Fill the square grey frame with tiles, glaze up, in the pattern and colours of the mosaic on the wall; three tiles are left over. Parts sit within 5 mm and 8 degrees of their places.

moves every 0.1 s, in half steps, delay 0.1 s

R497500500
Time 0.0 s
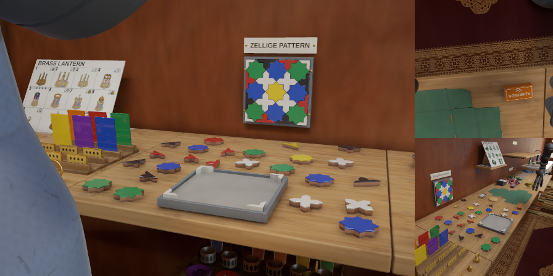C513 R613525370500600500415500552152t500408677i515590678m485590678e595407266

B500500503
B499501510
B499502519
R496498499 B498504528
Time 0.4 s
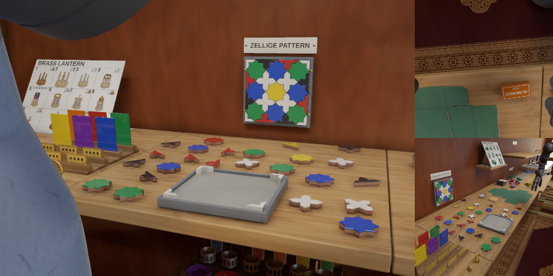C513 R612525373500600500413499550152t500408677i515590678m485590678e596407268

B497505538
B497505547
B497506555
B496507562
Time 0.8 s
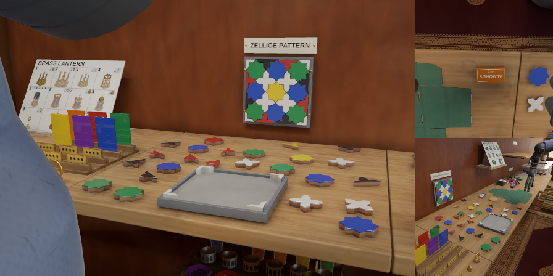C513 R600525397500600500408500539152t500408677i515590678m485590678e597407288

B495507567
B495508573
B495509576
B494509579
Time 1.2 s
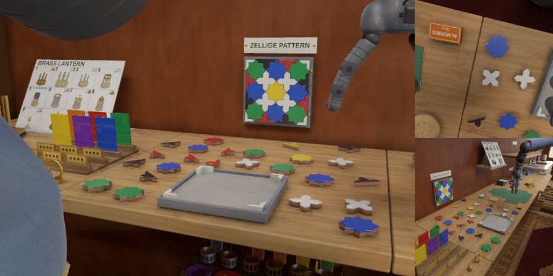C513 R576525432500600500402500519152t500408677i515590678m485590678e595406324

B494509581
B495509581
B495509580
B494509577
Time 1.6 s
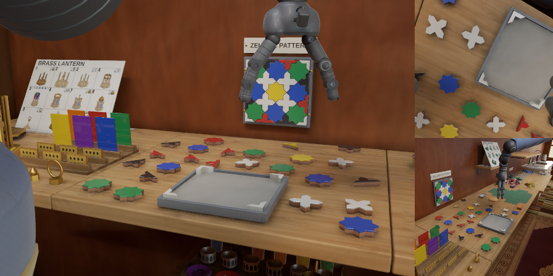C513 R538525465500600500400500495152t500408677i515590678m485590678e583406365

B494509575
B495508570
B496507564
B497506558
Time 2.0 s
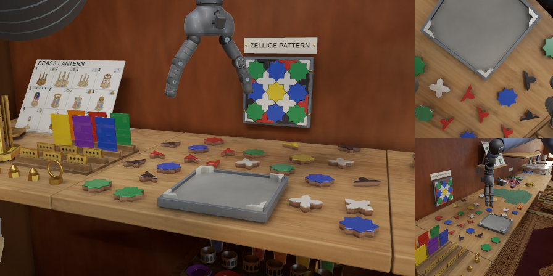C513 R493525489500600500404500471152t500408677i515590678m485590678e558406407

B497506550
B497505543
B497504534
B498503523
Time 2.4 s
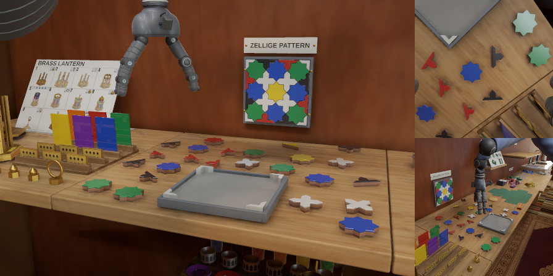C513 R469525496500600500409500459152t500408677i515590678m485590678e545406421

B499501514
hold
hold
hold
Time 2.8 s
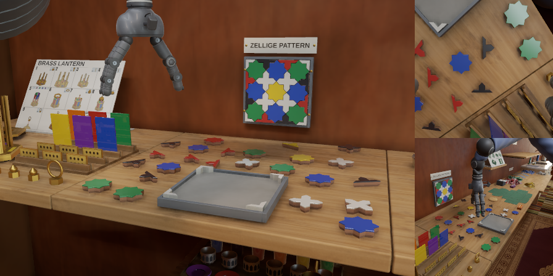C513 R462525498500600500410500456152t500408677i515590678m485590678e539407427

hold
R499500504500508500500t500506500i500494500m500494500
R501504511500516500500t500512500i500488500m500488500
R504506524501524498500t500511500i500489500m500489500
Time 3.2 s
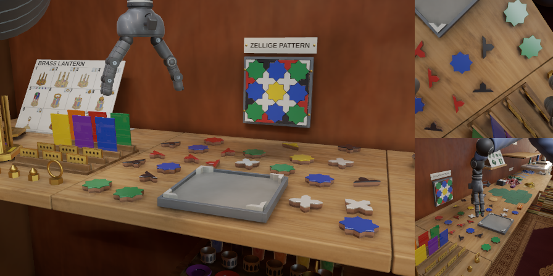C513 R462525499500600500408500460152t500412677i515587679m485587679e539407427

R505508535501530498500t500510499i500490499m500490499
R504510542500532500500t500507499i500489499m500489499
R506514546500532500500t500506500i500489500m500489500
R506516546501532498500t500506500i500488500m500488500
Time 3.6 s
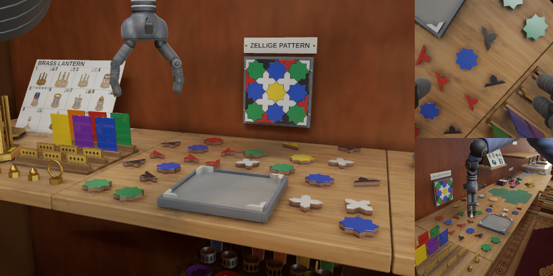C513 R463527507500600499402500481124t500425676i515571678m485571678e536407431

R506518546503530500500t500507500i500487500m500487500
R507518548503530500500t500508500i500488500m500488500
R507520548503532500500t500508500i500488500m500488500
R504520548503532500500t500508500i500488500m500488500
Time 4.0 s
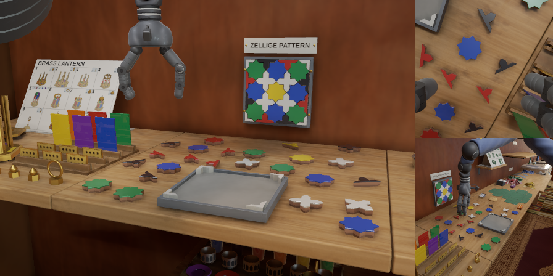C513 R465531518500600500400500505102t500433677i515557678m485557678e532410437

R506522546500532500500t500509500i500488500m500488500
R507524548500532500500t500509500i500488500m500488500
R507526548503530500500t500510500i500488500m500488500
R506526546503530500500t500510500i500488500m500488500
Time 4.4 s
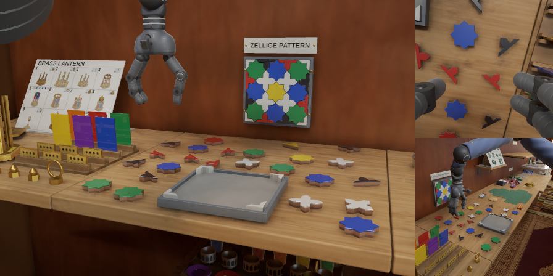C513 R466536529500600499404500529078t500443677i515543678m485543678e526413444

R506528546503532500500t500511500i500488500m500488500
R504530548503530500500t500512500i500488500m500488500
R504530548503530500500t500512500i500488500m500488500
R506532546500532500500t500512500i500489500m500489500
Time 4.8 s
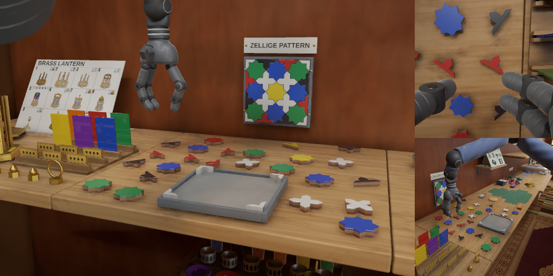C513 R468543540500600500413500550050t500457677i515529678m485529678e521417451

R508534546500532500500t500512500i500495500m500495500
R507536548503532500500t500512500i500496500m500496500
R506536549503530500500t500512500
R506538549503530500500t500503499i500496499m500496499
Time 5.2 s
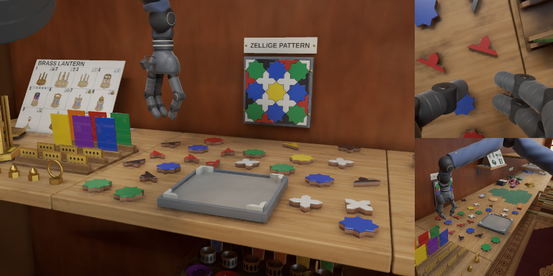C513 R469552553500600499430501571025t500473677i515521678m485521678e514425460

R504540548503532500500t500511496i500489497m500489497
R506540546503532500500t500502500i500499500m500499500
R508542546503532500500t500510497i500495498m500495498
R507538542503532500500t500498502i500505502m500505502
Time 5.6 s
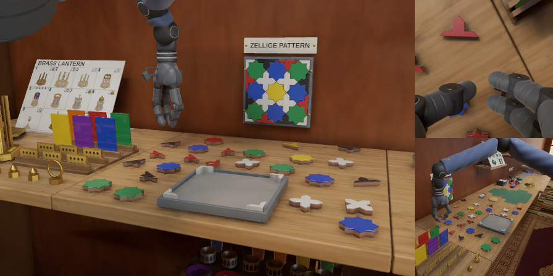C513 R471560562500600499447501585014t500479675i515515677m485515677e509431465

R503532534501530498500t500499501i500504501m500504501
R502522523501524498500t500497502
R501512514503518500500
R502504504
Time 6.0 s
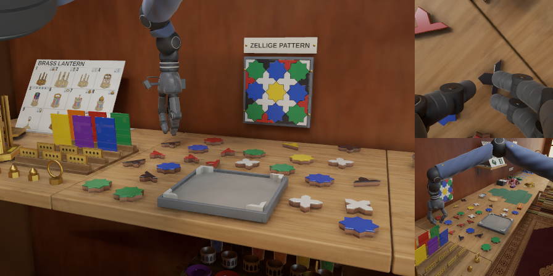C513 R472566570501600499465501594018t500479676i515519678m485519678e503439471

hold
hold
R500498497500500500500
hold
R498500499
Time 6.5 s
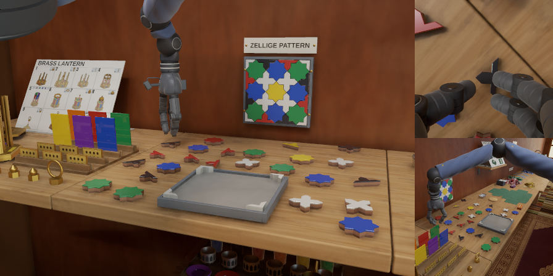C513 R472567570500600500467500594018t500479676i515520678m485520678e503439471

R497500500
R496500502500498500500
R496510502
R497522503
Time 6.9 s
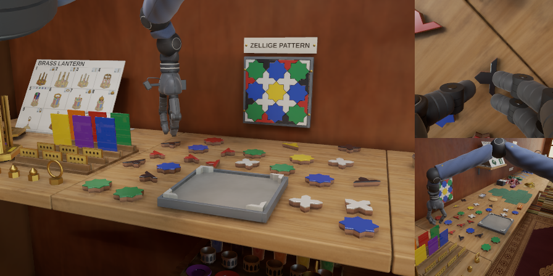C513 R471567571500600500467500594018t500479676i515520678m485520678e502440471

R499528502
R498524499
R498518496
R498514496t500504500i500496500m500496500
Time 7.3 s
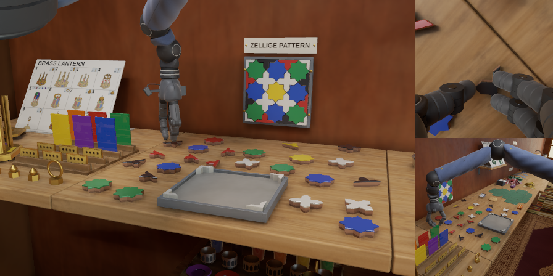C513 R471572571500600499466501594018t500479676i515520678m485520678e501443473

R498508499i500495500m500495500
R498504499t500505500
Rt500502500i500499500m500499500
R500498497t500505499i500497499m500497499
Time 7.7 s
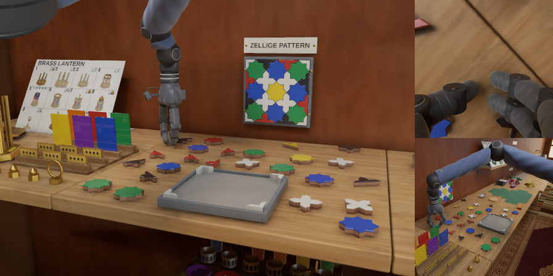C513 R471575571500600499466501594011t500483676i515516678m485516678e501444473

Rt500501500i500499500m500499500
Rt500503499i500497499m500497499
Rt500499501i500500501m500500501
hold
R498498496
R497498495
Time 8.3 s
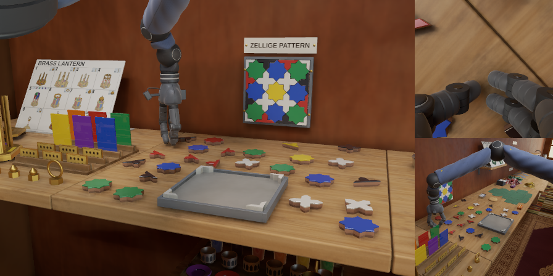C513 R471575571500600500466501594007t500485677i515514678m485514678e501444473

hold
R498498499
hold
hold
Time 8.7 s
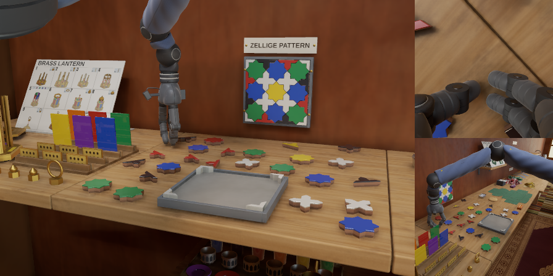C513 R471574571500600500466500594007t500485677i515514679m485514679e501444473

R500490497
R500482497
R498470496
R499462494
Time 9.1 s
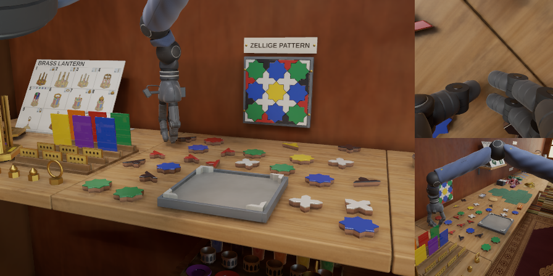C513 R471571571500600500466500594007t500485677i515514679m485514679e501442472

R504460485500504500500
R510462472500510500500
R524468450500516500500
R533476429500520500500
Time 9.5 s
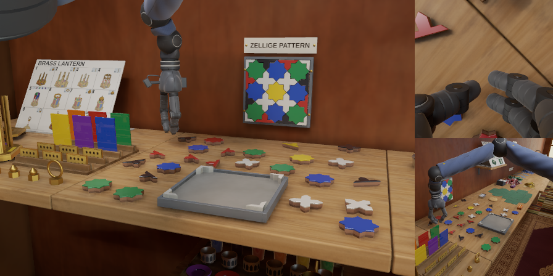C513 R474563565500600500473500596007t500485677i515514679m485514679e509437467

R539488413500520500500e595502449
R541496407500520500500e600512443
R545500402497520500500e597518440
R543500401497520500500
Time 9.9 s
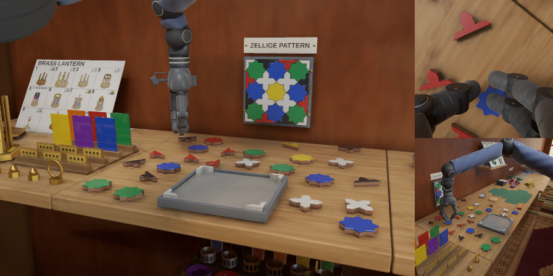C513 R483561546500600501488499599007t500485677i515514679m485514679e531438454

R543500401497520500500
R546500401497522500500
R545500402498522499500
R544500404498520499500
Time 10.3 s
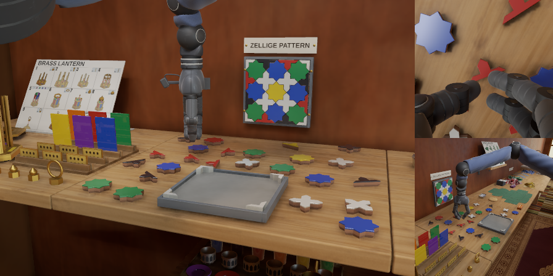C513 R491561528500600501502499600007t500485677i515514679m485514679e547444442

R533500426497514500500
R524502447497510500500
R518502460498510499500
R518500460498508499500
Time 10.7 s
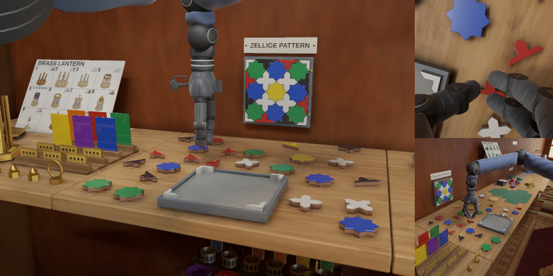C513 R498562513499600501512499599007t500485677i515514679m485514679e562456429

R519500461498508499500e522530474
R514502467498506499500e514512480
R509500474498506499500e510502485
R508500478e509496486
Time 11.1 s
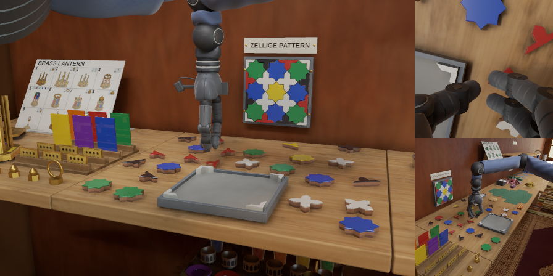C513 R502562506500600500518500598007t500485677i515514679m485514679e567463422

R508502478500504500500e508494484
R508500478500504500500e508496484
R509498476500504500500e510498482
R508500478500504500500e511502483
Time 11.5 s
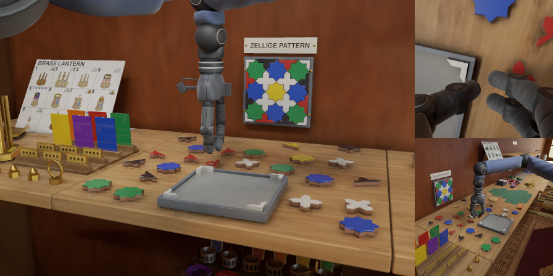C513 R504562502500600500521500598007t500485677i515514679m485514679e570463419

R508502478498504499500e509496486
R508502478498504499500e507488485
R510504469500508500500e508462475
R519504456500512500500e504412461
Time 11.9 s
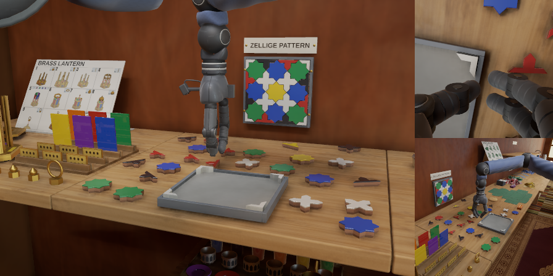C513 R506563497500600500524500597007t500485677i515514679m485514679e571461415

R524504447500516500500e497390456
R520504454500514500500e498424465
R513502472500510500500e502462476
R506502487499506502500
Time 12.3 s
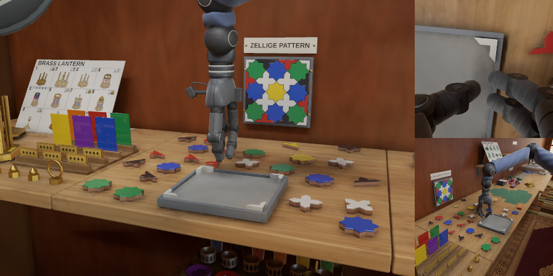C513 R510564488501600500534500594007t500485677i515514679m485514679e571444407

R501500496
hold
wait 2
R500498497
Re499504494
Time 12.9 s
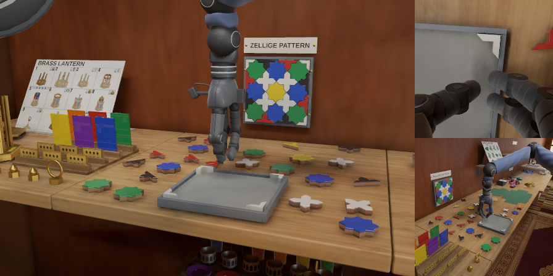C513 R511564487500600499536501593007t500485677i515514679m485514679e572442406

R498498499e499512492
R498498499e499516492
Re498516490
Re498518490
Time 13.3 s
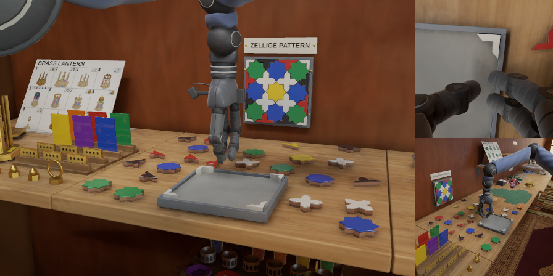C513 R511564487500600500536500593007t500485677i515514679m485514679e571444405

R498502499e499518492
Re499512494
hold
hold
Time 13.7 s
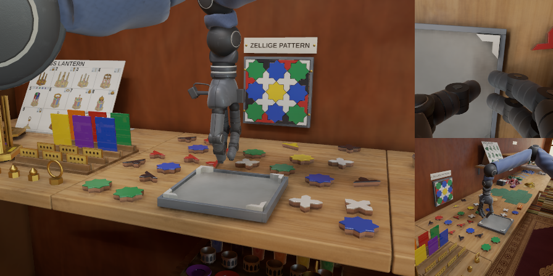C513 R511564487500600500536501593007t500485677i515514679m485514679e571447403

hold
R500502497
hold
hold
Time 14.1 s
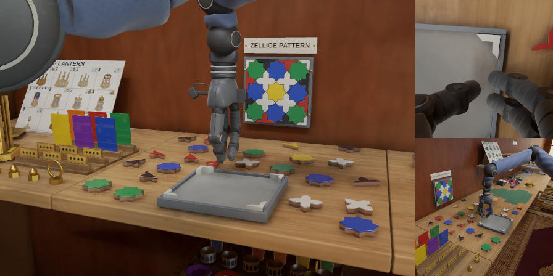C513 R511564487500600499536501593007t500485677i515514679m485514679e571447403

R497500510502496501500t500497500i500503500m500503500e489488507
R491500526503492500500t500494500i500505500m500505500e478474521
R487500541501490498500e476488538
R485500553500488500500e480508546
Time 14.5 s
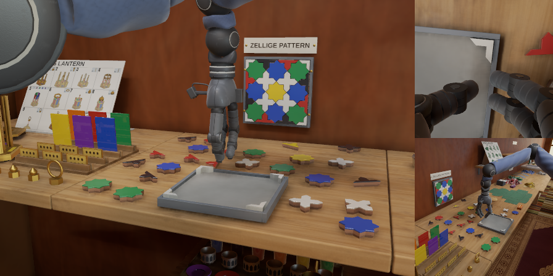C513 R509564493500600500531500595016t500480677i515518679m485518679e567444408

R484502557500488500500e480518549
R484500557502490501500e474506546
R483500558503492500500e470496545
R485500558503492500500e466488544
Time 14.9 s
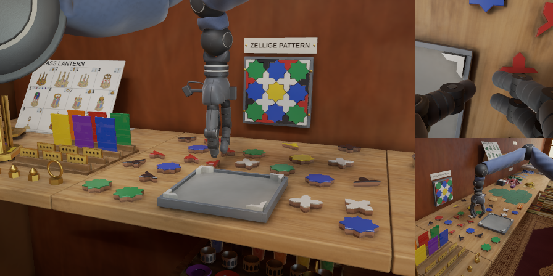C513 R506564504500600500524500597018t500479677i515519679m485519679e563445416

R484500560503490500500e453470547
R484500562502490501500e448466550
R482498566502490501500
R481500573503490500500
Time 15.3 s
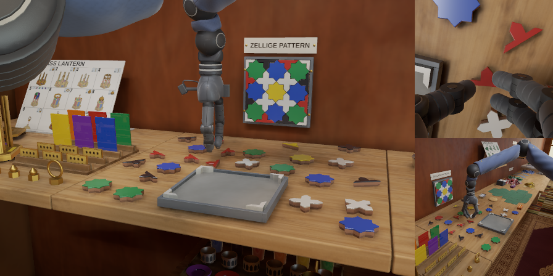C513 R503564518500600500517500599018t500479677i515519679m485519679e552439427

R479502579503488500500
R477500585502486501500
R476500595502486501500
R474500600503484500500
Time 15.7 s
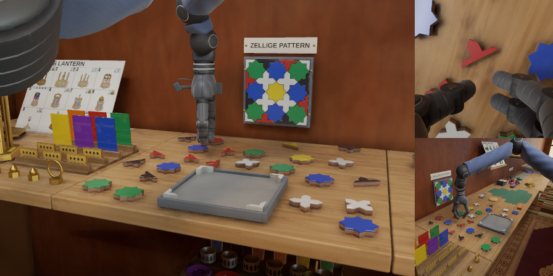C513 R497565539500600499506501600018t500479677i515519679m485519679e533435444

R474502603503484500500
R475502602503484500500
R475500602503484500500
R475500599503486500500
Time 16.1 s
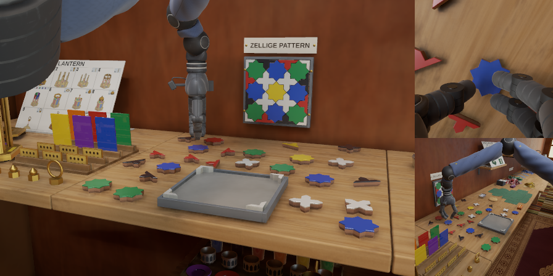C513 R491566562500600499494501600018t500479677i515519679m485519679e512437460

R474500600504486501500
R476500597503484500500
R479500584503484500500
R483500567503486500500
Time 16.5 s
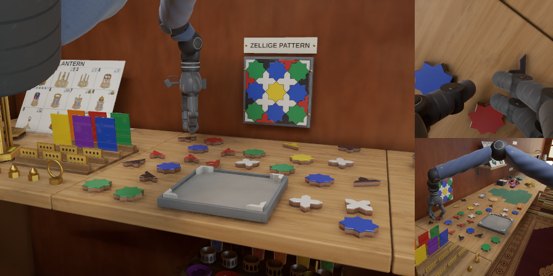C513 R486566581499600499483501599018t500479677i515519679m485519679e496443470

R493498543503490500500
R498496522503494500500
R499496507
hold
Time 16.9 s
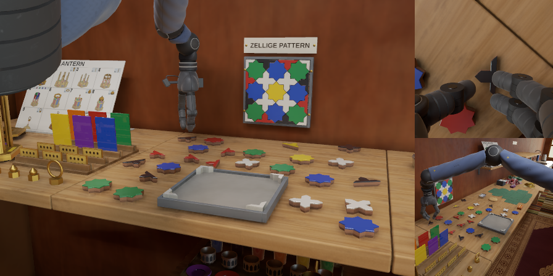C513 R484567589499600499477500597018t500479677i515519679m485519679e485449477

hold
hold
R497512497501494498500
R496524499501490498500
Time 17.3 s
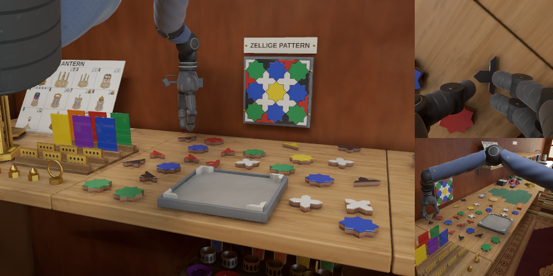C513 R484567589499600500476500597018t500479677i515519679m485519679e485449477

R497528500
R500524500
R500520497
R500512497t500505500i500495500m500495500
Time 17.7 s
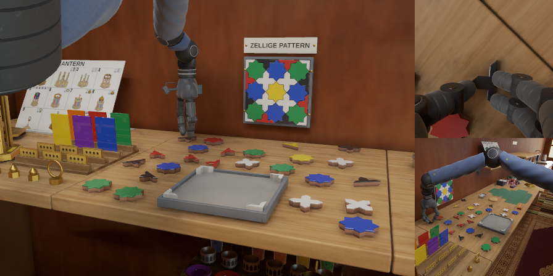C513 R484573590500600500473500596018t500479677i515519679m485519679e484453478

R500508497t500503499i500497499m500497499
R500504497t500506498i500495498m500495498
Rt500509497i500492497m500493497
hold
hold
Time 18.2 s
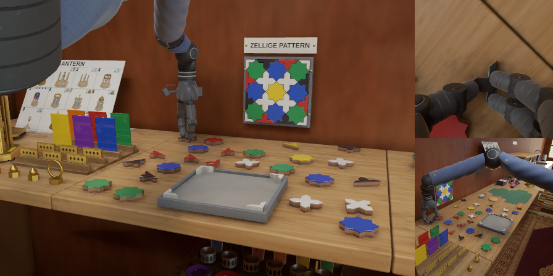C513 R484574590500600501473499596011t500483676i515516678m485516678e485453478

R498496496t500507497
R498486496
R500472497
R501460496
R503456484500504500500
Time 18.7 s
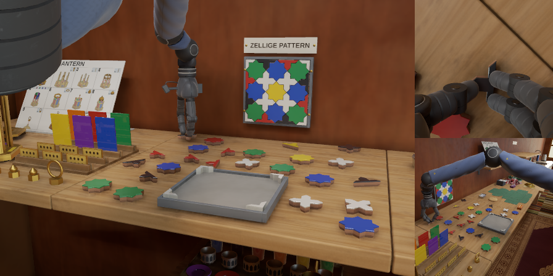C513 R484569589500600501473499596011t500482676i515516678m485516678e485450477

R506458468500508500500
R512466445500512500500e545452467
R519476424500516500500
R526486407500516500500
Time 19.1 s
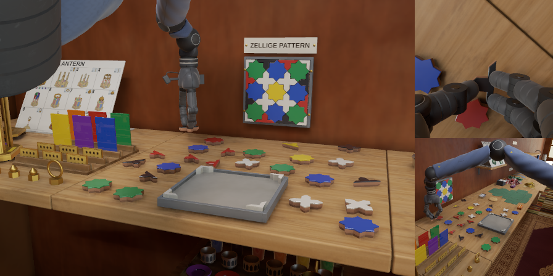C513 R486563581500600501480499598011t500482676i515516678m485516678e491442472

R528494398498516499500
R526500394497518500500
R526500394497518500500
R528500391497518500500
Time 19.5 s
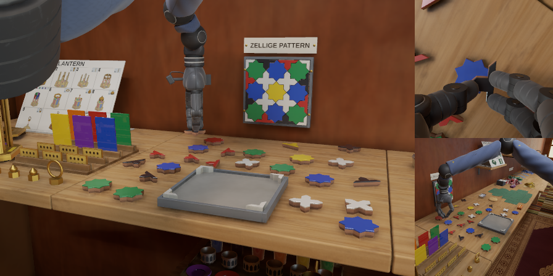C513 R492562560500600501493499600011t500482676i515516678m485516678e512434459

R527498395497516500500e588494435
R527500395499516502500e583500434
R527500395497516500500e583508431
R526500400498516499500
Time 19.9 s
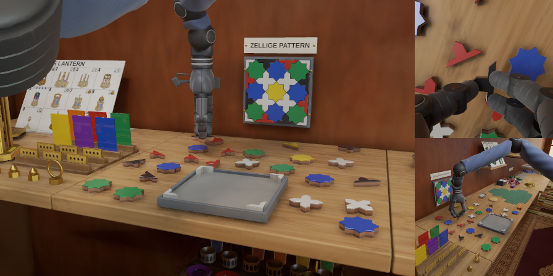C513 R499562534500600501506499600011t500482676i515516678m485516678e539433439

R523498410498516499500
R522500414497514500500
R521500424497512500500e562540450
R519500430497512497500e551530454
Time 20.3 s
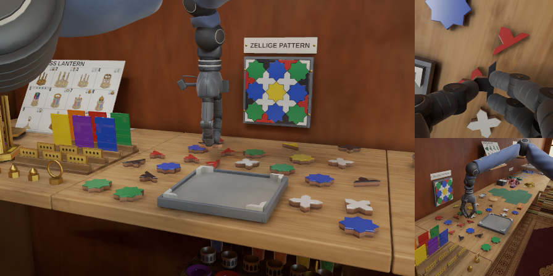C513 R503562518500600502516498599011t500482676i515516678m485516678e551438428

R518502429497512497500e528490453
R519504424498512499500e511456449
R520502423497512500500e502440447
R521504424497514500500e509456448
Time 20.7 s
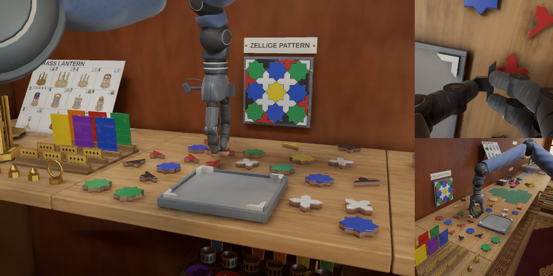C513 R507563502500600501525499597011t500482676i515516678m485516678e559437416

R522508427500516500500e521482447
R516508440500514500500e527504455
R509504461500510500500e524518471
R503502481e515516489
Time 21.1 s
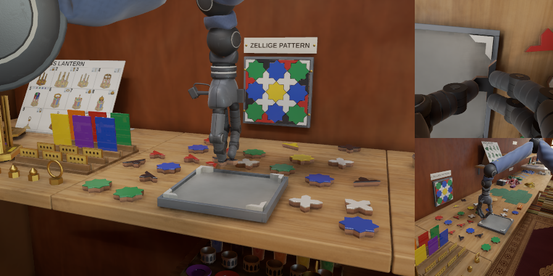C513 R511564488500600501535499594011t500482676i515516678m485516678e564433403

R501502493497502500500
hold
R498498499
hold
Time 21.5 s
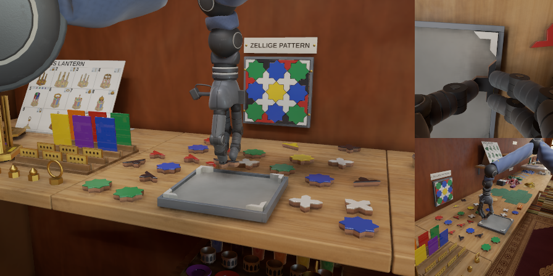C513 R512564488500600500536500593011t500482676i515516678m485516678e565434403

R501504498
R507512498
R504518498
R501518498
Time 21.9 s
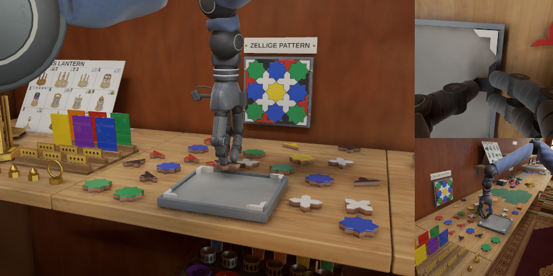C513 R512566488500600500536500593011t500482676i515516678m485516678e565434404

R500516497
R498514496
R498510496t500506498i500495499m500496499
R498504499t500501499i500500499m500500499
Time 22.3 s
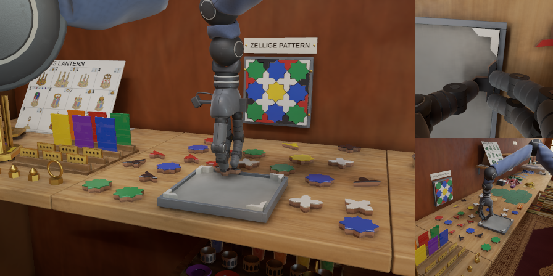C513 R512570487500600500536500593011t500482676i515516678m485516678e565437405

R498500499t500497500i500503500m500503500
Ri500504500m500504500
R500500497t500496501
Rt500498500
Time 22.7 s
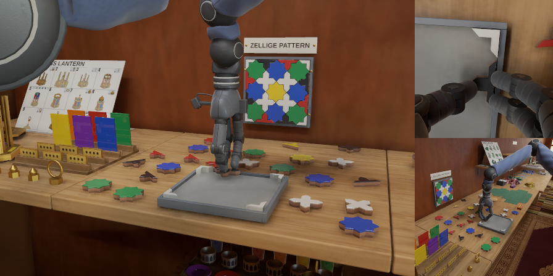C513 R512570487500600500536500593016t500480676i515518678m485518678e565437405

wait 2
R498492499
R497484500501498498500
R489478504501492498500
R474476509500484500500
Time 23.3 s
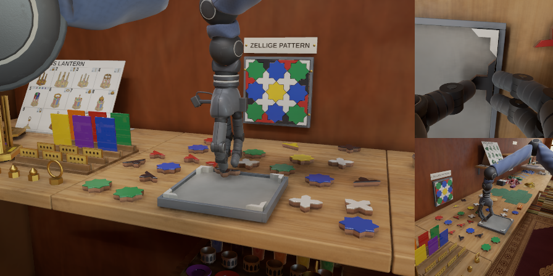C513 R512568488500600500536499593018t500479676i515519678m485520678e565436405

R451478522499476502500e482496532
R435484532500470500500e473504551
R432492535500472500500e477520556
R433496533500476500500e475518555
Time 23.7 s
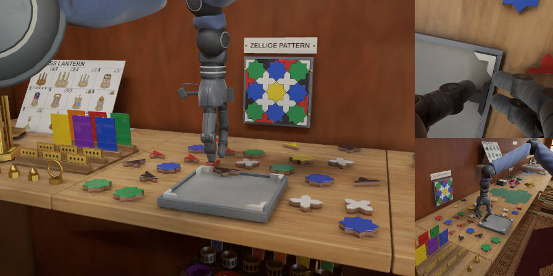C513 R503564492501600500520500598019t500479676i515519678m485520678e561435411

R438498531502478501500e465498551
R435498532502478501500
R433498533502476501500
R429500535502474501500
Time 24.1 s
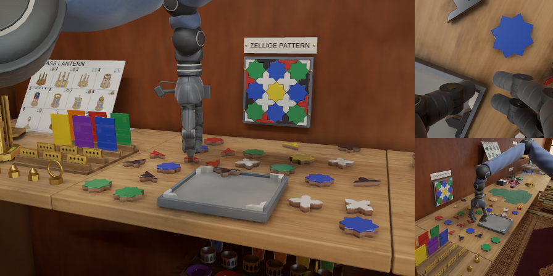C513 R487564501501600500500500600019t500479676i515519678m485520678e550433426

R421500541502472501500
R415502543502470501500
R410504545500468503500
R413506542500468503500
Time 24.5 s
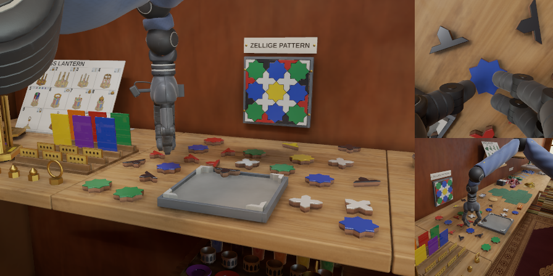C513 R469564510501600500478500597019t500479676i515520678m485520678e532427440

R423508540502468501500e434498552
R438510531502470501500e448504540
R461508519502478501500
R478502511502486501500
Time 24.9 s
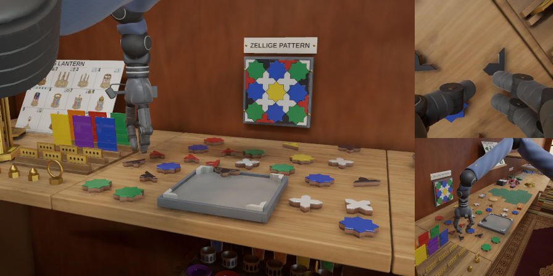C513 R455566518501600500458501591019t500479676i515520678m485520678e521426449

R489498504
R498500499502498501500
hold
hold
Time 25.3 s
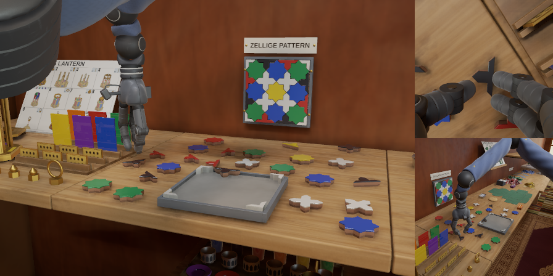C513 R452567519500600500452500588019t500479676i515520678m485520678e518426450

hold
hold
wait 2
R500512497
R497524497
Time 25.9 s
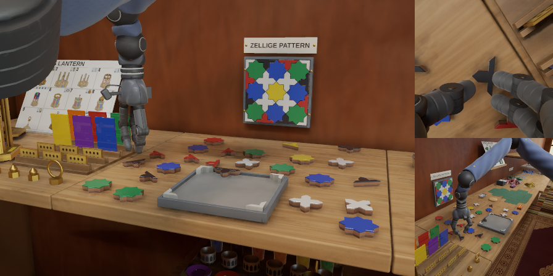C513 R452568519500600501452499588019t500479676i515520678m485520678e518426450

R497530497
R497524497
R498518496
R500512497t500503500i500496500m500496500
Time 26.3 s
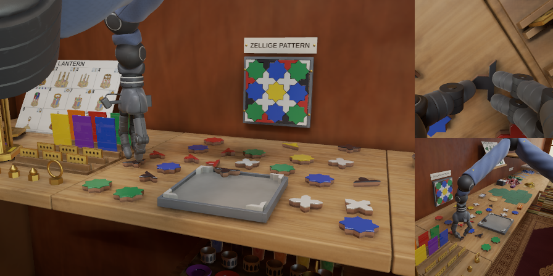C513 R452573519500600500452500588019t500479676i515520678m485520678e518428452

R500508497500500500500t500504500i500495500
R500504497t500504500i500495500m500496500
R500502497t500499500i500499500m500500501
Rt500503499i500497499m500498499
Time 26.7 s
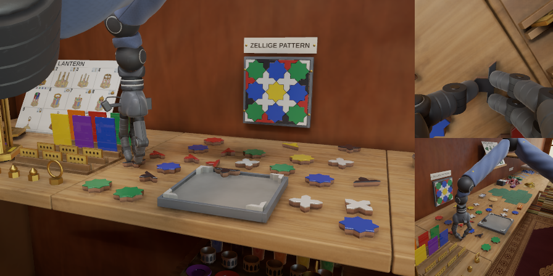C513 R452574519500600500452500588012t500482676i515516678m485516678e518429453

Rt500506498i500495498m500495498
Rt500508498i500494498m500494498
R500500497i500494498
R500494497
R498486499t500507497
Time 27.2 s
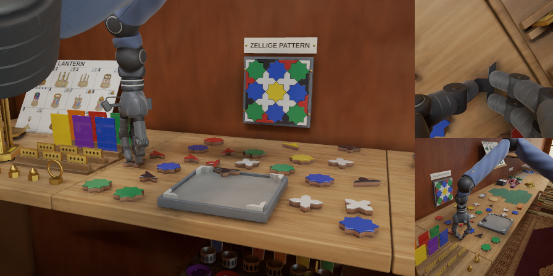C513 R452574519500600500452500588011t500482676i515516678m485516678e518429453

R498472499
R500462497500498500500
R506458487500492500500
R513460475500486500500
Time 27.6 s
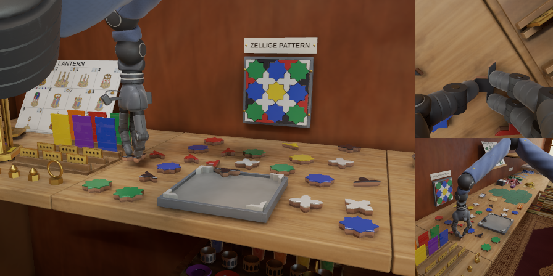C513 R452569519500600500451500587011t500482676i515516678m485516678e518427451

R527468455500482500500
R538478435498476499500
R546488423498474499500
R552496416498474499500
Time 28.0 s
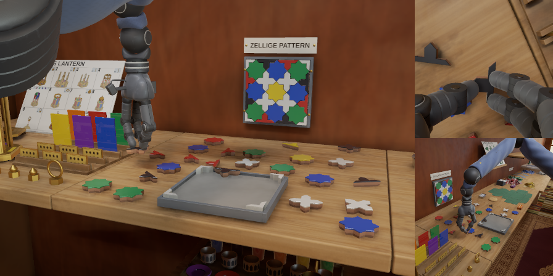C513 R459562508500600500438500578011t500482676i515516678m485516678e531423439

R554500413500474500500
R553500414498474499500
R549500416498476499500
R547502422498476499500e548498439
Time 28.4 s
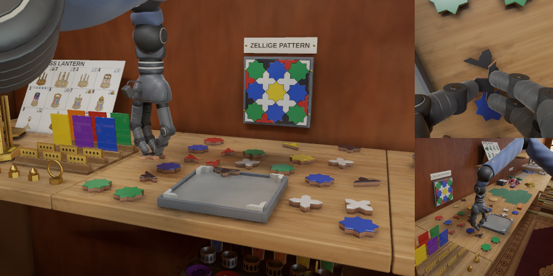C513 R469562493499600501425499567011t500482676i515516678m485516678e544426428

R548504420498476499500e517454436
R552504416498476499500e495424431
R549504419498474499500e505446431
R543508432498474499500e520480441
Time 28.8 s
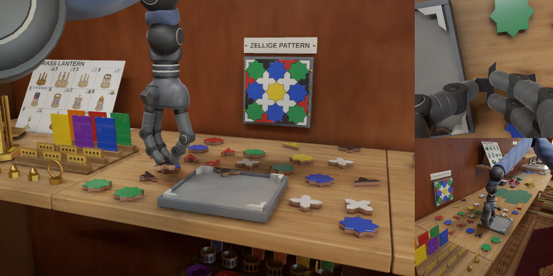C513 R480563475499600501415499552011t500482676i515516678m485516678e550419413

R532508449498478499500e526502456
R520504467498484499500e527514473
R508504484498490499500e519514490
R502502494
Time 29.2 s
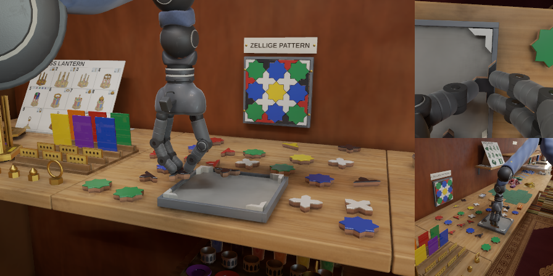C513 R487564464500600500407499537011t500482676i515516678m485516678e555418403

hold
hold
R501506498
R501514498
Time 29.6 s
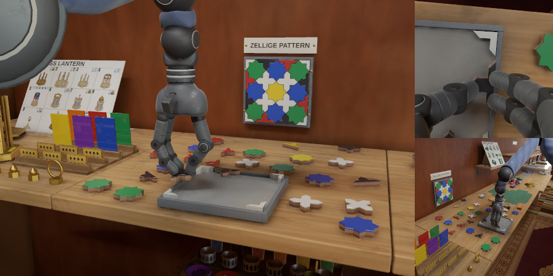C513 R488564463500600500407500536011t500482676i515516678m485516678e556418403

R500520500
R498520499
R498516499
R500514497
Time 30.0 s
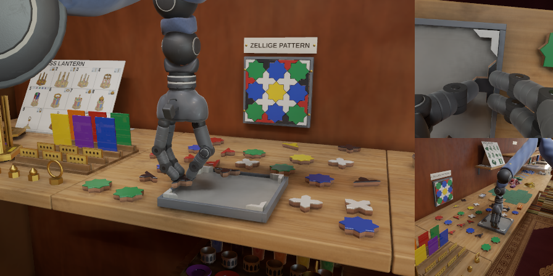C513 R488568464500600500407500536011t500482676i515516678m485516678e556421405

R500510497t500505498i500496498m500497498
Rt500500499i500501499m500501499
Rt500497500i500504500m500504500
hold
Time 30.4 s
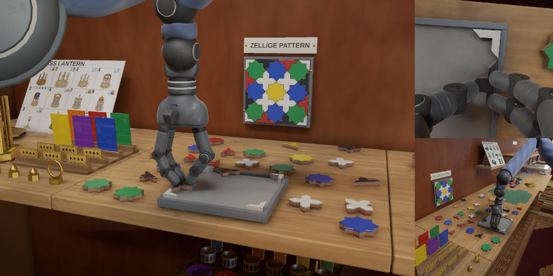C513 R488570464500600500407500536011t500482676i515516678m485516677e557423406

R498500499t500497501
hold
hold
hold
R500492497
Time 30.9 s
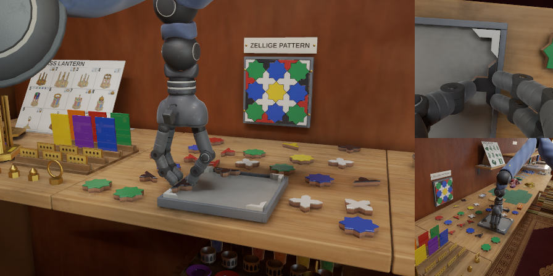C513 R488570464500600500407500536018t500479677i515519678m485519678e557423406

R501486498500498500500
R511478499500492500500
R527476502500484500500
R553476508500470500500
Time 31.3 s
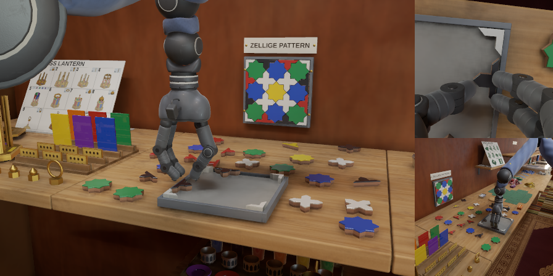C513 R490567464500600500405500532018t500479677i515519678m485519678e557421404

R576484511500456500500e503472453
R592492514500448500500e500472456
R602496515500442500500e499474460
R605498515500440500500e496478468
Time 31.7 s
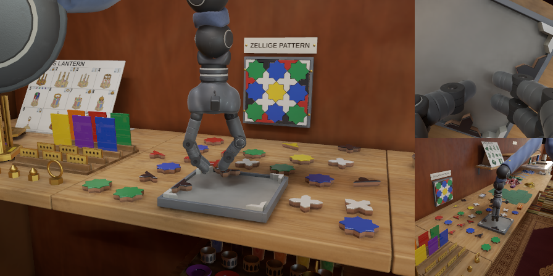C513 R510564467499600500400499493018t500479677i515519678m485519678e557413392

R607500516498440499500
R607500516500440497500
R604500516501440498500
R607500516501438498500
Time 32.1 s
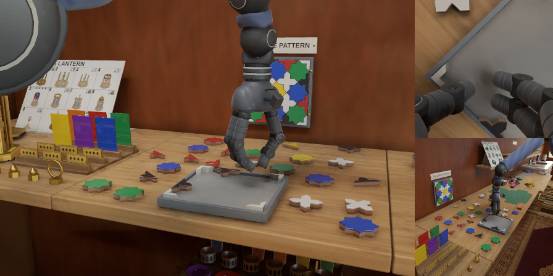C513 R531564471499600499411499455018t500479677i515519678m485519678e556410388

R605500517500440500500e486484507
R605500517500440500500
R607500516501440498500
R605502515501438498500
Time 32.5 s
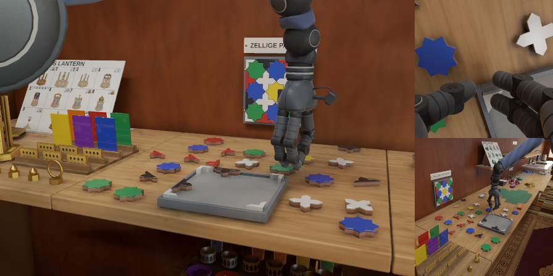C513 R554564475499600499439498420018t500479677i515519678m485519678e554407389

R604502516501440498500
R604504516501442498500
R604506516501440498500
R591510513501446498500
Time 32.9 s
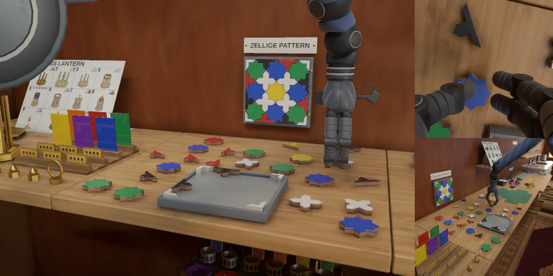C513 R577564479500600499480499402018t500479677i515519678m485519678e551407394

R576512511501456498500
R552510507501470498500
R531504503501482498500
R514500499501492498500
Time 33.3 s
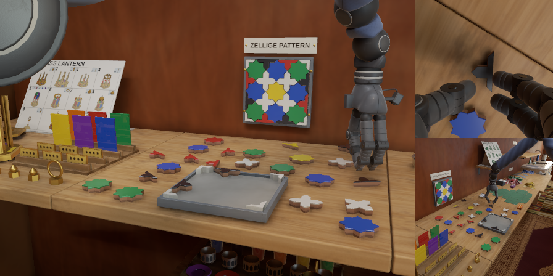C513 R593567481500600499511499401018t500479677i515519678m485519678e550411402

R503500500501498498500
R498500499
hold
hold
hold
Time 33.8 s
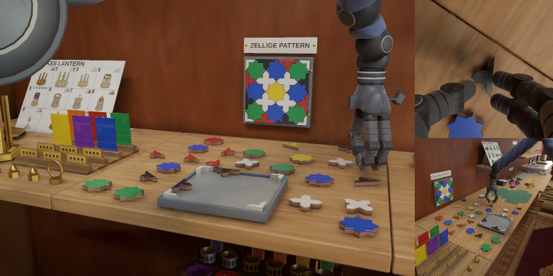C513 R593567481501600499512499401018t500479677i515519678m485519678e550411402

R498500499
R497500500
hold
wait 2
R500512497
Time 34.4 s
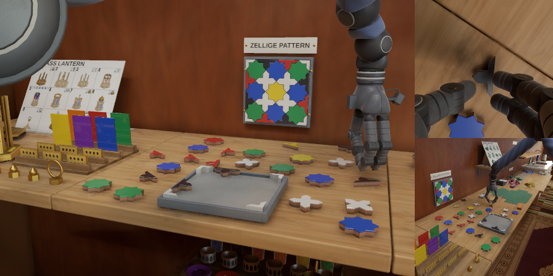C513 R593567481501600499512499401018t500479677i515519678m485519678e550411402

R501522498
R501528498500498500500
R500524497
R498518496
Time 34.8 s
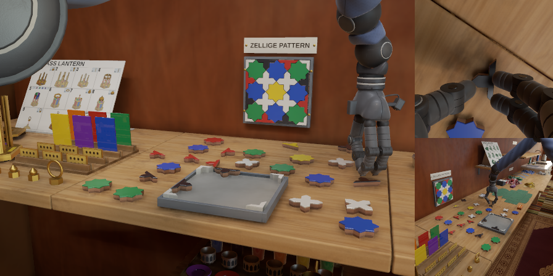C513 R593571481501600499513499401018t500479677i515519678m485519678e552413403

R498512499t500505500i500496500m500496500
R498508499
R500504497t500505500i500495500m500496500
R500502497t500502499i500499499m500499499
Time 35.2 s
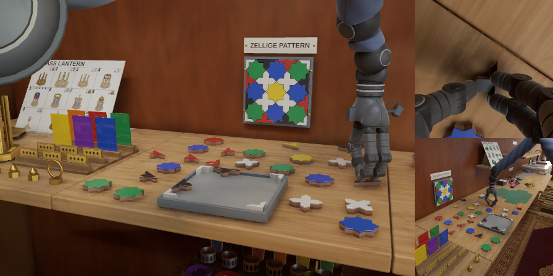C513 R593574481501600499513499401013t500482677i515518678m485518678e553415404

Rt500503498i500497499m500498499
Rt500506497i500495498m500495498
hold
hold
R498494499
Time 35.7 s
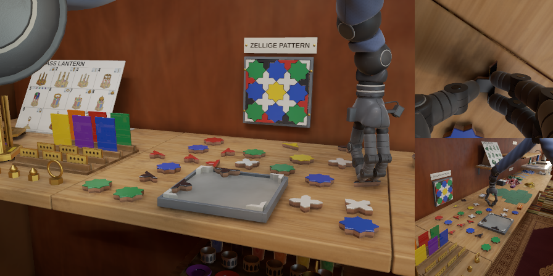C513 R593574481501600499513499401011t500484676i515517678m485517678e553415404

R498486499
R500472497
R498462496
R486458491500504500500
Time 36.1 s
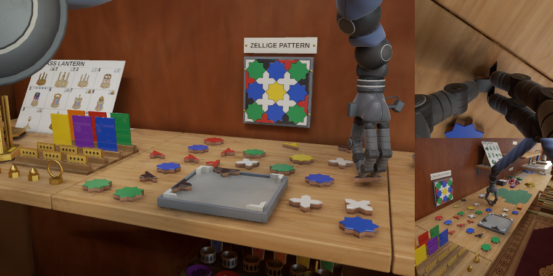C513 R593569481501600499513499401011t500483676i515517678m485517678e551412402

R473462485500508500500
R452466476500512500500
R431478464500514500500
R416486457500514500500e488468464
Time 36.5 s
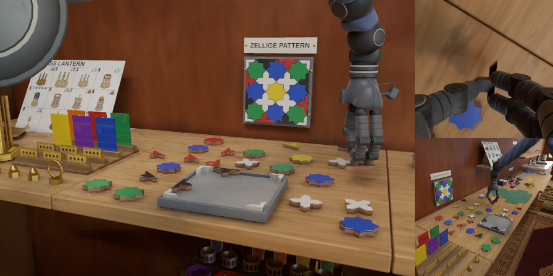C513 R586563477501600499506499400011t500483676i515517678m485517678e549406398

R408496452499514502500e490472465
R406498450499514502500e493476465
R406500450500514500500e494478466
R406498450500514500500e496480468
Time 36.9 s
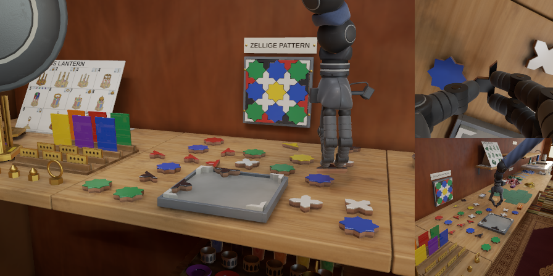C513 R567561468501600499495500400011t500483676i515517678m485517678e546399389

R404500449500514503500e496484471
R408500452500514503500
R406500450499514502500
R403500451499514502500
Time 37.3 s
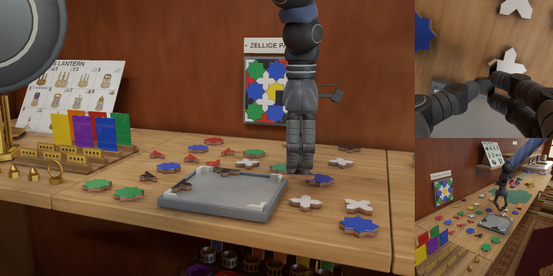C513 R543562456501600500483500401011t500483676i515517678m485517678e544394381

R408502452499514502500e517508473
R408504452499514502500e556542458
R410506451499514502500e562554463
R416508457499514502500e537536487
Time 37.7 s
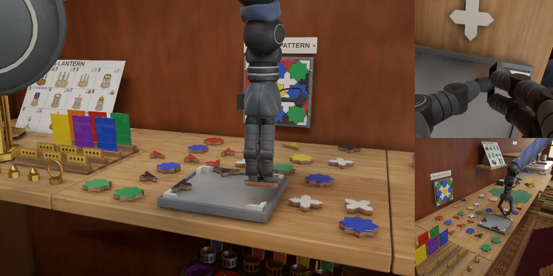C513 R524562445501600500472500404011t500483676i515517678m485517678e552399373

R429510464500514500500e511514506
R448508475500512500500
R470504483499508502500
R486502491
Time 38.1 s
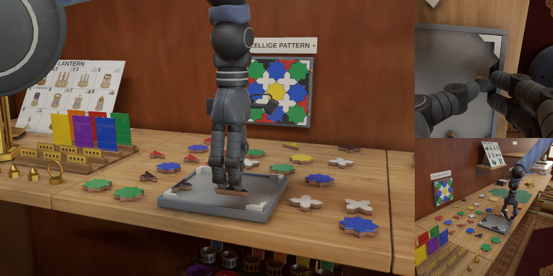C513 R513564440501600500465500406011t500483676i515517678m485517678e553401374

hold
hold
hold
R500508500
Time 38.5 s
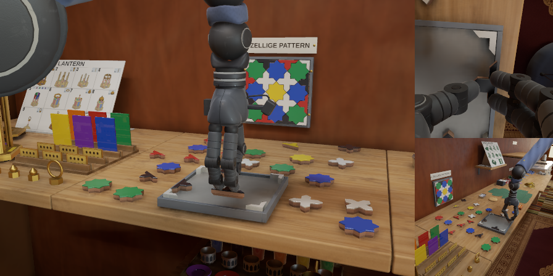C513 R512564439500600499464499407011t500483676i515517678m485517678e553401374

R499516502
R499520502
R498520499
R497518497
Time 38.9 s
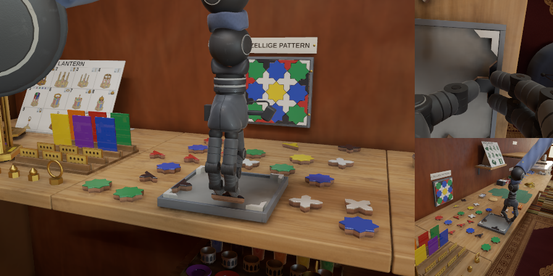C513 R512568440500600499464499407011t500483676i515517678m485517678e555404377

R498514499i500495498
R500508497t500504499i500497499m500497499
R500506497t500499500i500500499m500500499
Rt500496500i500502500m500502500
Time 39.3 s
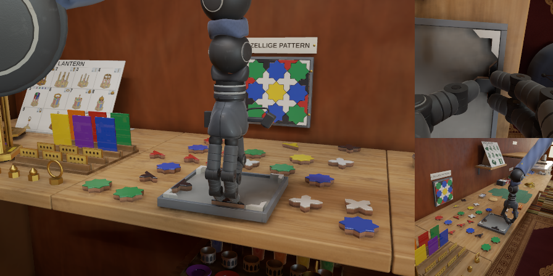C513 R512570440500600499464499407011t500483676i515517678m485517678e556406378

Rt500495500i500503500m500503500
Rm500503501
hold
R498498499
R498492499
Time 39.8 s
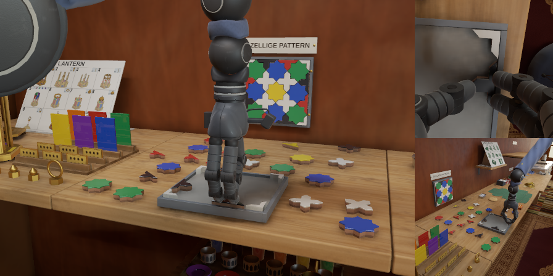C513 R512570440500600499464499407019t500478676i515520678m485520678e556406378

R497486500500498500500t500501500
R495480509500490500500
R492476525500480500500
R487478547500466500500
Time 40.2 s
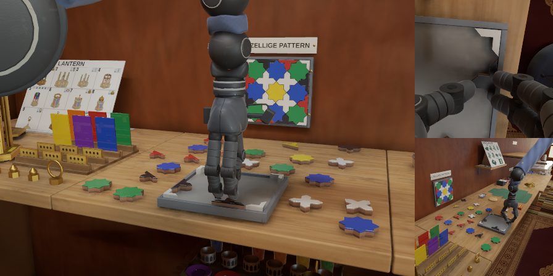C513 R511567440500600499467499406018t500479676i515520678m485520678e555404377

R482484566500452500500
R478492580500440500500e485510565
R475498586500434500500e481512576
R475502589500432500500e481516576
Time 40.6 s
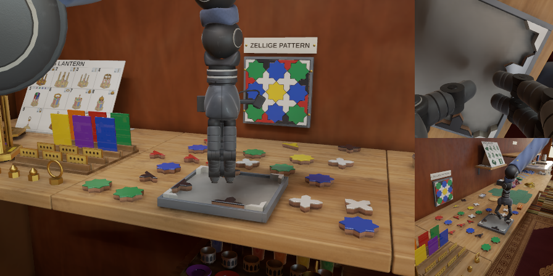C513 R508564454500600499501499400018t500479676i515520678m485520678e552405386

R477502590502432501500e477516572
R475500589502432501500
R475498589502430501500
R474500590503430500500
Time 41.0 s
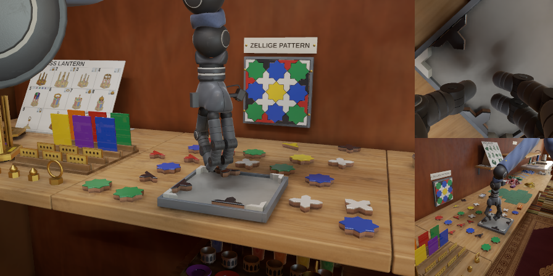C513 R503564474501600499550498413018t500479676i515520678m485520678e547407403

R475500589503432500500e452500570
R477500590502432501500e445496569
R477498590502430501500e442498566
R477500590502430501500
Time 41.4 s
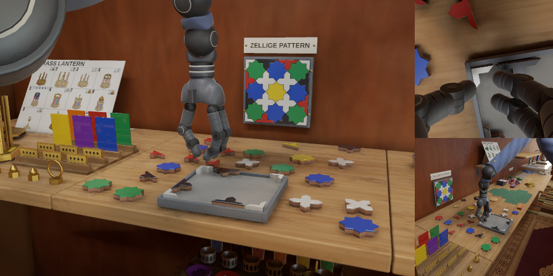C513 R498564494501600499587499450018t500479676i515520678m485520678e536407419

R475502589502430501500
R477504590502430501500
R478506586503434500500e461526556
R480508577503440500500e472530549
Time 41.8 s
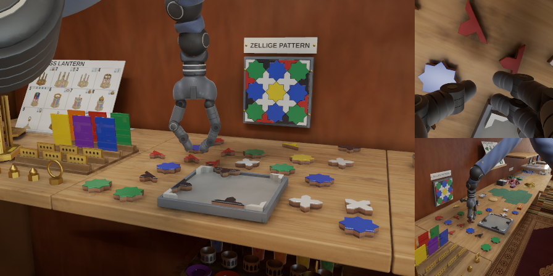C513 R492565517501600499600499507018t500479676i515520678m485520678e519409437

R486510564502450501500
R487506547502464501500
R492504525503478500500
R497500510503490500500
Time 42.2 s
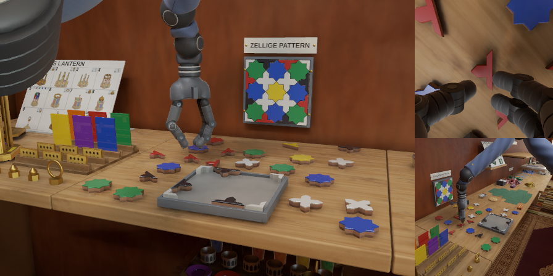C513 R489567529501600499593500538018t500479676i515520678m485520678e513411443

hold
hold
hold
hold
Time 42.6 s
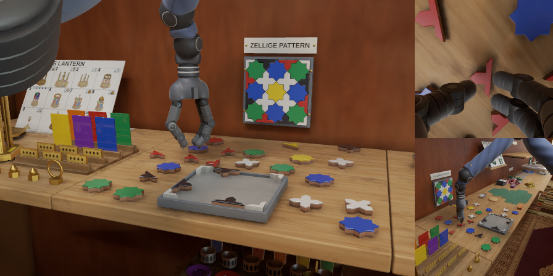C513 R489567531501600500591499542018t500479676i515520678m485520678e512411444

hold
R501498496
hold
hold
hold
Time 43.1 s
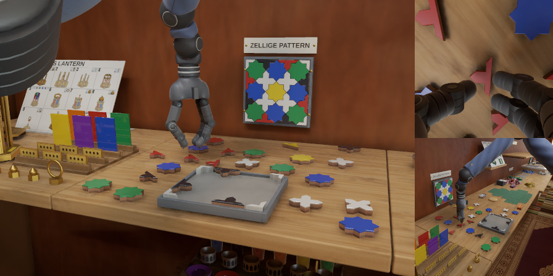C513 R489567530501600500591499542018t500479676i515520678m485520678e512411444

R497512497500498500500
R494524495
R495528496
R497524497
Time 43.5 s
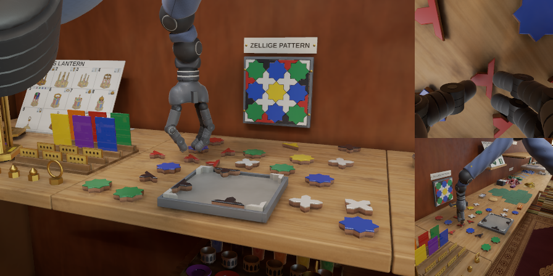C513 R488571530501600500590499543018t500479676i515520678m485520678e512413446

R498518499
R500512497t500503500i500496500m500496500
R500508497t500504500i500495500m500495500
R500506497t500504500m500495500
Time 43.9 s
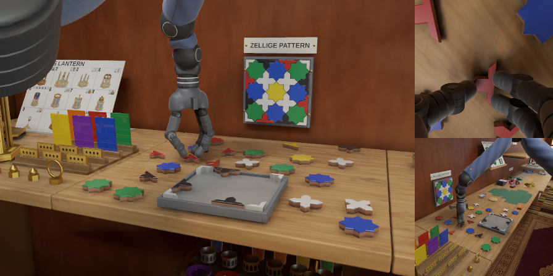C513 R488574530501600500590499543015t500481676i515518678m485518678e512415447

Rt500501500i500499500m500498500
Rt500504499i500497499m500497499
Rt500507498i500495498m500494498
hold
R500500497t500507497
R500494497
R500486497
R500472497
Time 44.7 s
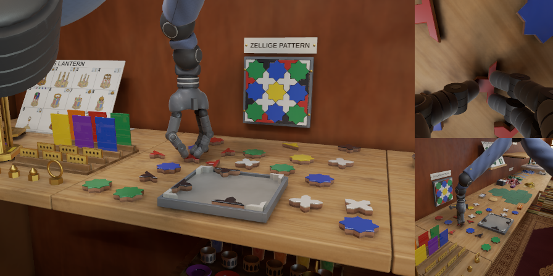C513 R488574530501600500590499543011t500483676i515516678m485516678e512415447

R499462494
R504458485500506500500
R512460473500512500500
R522468451500518500500
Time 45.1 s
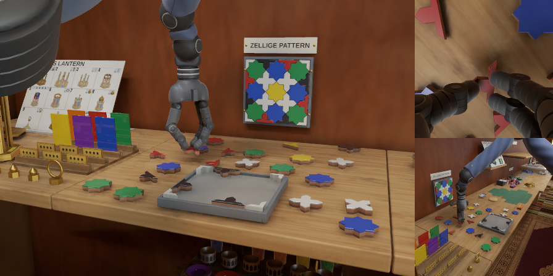C513 R489567529501600500591499541011t500483676i515516678m485516678e513411443

R533478429500522500500
R539488415500522500500
R544496406500524500500
R544498404498524499500
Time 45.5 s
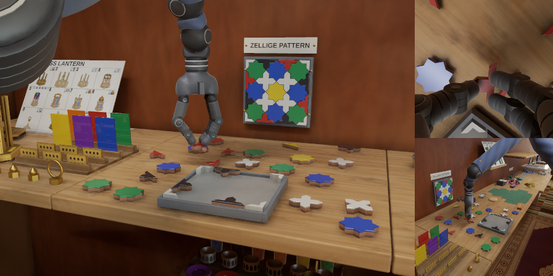C513 R496562515501600501596499527011t500483676i515516678m485516678e523407431

R547500403498522499500
R547500403498522499500
R545500402497524500500
R545498405498524499500
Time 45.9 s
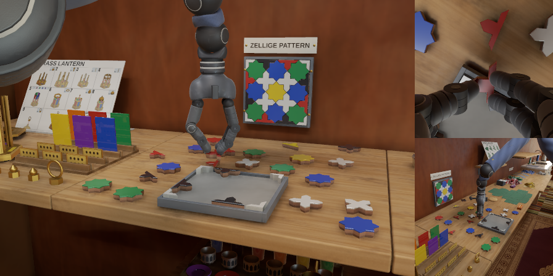C513 R506562495501600501600499509011t500483676i515516678m485516678e537405415

R547498403498524499500
R547500403498524499500
R548502402498524499500
R549504403498522499500e517482426
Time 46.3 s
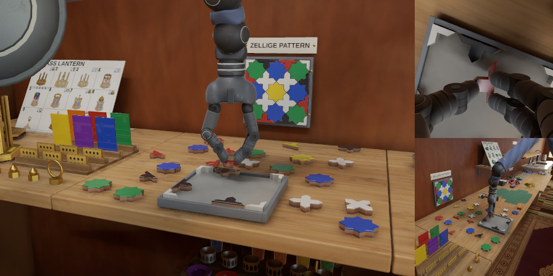C513 R516562474501600501600499491011t500483676i515516678m485516678e545402397

R546504408498522499500e512482429
R541506417498524499500e510486438
R535508427498522499500e508490450
R521508450500518500500e506494468
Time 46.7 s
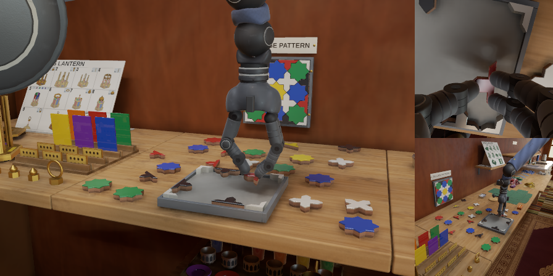C513 R526563455501600501596499474011t500483676i515516678m485516678e549398381

R514504470498514499500e504496483
R507502485e501500496
Re500502503
hold
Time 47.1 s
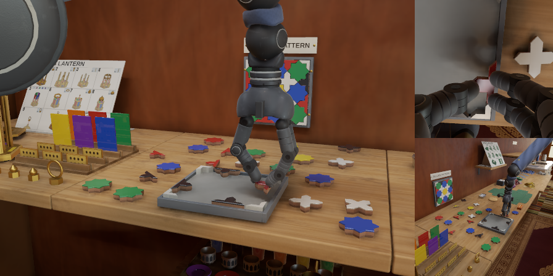C513 R530564447501600500593499464011t500483676i515516678m485516678e549398375

R498500499500500500500
hold
R498506499
R500514497
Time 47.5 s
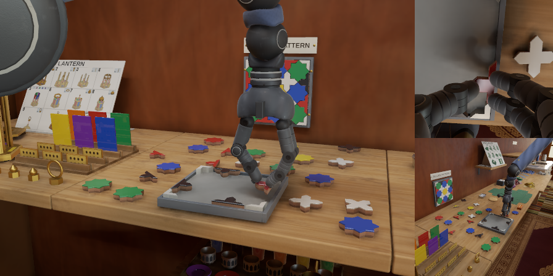C513 R530564447501600500593499464011t500483676i515516678m485516678e550398375

R500518497500498500500
R500520497
R498518499
R498514499
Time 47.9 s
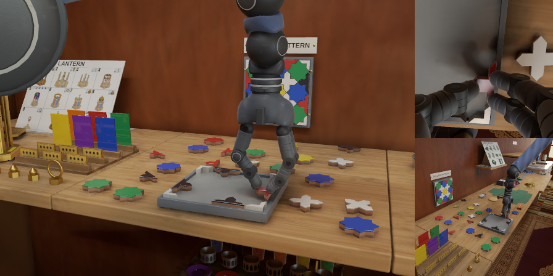C513 R530568447501600500594499465011t500483676i515516678m485516678e551400377

R498508499t500504498i500497498m500496498
R498504499t500500499i500500499m500500499
Rt500496500i500503500m500503500
Ri500504501m500504500
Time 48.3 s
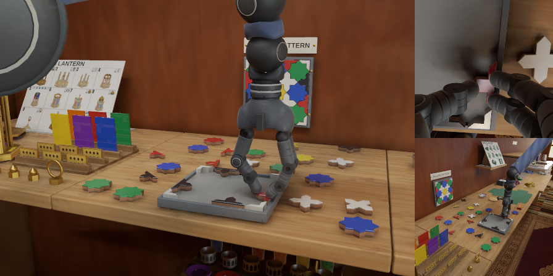C513 R530570447501600500594499465011t500482676i515516678m485516678e552401379

hold
hold
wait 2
R498502499
hold
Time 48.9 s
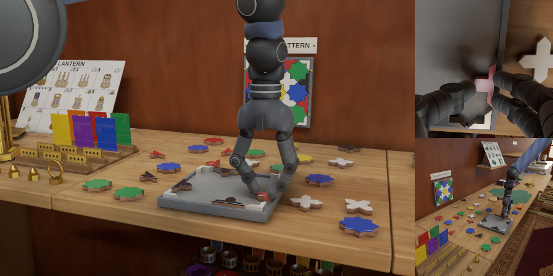C513 R530570447501600500594499465018t500479676i515520678m485520678e552401379

hold
hold
R498492499
R497484500
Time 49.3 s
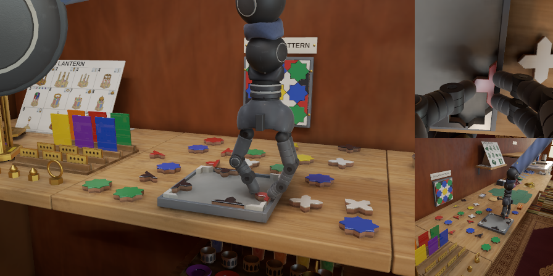C513 R530570447501600500594499465018t500479676i515520678m485520678e552402379

R488478505500494500500
R476476514500484500500
R456480528500476500500
R438484540500472500500
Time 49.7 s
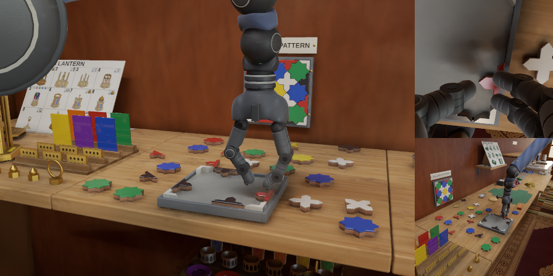C513 R526565449501600500596499472018t500479676i515520678m485520678e550399378

R423492548500472500500e484506560
R414498553500472500500e484512572
R411502556502470501500e481516576
R413500555500470503500
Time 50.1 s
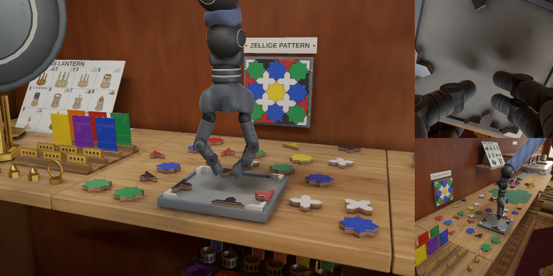C513 R507564462501600500600499496018t500479676i515520678m485520678e545401394

R411500554500470503500
R413500555502470501500
R416500555502470501500e460510573
R414502553502470501500e451506574
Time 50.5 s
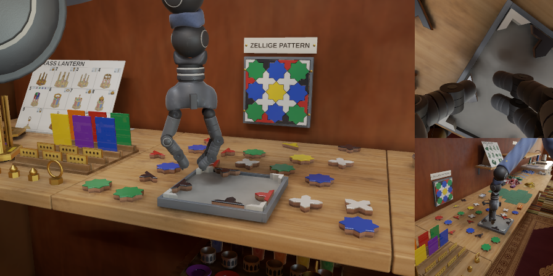C513 R491564473501600500599499516018t500479676i515520678m485520678e540403407

R413504555502470501500e446508575
R416506555502472501500e444508570
R425510547502472501500e459518562
R437512538502472501500e488536552
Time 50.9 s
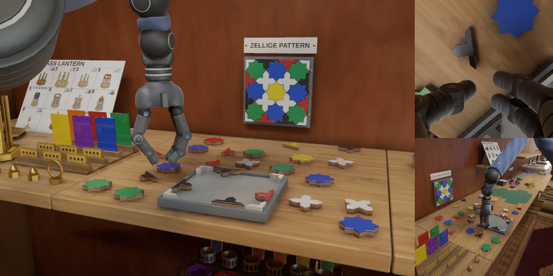C513 R470566486502600500591499540018t500479676i515520678m485520678e525405427

R457508527502476501500e500532534
R474504515500482503500e495516519
R486500507
R494500501502498501500
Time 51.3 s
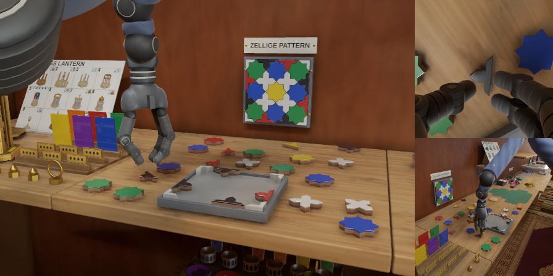C513 R464567491501600500585500552018t500479676i515520678m485520678e523408433

hold
hold
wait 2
R501498498
R503498497
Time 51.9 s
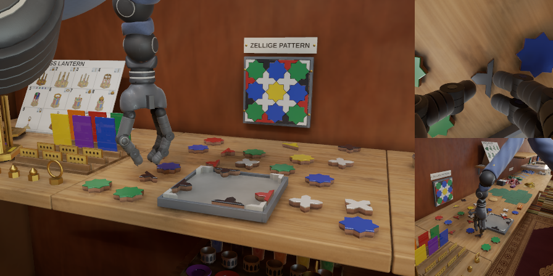C513 R463567491500600500585500552018t500479676i515520678m485520678e523408433

hold
hold
hold
R497512497
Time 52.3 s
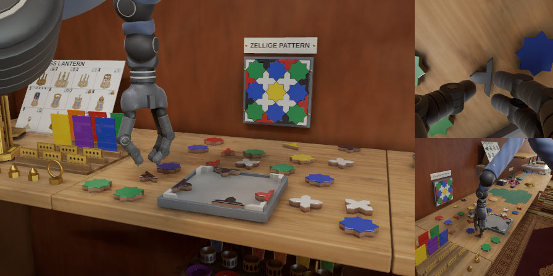C513 R464567491500600500585500552018t500479676i515520678m485520678e523408432

R494524495
R497528495
R498526496
R500518497
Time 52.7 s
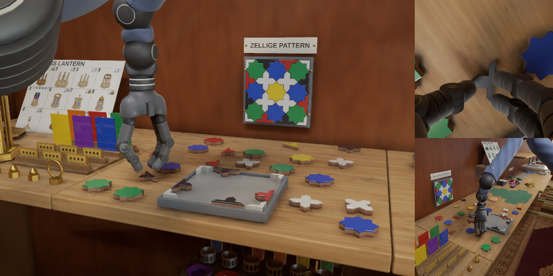C513 R463572490500600500585500552018t500479676i515520678m485520678e523411435

R500514497t500503501i500495500m500496500
R500508497t500504501i500494500m500495500
R500504497t500505500m500495500
R498502499t500503499i500497499m500498500
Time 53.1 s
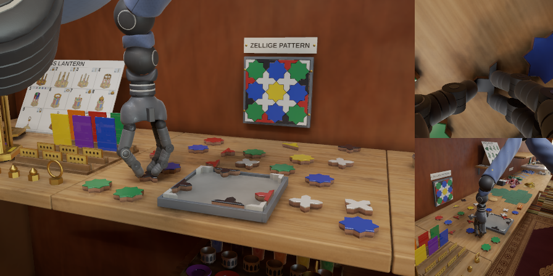C513 R463574490500600500585500552013t500481677i515517679m485517678e523413437

Rt500505498i500495498m500496499
Rt500507497i500493497m500494498
Rt500508497
hold
R500494497
R500486497
R498472496
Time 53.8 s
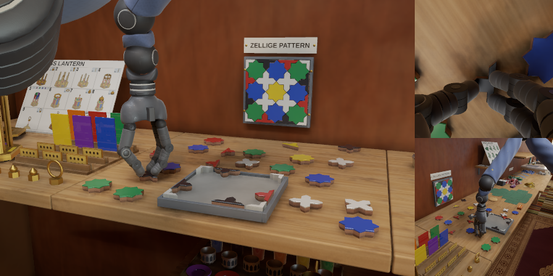C513 R463574490500600500585500552011t500483677i515516678m485516678e523412437

R500462497
R511458493500508500500
R526462488500516500500
R548468480500522500500
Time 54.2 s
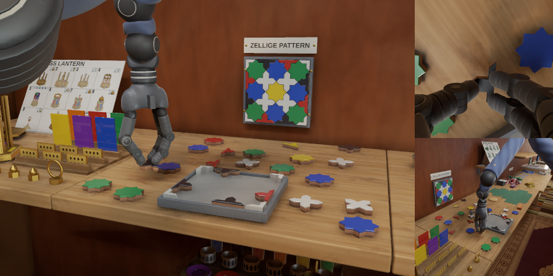C513 R465566489500600500587500549011t500483677i515516678m485516678e525409432

R566476474500528500500
R582488467498530499500
R589498465500530497500
R592500465500530497500
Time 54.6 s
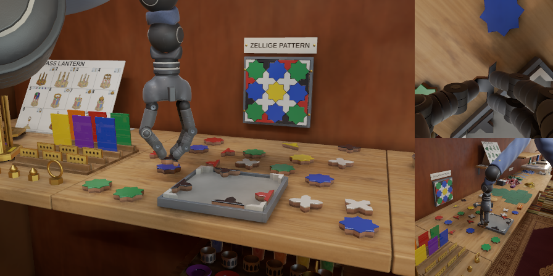C513 R480562484500600500595500530011t500483677i515516678m485516678e536408419

R593500463498530499500e548502436
R593500463498530499500e538496435
R593500463500530497500e534494434
R593500463500530497500e530494436
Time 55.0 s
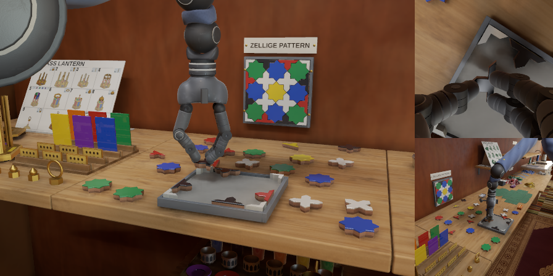C513 R501562476500600500600500508011t500483677i515516678m485516678e547409404

R593502463500528497500e526492441
R596504463500530497500e520492444
R592504465500530497500e517494449
R581506468500530497500e515498457
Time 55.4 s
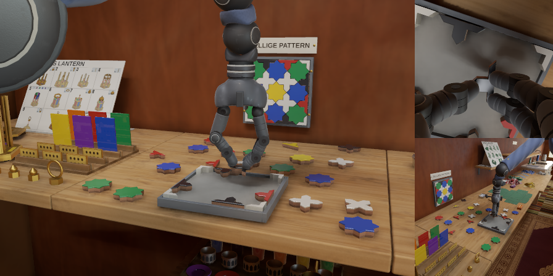C513 R524563468500600500598500482011t500483677i515516678m485516678e554408387

R566508474500528500500e513500469
R547508482500522500500e508500481
R529504487500516497500e505502491
R511502493500510497500e501504498
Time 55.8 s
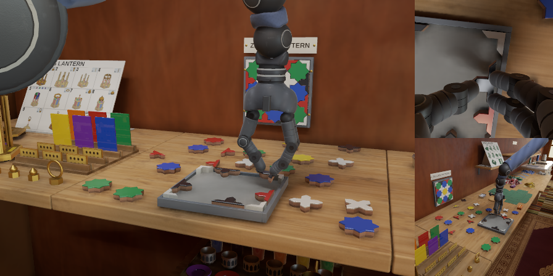C513 R535564464500600500594500467011t500483677i515516678m485516678e556408382

hold
R498500499
hold
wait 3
R497500500
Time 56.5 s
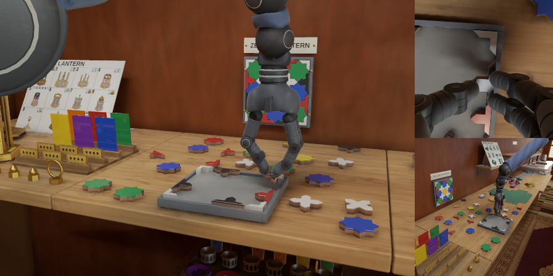C513 R536564463501600500593499464011t500483677i515516678m485516678e556408381

hold
hold
hold
R500506497
R501514496
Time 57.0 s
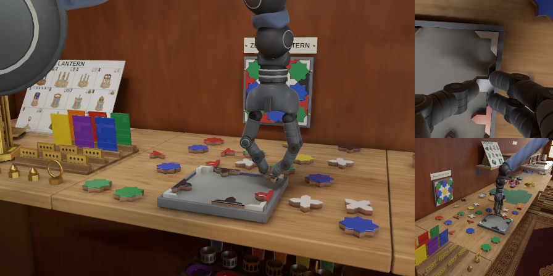C513 R536564464501600500593499464011t500483677i515516678m485516678e556408382

R501520496
R500520497
R498516499
R498514499
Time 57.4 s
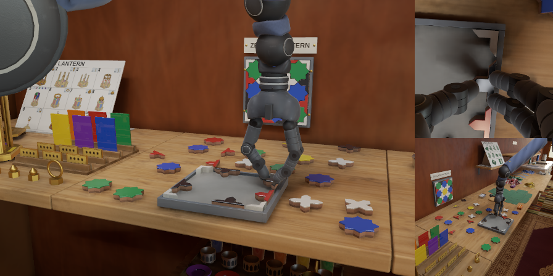C513 R536569463501600500593499464011t500483677i515516678m485516678e558410384

R498508499t500505498i500496498m500497498
R498504499t500500499i500500499m500501499
Rt500497500i500503500m500503500
Rt500496500i500504500m500504500
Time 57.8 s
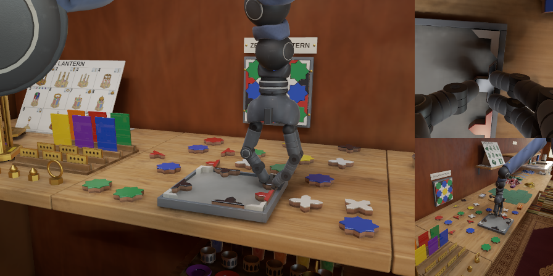C513 R536570463501600500593499464011t500482676i515516678m485516678e558411384

hold
hold
R498494499
R497486500
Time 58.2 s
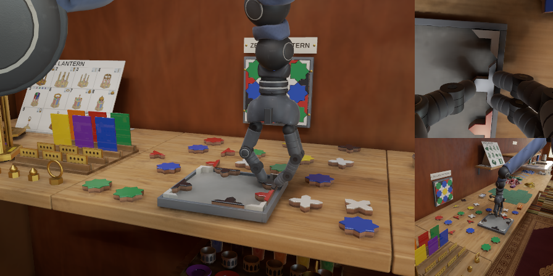C513 R536570463501600500593499464018t500479676i515520678m485520678e558411384

R494478508500498500500
R486474520
R474478541500496500500
R463484557500494500500
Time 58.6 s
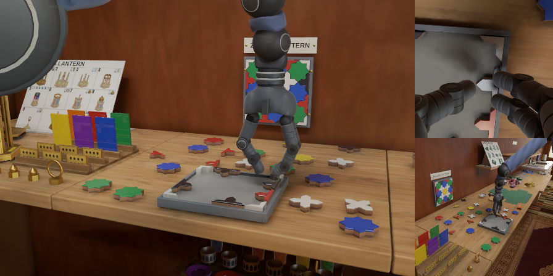C513 R533565469500600500594500466019t500479677i515520678m485520678e556410386

R457494568500494500500
R453498575500494500500
R450500578500494500500
R449500580502494501500
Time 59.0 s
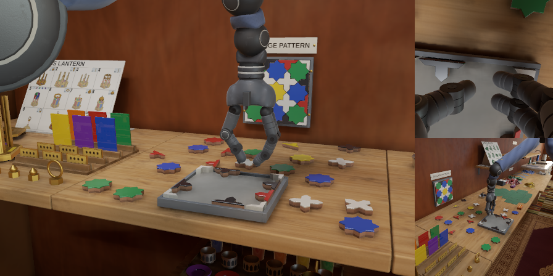C513 R525564482501600499595499470019t500479677i515520678m485520678e555413396

R449502580503494500500
R453502578501494498500e470520574
R450506578502494501500e464516574
R452508577502494501500e462516570
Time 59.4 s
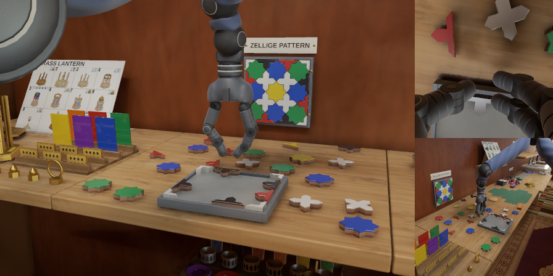C513 R513564502501600499597499474019t500479677i515520678m485520678e547419417

R457510568503494500500
R464510556503494500500
R475506539502494501500
R484504523502496501500
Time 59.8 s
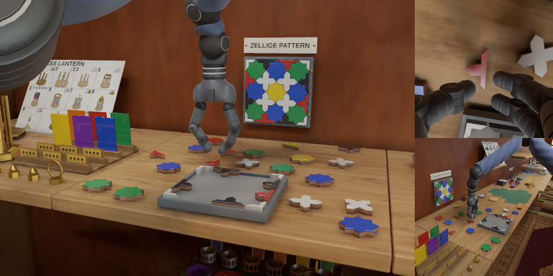C513 R505567515501600499598499479019t500479677i515520678m485520678e539421429

R494502508
hold
R498498499
hold
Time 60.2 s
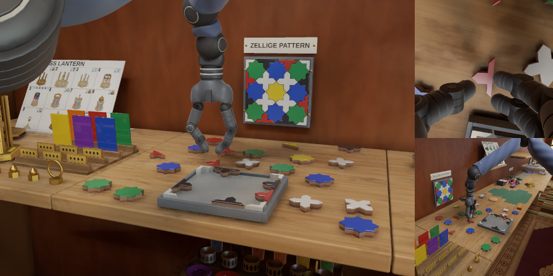C513 R504567517501600500598499480019t500479677i515520678m485520678e539422430

R500500497
R500510497
R500522497
R498528499
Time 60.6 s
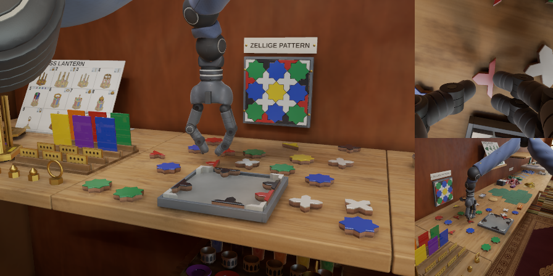C513 R504568517501600500598499480019t500479677i515520678m485520678e539422430

R500526497
R500520497
R500512497t500504500i500496500m500496500
R500506497t500505500i500495500
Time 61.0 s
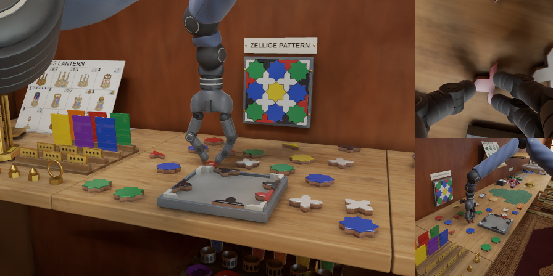C513 R504574517500600500598500480018t500479677i515519678m485520678e539425433

R500504497t500505500i500495500m500495500
Rt500501500i500499500m500499500
Rt500503499i500497499m500498499
Rt500505498i500495498m500496498
Rt500506497m500495498
hold
R500494497
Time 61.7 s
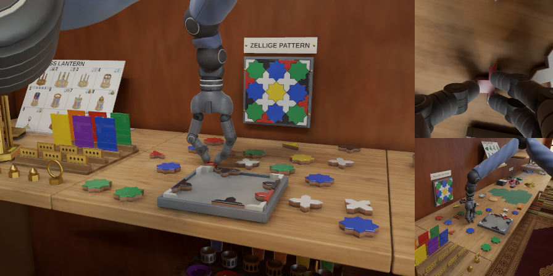C513 R504574517500600500598500480011t500483676i515517678m485517678e539426433

R500486497
R498472499
R498462496
R497458485500508500500
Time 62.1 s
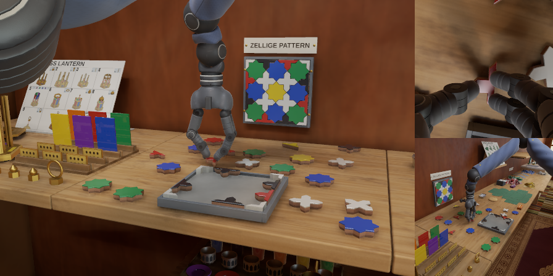C513 R504569517500600500598500480011t500483676i515517678m485517678e539423430

R495462472500518500500
R493468452500532500500
R491476433500546500500
R489488416500558500500
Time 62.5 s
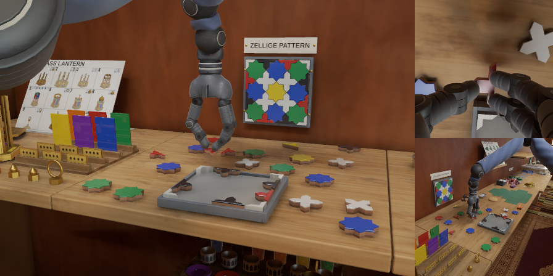C513 R503563509500600500593500462011t500483676i515517678m485517678e543420425

R487496409498562499500
R487500403498564499500
R487500403498566499500
R488500404499566502500
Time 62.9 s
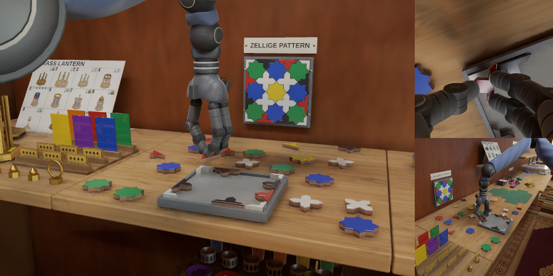C513 R500562490501600501566500425011t500483676i515517678m485517678e553423412

R488500404499566502500
R488500404497564500500
R488500404498564499500
R488504404498566499500
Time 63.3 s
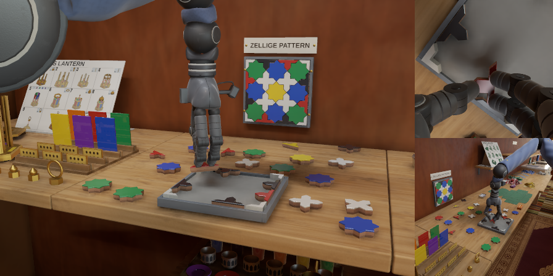C513 R498562467500600500516500401011t500483676i515517678m485517678e563425396

R489506407497564500500e511488452
R490508419497556500500e508486460
R491508430498548499500
R493506450500534500500
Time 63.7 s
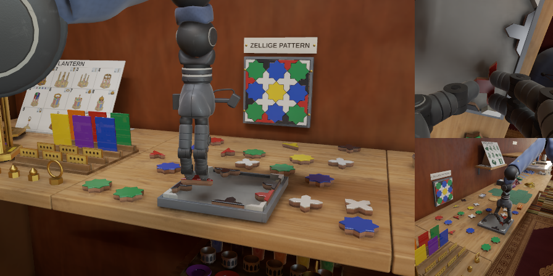C513 R496563450500600500474500404011t500483676i515517678m485517678e565422387

R494504469499522502500
R497502485
hold
hold
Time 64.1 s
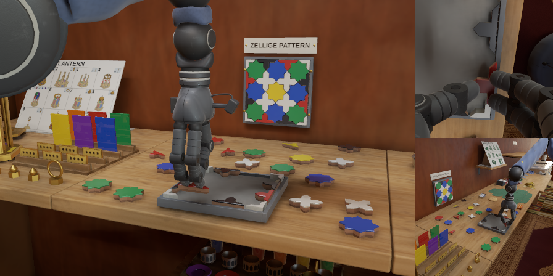C513 R495564446500600499464499407011t500483676i515517678m485517678e565422385

hold
R500508500
R501516498500502500500
R500520497
R498520499
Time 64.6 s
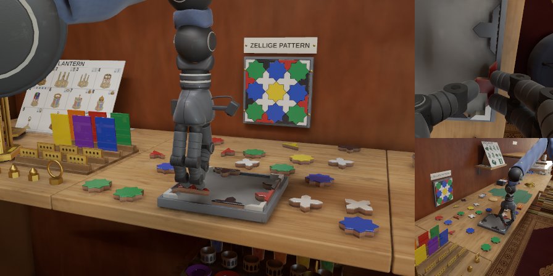C513 R496566446499600499464499407011t500483676i515517678m485517678e566423386

R498518499
R498514499
R498508499t500504499i500497499m500497499
R498506499t500499500i500500499m500500499
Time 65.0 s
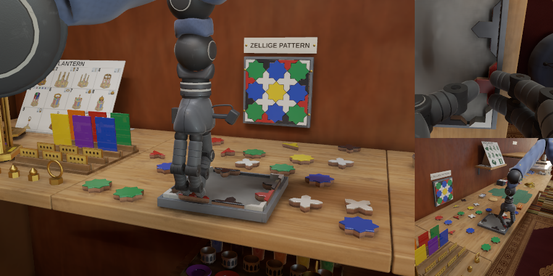C513 R495570446499600499463499407011t500483676i515517678m485517678e566426388

Rt500496501i500503500m500503500
hold
Rt500496501
Rt500497500
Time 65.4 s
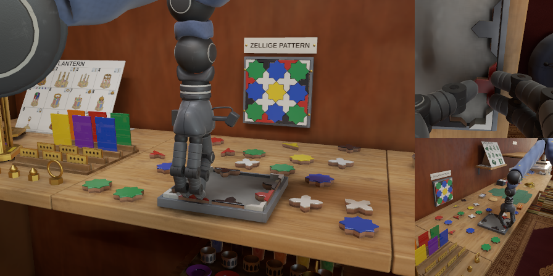C513 R495570446499600499463499407015t500481676i515518678m485518678e566426389

Rt500497500
R500492497
R498484499501498498500t500501500
R495478509501492498500
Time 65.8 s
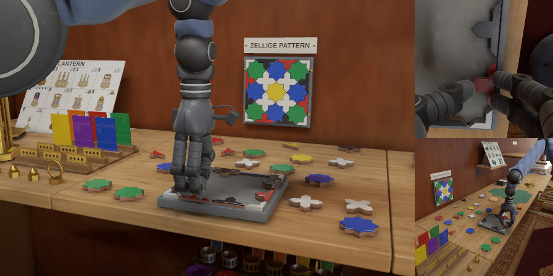C513 R495569446500600500464500407019t500477677i515519678m485519678e566425388

R489476522500482500500
R483478543500466500500
R477484562500452500500
R473494574500440500500e483520567
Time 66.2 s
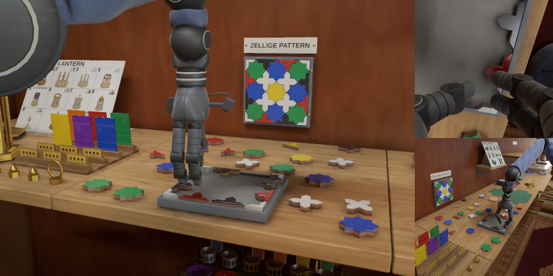C513 R493564453500600500482500402018t500479677i515519678m485519678e565425390

R471500582500436500500e476520576
R470500579500438500500e485536571
R473500574500440500500e489540564
R474500572502442501500e478518557
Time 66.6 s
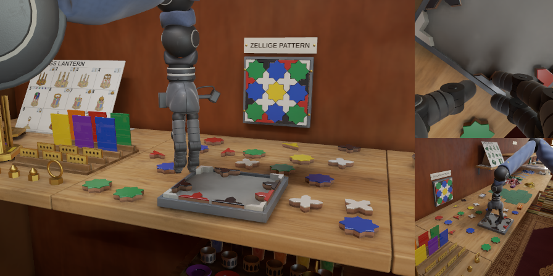C513 R487564470500600499529499404018t500479677i515519678m485519678e561430406

R471502572503442500500e475520558
R474500569503444500500e486542554
R475500570502442501500e481530551
R475500570502442501500e463498550
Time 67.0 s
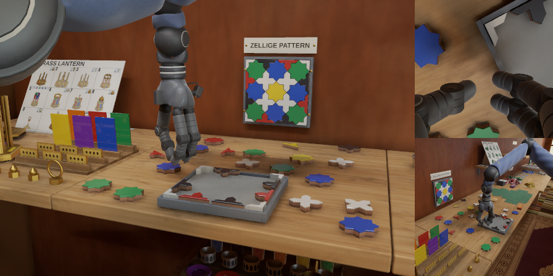C513 R481564486500600499567499425018t500479677i515519678m485519678e557436419

R473498574503440500500
R471498582503436500500
R470498587502432501500
R471500585502432501500
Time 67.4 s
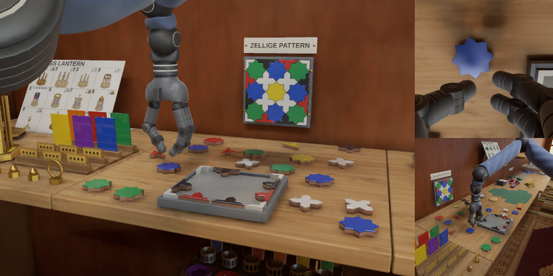C513 R475564504501600499593499464018t500479677i515519678m485519678e544431431

R471500585502432501500
R469500584502432501500
R471502585502432501500
R471504585503432503500
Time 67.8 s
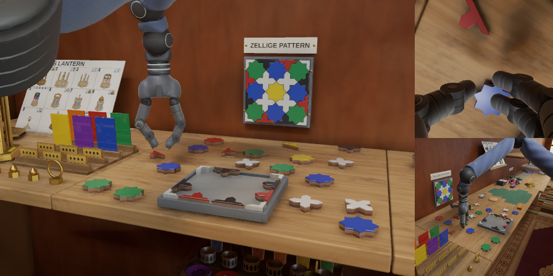C513 R469564523501600499599499514018t500479677i515519678m485519678e526424444

R474508575504438501500
R480508561503448500500
R486506545503462500500e459506528
R490504528502478501500
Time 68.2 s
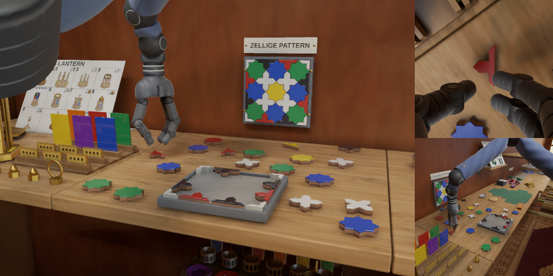C513 R463566539501600500584500555018t500479677i515519678m485519678e509422453

R497502510502490501500
hold
hold
hold
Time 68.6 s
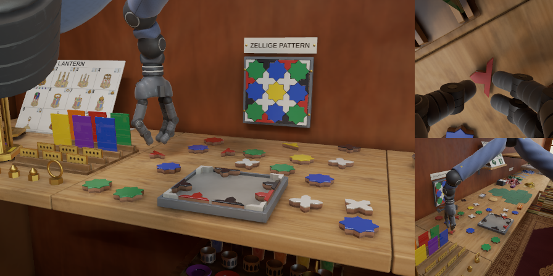C513 R463567541500600500580500561018t500479677i515519678m485519678e506423456

hold
hold
R501498496
hold
hold
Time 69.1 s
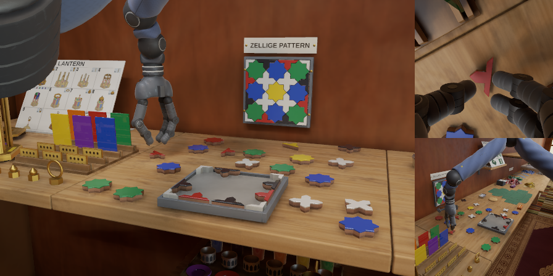C513 R463567541500600500580500560018t500479677i515519678m485519678e507423455

hold
R495512496500502500500
R494524495
R495528496500502500500
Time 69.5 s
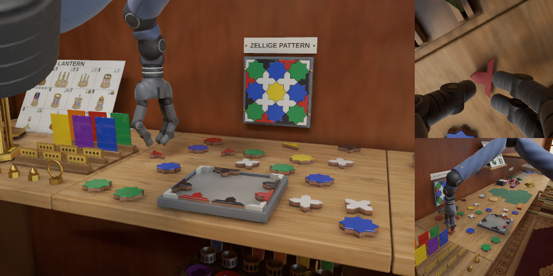C513 R462570541500600500580500560018t500479677i515519678m485519678e506424456

R497526497
R498518499
R500514497t500504500i500496500m500497500
R500508497t500505500i500495500m500496500
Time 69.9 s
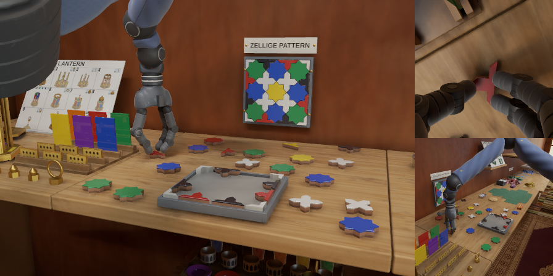C513 R462574541500600500581500559018t500479677i515519678m485519678e506426458

R500504497m500496500
Rt500502500i500498500m500499500
R500504497t500503499i500497499m500498499
Rt500506497i500495498m500496498
Rt500507497i500494498m500495498
R500502497
R500496497
R500486497
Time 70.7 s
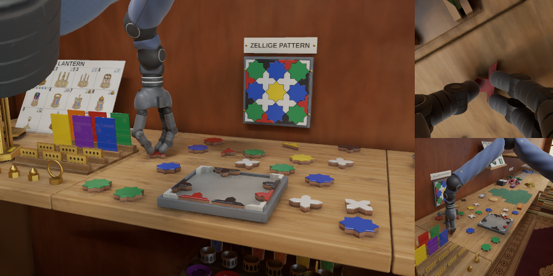C513 R462574541500600500581500559011t500483676i515517678m485517678e506426458

R500472497
R500460497500502500500
R501458493500510500500
R503460487500520500500
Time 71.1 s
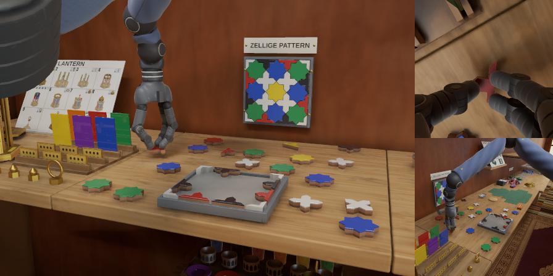C513 R462568541500600500582500558011t500483676i515517678m485517678e507422455

R509468479500536500500
R513476472500552500500e542508481
R517488464500564500500e549518481
R518496463501570498500e551522483
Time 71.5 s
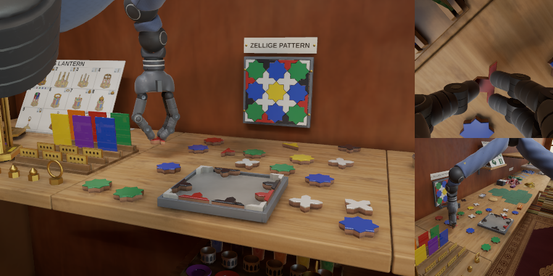C513 R465562536500600501595500530011t500483676i515517678m485517678e516423450

R518500460498570499500e548524483
R518498460498570499500e545524483
R518500460498572499500
R516498462500572500500
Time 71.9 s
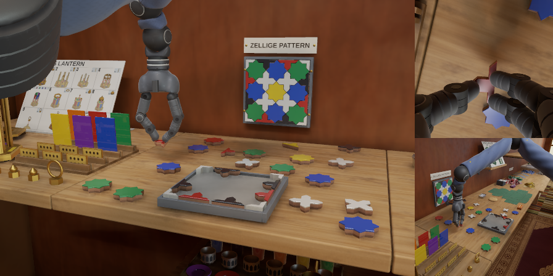C513 R469562528500600500597500477011t500483676i515517678m485517678e527428445

R518500460500574500500
R519500461500572500500
R519500461498572499500
R518500460498572499500e542534481
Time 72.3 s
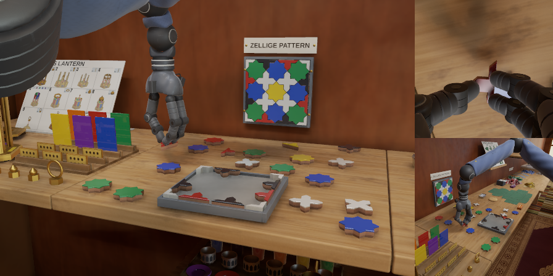C513 R473562521500600500575500434011t500483676i515517678m485517678e535432441

R516498462500572500500
R519500461500572500500
R519500461498572499500
R518500460498572499500e525504476
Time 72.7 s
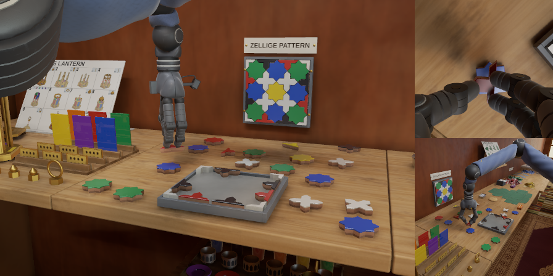C513 R477562512500600500523500403011t500483676i515517678m485517678e547441434

R518500460498574499500e525500474
R518498460500574500500e520496473
R519500461500572500500e521498471
R518498460498572499500e517488470
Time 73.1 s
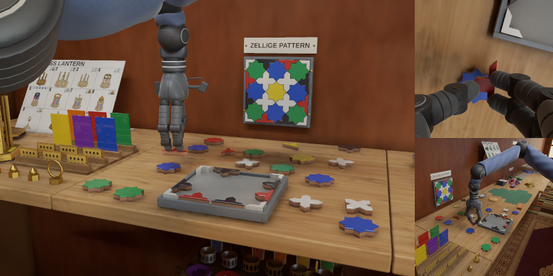C513 R482562503499600500468500405011t500483676i515517678m485517678e553440427

R518500460498572499500e516490472
R519500461498572499500e521500471
R518498460500572500500e518490468
R519500461500574500500e520496467
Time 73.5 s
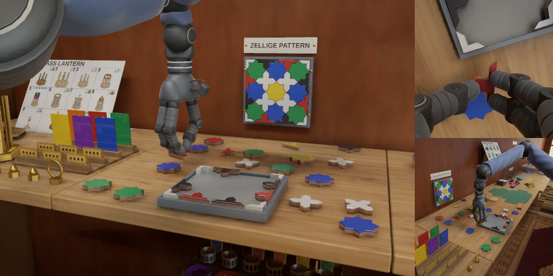C513 R485562496499600499429499430011t500483676i515517678m485517678e556440422

R518500460500572500500
R518504460500572500500e521504468
R519504461498572499500e509480471
R518502463498570499500e513492472
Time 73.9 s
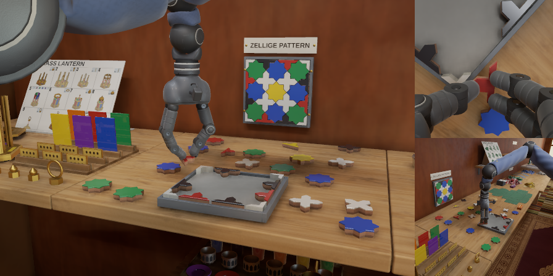C513 R489562488499600500402499478011t500483676i515517678m485517678e561440414

R515508466498564499500e522512474
R514510470500554500500e519516477
R508508478500538500500
R504502485500522500500
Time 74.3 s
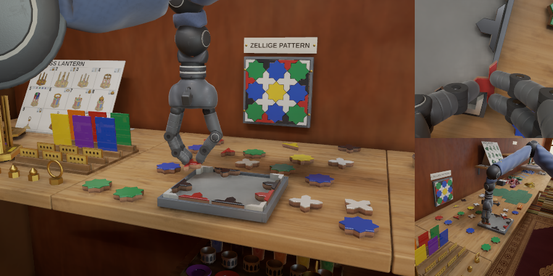C513 R493564481499600500403499525011t500483676i515517678m485517678e565440408

R501500493498510499500
hold
hold
R500500497
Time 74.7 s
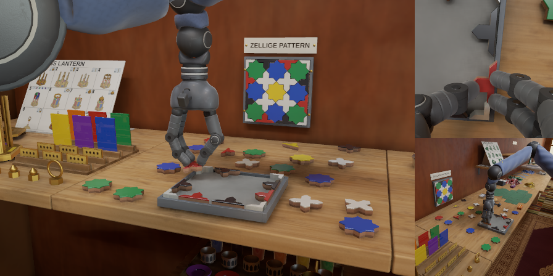C513 R494564480499600500407499535011t500483676i515517678m485517678e566441408

hold
R501506498
R501514498500498500500
R501518498
R500518497
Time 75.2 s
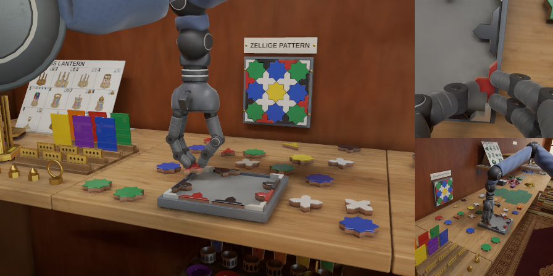C513 R494566480499600499406500535011t500483676i515517678m485517678e566442408

R498516496503500500500
R497512497
R498508499t500504498i500496498m500497499
Rt500499499i500500499m500500499
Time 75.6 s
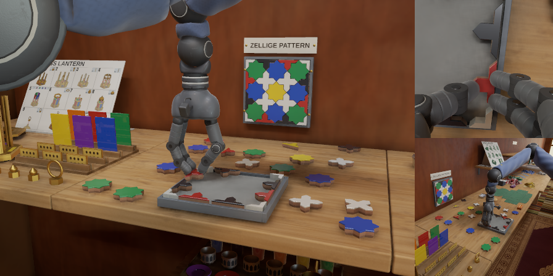C513 R494569480499600500406499535011t500483676i515517678m485517678e566444409

Rt500496500i500503500m500503500
hold
Rt500497501m500503501
hold
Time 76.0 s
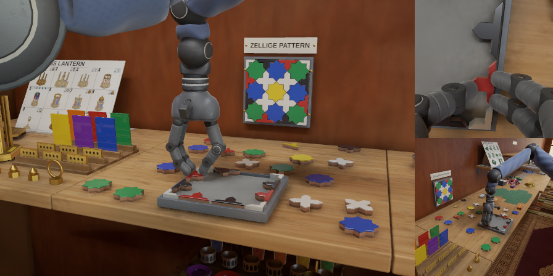C513 R494570480499600500406499535015t500480676i515518678m485518677e566444409

hold
R498494499
R500486500
R504478511
R508474525
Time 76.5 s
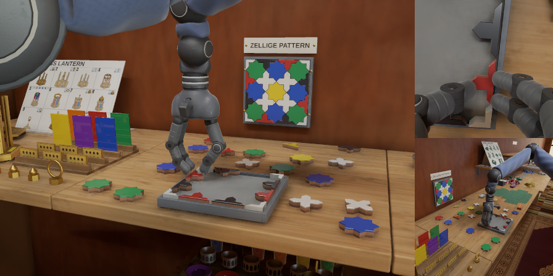C513 R494568480499600500406499535018t500479677i515519678m485520678e566443408

R516478550
R524484572500502500500
R531492588e475500542
R534498596500502500500e468494548
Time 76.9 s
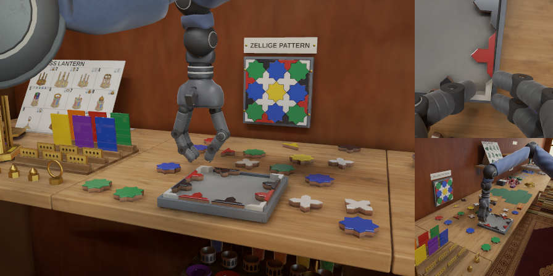C513 R498564490499600500406499535018t500479677i515519678m485520678e564442412

R535500599
R532500597501502498500
R533500595
R533502595
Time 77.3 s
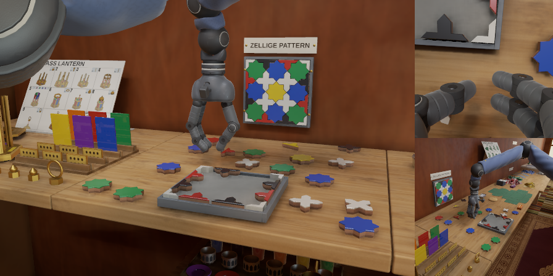C513 R505563512499600499407499536018t500479677i515519678m485520678e556440423

R533504595503502500500
R533506595
R531508588503502500500
R528510578
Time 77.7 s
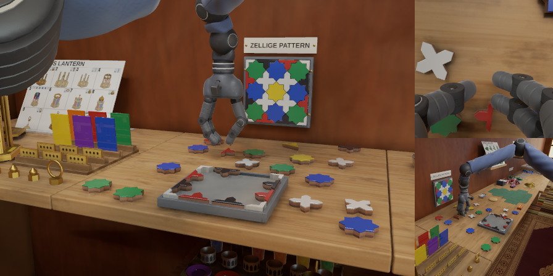C513 R512565533499600499407499537018t500479677i515519678m485520678e544438436

R521508559504502498500
R513506537
R507502516
R502500504
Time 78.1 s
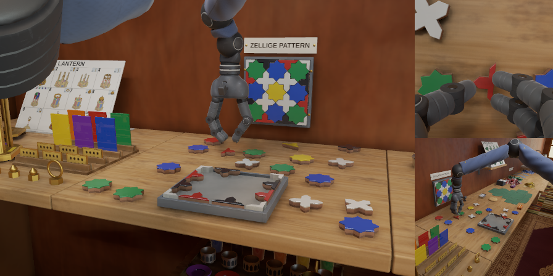C513 R517567547499600499407500538018t500479677i515519678m485520678e536439445

hold
hold
R498512499
R498524499500502500500
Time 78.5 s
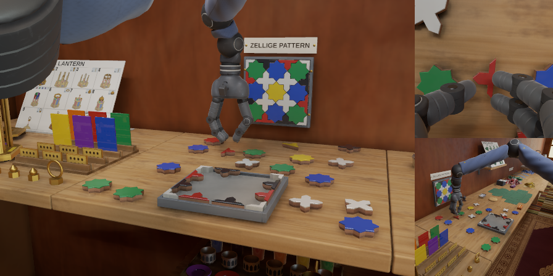C513 R517567547499600500407499538018t500479677i515519678m485520678e535439445

R498528499
R498524499
R498518499
R500512497t500504500i500496500m500496500
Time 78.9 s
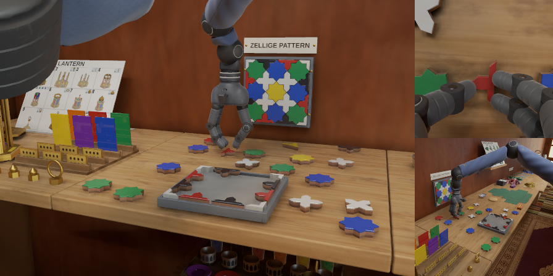C513 R517572548499600500408500539018t500479677i515519678m485520678e535442447

R500508497t500505500i500495500m500495500
R498504496t500505500m500495500
R500504497t500503499i500497499m500497499
Rt500506497i500495498m500495498
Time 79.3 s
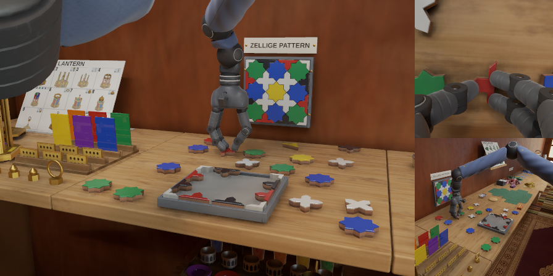C513 R517574548499600500408499539011t500483677i515516678m485516678e535443447

Rt500508497i500494498m500494498
hold
R501502496
R501496496
R500488497
R500472497
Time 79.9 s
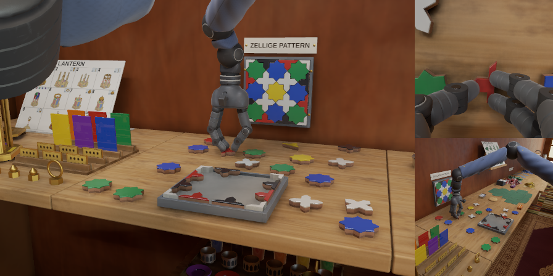C513 R517574548499600500408499539011t500483677i515516678m485516678e535443447

R498460496500502500500
R500456484500508500500
R503460469500518500500
R508468447500534500500
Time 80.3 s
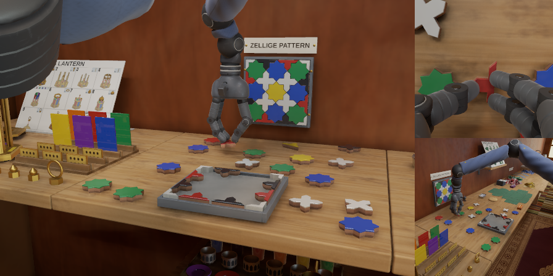C513 R517566546499600500410499543011t500483677i515516678m485516678e537440445

R512476429500546500500
R511488424498548499500
R509496427498546499500
R509500430498546499500
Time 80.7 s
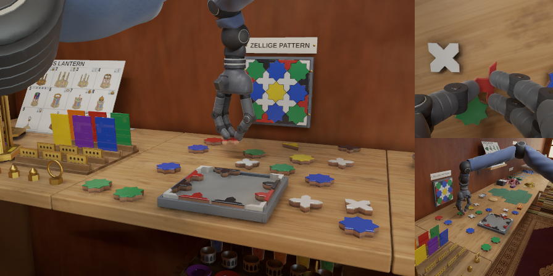C513 R520562530500600501431499573011t500483677i515516678m485516678e553445429

R510500435500542500500e550534453
R509500440497538500500e535512458
R507498441497538500500e521488463
R507498441498538499500e515472460
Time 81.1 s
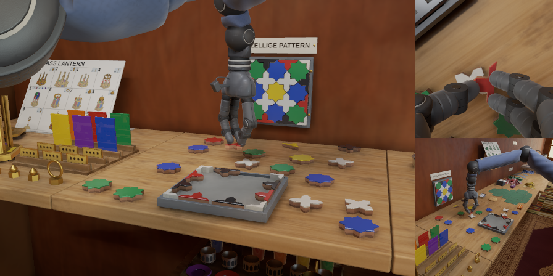C513 R522562518499600501453499588011t500483677i515516678m485516678e561449421

R508500437500540500500e511462455
R509502432500544500500e507450451
R510502428500546500500e500440450
R513502422500550500500e498440446
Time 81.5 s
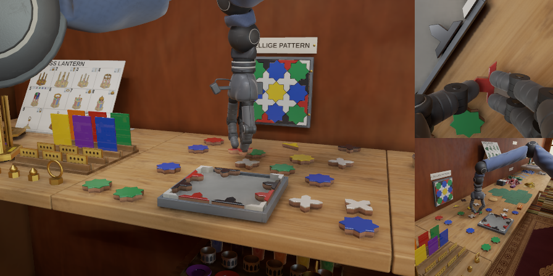C513 R524562503500600501488499599011t500483677i515516678m485516678e564437408

R514502418499552502500e509460442
R512504419499552502500
R510508425499548502500
R508508444500534500500
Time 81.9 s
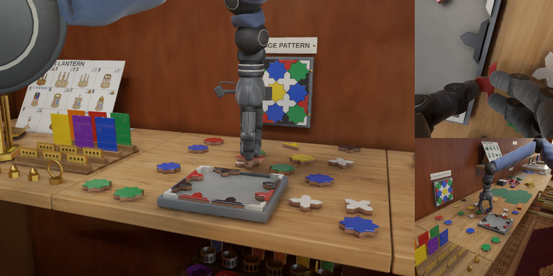C513 R527563487500600501522499598011t500483677i515516678m485516678e566431397

R505504465500522500500
R501502483
hold
R498500499498500499500
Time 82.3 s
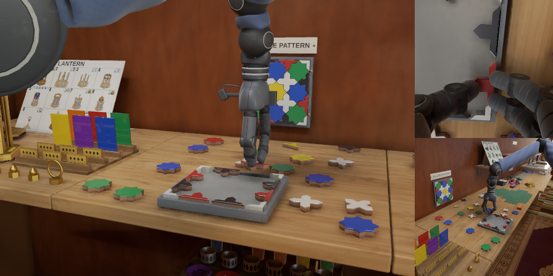C513 R528564481500600501535499593011t500483677i515516678m485516678e568430391

hold
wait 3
R498498499
R497498500
hold
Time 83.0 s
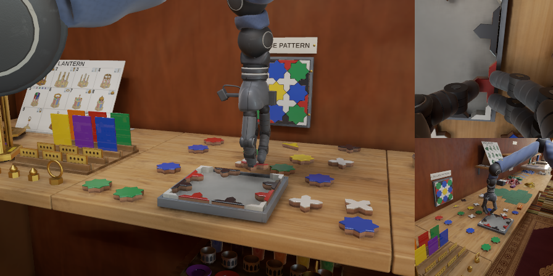C513 R528564481500600501536499593011t500483677i515516678m485516678e568430391

hold
hold
R503506497500502500500
R503514497500504500500
R503518497
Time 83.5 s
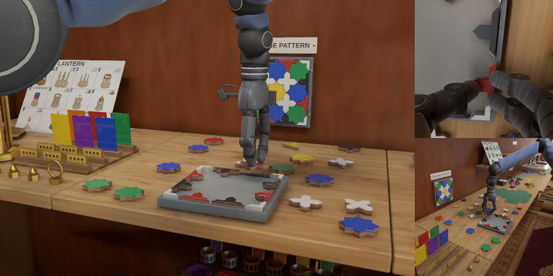C513 R528565481500600501536499593011t500483677i515516678m485516678e568431392

R500518497
R498516499
R498514499
Rt500505498i500496498m500496498
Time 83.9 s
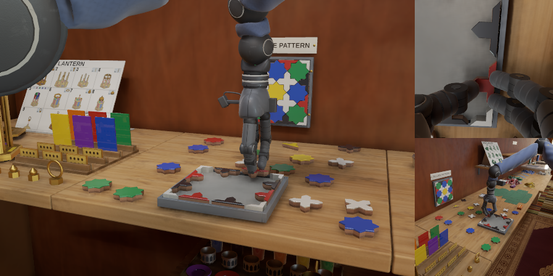C513 R528569481500600500537500593011t500483677i515516678m485516678e569433393

R498504499t500500499i500500499m500500499
Rt500496500i500503500m500503500
Rt500496500i500504500m500504500
hold
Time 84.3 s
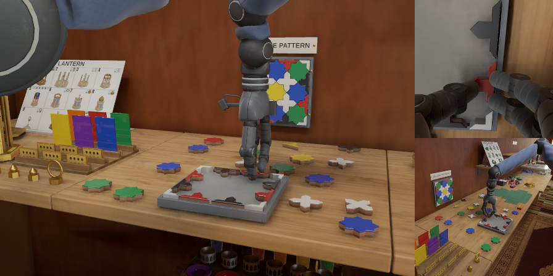C513 R528570481500600501537499593014t500481676i515517678m485517678e569434393

hold
R500492497
R501484498500498500500t500496500i500504500m500504500
R509478505500492500500t500495500i500505500m500505500
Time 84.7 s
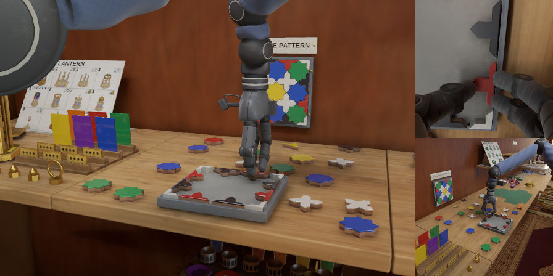C513 R528569481500600500537500593019t500479677i515520678m485520678e569434393

R521474512500484500500
R540478523500476500500
R557484535500470500500t500499500e488484508
R571492543500468500500
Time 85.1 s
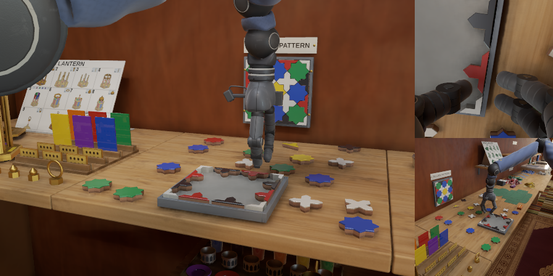C513 R535564485500600500524500597028t500474677i515525678m485525678e567429393

R578496547500468500500
R581500547500468500500
R581500547501466498500
R580500548501466498500e483500536
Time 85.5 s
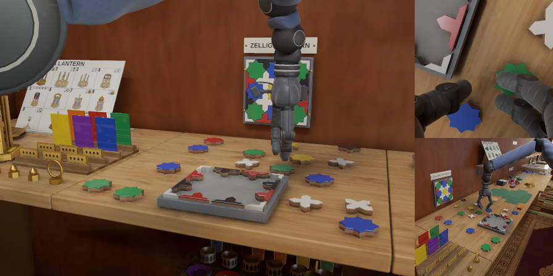C513 R550563494499600500502500600029t500474677i515525678m485525678e565430396

R580500548501468498500e482502540
R580502548501468498500e484510541
R582504548501468498500e483514546
R581506547501468498500e482516550
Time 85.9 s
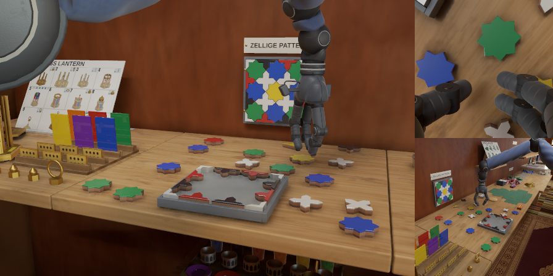C513 R570564507499600500474500597029t500474677i515525678m485525678e561431408

R581506547501468498500e481520554
R569510542501468498500e481524551
R560512534501468498500e480522546
R542508525503474500500e485516534
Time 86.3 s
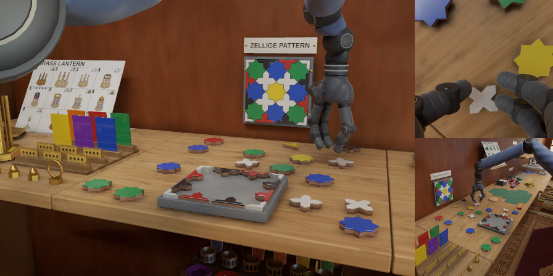C513 R586566517499600499452500588029t500474677i515525678m485525678e556435419

R525504513501482498500
R510502503503490497500
hold
R500498497
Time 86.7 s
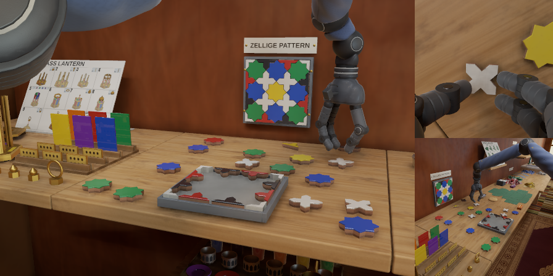C513 R591567520499600500442500581029t500474677i515525678m485525678e554436422

hold
R498500499
R498510499500502500500
R500522500
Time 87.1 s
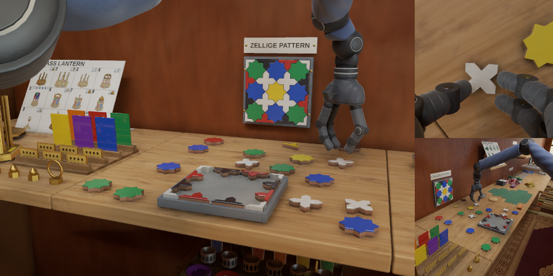C513 R591568520500600500442500581029t500474677i515525678m485525678e555436422

R501528498
R500526497
R498518496
R497510497t500504500i500496500m500496500
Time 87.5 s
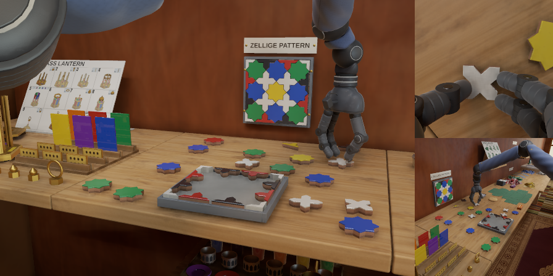C513 R591573520500600500442500582029t500474677i515525678m485525678e556440423

R498506499t500505500i500495500m500495500
Rt500501500i500499500m500499500
R500502497t500504499i500497499m500497499
Rt500507497i500495498m500495498
Rt500509497i500493498m500493498
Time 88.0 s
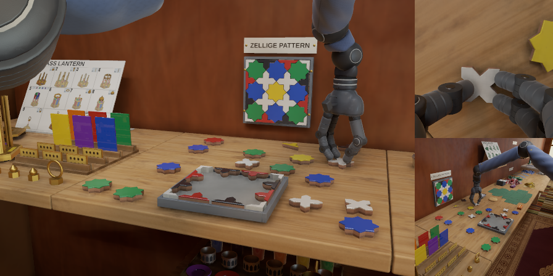C513 R591574520500600500442499582022t500477677i515521678m485521678e556440423

hold
R500500497
R500494497
R498484496
R497470497
R497460497
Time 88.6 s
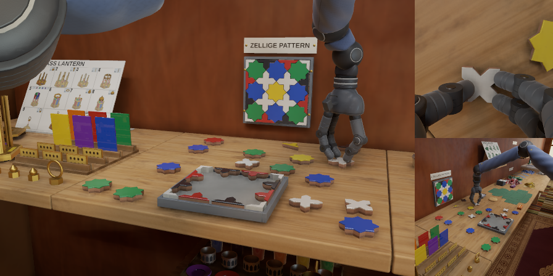C513 R591573520500600500442500582022t500477676i515521678m485521678e556440422

R488458490500502500500
R475462480
R454468464500504500500
R434476451500506500500e508462452
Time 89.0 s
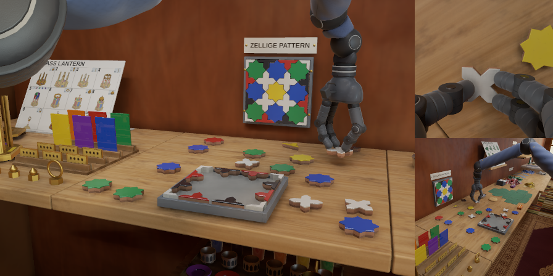C513 R589565518500600500443499582022t500477676i515521678m485521678e556434419

R421486439500506500500e512464448
R412494434499506502500e515472447
R409498432499506502500e514478449
R410500433499506502500e511480452
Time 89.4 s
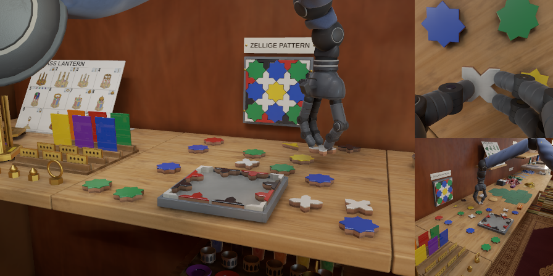C513 R572561507500600501447499585022t500477676i515521678m485521678e558425406

R410498433499506502500e510482456
R409498432499508502500e509484461
R409502432499506502500e508486462
R410502433499506502500e507488467
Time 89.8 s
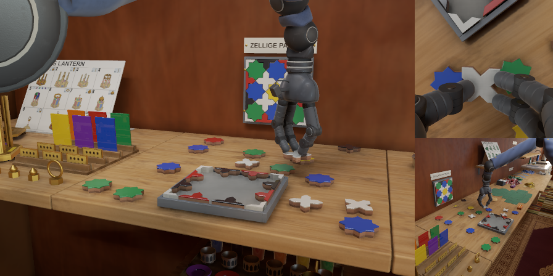C513 R553562492500600501451499587022t500477676i515521678m485521678e560420395

R410502433499506502500e506492471
R412506434499506502500e506496477
R421508439499506502500e506500484
R433508449499506502500e505502491
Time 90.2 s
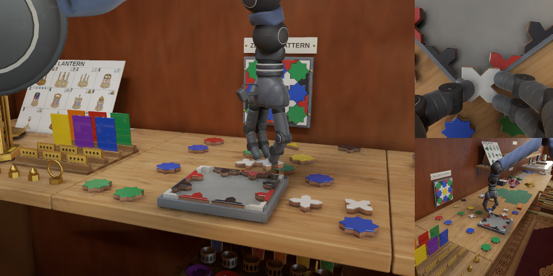C513 R531563476500600501456499590022t500477676i515521678m485521678e562418387

R454506464499506502500
R471504479
R485502490
hold
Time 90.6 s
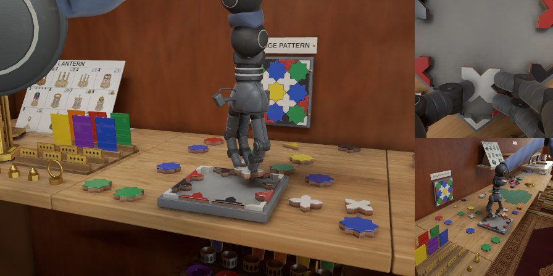C513 R523564470500600501459499591022t500477676i515521678m485521678e562418387

R498500499499500502500
hold
hold
R501506498500502500500
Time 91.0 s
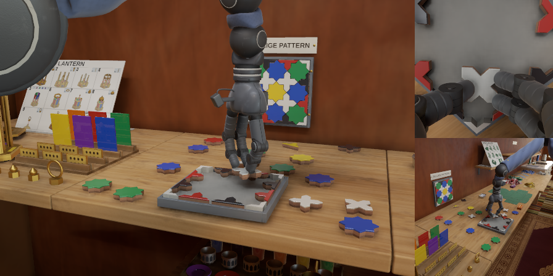C513 R522564470499600500459500591022t500477676i515521678m485521678e562418387

R504514498
R501520498500502500500
R500520497
R500518497
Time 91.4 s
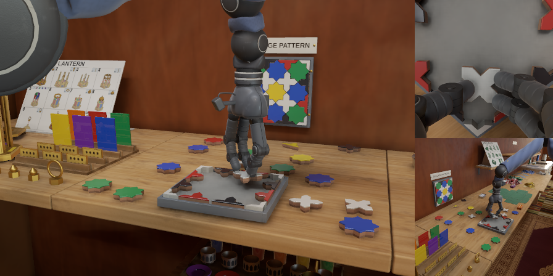C513 R523567470499600500460500592022t500477676i515521678m485521678e563421388

R500514497501500498500
R498508499t500505498i500496499m500496499
R498504499t500500499i500501500m500501500
Rt500497500i500503500m500503500
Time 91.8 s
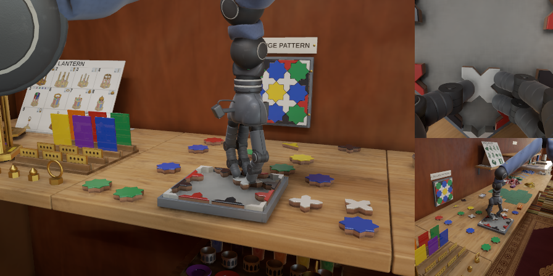C513 R523570470500600500460500592022t500477676i515521678m485521678e564422389

Rt500496500i500504500m500504500
hold
hold
R498492499
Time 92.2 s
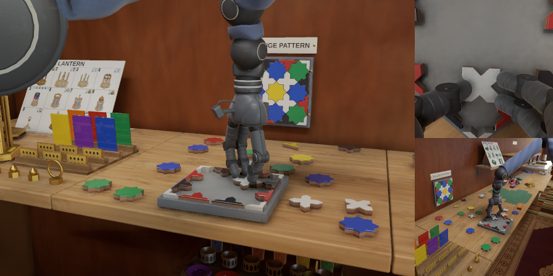C513 R523570470500600500460500592029t500473676i515525678m485525678e564422389

R500484497500498500500
R509478492500492500500
R521476487500482500500
R539478478500474500500
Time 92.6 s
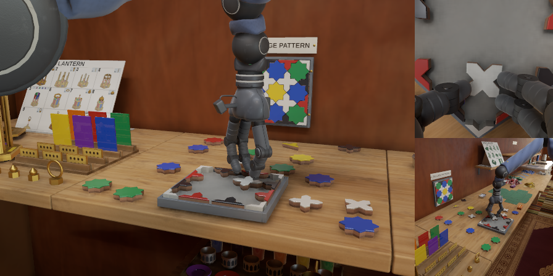C513 R524567469500600500456500590030t500473676i515525678m485525678e563420387

R556482471500468500500
R569490464500466500500
R576496462500466500500e489470457
R580500457500466500500e488470461
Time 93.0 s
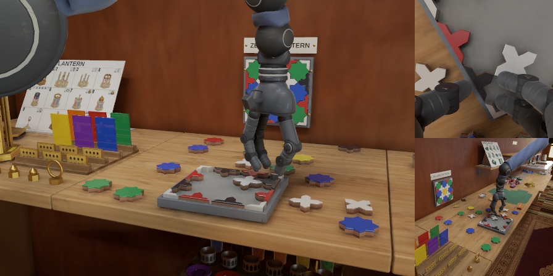C513 R537564462500600500436500577030t500473676i515525678m485525678e561413378

R577500460500466500500
R579500462500466500500
R579502459498466499500
R579504459498466499500
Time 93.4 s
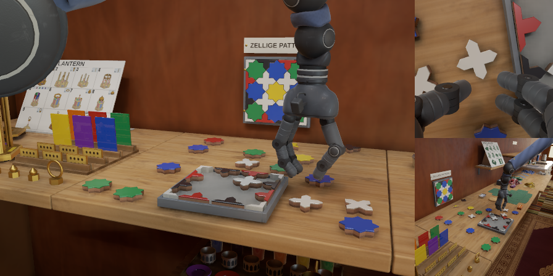C513 R555564454499600500418499558030t500473676i515525678m485525678e559407370

R577508460500466500500
R569510464501466498500
R557510469500466497500
R539508478498472499500
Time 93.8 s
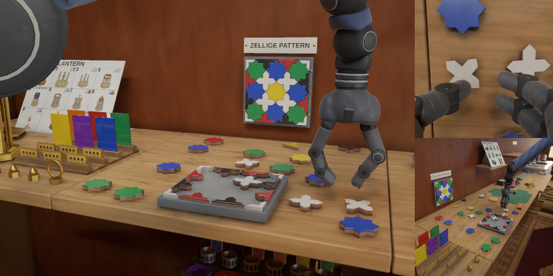C513 R571566446499600500406499535030t500473676i515525678m485525678e558405365

R523504488500482500500
R511502493501490498500
hold
hold
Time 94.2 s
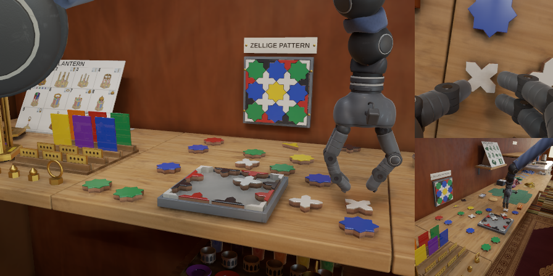C513 R576567443499600500403499523030t500473676i515525678m485525678e557404365

hold
hold
R498512499500502500500
R498526499500504500500
R498530499
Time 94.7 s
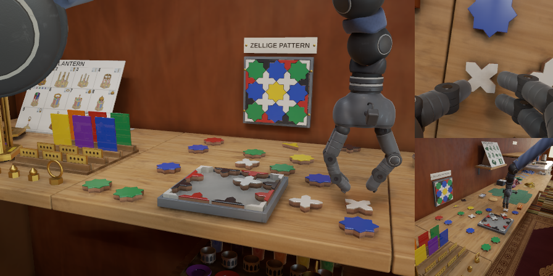C513 R576568443500600500403500524030t500473676i515525678m485525678e559405366

R497528497
R497520497
R498514499t500504500i500496500m500496500
R498508499i500495500m500495500
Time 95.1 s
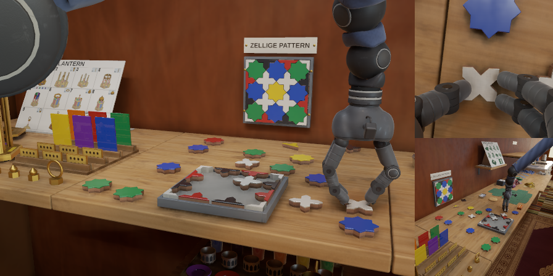C513 R576574443500600500403500525030t500473676i515525678m485525678e560408368

R498506499t500504500
Rt500501500i500499500m500499500
Rt500504499i500497499m500498499
Rt500507497i500495498m500495498
hold
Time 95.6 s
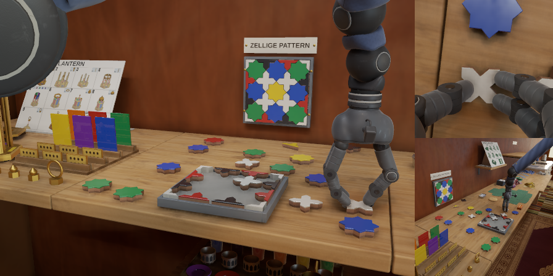C513 R576574443500600500403500525022t500477676i515521678m485521678e561408368

R498500499
R498494499t500507498
R498484499
R498472499
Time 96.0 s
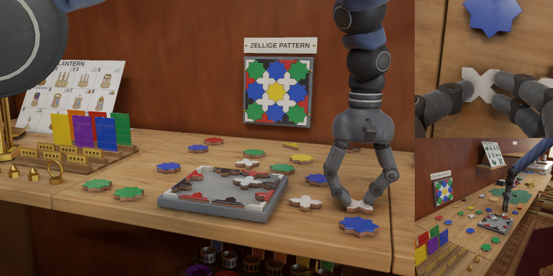C513 R576574443499600500403500525022t500477676i515521678m485521677e561408367

R496462499500498500500
R486458501500492500500
R469460503500486500500
R444470508500480500500
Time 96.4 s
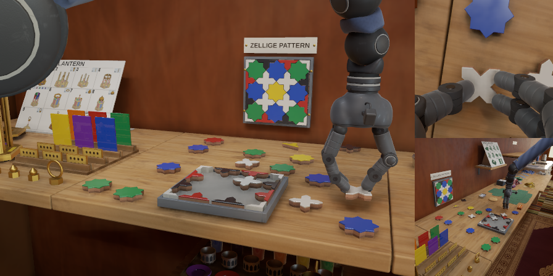C513 R573566444500600500402500520022t500477676i515521678m485521677e557404365

R421478510500474500500e476476514
R403488513500470500500
R393496513499470502500
R390500513499472502500
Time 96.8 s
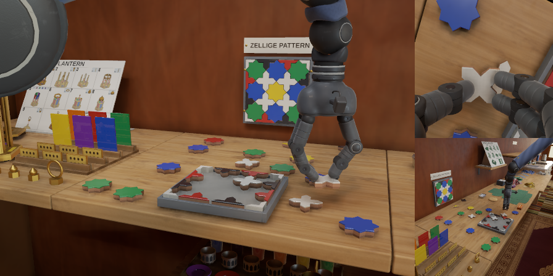C513 R553562447500600500400500498022t500477676i515521678m485521677e551398368

R392502514500472500500
R392504514500472500500
R390508513500470503500
R402510512500470503500e495508543
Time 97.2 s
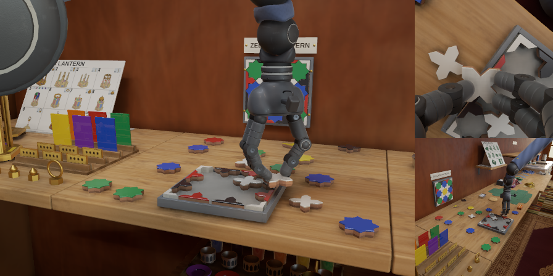C513 R532562450501600499402501479022t500477676i515521678m485521677e550397374

R420508509500472503500e491506542
R442506507500478503500e496506530
R465504505502484501500e500508518
R483502499
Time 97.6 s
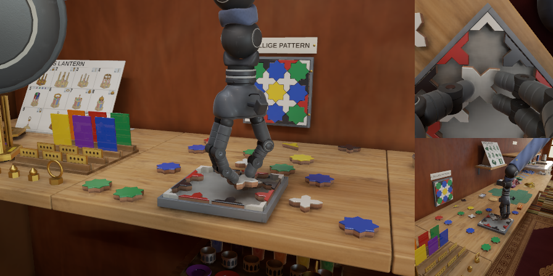C513 R516564452500600499408500460022t500477676i515521678m485521677e548399383

R494500498
hold
hold
R498508499500498500500
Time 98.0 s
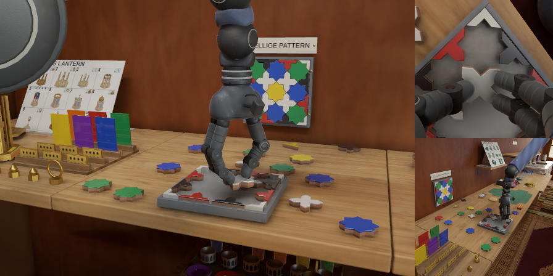C513 R516564452500600500409500459022t500477676i515521678m485521677e548399383

R500516497
R500520497
R498520499
R498516499
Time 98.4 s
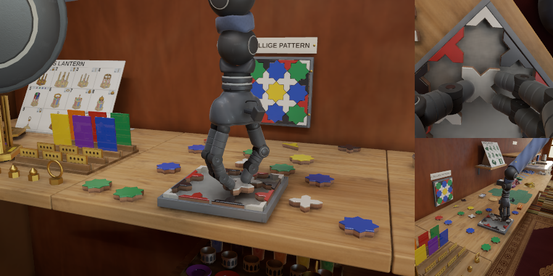C513 R516567452500600500409500459022t500477676i515521678m485521677e549401385

R498514499
R500508497t500504498i500497499m500498499
R500504497t500500499i500501500m500501500
R498502499t500497500i500503500m500504500
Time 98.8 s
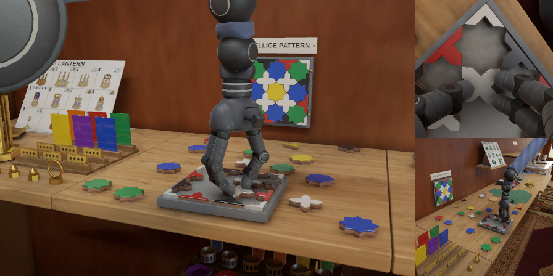C513 R516570452500600500409500459022t500477676i515521678m485521677e551403387

Rt500496501i500504501m500504501
R498500499
hold
R498498499
R498492499
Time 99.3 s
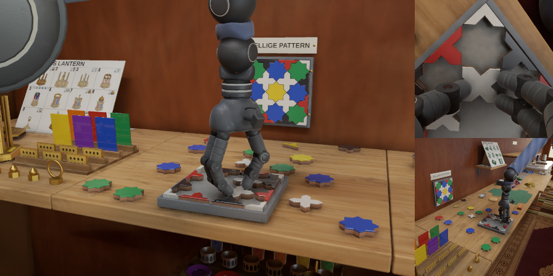C513 R516570452500600500409500459029t500473677i515525678m485525678e551403387

R501486498
R512478495
R528474495500498500500
R550478493500494500500
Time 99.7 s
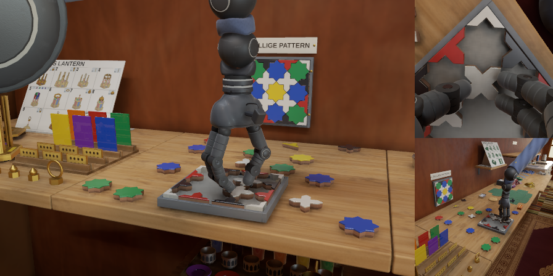C513 R517567452500600500409500459029t500473677i515525679m485525678e550401385

R574488489500494500500
R591498487500494500500
R597504487500494500500e504496477
R591508487498494499500e502498486
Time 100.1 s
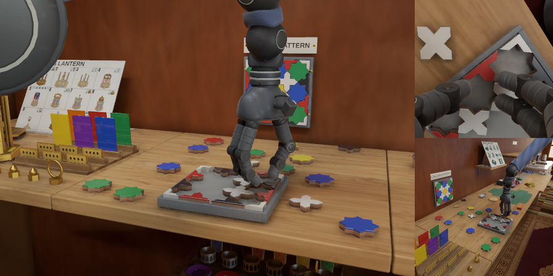C513 R532564450500600500411499455029t500473677i515525679m485525678e550398376

R576510487500494497500e505504491
R552510491e505506497
R531506494501498498500
R514504496
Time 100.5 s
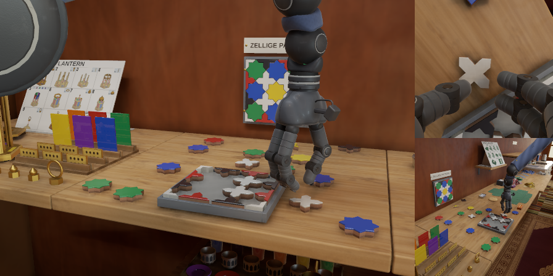C513 R549566448500600500413499451029t500473677i515525679m485525678e551399373

hold
hold
R498512499
R498524499
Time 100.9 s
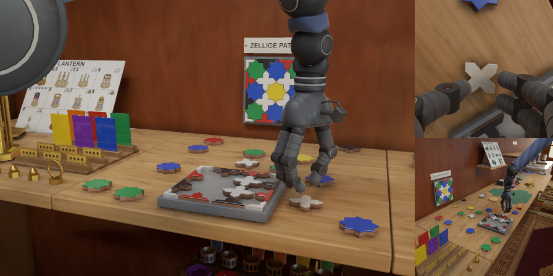C513 R550567447500600500413500451029t500473677i515525679m485525678e551399373

R498528499
R498524499
R498520499
R498514499t500505500i500495500m500495500
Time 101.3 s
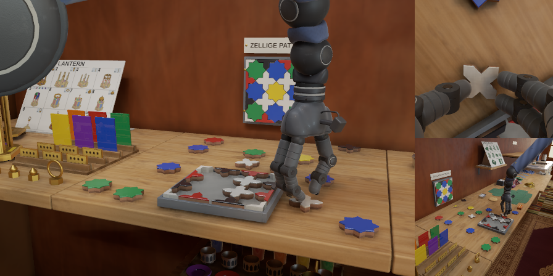C513 R550572447500600500413500451029t500473677i515525679m485525678e553402376

R500508497i500494500
R500504497t500501499i500498499m500499499
R498502499t500504499i500496499m500496499
Rt500507497i500494498m500495498
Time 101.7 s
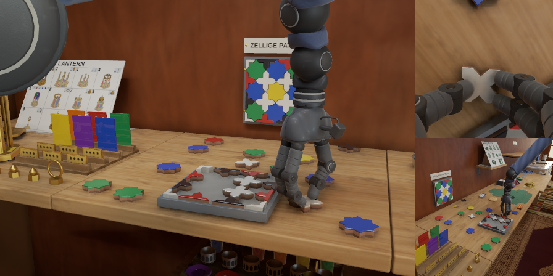C513 R550574447500600500413500451023t500476676i515521678m485522678e554403377

Rt500509497i500493498m500494498
R498502499t500507498i500494499m500495499
Rt500506498i500495499m500496499
hold
R498498499t500508498i500494498m500495499
R498490499
R498478499500500500500m500494498
R498466499t500508497
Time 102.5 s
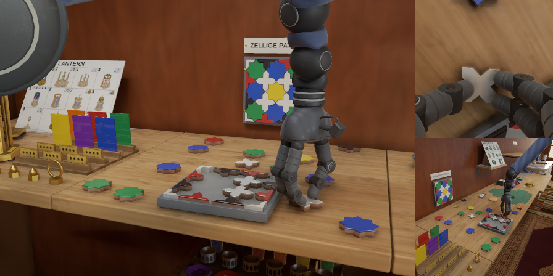C513 R550573447500600500413500451021t500477677i515521678m485521678e553402376

R493460499
R482460503500502500500
R464466506
R441472511500504500500
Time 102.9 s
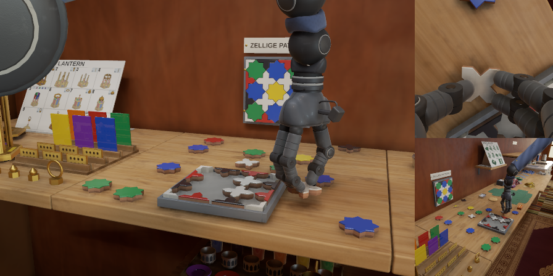C513 R549566448500600500413500451021t500477677i515521678m485521678e551398373

R425482515500504500500
R413494516500504500500e523528514
R407500519500504500500e532540521
R404502519499504502500i500495498m500495498
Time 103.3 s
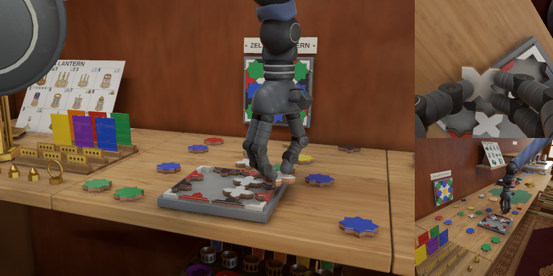C513 R534561451501600500411500454021t500477677i515521678m485521678e551398374

R405502517499504502500t500506498m500496499
R405506517500504500500
R411508517502504501500
R422510516502504501500e496520551
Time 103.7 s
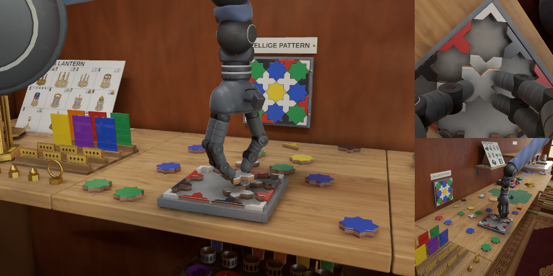C513 R513562455501600499410500457021t500477677i515521678m485521678e552404384

R440510510
R461506506t500507498
R479502503500502503500m500495498
hold
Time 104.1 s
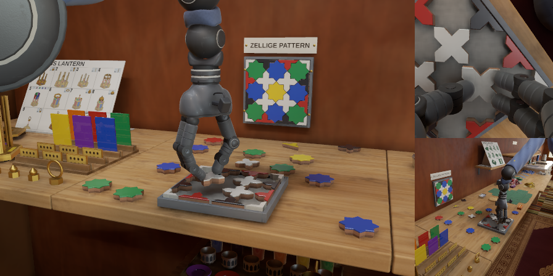C513 R500564458500600499409500458021t500477677i515521678m485521678e551407394

hold
hold
R500506497
R500514497
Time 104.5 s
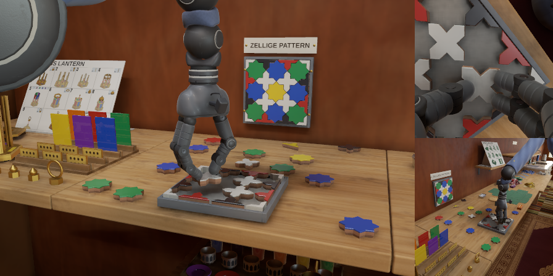C513 R499564458500600499409499459021t500477677i515521678m485521678e552407394

R500520497
R498520499
R498516499501500498500
R498514499
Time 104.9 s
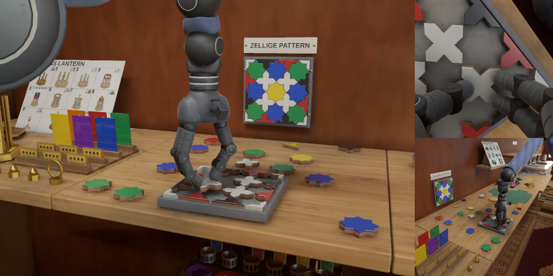C513 R499568458499600499409499459021t500477677i515521678m485521678e553410396

R498510496t500505498i500497499m500498499
Rt500500499i500501499m500501499
R500500497t500497500i500504500m500504500
Rt500496500i500504500m500504500
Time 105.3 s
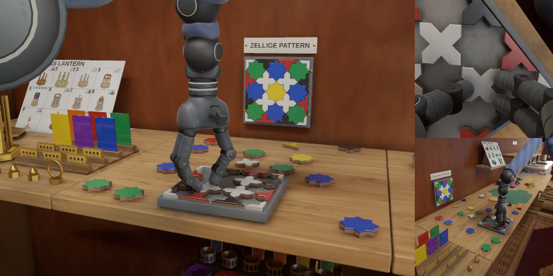C513 R499570458500600500409500459022t500477676i515521678m485521678e553412397

R498500499
hold
hold
R498492499
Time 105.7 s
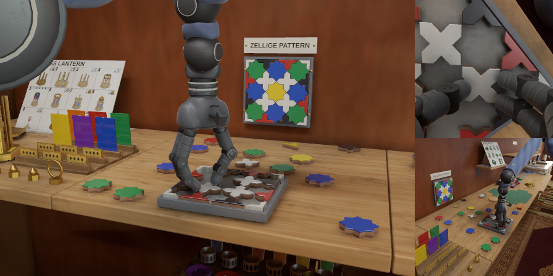C513 R499570458500600500409500459029t500473677i515525678m485525678e553412397

R500484500
R505478509500496500500
R512476523500490500500
R521478544500486500500e488490505
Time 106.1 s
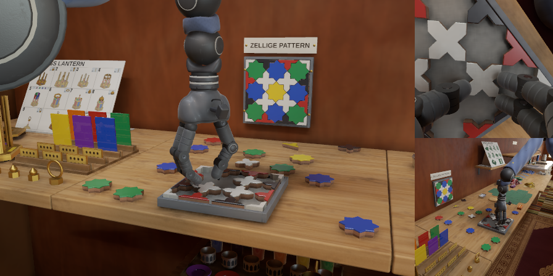C513 R501566461500600500410500456029t500473677i515525678m485525678e552409395

R528484563500484500500e486496520
R535492576500482500500e489506532
R539498584500482500500e491514539
R541500586500484500500e488516542
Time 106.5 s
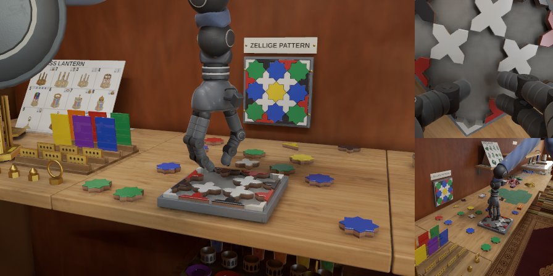C513 R507564474500600499416499446029t500473677i515525678m485525678e550409399

R541502586501484498500e486516545
R542502587501482498500e484514547
R542502587503482500500
R541504586503482500500
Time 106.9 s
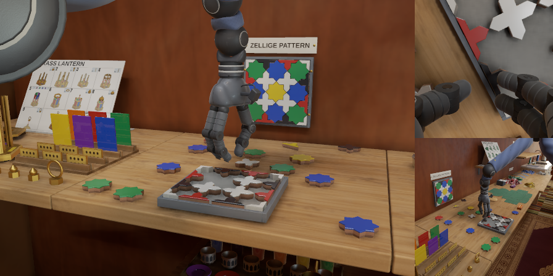C513 R516564494500600498424499435029t500473677i515525678m485525678e547412409

R539508584501484498500
R535510576501484498500
R530510564503482500500
R521508541503486500500
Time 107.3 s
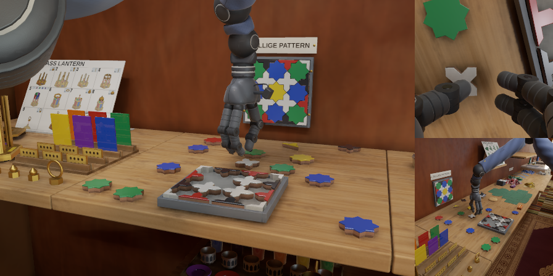C513 R524566512500600498433499426029t500473677i515525678m485525678e542416421

R514504524503490500500
R505502509
R500500500
R498498499501500498500
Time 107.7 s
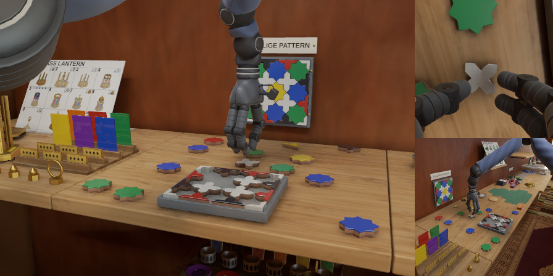C513 R527567517500600499438499422029t500473677i515525678m485525678e540418425

hold
R500502497
R500512497
R498522499e500512513
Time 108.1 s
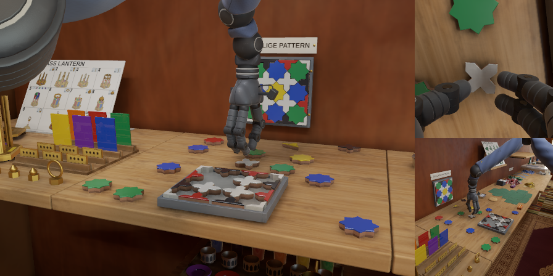C513 R527568517500600499438500422029t500473677i515525678m485525678e540419426

R498526499
R500524497
R500520497
R498512499t500504500i500496500m500496500
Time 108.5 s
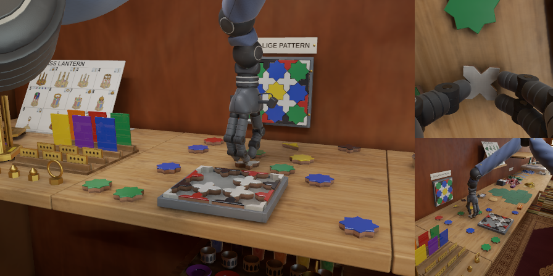C513 R527573517500600499438500422029t500473677i515525678m485525678e540421428

R498506499t500505500
R500502497t500505500i500495500m500496500
R500502497t500502500i500499500m500499500
Rt500504498i500497499m500497499
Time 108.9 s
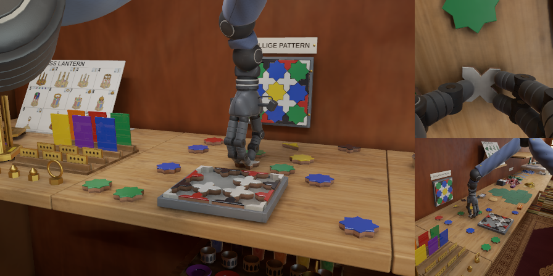C513 R527574517500600499438500422022t500477676i515521678m485522678e541422428

Rt500507497i500495498m500495498
hold
R500500497m500495499
R500494497
R500484497t500506498i500496499m500496499
R498470499t500505498i500497499m500497499
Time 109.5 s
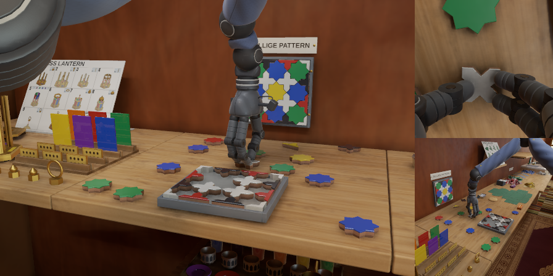C513 R527573517500600499438500422022t500477676i515521678m485521678e541421428

R497460495
R492458485500506500500i500496499m500496499
R486462470500514500500t500506499
R475470448500520500500t500507498i500495498m500495498
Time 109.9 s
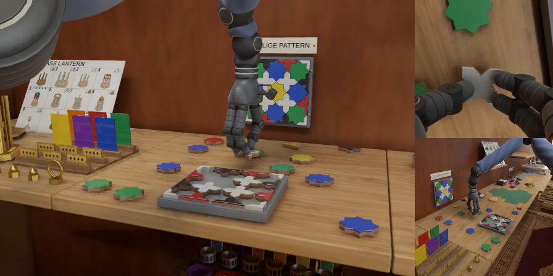C513 R526565515500600500435500424022t500477676i515522678m485522678e540418425

R465478429500522500500e518480453
R455486413500524500500
R452496405498524499500
R450504401500524500500
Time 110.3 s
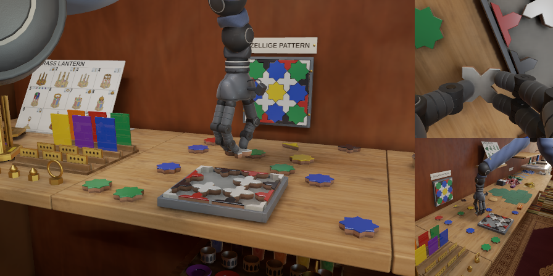C513 R517562497501600500422501438022t500477676i515522678m485522678e546413411

R451506402499524502500
R456506412499524502500e518496466
R463508425497524500500e512496476
R473508449497520500500e510502485
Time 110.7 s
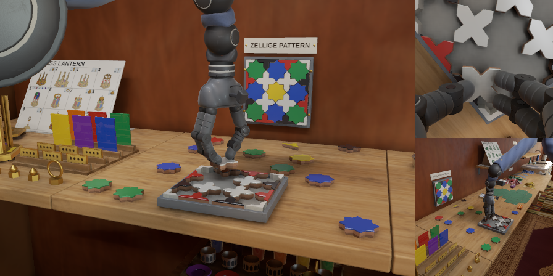C513 R508563480501600501413501451022t500477676i515522678m485522678e550412403

R484506469499514502500e508504491
R493502484t500506498i500496499e504502495
Rt500504498m500496499
hold
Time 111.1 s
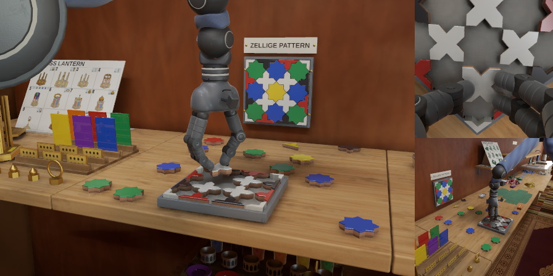C513 R505564474500600500409500459022t500477676i515522678m485522678e552412400

hold
R500506500500502500500
R500514500
R500518500
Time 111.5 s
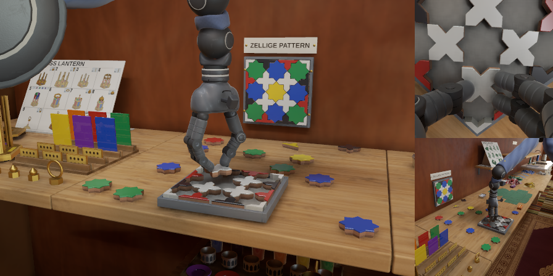C513 R506566475500600500408500460022t500477676i515521678m485521678e552413401

R500518497
R498518496
R498514499i500497499m500497499
R498508499t500503499i500499499m500498499
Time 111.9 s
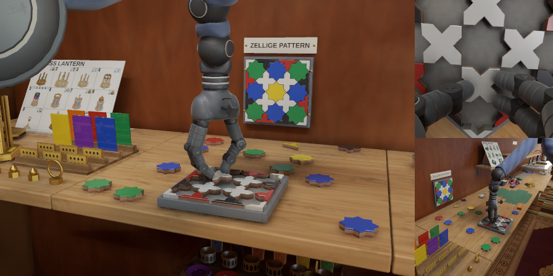C513 R506569474500600500408500460022t500477676i515521678m485521678e553415403

R500504497t500499500i500502500m500501500
Rt500497500i500503500m500503500
Rt500496501i500504501m500504501
hold
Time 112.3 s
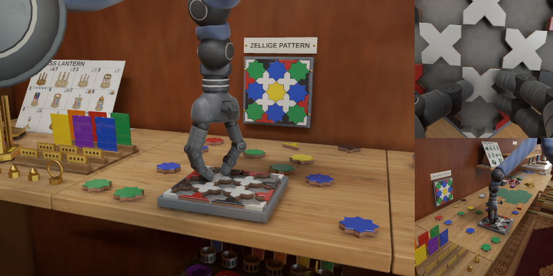C513 R506570475500600500408500460028t500474677i515524678m485524678e553416403

Ri500501500
R498498499
R498492499
R498486499500502500500t500497499i500504500m500503499
R497478510500504500500t500493500i500508501m500507500
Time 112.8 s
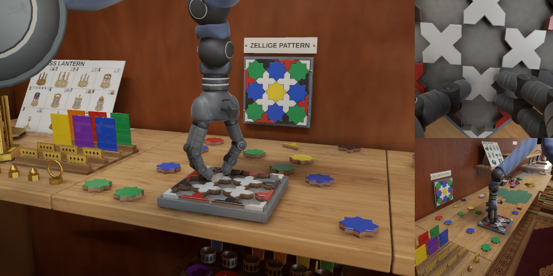C513 R506569475500600500408500460029t500473677i515525678m485525678e553415403

R494474529500506500500
R491478555500508500500i500504500
R487486575500510500500m500502500e476510550
R484494591501510498500
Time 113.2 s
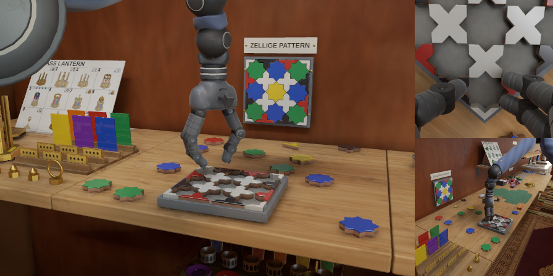C513 R504564484500600500407499464042t500467677i515532678m485532678e551415406

R482496602501510498500
R483500605500510500500
R483500605502512501500e456518575
R483500605503512500500
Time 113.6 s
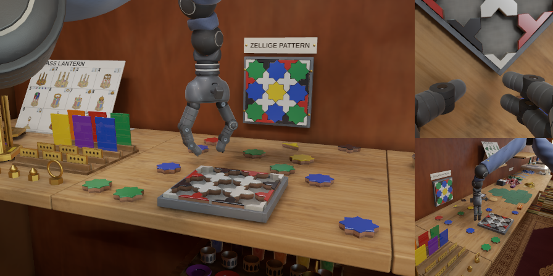C513 R500564509500600498404499473043t500467677i515532678m485532678e541419425

R483498605503510500500
R483500605503510500500
R483502608503510500500
R483504605503510500500
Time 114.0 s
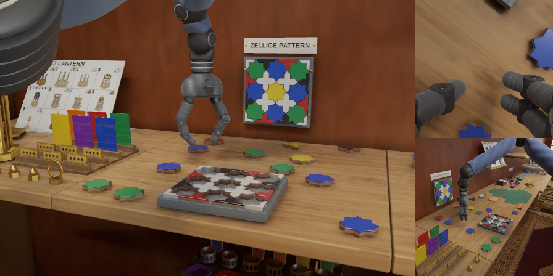C513 R496564533500600498402500481043t500467677i515532678m485532678e527423442

R484506604503512500500
R486508595503512500500
R489510576503510500500
R492506553504508498500
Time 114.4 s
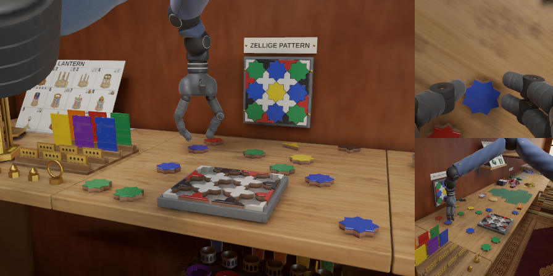C513 R493566552500600498401500488043t500467677i515532678m485532678e516427453

R496502530504506498500
R497500513
hold
R500498497502500501500
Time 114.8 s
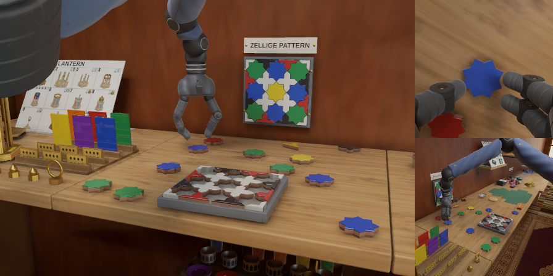C513 R492567558500600499400500492043t500467677i515532678m485532678e510431458

hold
R500500497
R496512499
R496522499
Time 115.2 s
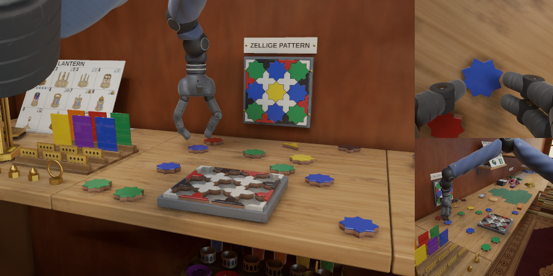C513 R492568558500600500400500492043t500467677i515532678m485532678e511431458

R497528497
R498524496
R500518497
R500512497t500505500i500496500m500495500
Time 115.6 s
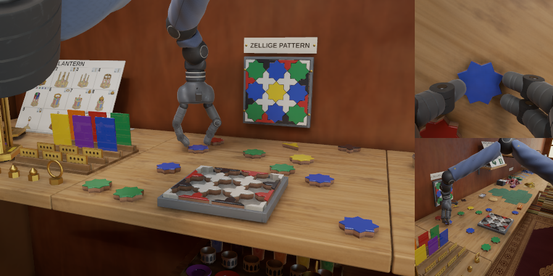C513 R492573558500600500400500492043t500467677i515532678m485532678e511434460

R500508497t500503499i500498499m500498499
R500504497t500506498i500496499m500495499
Rt500501500i500499500m500499500
Rt500504500i500498500m500497500
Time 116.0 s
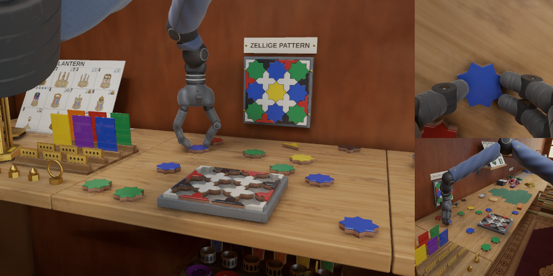C513 R492574558500600500400500492037t500470676i515529678m485529678e511435460

Rt500507498i500496499m500495499
Rt500508498i500495499m500494499
hold
R498494499
R498484499
R500470497
R499462494
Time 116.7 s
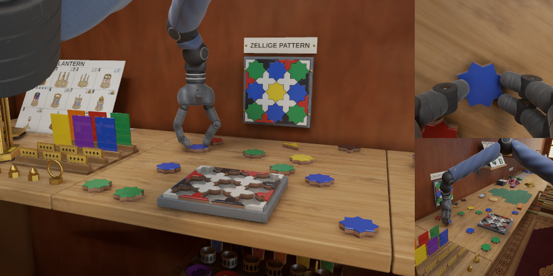C513 R492572558500600500400500492036t500471676i515529678m485529678e511433459

R503458484
R507460470
R515466447
R521476424500502500500e551472448
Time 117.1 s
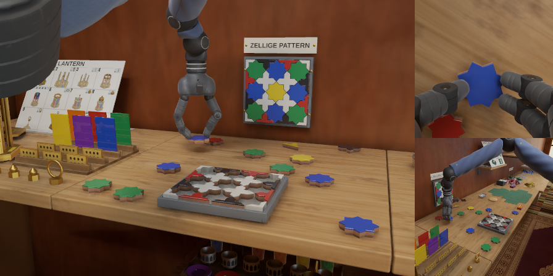C513 R493565555500600500400500492036t500471676i515529678m485529678e514429455

R528488407
R529494399
R530498398498502499500
R531500401
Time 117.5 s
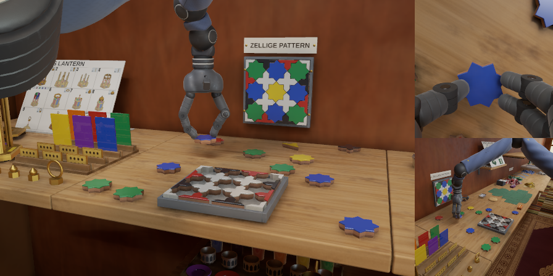C513 R499562534500600501400500493036t500471676i515529678m485529678e532423437

R531500401497502500500e541472438
R531498401e530462436
R528496401498502499500e538474433
R531502401e548490430
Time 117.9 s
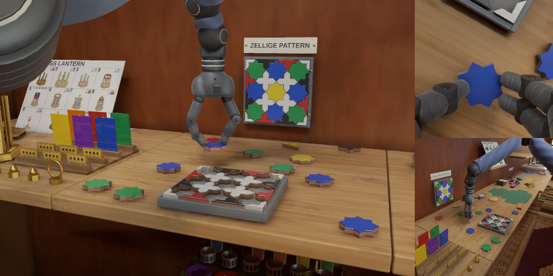C513 R505562516500600501400500494036t500471676i515529678m485529678e540419426

R531502401e545490431
R532504396497502500500e540488427
R530506405e532488433
R527508418498502499500e523488444
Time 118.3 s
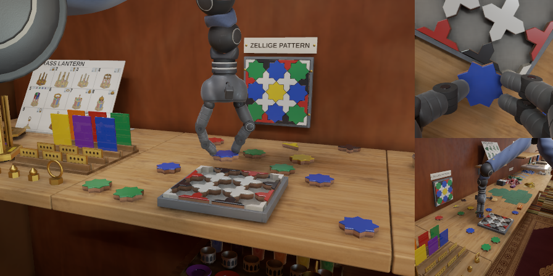C513 R512562494500600501400500496036t500471676i515529678m485529678e550416409

R519506440498502499500e520496460
R510504459e523510472
R504502480e516514487
R502500491
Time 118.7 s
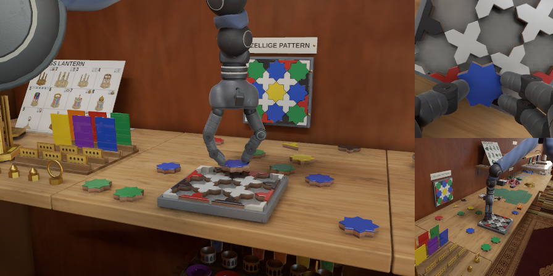C513 R516564481500600500400500497036t500471676i515529678m485529678e556415399

R500500497
hold
hold
R501504498
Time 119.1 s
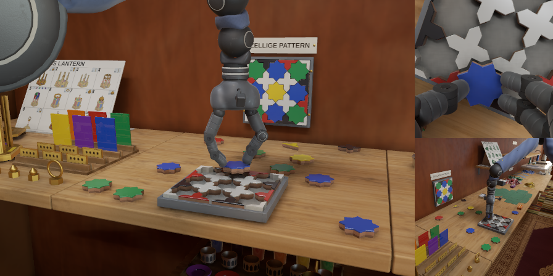C513 R517564480500600500400500497036t500471676i515529678m485529678e556416398

R501510498
R501514498
R498516499
R498516499
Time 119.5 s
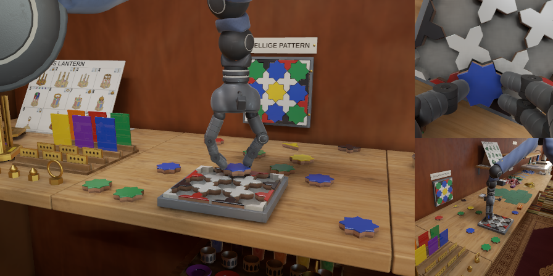C513 R517566480500600500400500497036t500471676i515529678m485529678e557417399

R498514499m500494498
R500510497t500506498i500495499m500495498
Rt500501499i500499499m500499499
Rt500497500i500502500m500502500
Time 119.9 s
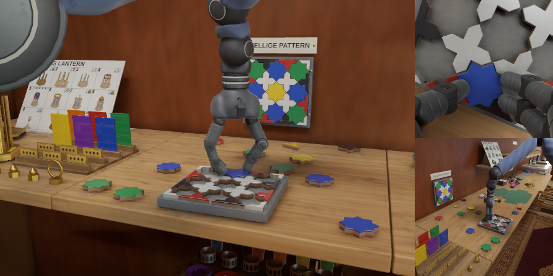C513 R517569480500600500400500497036t500471676i515529678m485529678e557420400

R498500499t500496500i500503500m500503500
Rt500496500
hold
Rt500499500
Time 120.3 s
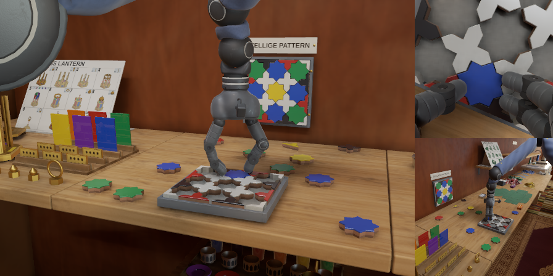C513 R517570480500600500400500497042t500467676i515532678m485531678e557420401

R500494497
R500486497
R505478504
R514476512500502500500
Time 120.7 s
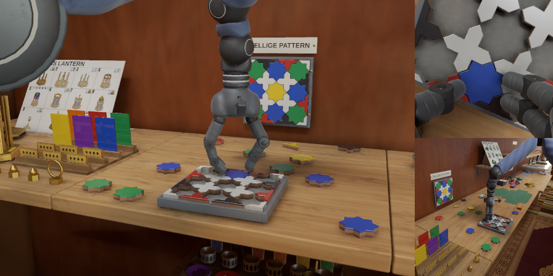C513 R518567480500600500400500497043t500466676i515532678m485532678e557418399

R529478524
R546482536500502500500
R558490546500504500500e496502515
R565500554e495510525
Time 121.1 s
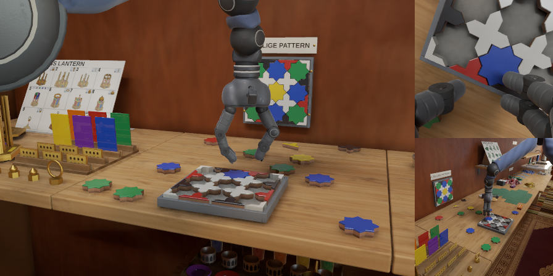C513 R525563486500600500400500498043t500466676i515532678m485532678e557417399

R568506556501504498500e497518529
R569508555501504498500e498522530
R564510551501504498500
R557514545
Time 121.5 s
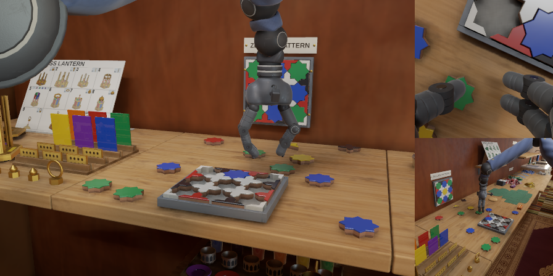C513 R540564499499600499400499501043t500466676i515532678m485532678e556420405

R540512530501502498500
R526506519
R511502509501502498500
hold
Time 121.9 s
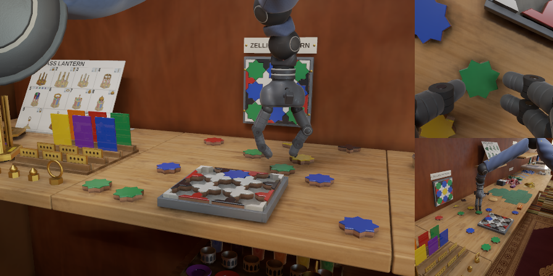C513 R548567505500600499400500503043t500466676i515532678m485532678e556424410

hold
R500498497
hold
hold
R500512497
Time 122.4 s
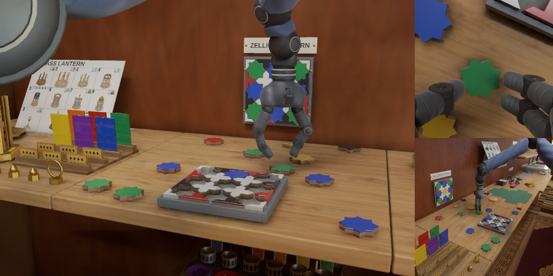C513 R548567506500600499400500503043t500466676i515532678m485532678e556425410

R501524498
R501528498
R500524497
R498518496
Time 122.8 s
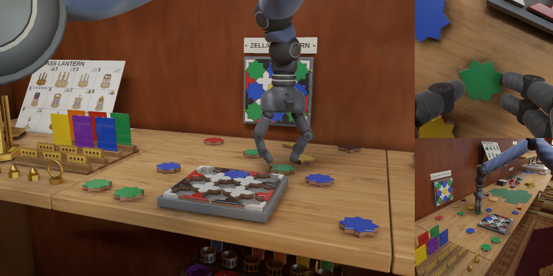C513 R548571506500600499400500503043t500466676i515532678m485532678e557427411

R500514497t500503500i500496500m500496500
R500508497t500504500
R498504499t500504500i500496500m500496500
Rt500501500i500499500m500499500
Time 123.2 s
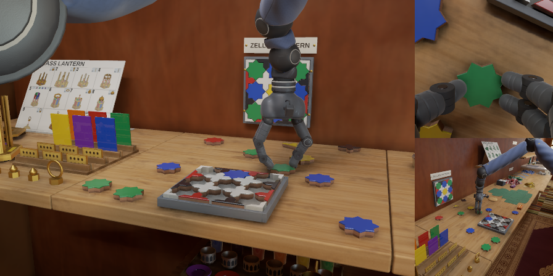C513 R548574506500600499400500503039t500468676i515529678m485530678e557429412

R500502497t500503499i500498499m500497499
Rt500506498i500496499m500495499
Rt500507498i500495499m500494499
hold
R500494497
R500486497
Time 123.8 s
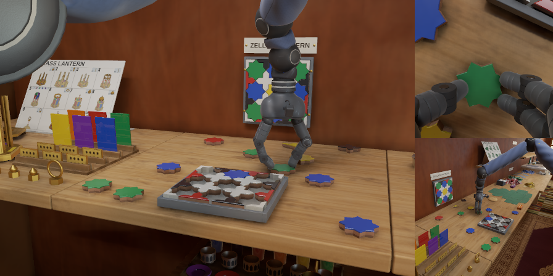C513 R548574506500600500400500503036t500470676i515528678m485528678e557430412

R498472499501500498500t500506499i500496499m500496499
R498460496t500505499i500497499m500497499
R494456485e491468482
R486460470500498500500i500496499m500496499
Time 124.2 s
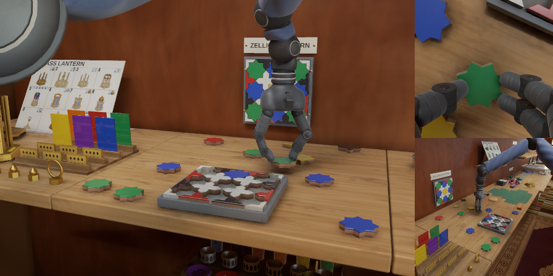C513 R548567505500600500400500503036t500470676i515528678m485528678e556424409

R475470448500496500500t500506498i500495499
R465478429500496500500t500507498m500495499
R458490413499496502500
R456500406499496502500
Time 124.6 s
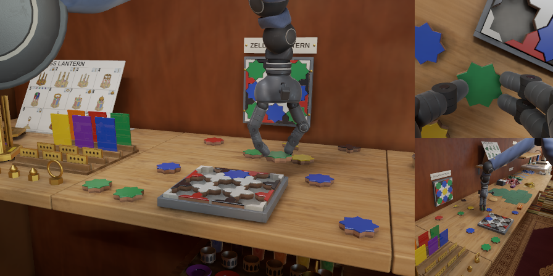C513 R542562493501600500400501501036t500470676i515528678m485528678e556419401

R459508414499496502500
R465508427499496502500e501482464
R475506448
R486504467500498500500t500506499m500496499
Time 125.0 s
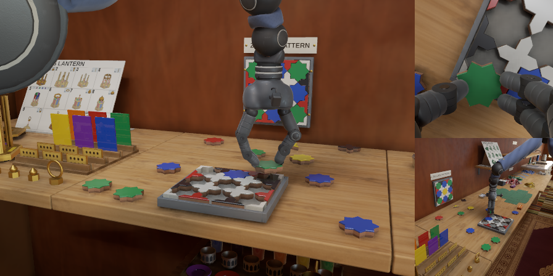C513 R534564476500600500400500498036t500470676i515528678m485528678e558414390

R493502484t500505499i500496499
Rt500504499m500497499
Rt500505499m500496499
Rt500506498i500495499m500495499
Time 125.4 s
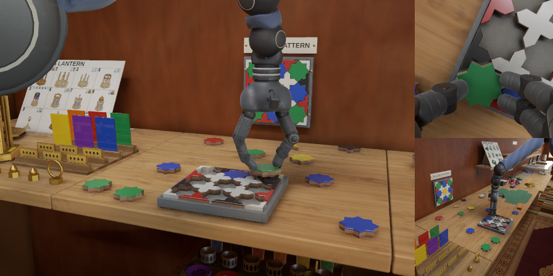C513 R533564473500600500400500497036t500470677i515528678m485528678e558412388

R498500499t500507498
R500506500
R501512498500498500500
R501516498
R500516497
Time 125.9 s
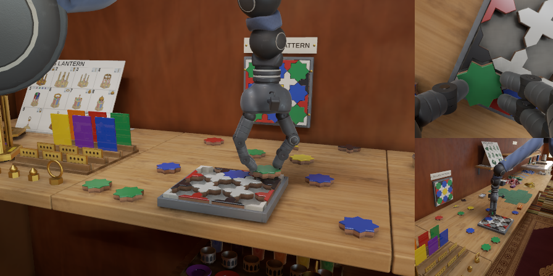C513 R533566473500600500400500497036t500470676i515529678m485528678e558413389

R498514499
R498512499i500495498m500495498
R500508497t500504499i500497499m500497499
R498504496t500500499i500501499m500501499
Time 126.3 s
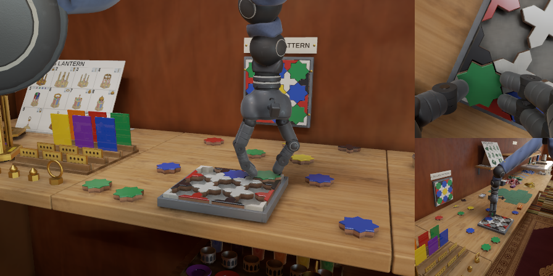C513 R534569474500600500400500496036t500470676i515529678m485528678e559416390

Rt500497500i500503500m500503500
R498500499t500496500i500504500m500504500
hold
hold
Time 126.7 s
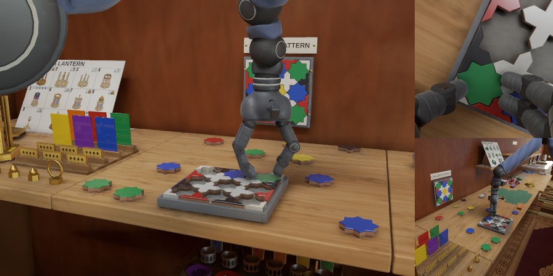C513 R533569473500600500400500496040t500468676i515531678m485530678e559416390

R500492497
R500484500
R498478512
R498476527500498500500
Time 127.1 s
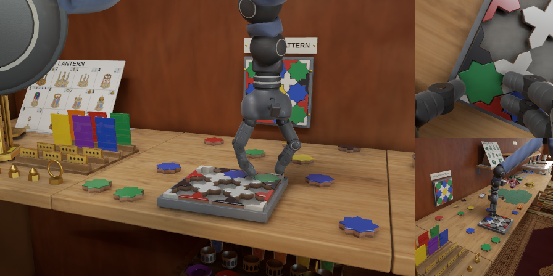C513 R534568474500600500400500496044t500466676i515532678m485532678e559415390

R499478554500496500500
R500484575500496500500
R500492591498496499500e482522571
R500498604500496500500e478526580
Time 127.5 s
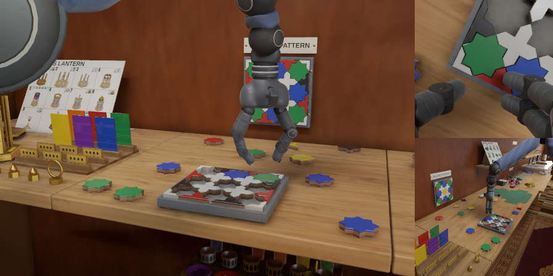C513 R534563485500600500400500494044t500466676i515532678m485532678e557416396

R500500607501496498500
R501502602501496498500e484544575
R500500597503496500500e484542570
R501502589
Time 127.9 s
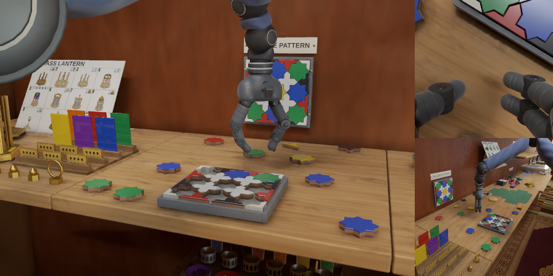C513 R534563508500600499400500491044t500466676i515532678m485532678e552423413

R499502585503496500500
R501506584e478544565
R502508582501496498500e486558561
R501512577
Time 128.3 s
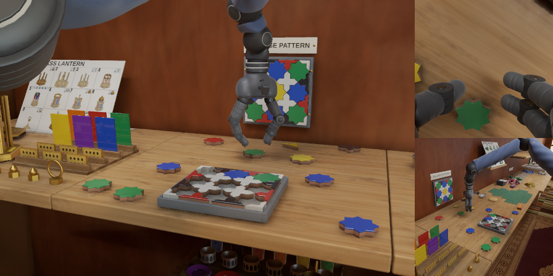C513 R534564527500600499401500488044t500466676i515532678m485532678e546430428

R501512568503496500500
R499506551
R498504530503498500500
R499502510
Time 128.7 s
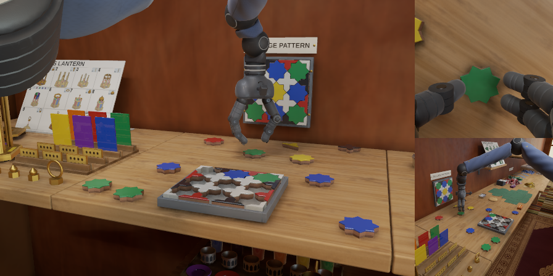C513 R534566542500600499401500486044t500466676i515532678m485532678e539436440

hold
hold
hold
R498510499
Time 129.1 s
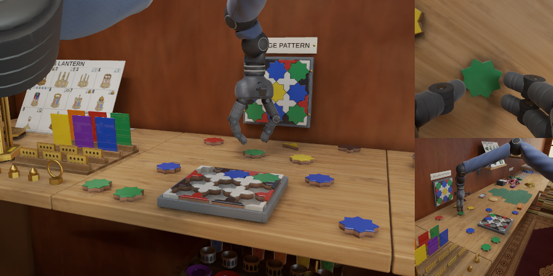C513 R534567544500600500401500485044t500466676i515532678m485532678e538436441

R498522499
R498528499
R500522497
R500518497
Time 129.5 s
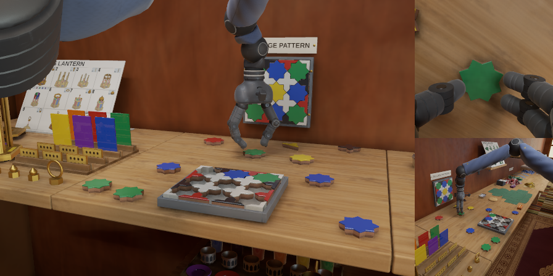C513 R534571545500600500401500485044t500466676i515532678m485532678e538438442

R500512497t500504500i500496500m500496500
R500508497
Rt500504500i500495500m500496500
Rt500501500i500499500m500499500
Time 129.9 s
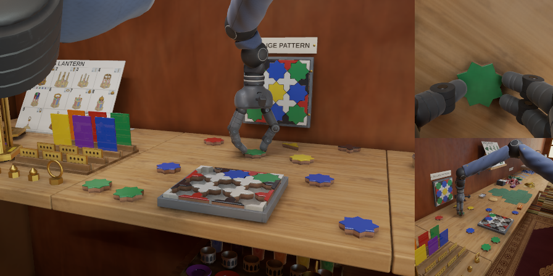C513 R534574544500600500401500485038t500469676i515529678m485530678e538440443

R500500497t500504499i500497499m500497499
Rt500507498i500495499m500495499
Rt500508498m500494499
hold
R500494497
R500484497
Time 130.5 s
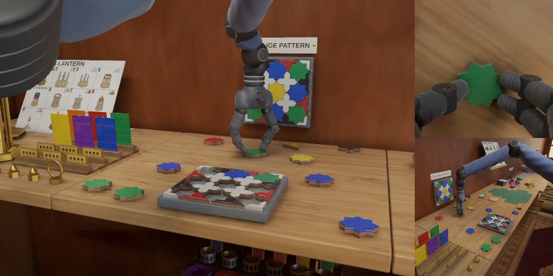C513 R534574544500600500401500486036t500470676i515529678m485529678e539440443

R497470497
R495462496t500506499m500495499
R493460486500502500500t500505499i500496499m500496499
R485460474t500506499i500495499m500495499
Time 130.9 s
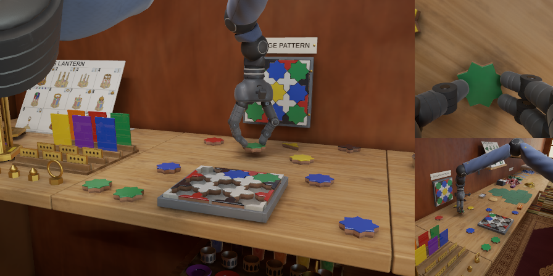C513 R534568544500600500401500486036t500470677i515529678m485529678e538437441

R472466453500504500500t500507498
R461476434i500494498m500494498
R456488419500504500500
R451494412498504499500
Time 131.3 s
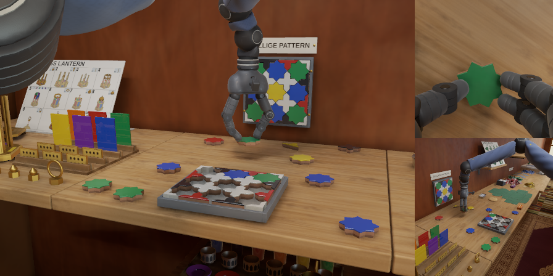C513 R528562533500600501401500488036t500470677i515529678m485529678e544433433

R446498408497504500500
R446500408499504502500
R448500410499504502500
R446500408497504500500
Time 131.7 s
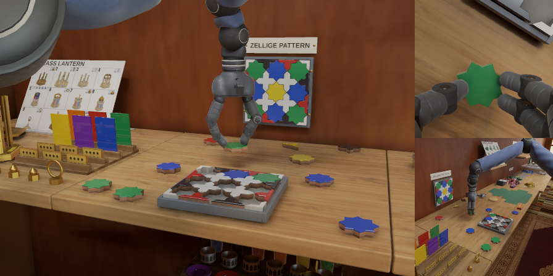C513 R517562514500600501400500491036t500470677i515528678m485528678e554433421

R446504408497504500500
R449506411499504502500e521500465
R456506419499504502500
R461506431497504500500
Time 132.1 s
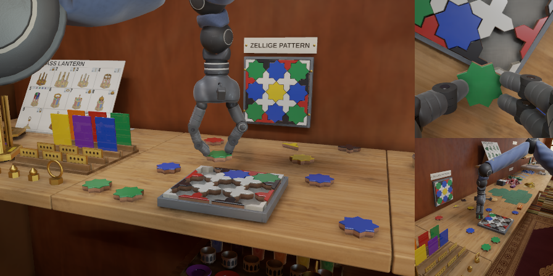C513 R505563493500600501400500495036t500470677i515528678m485528678e560433410

R473508451497504500500
R483504470
R492502485
hold
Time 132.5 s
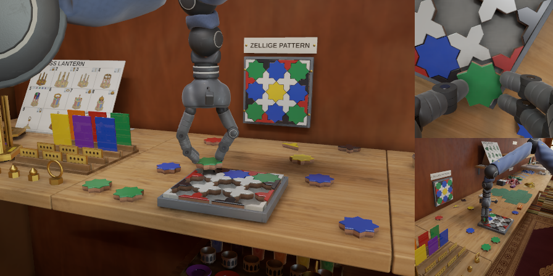C513 R500564486500600500400500497036t500470677i515528678m485528678e562433408

hold
hold
R500504497
R500512497
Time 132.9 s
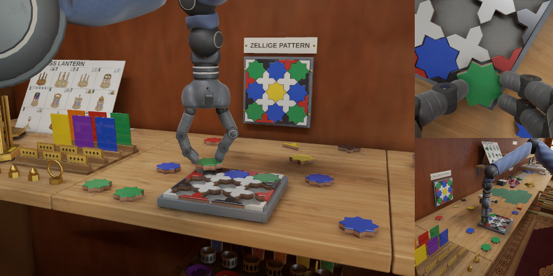C513 R500564486500600500400500497036t500470677i515528678m485528678e562433408

R500518497
R500518497
R500514497
R500512497i500495499m500495499
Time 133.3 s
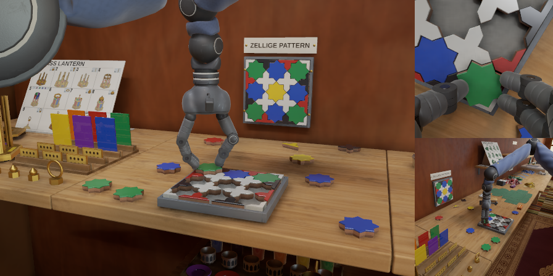C513 R501568486500600500400500497036t500470677i515528678m485528678e562436410

R500508497t500505498i500497499m500497499
Rt500500499i500501500m500501500
R498500499t500497500i500503500m500503500
Rt500496500i500503500m500504500
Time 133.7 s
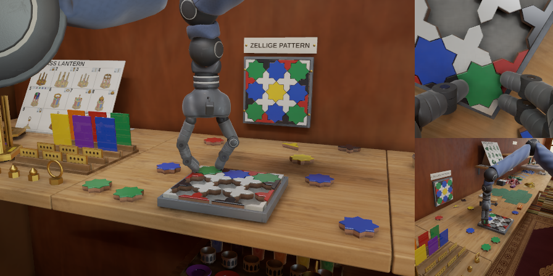C513 R501569486500600500400500497037t500470676i515529678m485529678e562436410

Ri500503500m500503500
hold
R500498497
R500492497
R497484500
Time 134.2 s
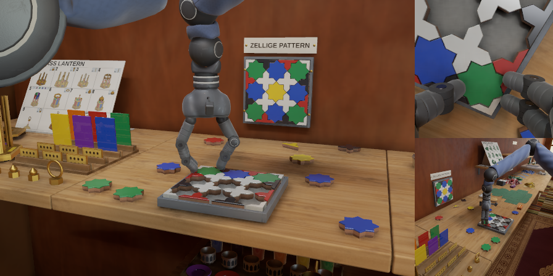C513 R501569486500600500400500497043t500466676i515532678m485532678e562436410

R489478507500498500500
R479476516500496500500
R463480529500494500500e489516532
R451488540500494500500e479516547
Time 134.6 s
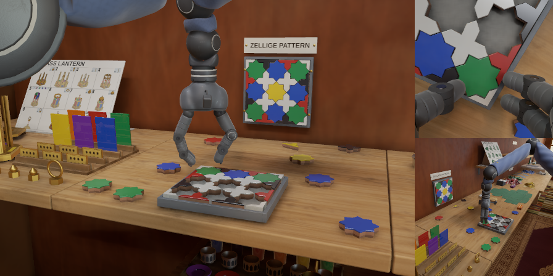C513 R498564489500600500400500495044t500466676i515532678m485532678e560436413

R447496545500494500500
R447498545503494500500
R447504542502494501500e438460553
R449508543502494501500e425446552
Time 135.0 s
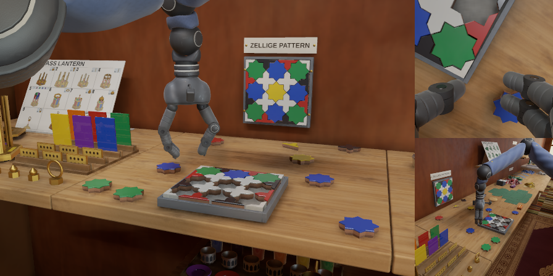C513 R488564498501600500400500491044t500466676i515532678m485532678e553435423

R443510546502494501500e430468556
R451510540502494501500
R467508527
R483502514502496501500
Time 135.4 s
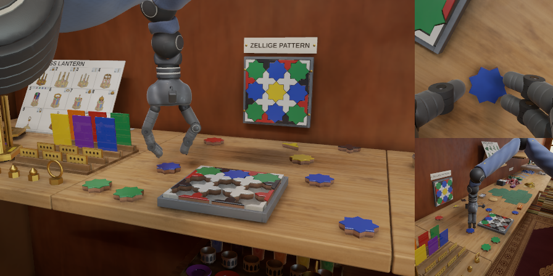C513 R476566507501600499401501486044t500466676i515532678m485532678e538427435

R493500502502498501500
hold
hold
hold
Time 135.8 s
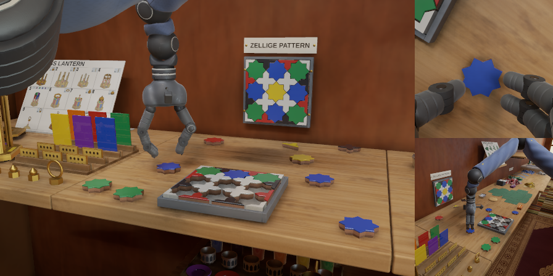C513 R474567509500600500401500485044t500466676i515532678m485532678e536427437

hold
hold
R503498497
hold
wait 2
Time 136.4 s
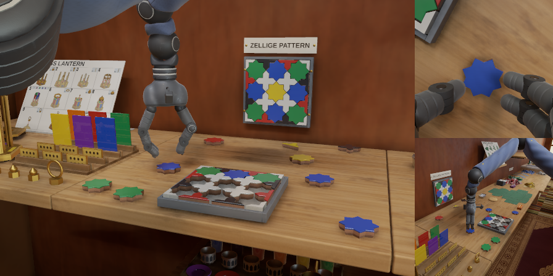C513 R474566509500600500401500485044t500466676i515532678m485532678e536427436

R497512497
R495524496
R497530497
R498526499
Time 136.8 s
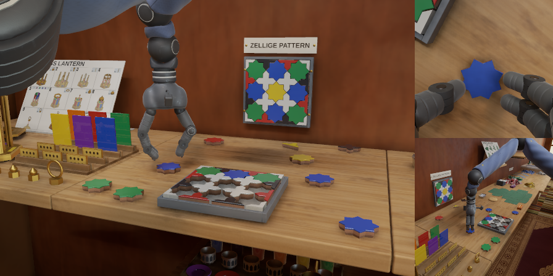C513 R474569509500600500401500485044t500466676i515532678m485532678e536428437

R498520499
R500514497t500504500i500496500m500496500
R500508497i500495500m500495500
R500504497t500504500i500495500
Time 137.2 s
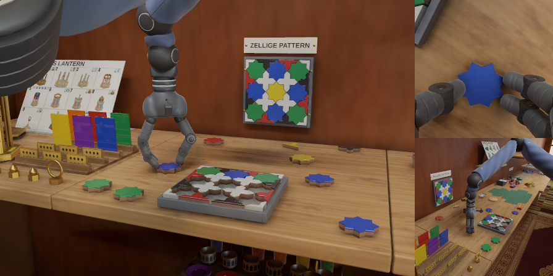C513 R474574509500600500401500485043t500467676i515532678m485532678e536430439

Rt500501500i500499500m500499500
Rt500504499i500497499m500497499
Rt500507498i500495498m500494498
Rt500508498
R500500497
R500494497i500494499
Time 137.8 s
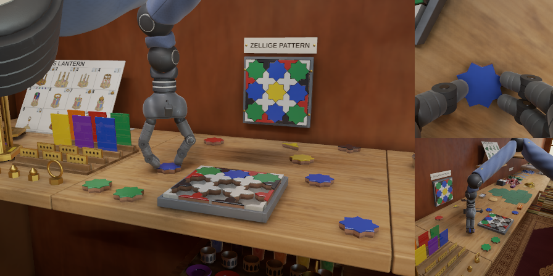C513 R474574509500600500401500485036t500470676i515529678m485528678e536430439

R500484497
R498470499
R498462496
R503458487500502500500
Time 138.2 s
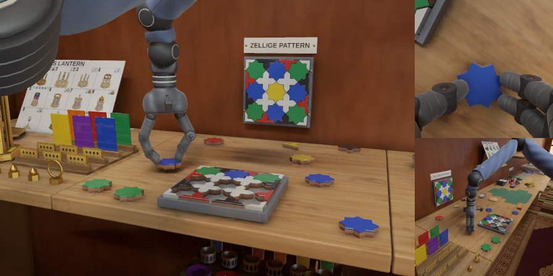C513 R474570509500600500401500485036t500470676i515529678m485528678e536429438

R512460473500504500500
R524468452500506500500
R532478433500506500500
R536488423500506500500e546494439
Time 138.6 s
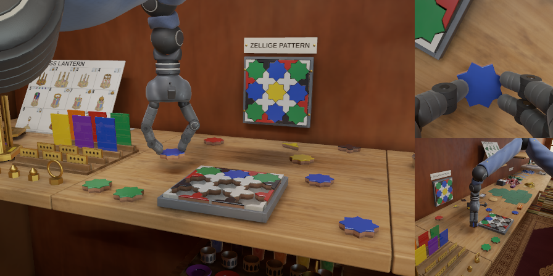C513 R478562502500600500401500488036t500470676i515529678m485528678e542427430

R539498418498506499500e517456439
R543502414498506499500e505438434
R546504411498506499500e519458430
R542506418498506499500e532488436
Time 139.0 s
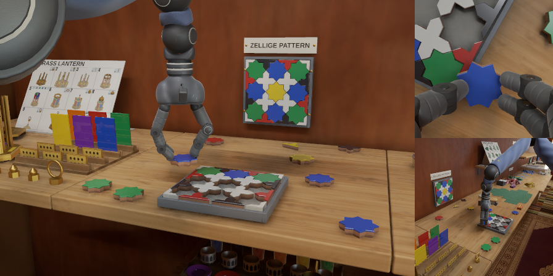C513 R487562484500600501400500492036t500470676i515529678m485528678e548420416

R536508429498506499500e533498444
R525506448498506499500e528506461
R514504467e525516476
R507504482e517516488
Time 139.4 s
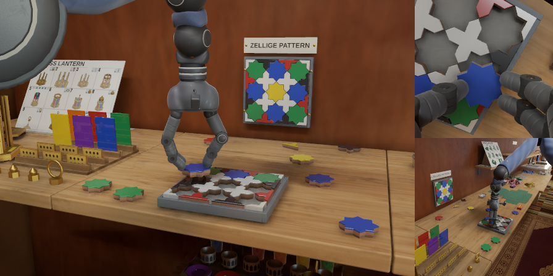C513 R494564471500600500400500497036t500470676i515529678m485528678e555419403

hold
hold
hold
hold
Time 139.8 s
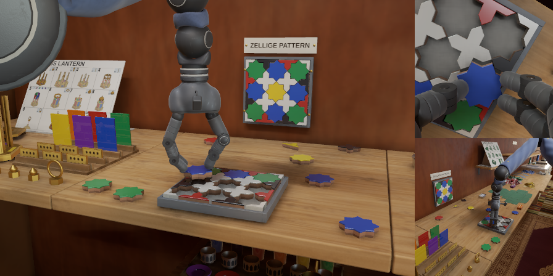C513 R494564470500600500400500497036t500470676i515529678m485528678e557421402

hold
hold
hold
R497500500
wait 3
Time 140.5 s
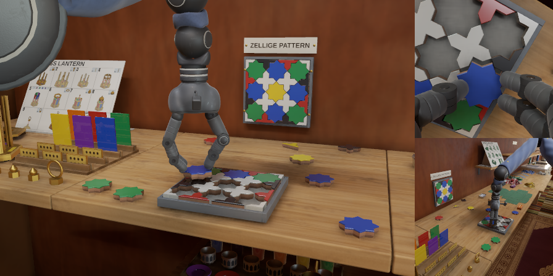C513 R494564470500600500400500497036t500470676i515529678m485528678e557421402

R499504494
R501512493
R501518496
R500518497
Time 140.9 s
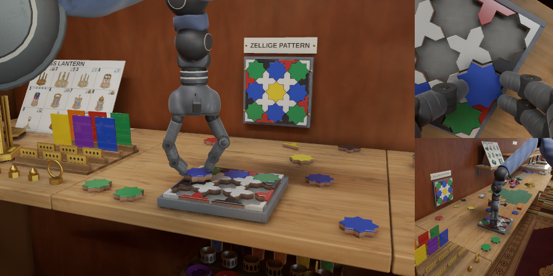C513 R494566469500600500400500497036t500470676i515529678m485528678e558421403

R498514499
R498512496t500507498
R500508497t500505499i500497499m500497500
R498504499t500500499i500501500m500501500
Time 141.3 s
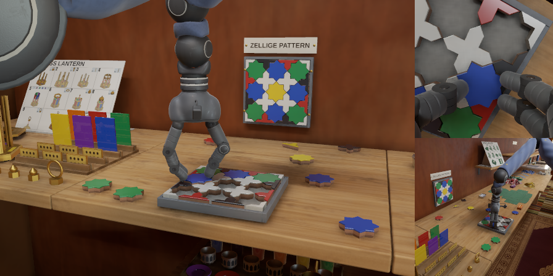C513 R494569469500600500400500497036t500470676i515529678m485528678e558424404

Rt500497500i500503500m500503500
Rt500496500i500504500m500504500
R500500497i500503500
hold
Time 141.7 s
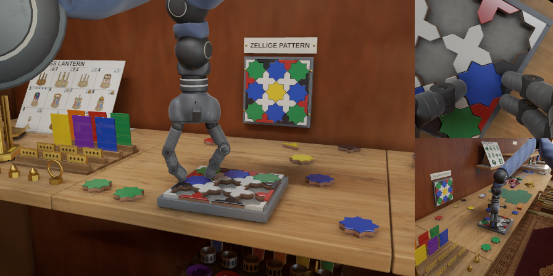C513 R494569469500600500400500497042t500467676i515531678m485531678e558424405

R500498497
R498492499
R496486499
R486478498
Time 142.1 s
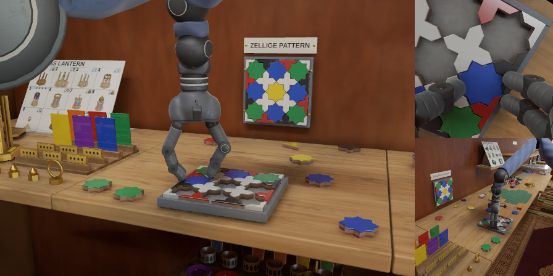C513 R494568469500600500400500497043t500466676i515532678m485532678e558423404

R470474501
R445478504e483492527
R424484507e477502546
R414492509e480520559
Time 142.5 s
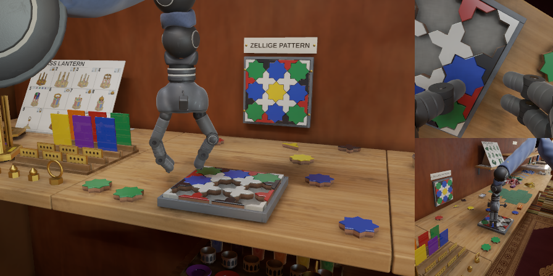C513 R483563471501600500400501497043t500466676i515532678m485532678e554422410

R414498509e473518561
R413500508e456500562
R411500507e444486560
R408502507502502501500e436480561
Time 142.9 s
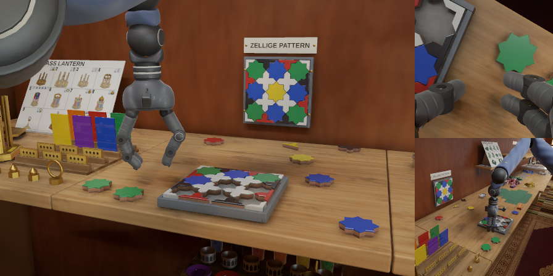C513 R464563473501600500400501497043t500466676i515532678m485532678e543422424

R407506509e430480562
R401508509e426484564
R409510510500500503500e436502558
R423512509e446506549
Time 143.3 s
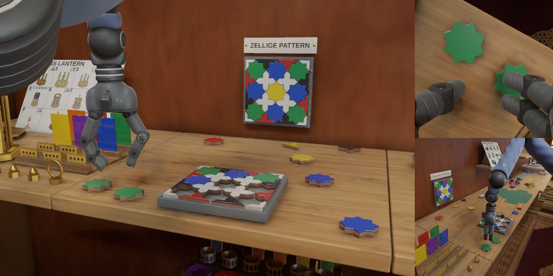C513 R444565475501600500400501497044t500466676i515532678m485532678e526418439

R446510505
R466504503
R484502500
hold
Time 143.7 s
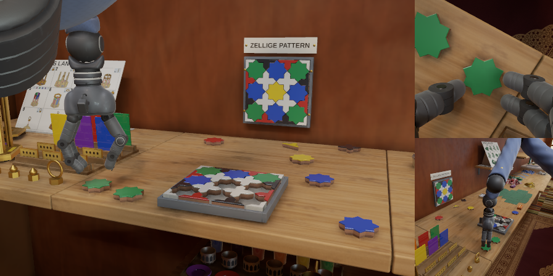C513 R435567476501600500400501498044t500466676i515532678m485532678e518417444

R500500497
hold
R500502497
R500512497
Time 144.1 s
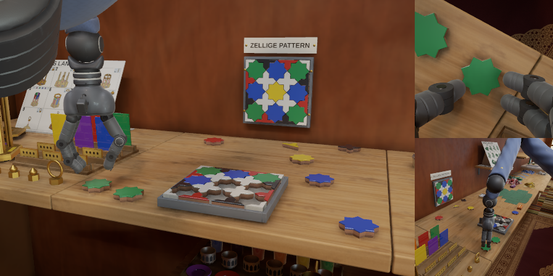C513 R435567476500600500400500497044t500466676i515532678m485532678e519418444

R498524496
R498528496
R500526497
R500520497
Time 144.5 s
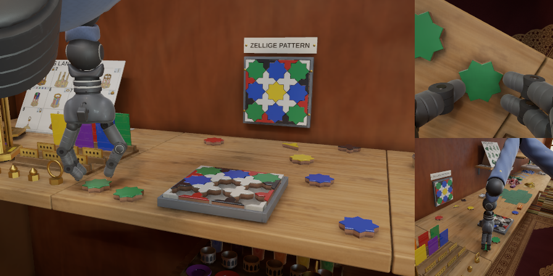C513 R435572476500600500400500497044t500466676i515532678m485532678e517420447

R500514497t500503500i500495500m500496500
R500508497t500504500
R500506497i500495500m500496500
Rt500499500i500499500m500500501
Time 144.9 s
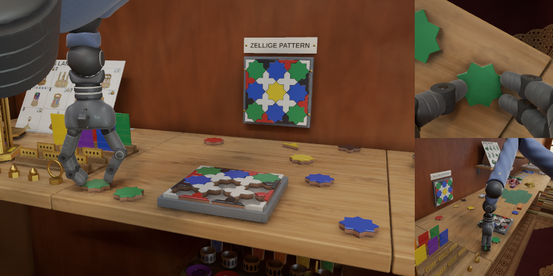C513 R435574476500600500400500498037t500469676i515529678m485529678e517421448

Rt500502499i500497499m500498499
Rt500506499i500495499m500496499
Rt500508498i500494498m500495498
R498500499t500505499i500496499m500497499
R498492499
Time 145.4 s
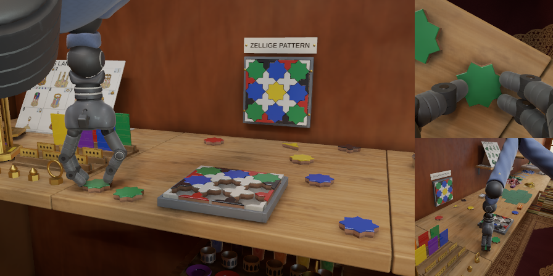C513 R435574476500600500400500497036t500469676i515528678m485528678e517422448

R500484497
R500472497
R500462497
R511458493
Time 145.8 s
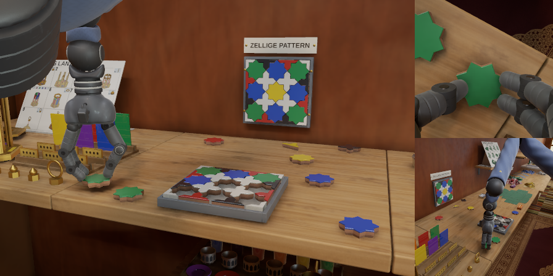C513 R436569476500600500400500497036t500469676i515528678m485528677e519419445

R526460488t500506499i500495499
R548468477t500507498i500494498m500496499
R565476468
R579488464
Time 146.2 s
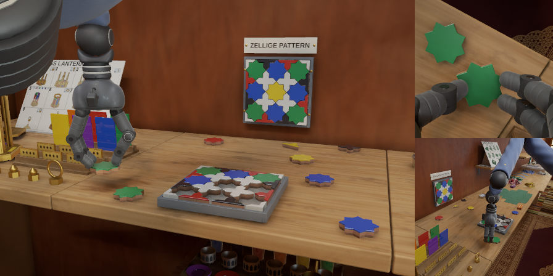C513 R443562472500600500400500498036t500469676i515528678m485528677e527418438

R583496463
R579502462
R572502466
R568502468e549506442
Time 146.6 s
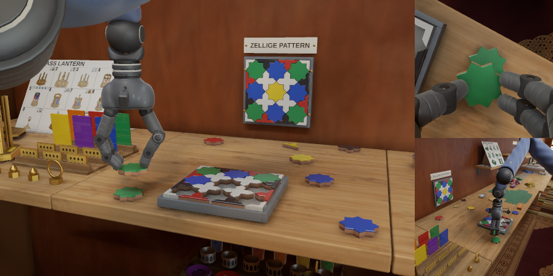C513 R461562465499600500400499497036t500469676i515528678m485528677e546425424

R569504467e518460434
R573504465500498497500e496428427
R575504466e498436428
R572506469e515466432
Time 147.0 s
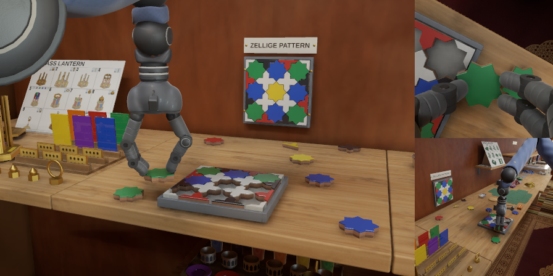C513 R476563458500600500400500497036t500469676i515528678m485528677e553420409

R559508473e521490447
R539506481t500506499i500495499e515496466
R519502490t500507498i500494498
R505500494t500505499i500496499m500497500
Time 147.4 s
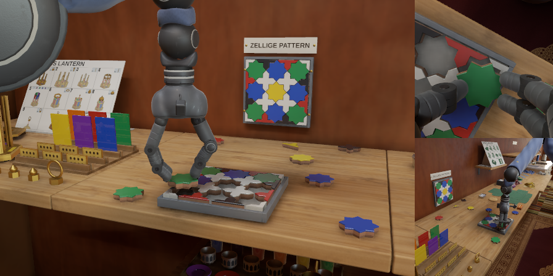C513 R488564454499600500400499497036t500469676i515528678m485528677e556415397

R500500497
hold
hold
R498506496
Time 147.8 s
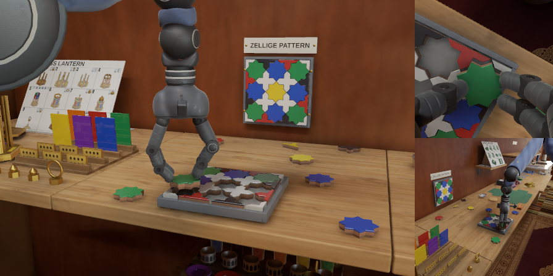C513 R488564453500600500400500497036t500469677i515528678m485528678e556415397

R498514496500502500500
R498518499
R498518499
R498516499i500495499m500497499
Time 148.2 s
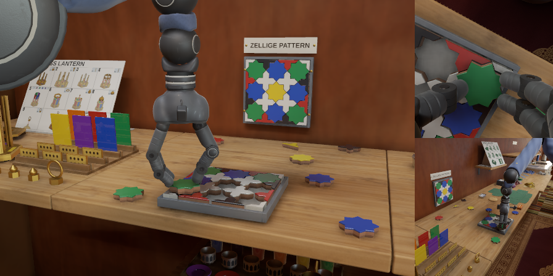C513 R488567453500600500400500498036t500469677i515528678m485528678e557417398

R498512499t500506498
R498508499t500504499i500497499m500498499
Rt500500499i500501500m500502500
R500502497t500497500i500504500m500504500
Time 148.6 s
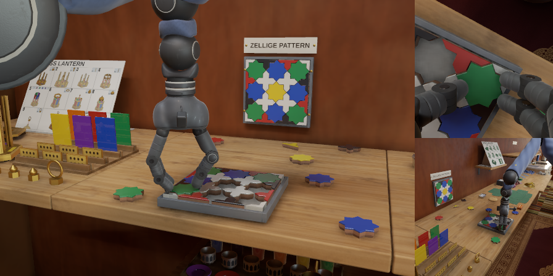C513 R488569453500600500400500498036t500470676i515528678m485528678e557419400

hold
hold
hold
R498492499
R496484499
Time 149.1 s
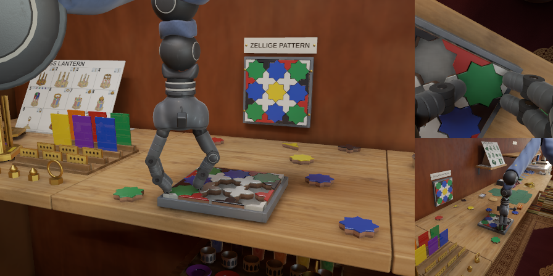C513 R488570453500600500400500498042t500467676i515532678m485532678e557419400

R486478501
R473476504
R451480512e480494530
R433488517500502500500e475504552
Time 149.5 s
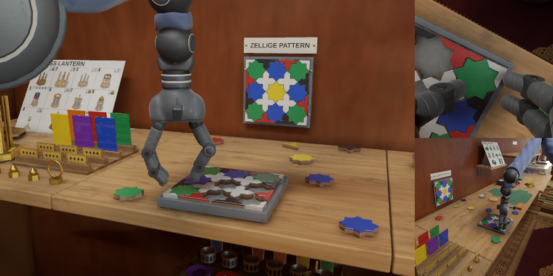C513 R485565454500600500400500498043t500467676i515532678m485532678e556417400

R428498518e492538563
R432504516e506568565
R435506516e493552565
R435510516
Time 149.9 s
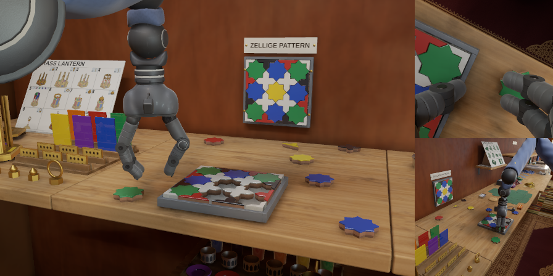C513 R471564458500600500400500499043t500467676i515532678m485532678e553423413

R436512514
R451510512502502501500e470504543
R471506507e492518525
R487502503e506518508
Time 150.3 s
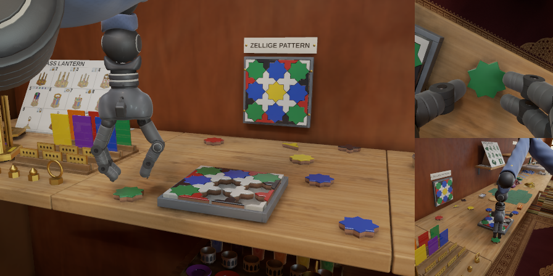C513 R457566462501600500400501499043t500467676i515532678m485532678e543425428

hold
hold
hold
R500512497
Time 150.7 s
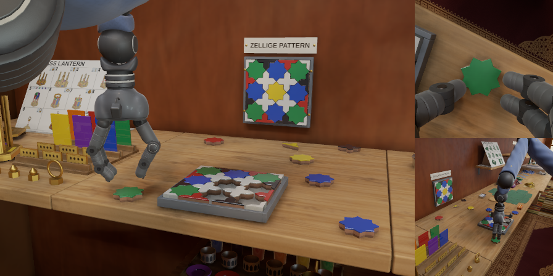C513 R456567462500600500400500499043t500467676i515532678m485532678e544426428

R500526497
R500530497
R501526496
R500518497
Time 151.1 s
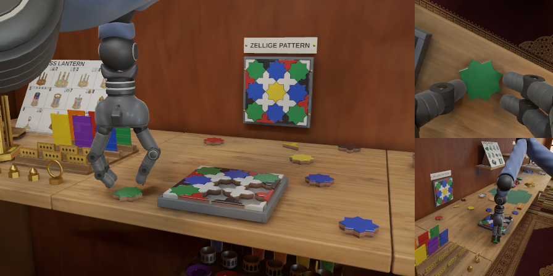C513 R456572462500600500400500499043t500467676i515532678m485532678e543429431

R500514497t500504500i500496500m500496500
R500510497i500495500m500495500
R500506497t500504500i500495500m500495500
Ri500498500m500498500
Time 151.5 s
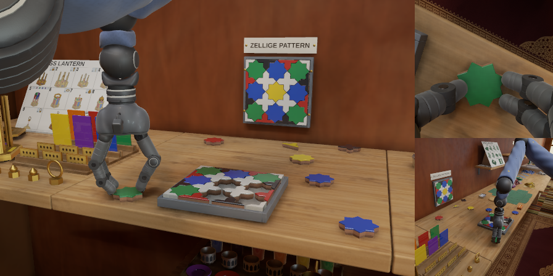C513 R457574462500600500400500499036t500470676i515529678m485529678e543430432

Rt500505499i500496499m500496499
Rt500508498i500494498m500494498
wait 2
R500494497
R500484497
R497470497
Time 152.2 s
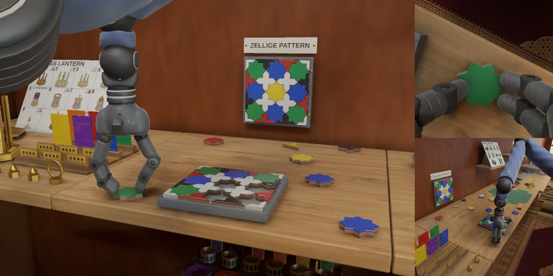C513 R457574462500600500400500499036t500470677i515528678m485528678e543430432

R500462497
R511460493
R525462489
R537470487e557530454
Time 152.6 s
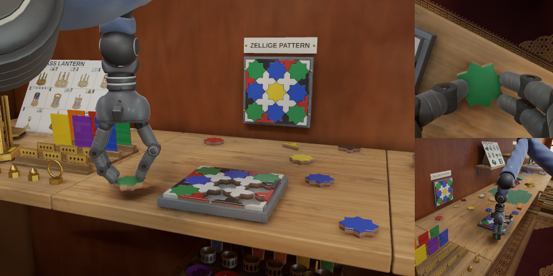C513 R458567461500600500400500499036t500470677i515528678m485528678e545427427

R548480483e561540449
R554490479498498499500e542506444
R558494478e516460438
R562496476e504436430
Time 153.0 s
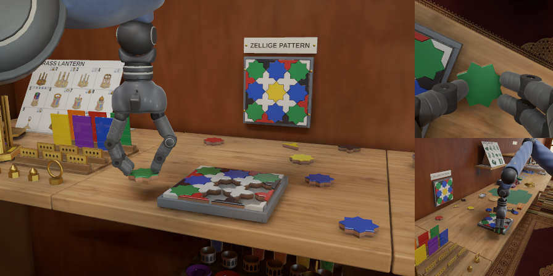C513 R468562458499600500400499499036t500470677i515528678m485528678e557431415

R569498474e512452426
R573498475e524476424
R573500475e526484425
R578500472e520478420
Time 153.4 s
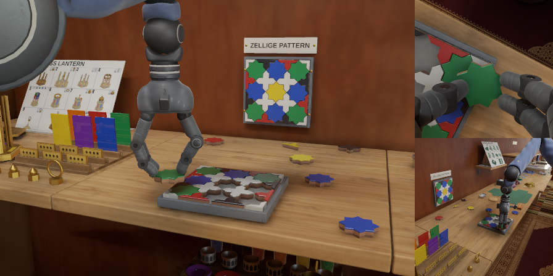C513 R484562453499600500400499498036t500470677i515528678m485528678e561421395

R588500469e514472415
R595502467501498498500e509470411
R596504466
R589506468
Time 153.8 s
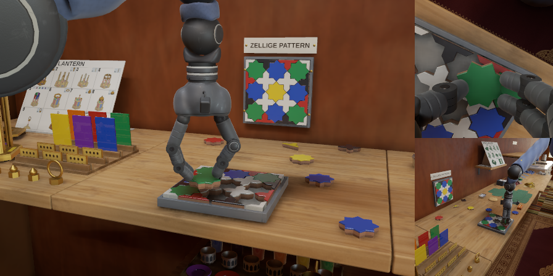C513 R501562447499600500400499498036t500470677i515528678m485528678e563416380

R577508473498500499500
R559508479
R537506487500498497500
R518502491
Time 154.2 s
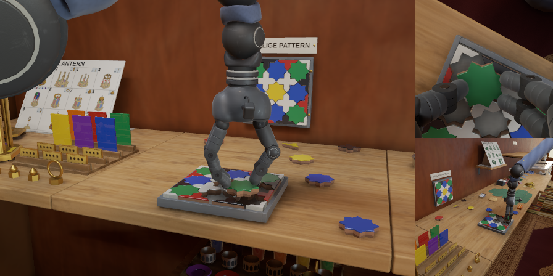C513 R518564442499600500400499498036t500470677i515528678m485528678e564412366

hold
hold
hold
hold
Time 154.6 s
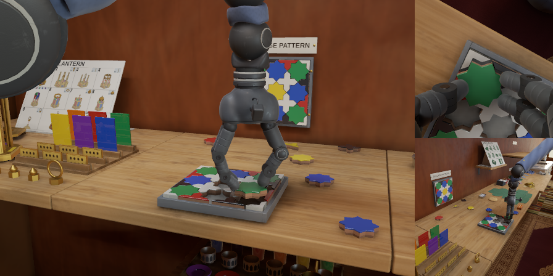C513 R521564441500600500400500497036t500470677i515528678m485528678e564412365

hold
R497500500
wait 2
R498502499
R500508497
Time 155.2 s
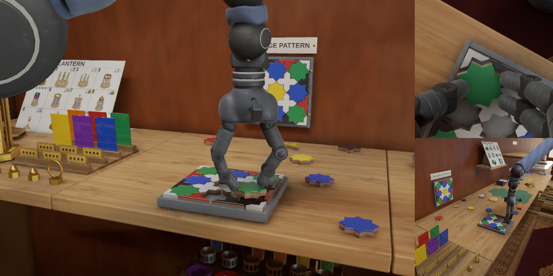C513 R521564441500600500400500497036t500470677i515528678m485528678e563412365

R500512497
R500516497
R498518499
R498516499
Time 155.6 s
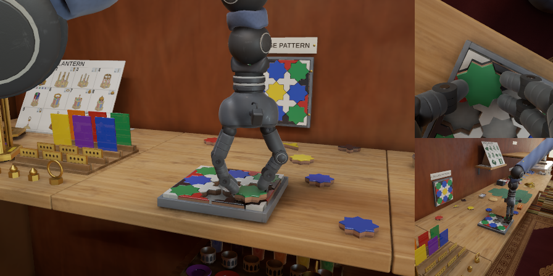C513 R521567441500600500400500497036t500470677i515528678m485528678e565414367

R498512499
R498508499t500505498i500497499m500497499
R498506499t500500499i500501500m500501500
Rt500497500i500503500m500503500
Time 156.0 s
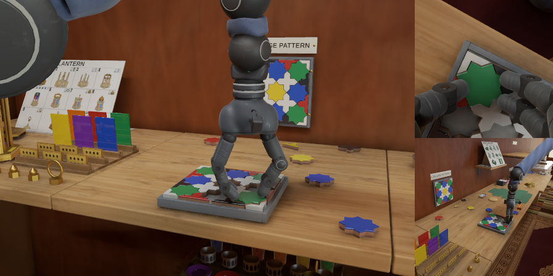C513 R521569441500600500400500497036t500470677i515528678m485528678e565415368

Rt500496500i500504500m500504500
hold
hold
R498492499
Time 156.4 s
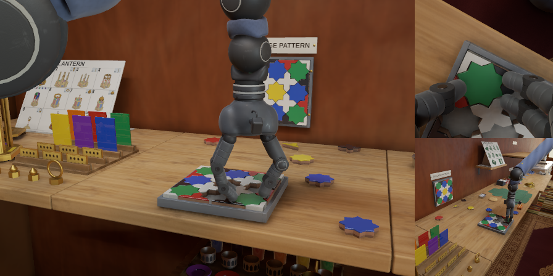C513 R521570441500600500400500497043t500467676i515532678m485532678e565415369

R500484497
R508478494
R522476489500498500500
R542478481i500499500
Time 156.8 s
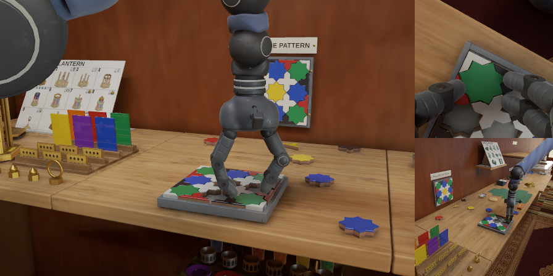C513 R522566440500600500400500497044t500466676i515533678m485533678e564412364

R561484473500496500500
R575490466500496500500
R580496463
R586502462500496500500
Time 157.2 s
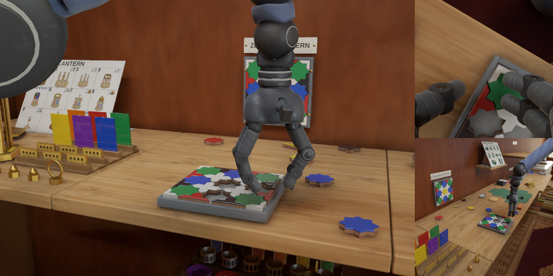C513 R534563435500600500400500494044t500466676i515532678m485533678e562408355

R583504463
R582506464498496499500
R582508464
R574512468500498497500
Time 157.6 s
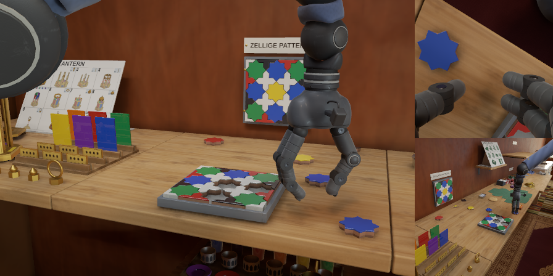C513 R555564426499600500400499491044t500466676i515532678m485533678e561406343

R563512472500496497500
R544510479
R523506488500498500500
R508502494
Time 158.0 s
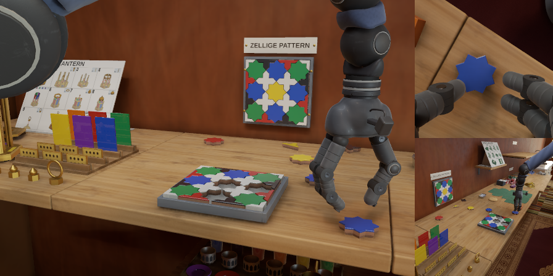C513 R567566421500600500401500489044t500466676i515532678m485533678e561406339

hold
hold
hold
R499514502500502500500
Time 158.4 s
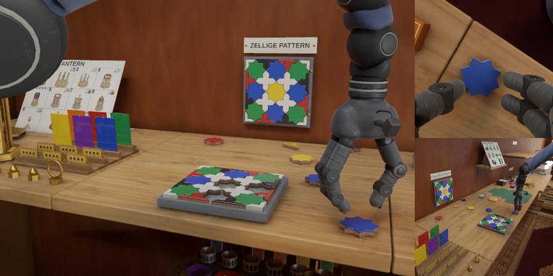C513 R568567420499600500401499489044t500466676i515532678m485533678e560406339

R500526500
R500532500501502498500
R498526499
R497520497
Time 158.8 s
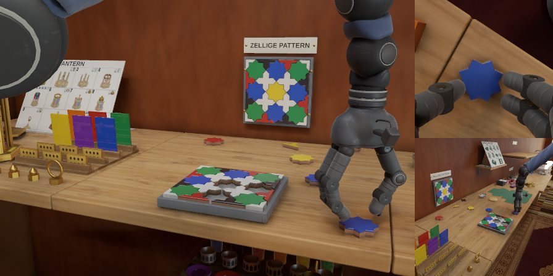C513 R568571420500600500401500490044t500466676i515532678m485533678e563409341

R498514499t500504500i500496500m500496500
R500508500i500495500m500495500
R500504500t500504500m500495500
R498502499t500501500i500499500m500499500
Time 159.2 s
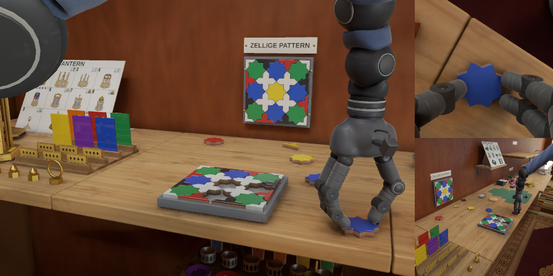C513 R568574420500600500400500490038t500469676i515529678m485530678e564411342

Rt500504499i500497499m500497499
Rt500507498i500494498m500495498
Rt500508498
Rm500495499
R498494499
R498486499
R497472500t500505499i500496499m500497499
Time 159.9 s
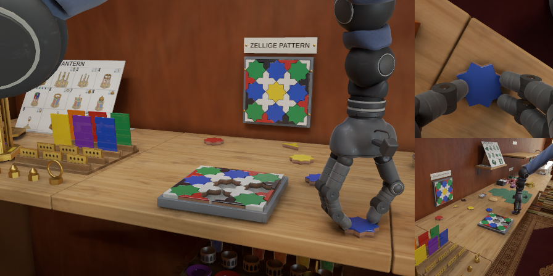C513 R568574420500600501400500490036t500470676i515528678m485528678e564410342

R496462502
R488458508i500495499
R479460516500502500500t500506498m500496499
R462470533t500507498i500494499m500495499
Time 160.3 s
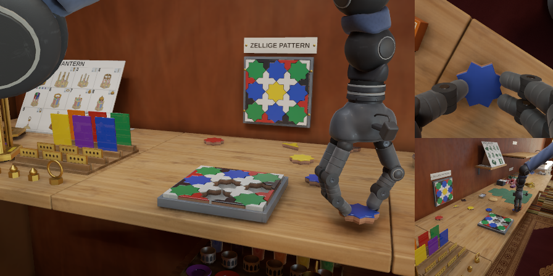C513 R567567421500600501400500490036t500470677i515528678m485528678e561406340

R445480548499502502500
R432490560497504500500
R428496565500504500500
R424500567
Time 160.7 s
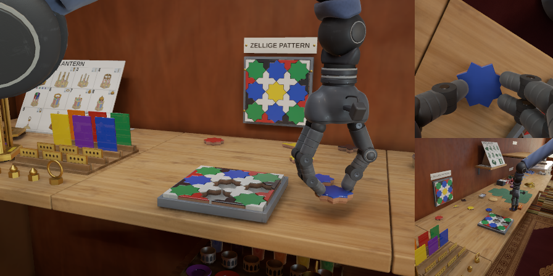C513 R556562431500600500400500492036t500470676i515528678m485528678e560405347

R425502565502502501500
R422506565500504500500
R426508564
R434510557500502500500
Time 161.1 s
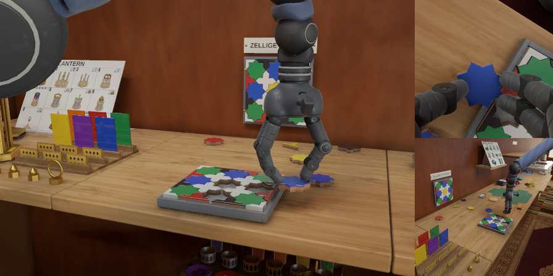C513 R538562447500600499400500495036t500470676i515528678m485528678e563412365

R443510549502504501500
R460506532
R476504516
R489502507
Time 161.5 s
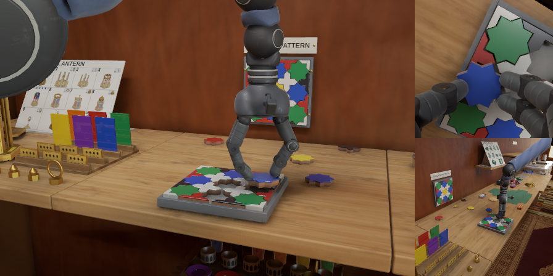C513 R528564456500600499400500497036t500470676i515528678m485528678e565416374

R496500502
hold
hold
hold
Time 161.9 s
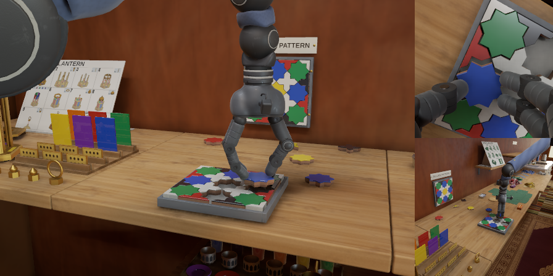C513 R527564457500600500400500497036t500470676i515528678m485528678e565417375

hold
R500500497
hold
R500500497
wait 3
R500506497
R500512497500502500500
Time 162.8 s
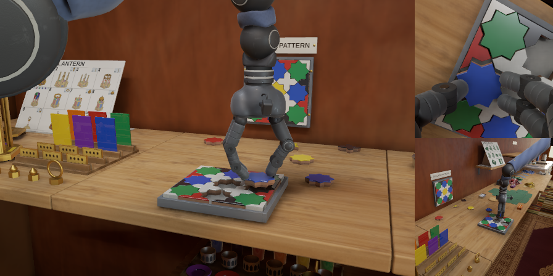C513 R527565457500600500400500497036t500470676i515528678m485528678e565417375

R500516497
R498516499
R498516499
R498514499i500494498
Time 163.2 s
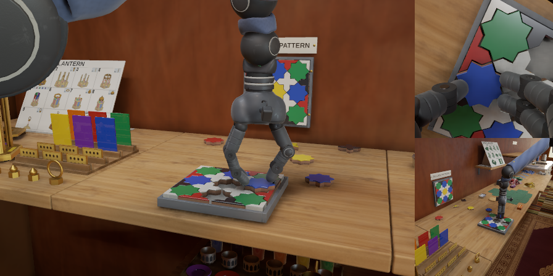C513 R527568457500600500400500498036t500470676i515528678m485528678e566419377

R498508499t500505499i500496499m500497499
R498504499t500500499i500501500m500501500
Rt500497500i500504500m500504500
hold
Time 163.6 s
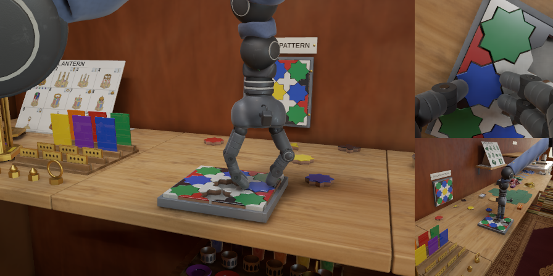C513 R527570457500600500400500498036t500470676i515529678m485529678e566420377

hold
hold
R498492499
R500486500
R505478509
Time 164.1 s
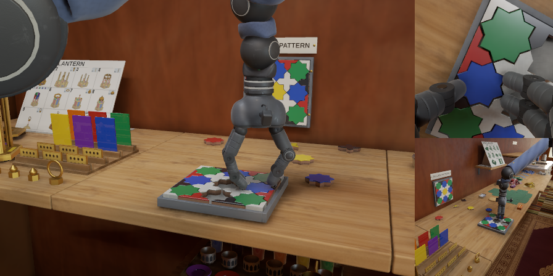C513 R527568457500600500400500498043t500467676i515532678m485532678e566419377

R514476524500498500500
R524478546
R536484566500498500500
R543492583
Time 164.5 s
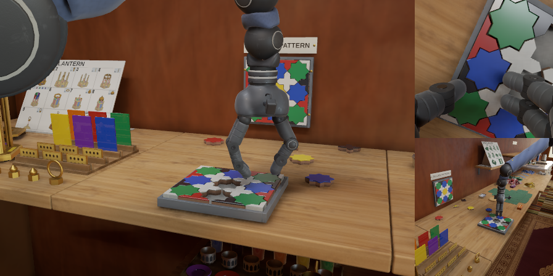C513 R530564462500600500400500497043t500467676i515532678m485532678e565418378

R548498589501498498500
R549500591
R549500591501498498500
R549502591501498498500e490528565
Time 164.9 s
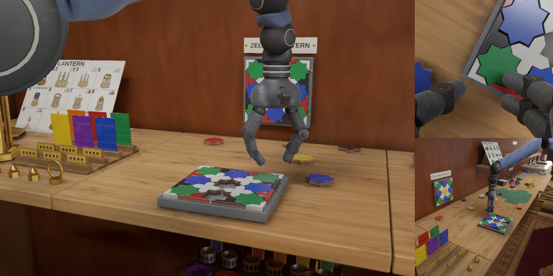C513 R542563484499600499400499495043t500467676i515532678m485532678e565425392

R548502592501498498500e486528567
R549502591501498498500e486532567
R549502591501498498500e488540568
R546506582e494548560
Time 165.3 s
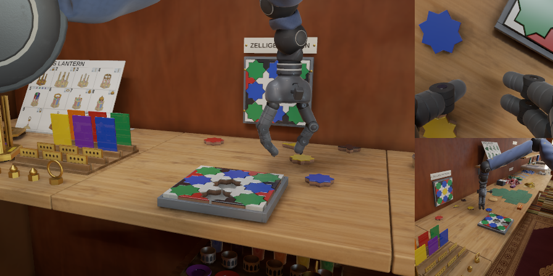C513 R552563502499600499400499494043t500467676i515532678m485532678e562430403

R541508573503498497500
R536508566
R536508563501498498500
R531512554e486540548
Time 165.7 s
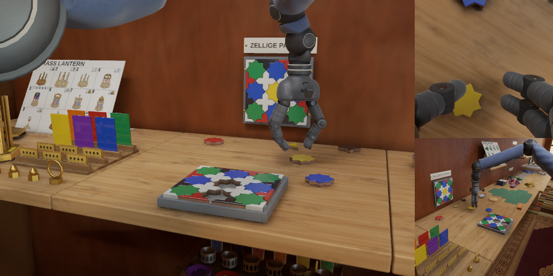C513 R561565519500600499400500492043t500467676i515532678m485532678e559438417

R522510536503498500500
R512504520
R504498508
hold
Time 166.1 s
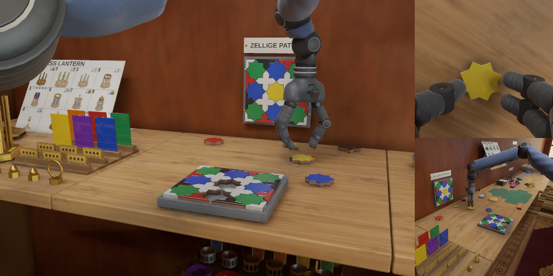C513 R566567528499600499400499491043t500467676i515532678m485532678e556443425

R500500497501500498500
hold
R498504499
R498514499
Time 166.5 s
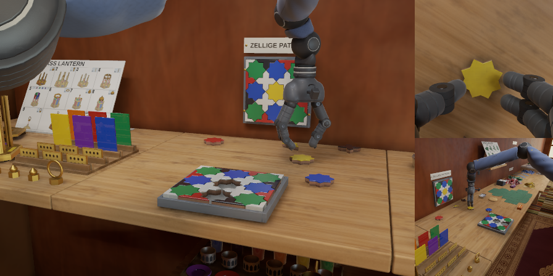C513 R566567529500600500400500491043t500467676i515532678m485532678e556443425

R500524500
R500526497
R500522497
R498516496
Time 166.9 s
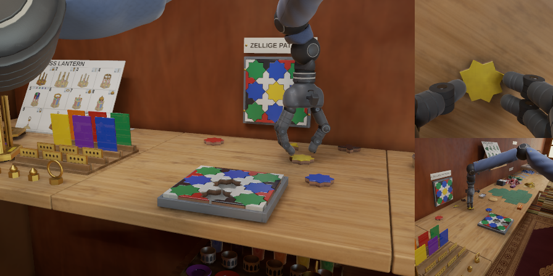C513 R566571529500600500400500491043t500467676i515532678m485532678e557446426

R498510499t500505500i500495500m500495500
R500506497
R500504497i500495500
Rm500498500
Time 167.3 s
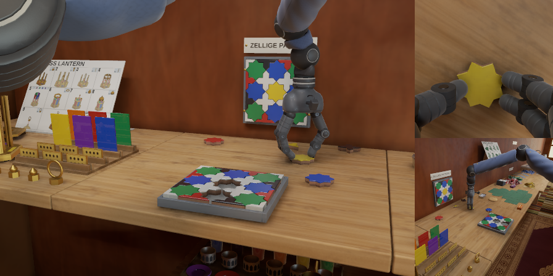C513 R566574529500600500400500491038t500470676i515530678m485530678e557447426

Rt500505498i500495498m500497499
Rt500508498i500493498m500495499
hold
R500500497
R500494497
R500482497
R500468497
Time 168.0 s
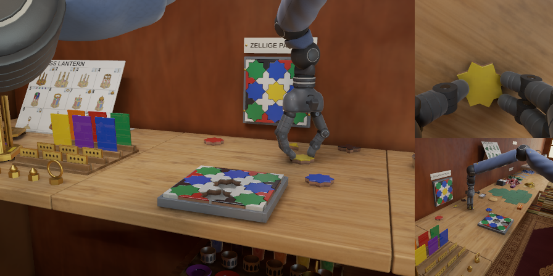C513 R566573529500600500400500491036t500470677i515529678m485529678e557447426

R495458493
R487458484
R476462472500502500500e502470478
R462470455e507466467
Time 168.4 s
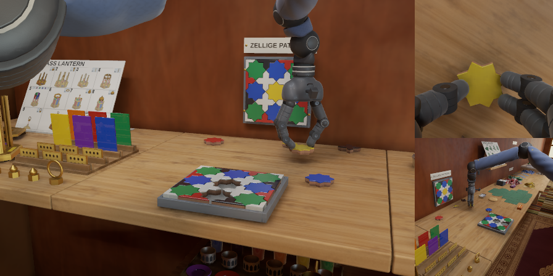C513 R565565527500600500400500491036t500470677i515529678m485529678e557443423

R449478442e516470453
R444490433500502500500
R441496427
R438498425
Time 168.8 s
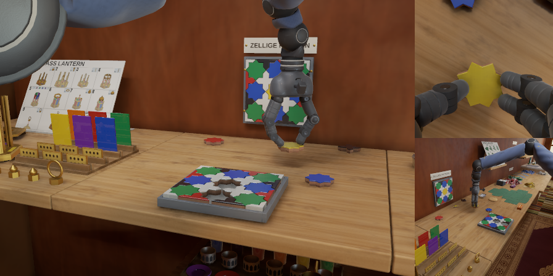C513 R552562512501600501400501493036t500470677i515529678m485529678e562435410

R436498423499502502500
R436498423
R435498425
R435500425499502502500
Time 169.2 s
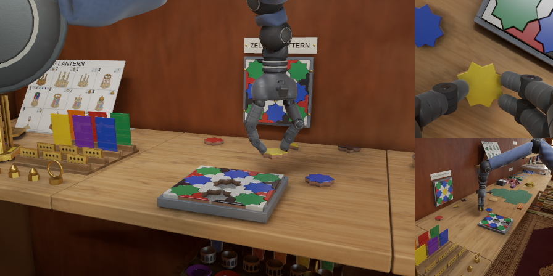C513 R540562498501600501400501494036t500470677i515529678m485529678e565432401

R436500423e504482467
R436498423
R435500422497502500500
R436504423
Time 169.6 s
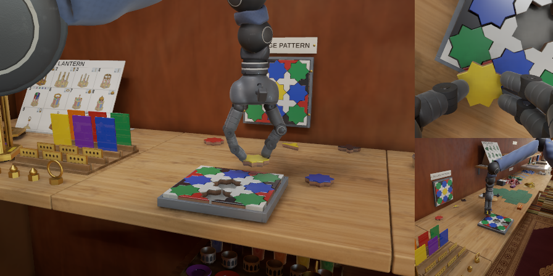C513 R525562480501600500400501496036t500470677i515529678m485529678e566427391

R441506427499502502500
R444508433
R454508446
R468506463
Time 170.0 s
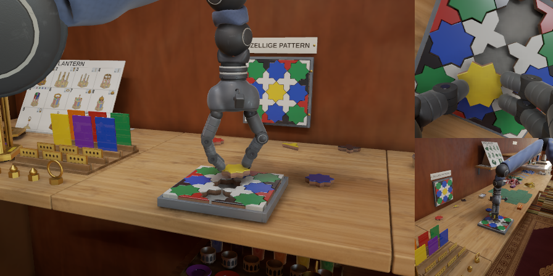C513 R513564466501600500400501496036t500470677i515529678m485529678e567427387

R483504480499502502500
R492502491
hold
hold
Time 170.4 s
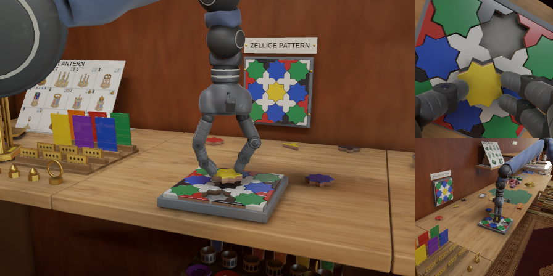C513 R511564463500600500400500497036t500470677i515529678m485529678e568427386

R500506500
R501512498
R500516497
R498518499
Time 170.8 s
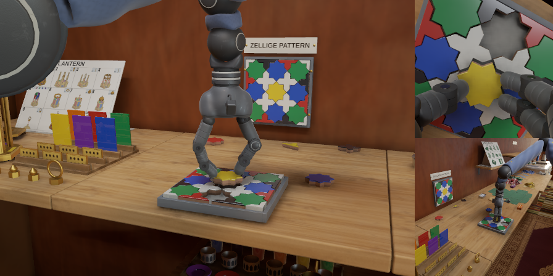C513 R511566463500600500400500497036t500470677i515529678m485529678e568427387

R498516499
R498512499
R498506499t500505498i500496499m500497499
R498504499t500500499i500500499m500500499
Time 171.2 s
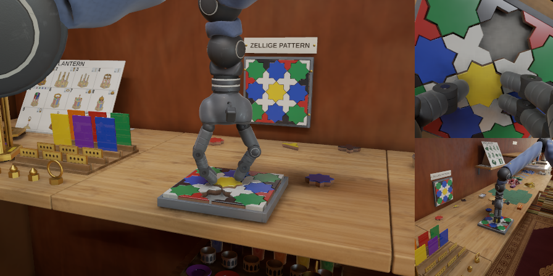C513 R511569463500600500400500497036t500470677i515529678m485529678e569430389

Rt500496500i500503500m500503500
hold
hold
hold
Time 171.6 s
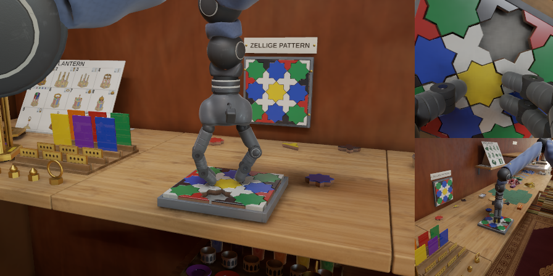C513 R511570463500600500400500497042t500467676i515531678m485531678e569430389

R500492497
R501484498
R513478503501498498500
R526476509500496500500
R550478518500494500500
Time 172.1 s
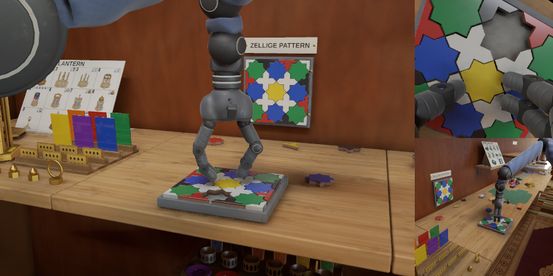C513 R512567464500600500400500497042t500467677i515532678m485532678e568428387

R572484526500494500500
R589492530500494500500
R597498534500494500500
R598500535501494498500
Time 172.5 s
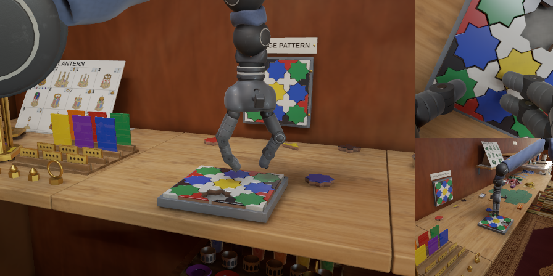C513 R530563470499600500400499492042t500467677i515532678m485532678e567424382

R598502535501494498500
R598506535501494498500e496500515
R598510535500494497500
R589512530500492497500
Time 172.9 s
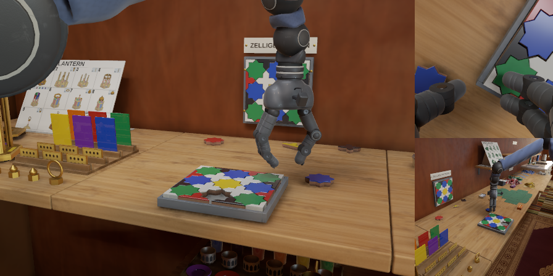C513 R549564477499600500401499488042t500467677i515532678m485532678e567424383

R573514525501492498500
R550512518
R529506509501498498500
R513502503501498498500
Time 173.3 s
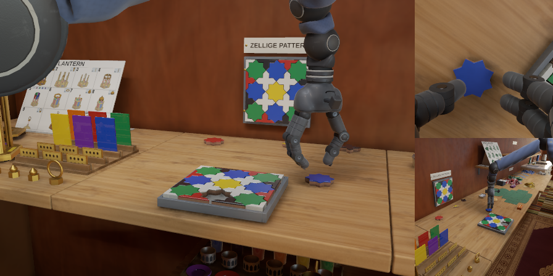C513 R565566483499600499402499483042t500467677i515532678m485532678e567426387

hold
hold
hold
hold
hold
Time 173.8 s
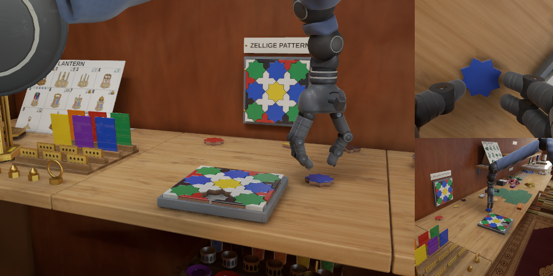C513 R567567484500600500402500482042t500467677i515532678m485532678e567426388

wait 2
R498512499
R498524499500502500500
R500528497
R500524497
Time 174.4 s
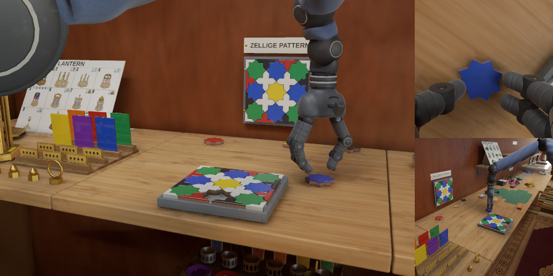C513 R567571484500600500402500483042t500467677i515532678m485532678e568429389

R498518499501500498500
R498514499t500504500i500496500m500496500
R498508499t500505500i500495500m500495500
R498504499t500501500i500499500m500499500
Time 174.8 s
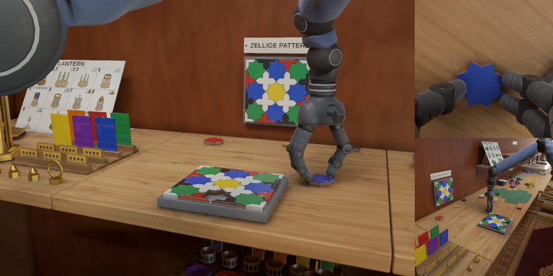C513 R567574484500600500402500483039t500468677i515530678m485530678e568430390

Rt500503499i500498499m500498499
Rt500506498i500497499m500496499
Rt500509498i500494499m500493499
Rm500494499
hold
R500494497
R500486497
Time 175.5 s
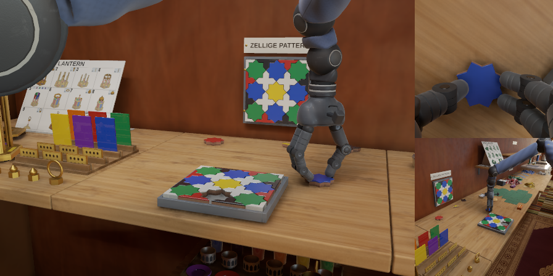C513 R567574484500600500402500483036t500470677i515528678m485528678e569430390

R498472499
R496462499
R486458491500502500500
R473462483
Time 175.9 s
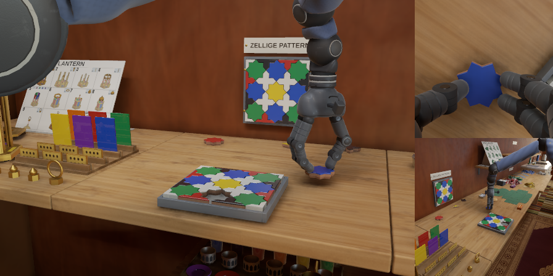C513 R567568484500600500401500483036t500470677i515529678m485529678e568427388

R452468470500504500500
R431476458500506500500
R414486450500506500500
R405496445499504502500
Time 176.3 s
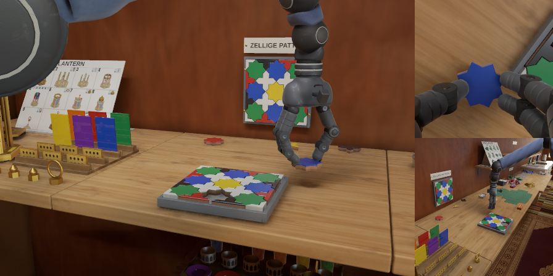C513 R552561475501600500401501487036t500470677i515529678m485529678e566421380

R404500443499504502500
R405500442499506502500
R404500441499506502500
R402502442499506502500
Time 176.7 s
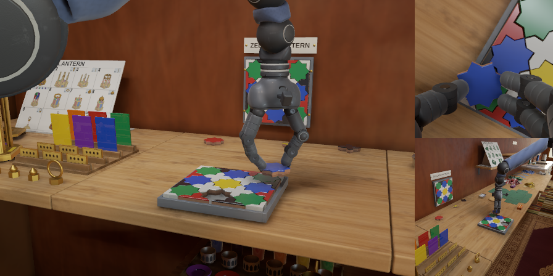C513 R532562463501600500400501491036t500470677i515529678m485529678e567420376

R404504443499504502500e501500498
R405506445500504503500e499502504
R414508450500506503500
R428510458499506502500
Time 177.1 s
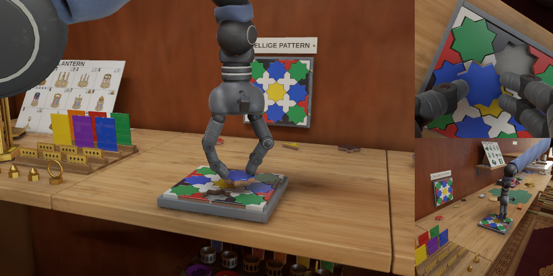C513 R514563453501600501400501494036t500470677i515529678m485529678e567420376

R450508469499504502500
R470504483
R485502490
hold
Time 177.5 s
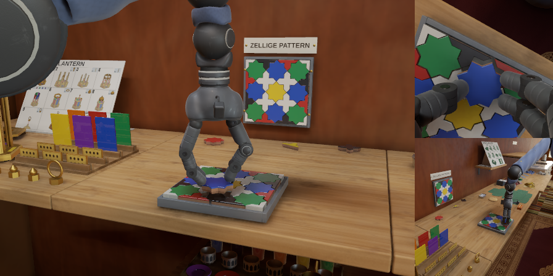C513 R505564447500600500400500497036t500470677i515529678m485529678e567422379

hold
hold
R500506497
R500512497
R498518499
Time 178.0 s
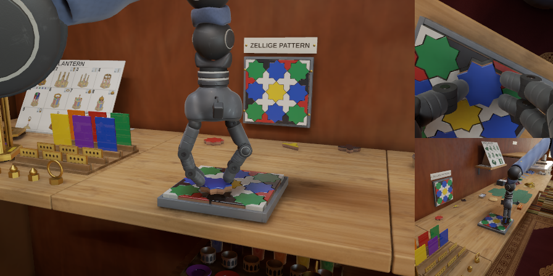C513 R504565447500600500400500497036t500470677i515529678m485529678e567422379

R498518499
R498516499
R498512499
R498508499t500505499i500496499m500496499
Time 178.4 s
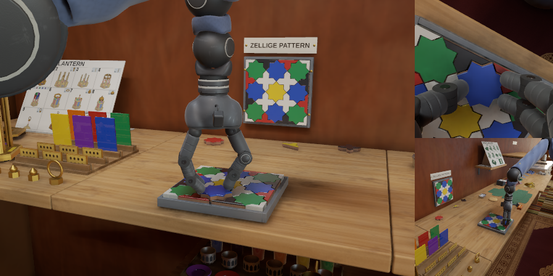C513 R504568447500600500400500497036t500470677i515529678m485529678e568425381

R498504499t500500499i500500499m500500499
Rt500497500i500503500m500503500
Rt500496500i500504500m500504500
hold
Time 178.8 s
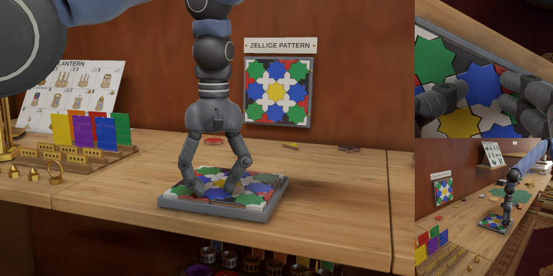C513 R504570447500600500400500497037t500470676i515529678m485529678e568425382

Ri500502500m500502500
hold
R498496499
R498492499
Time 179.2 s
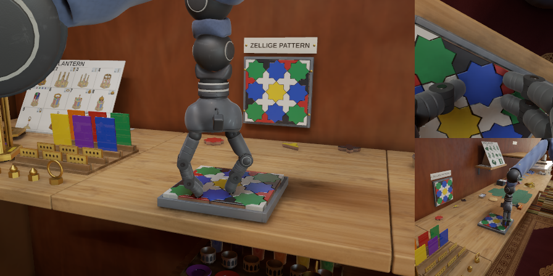C513 R504569447500600500400500497043t500466677i515532678m485532678e568425382

R498486499
R500480497t500496500i500504500m500504500
R511470493t500487500i500513500m500513500
R525464489t500482500i500518500m500518500
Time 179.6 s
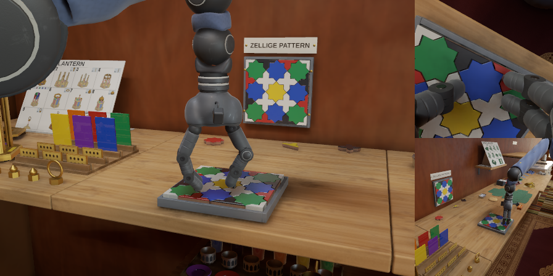C513 R505566447500600500400500497047t500464677i515534678m485534678e568424380

R544460482
R562458476i500508500m500508500
R575456469
R582456467
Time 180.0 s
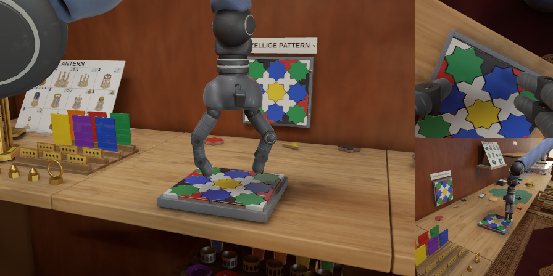C513 R516557443500600500400500497079t500448677i515550678m485550678e566415366

R585456467
R587458468
R585458467
R585458467
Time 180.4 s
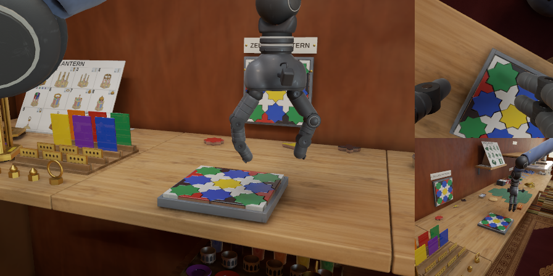C513 R534548436499600500400499496079t500448677i515550678m485550678e562407346

R574464470e501510439
R563472477e527544442
R542482483e528546463
R525490489e518532481
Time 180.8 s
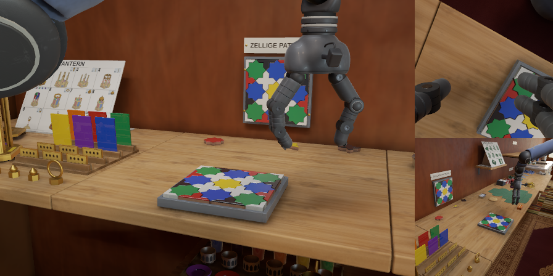C513 R550540430499600501400499497080t500448677i515550678m485550678e562409331

R508496496e510514498
Re503504505
hold
hold
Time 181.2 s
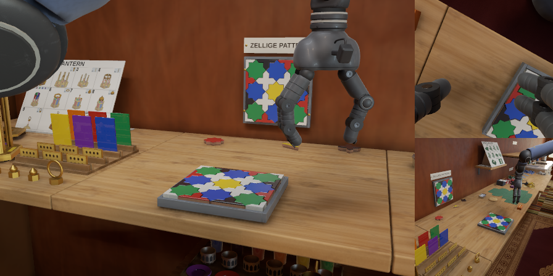C513 R552539429500600500400500497080t500448677i515550678m485550678e564413327

hold
hold
hold
hold
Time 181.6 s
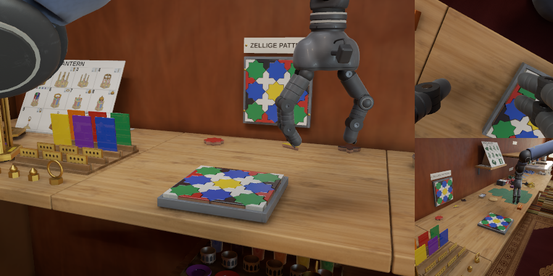C513 R552539429500600500400500497080t500448677i515550678m485550678e564413327

hold
hold
hold
hold
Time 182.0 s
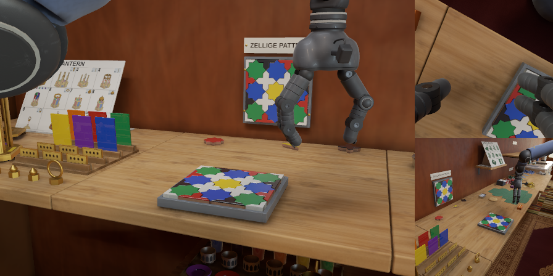C513 R552539429500600500400500497080t500448677i515550678m485550678e564413327

done
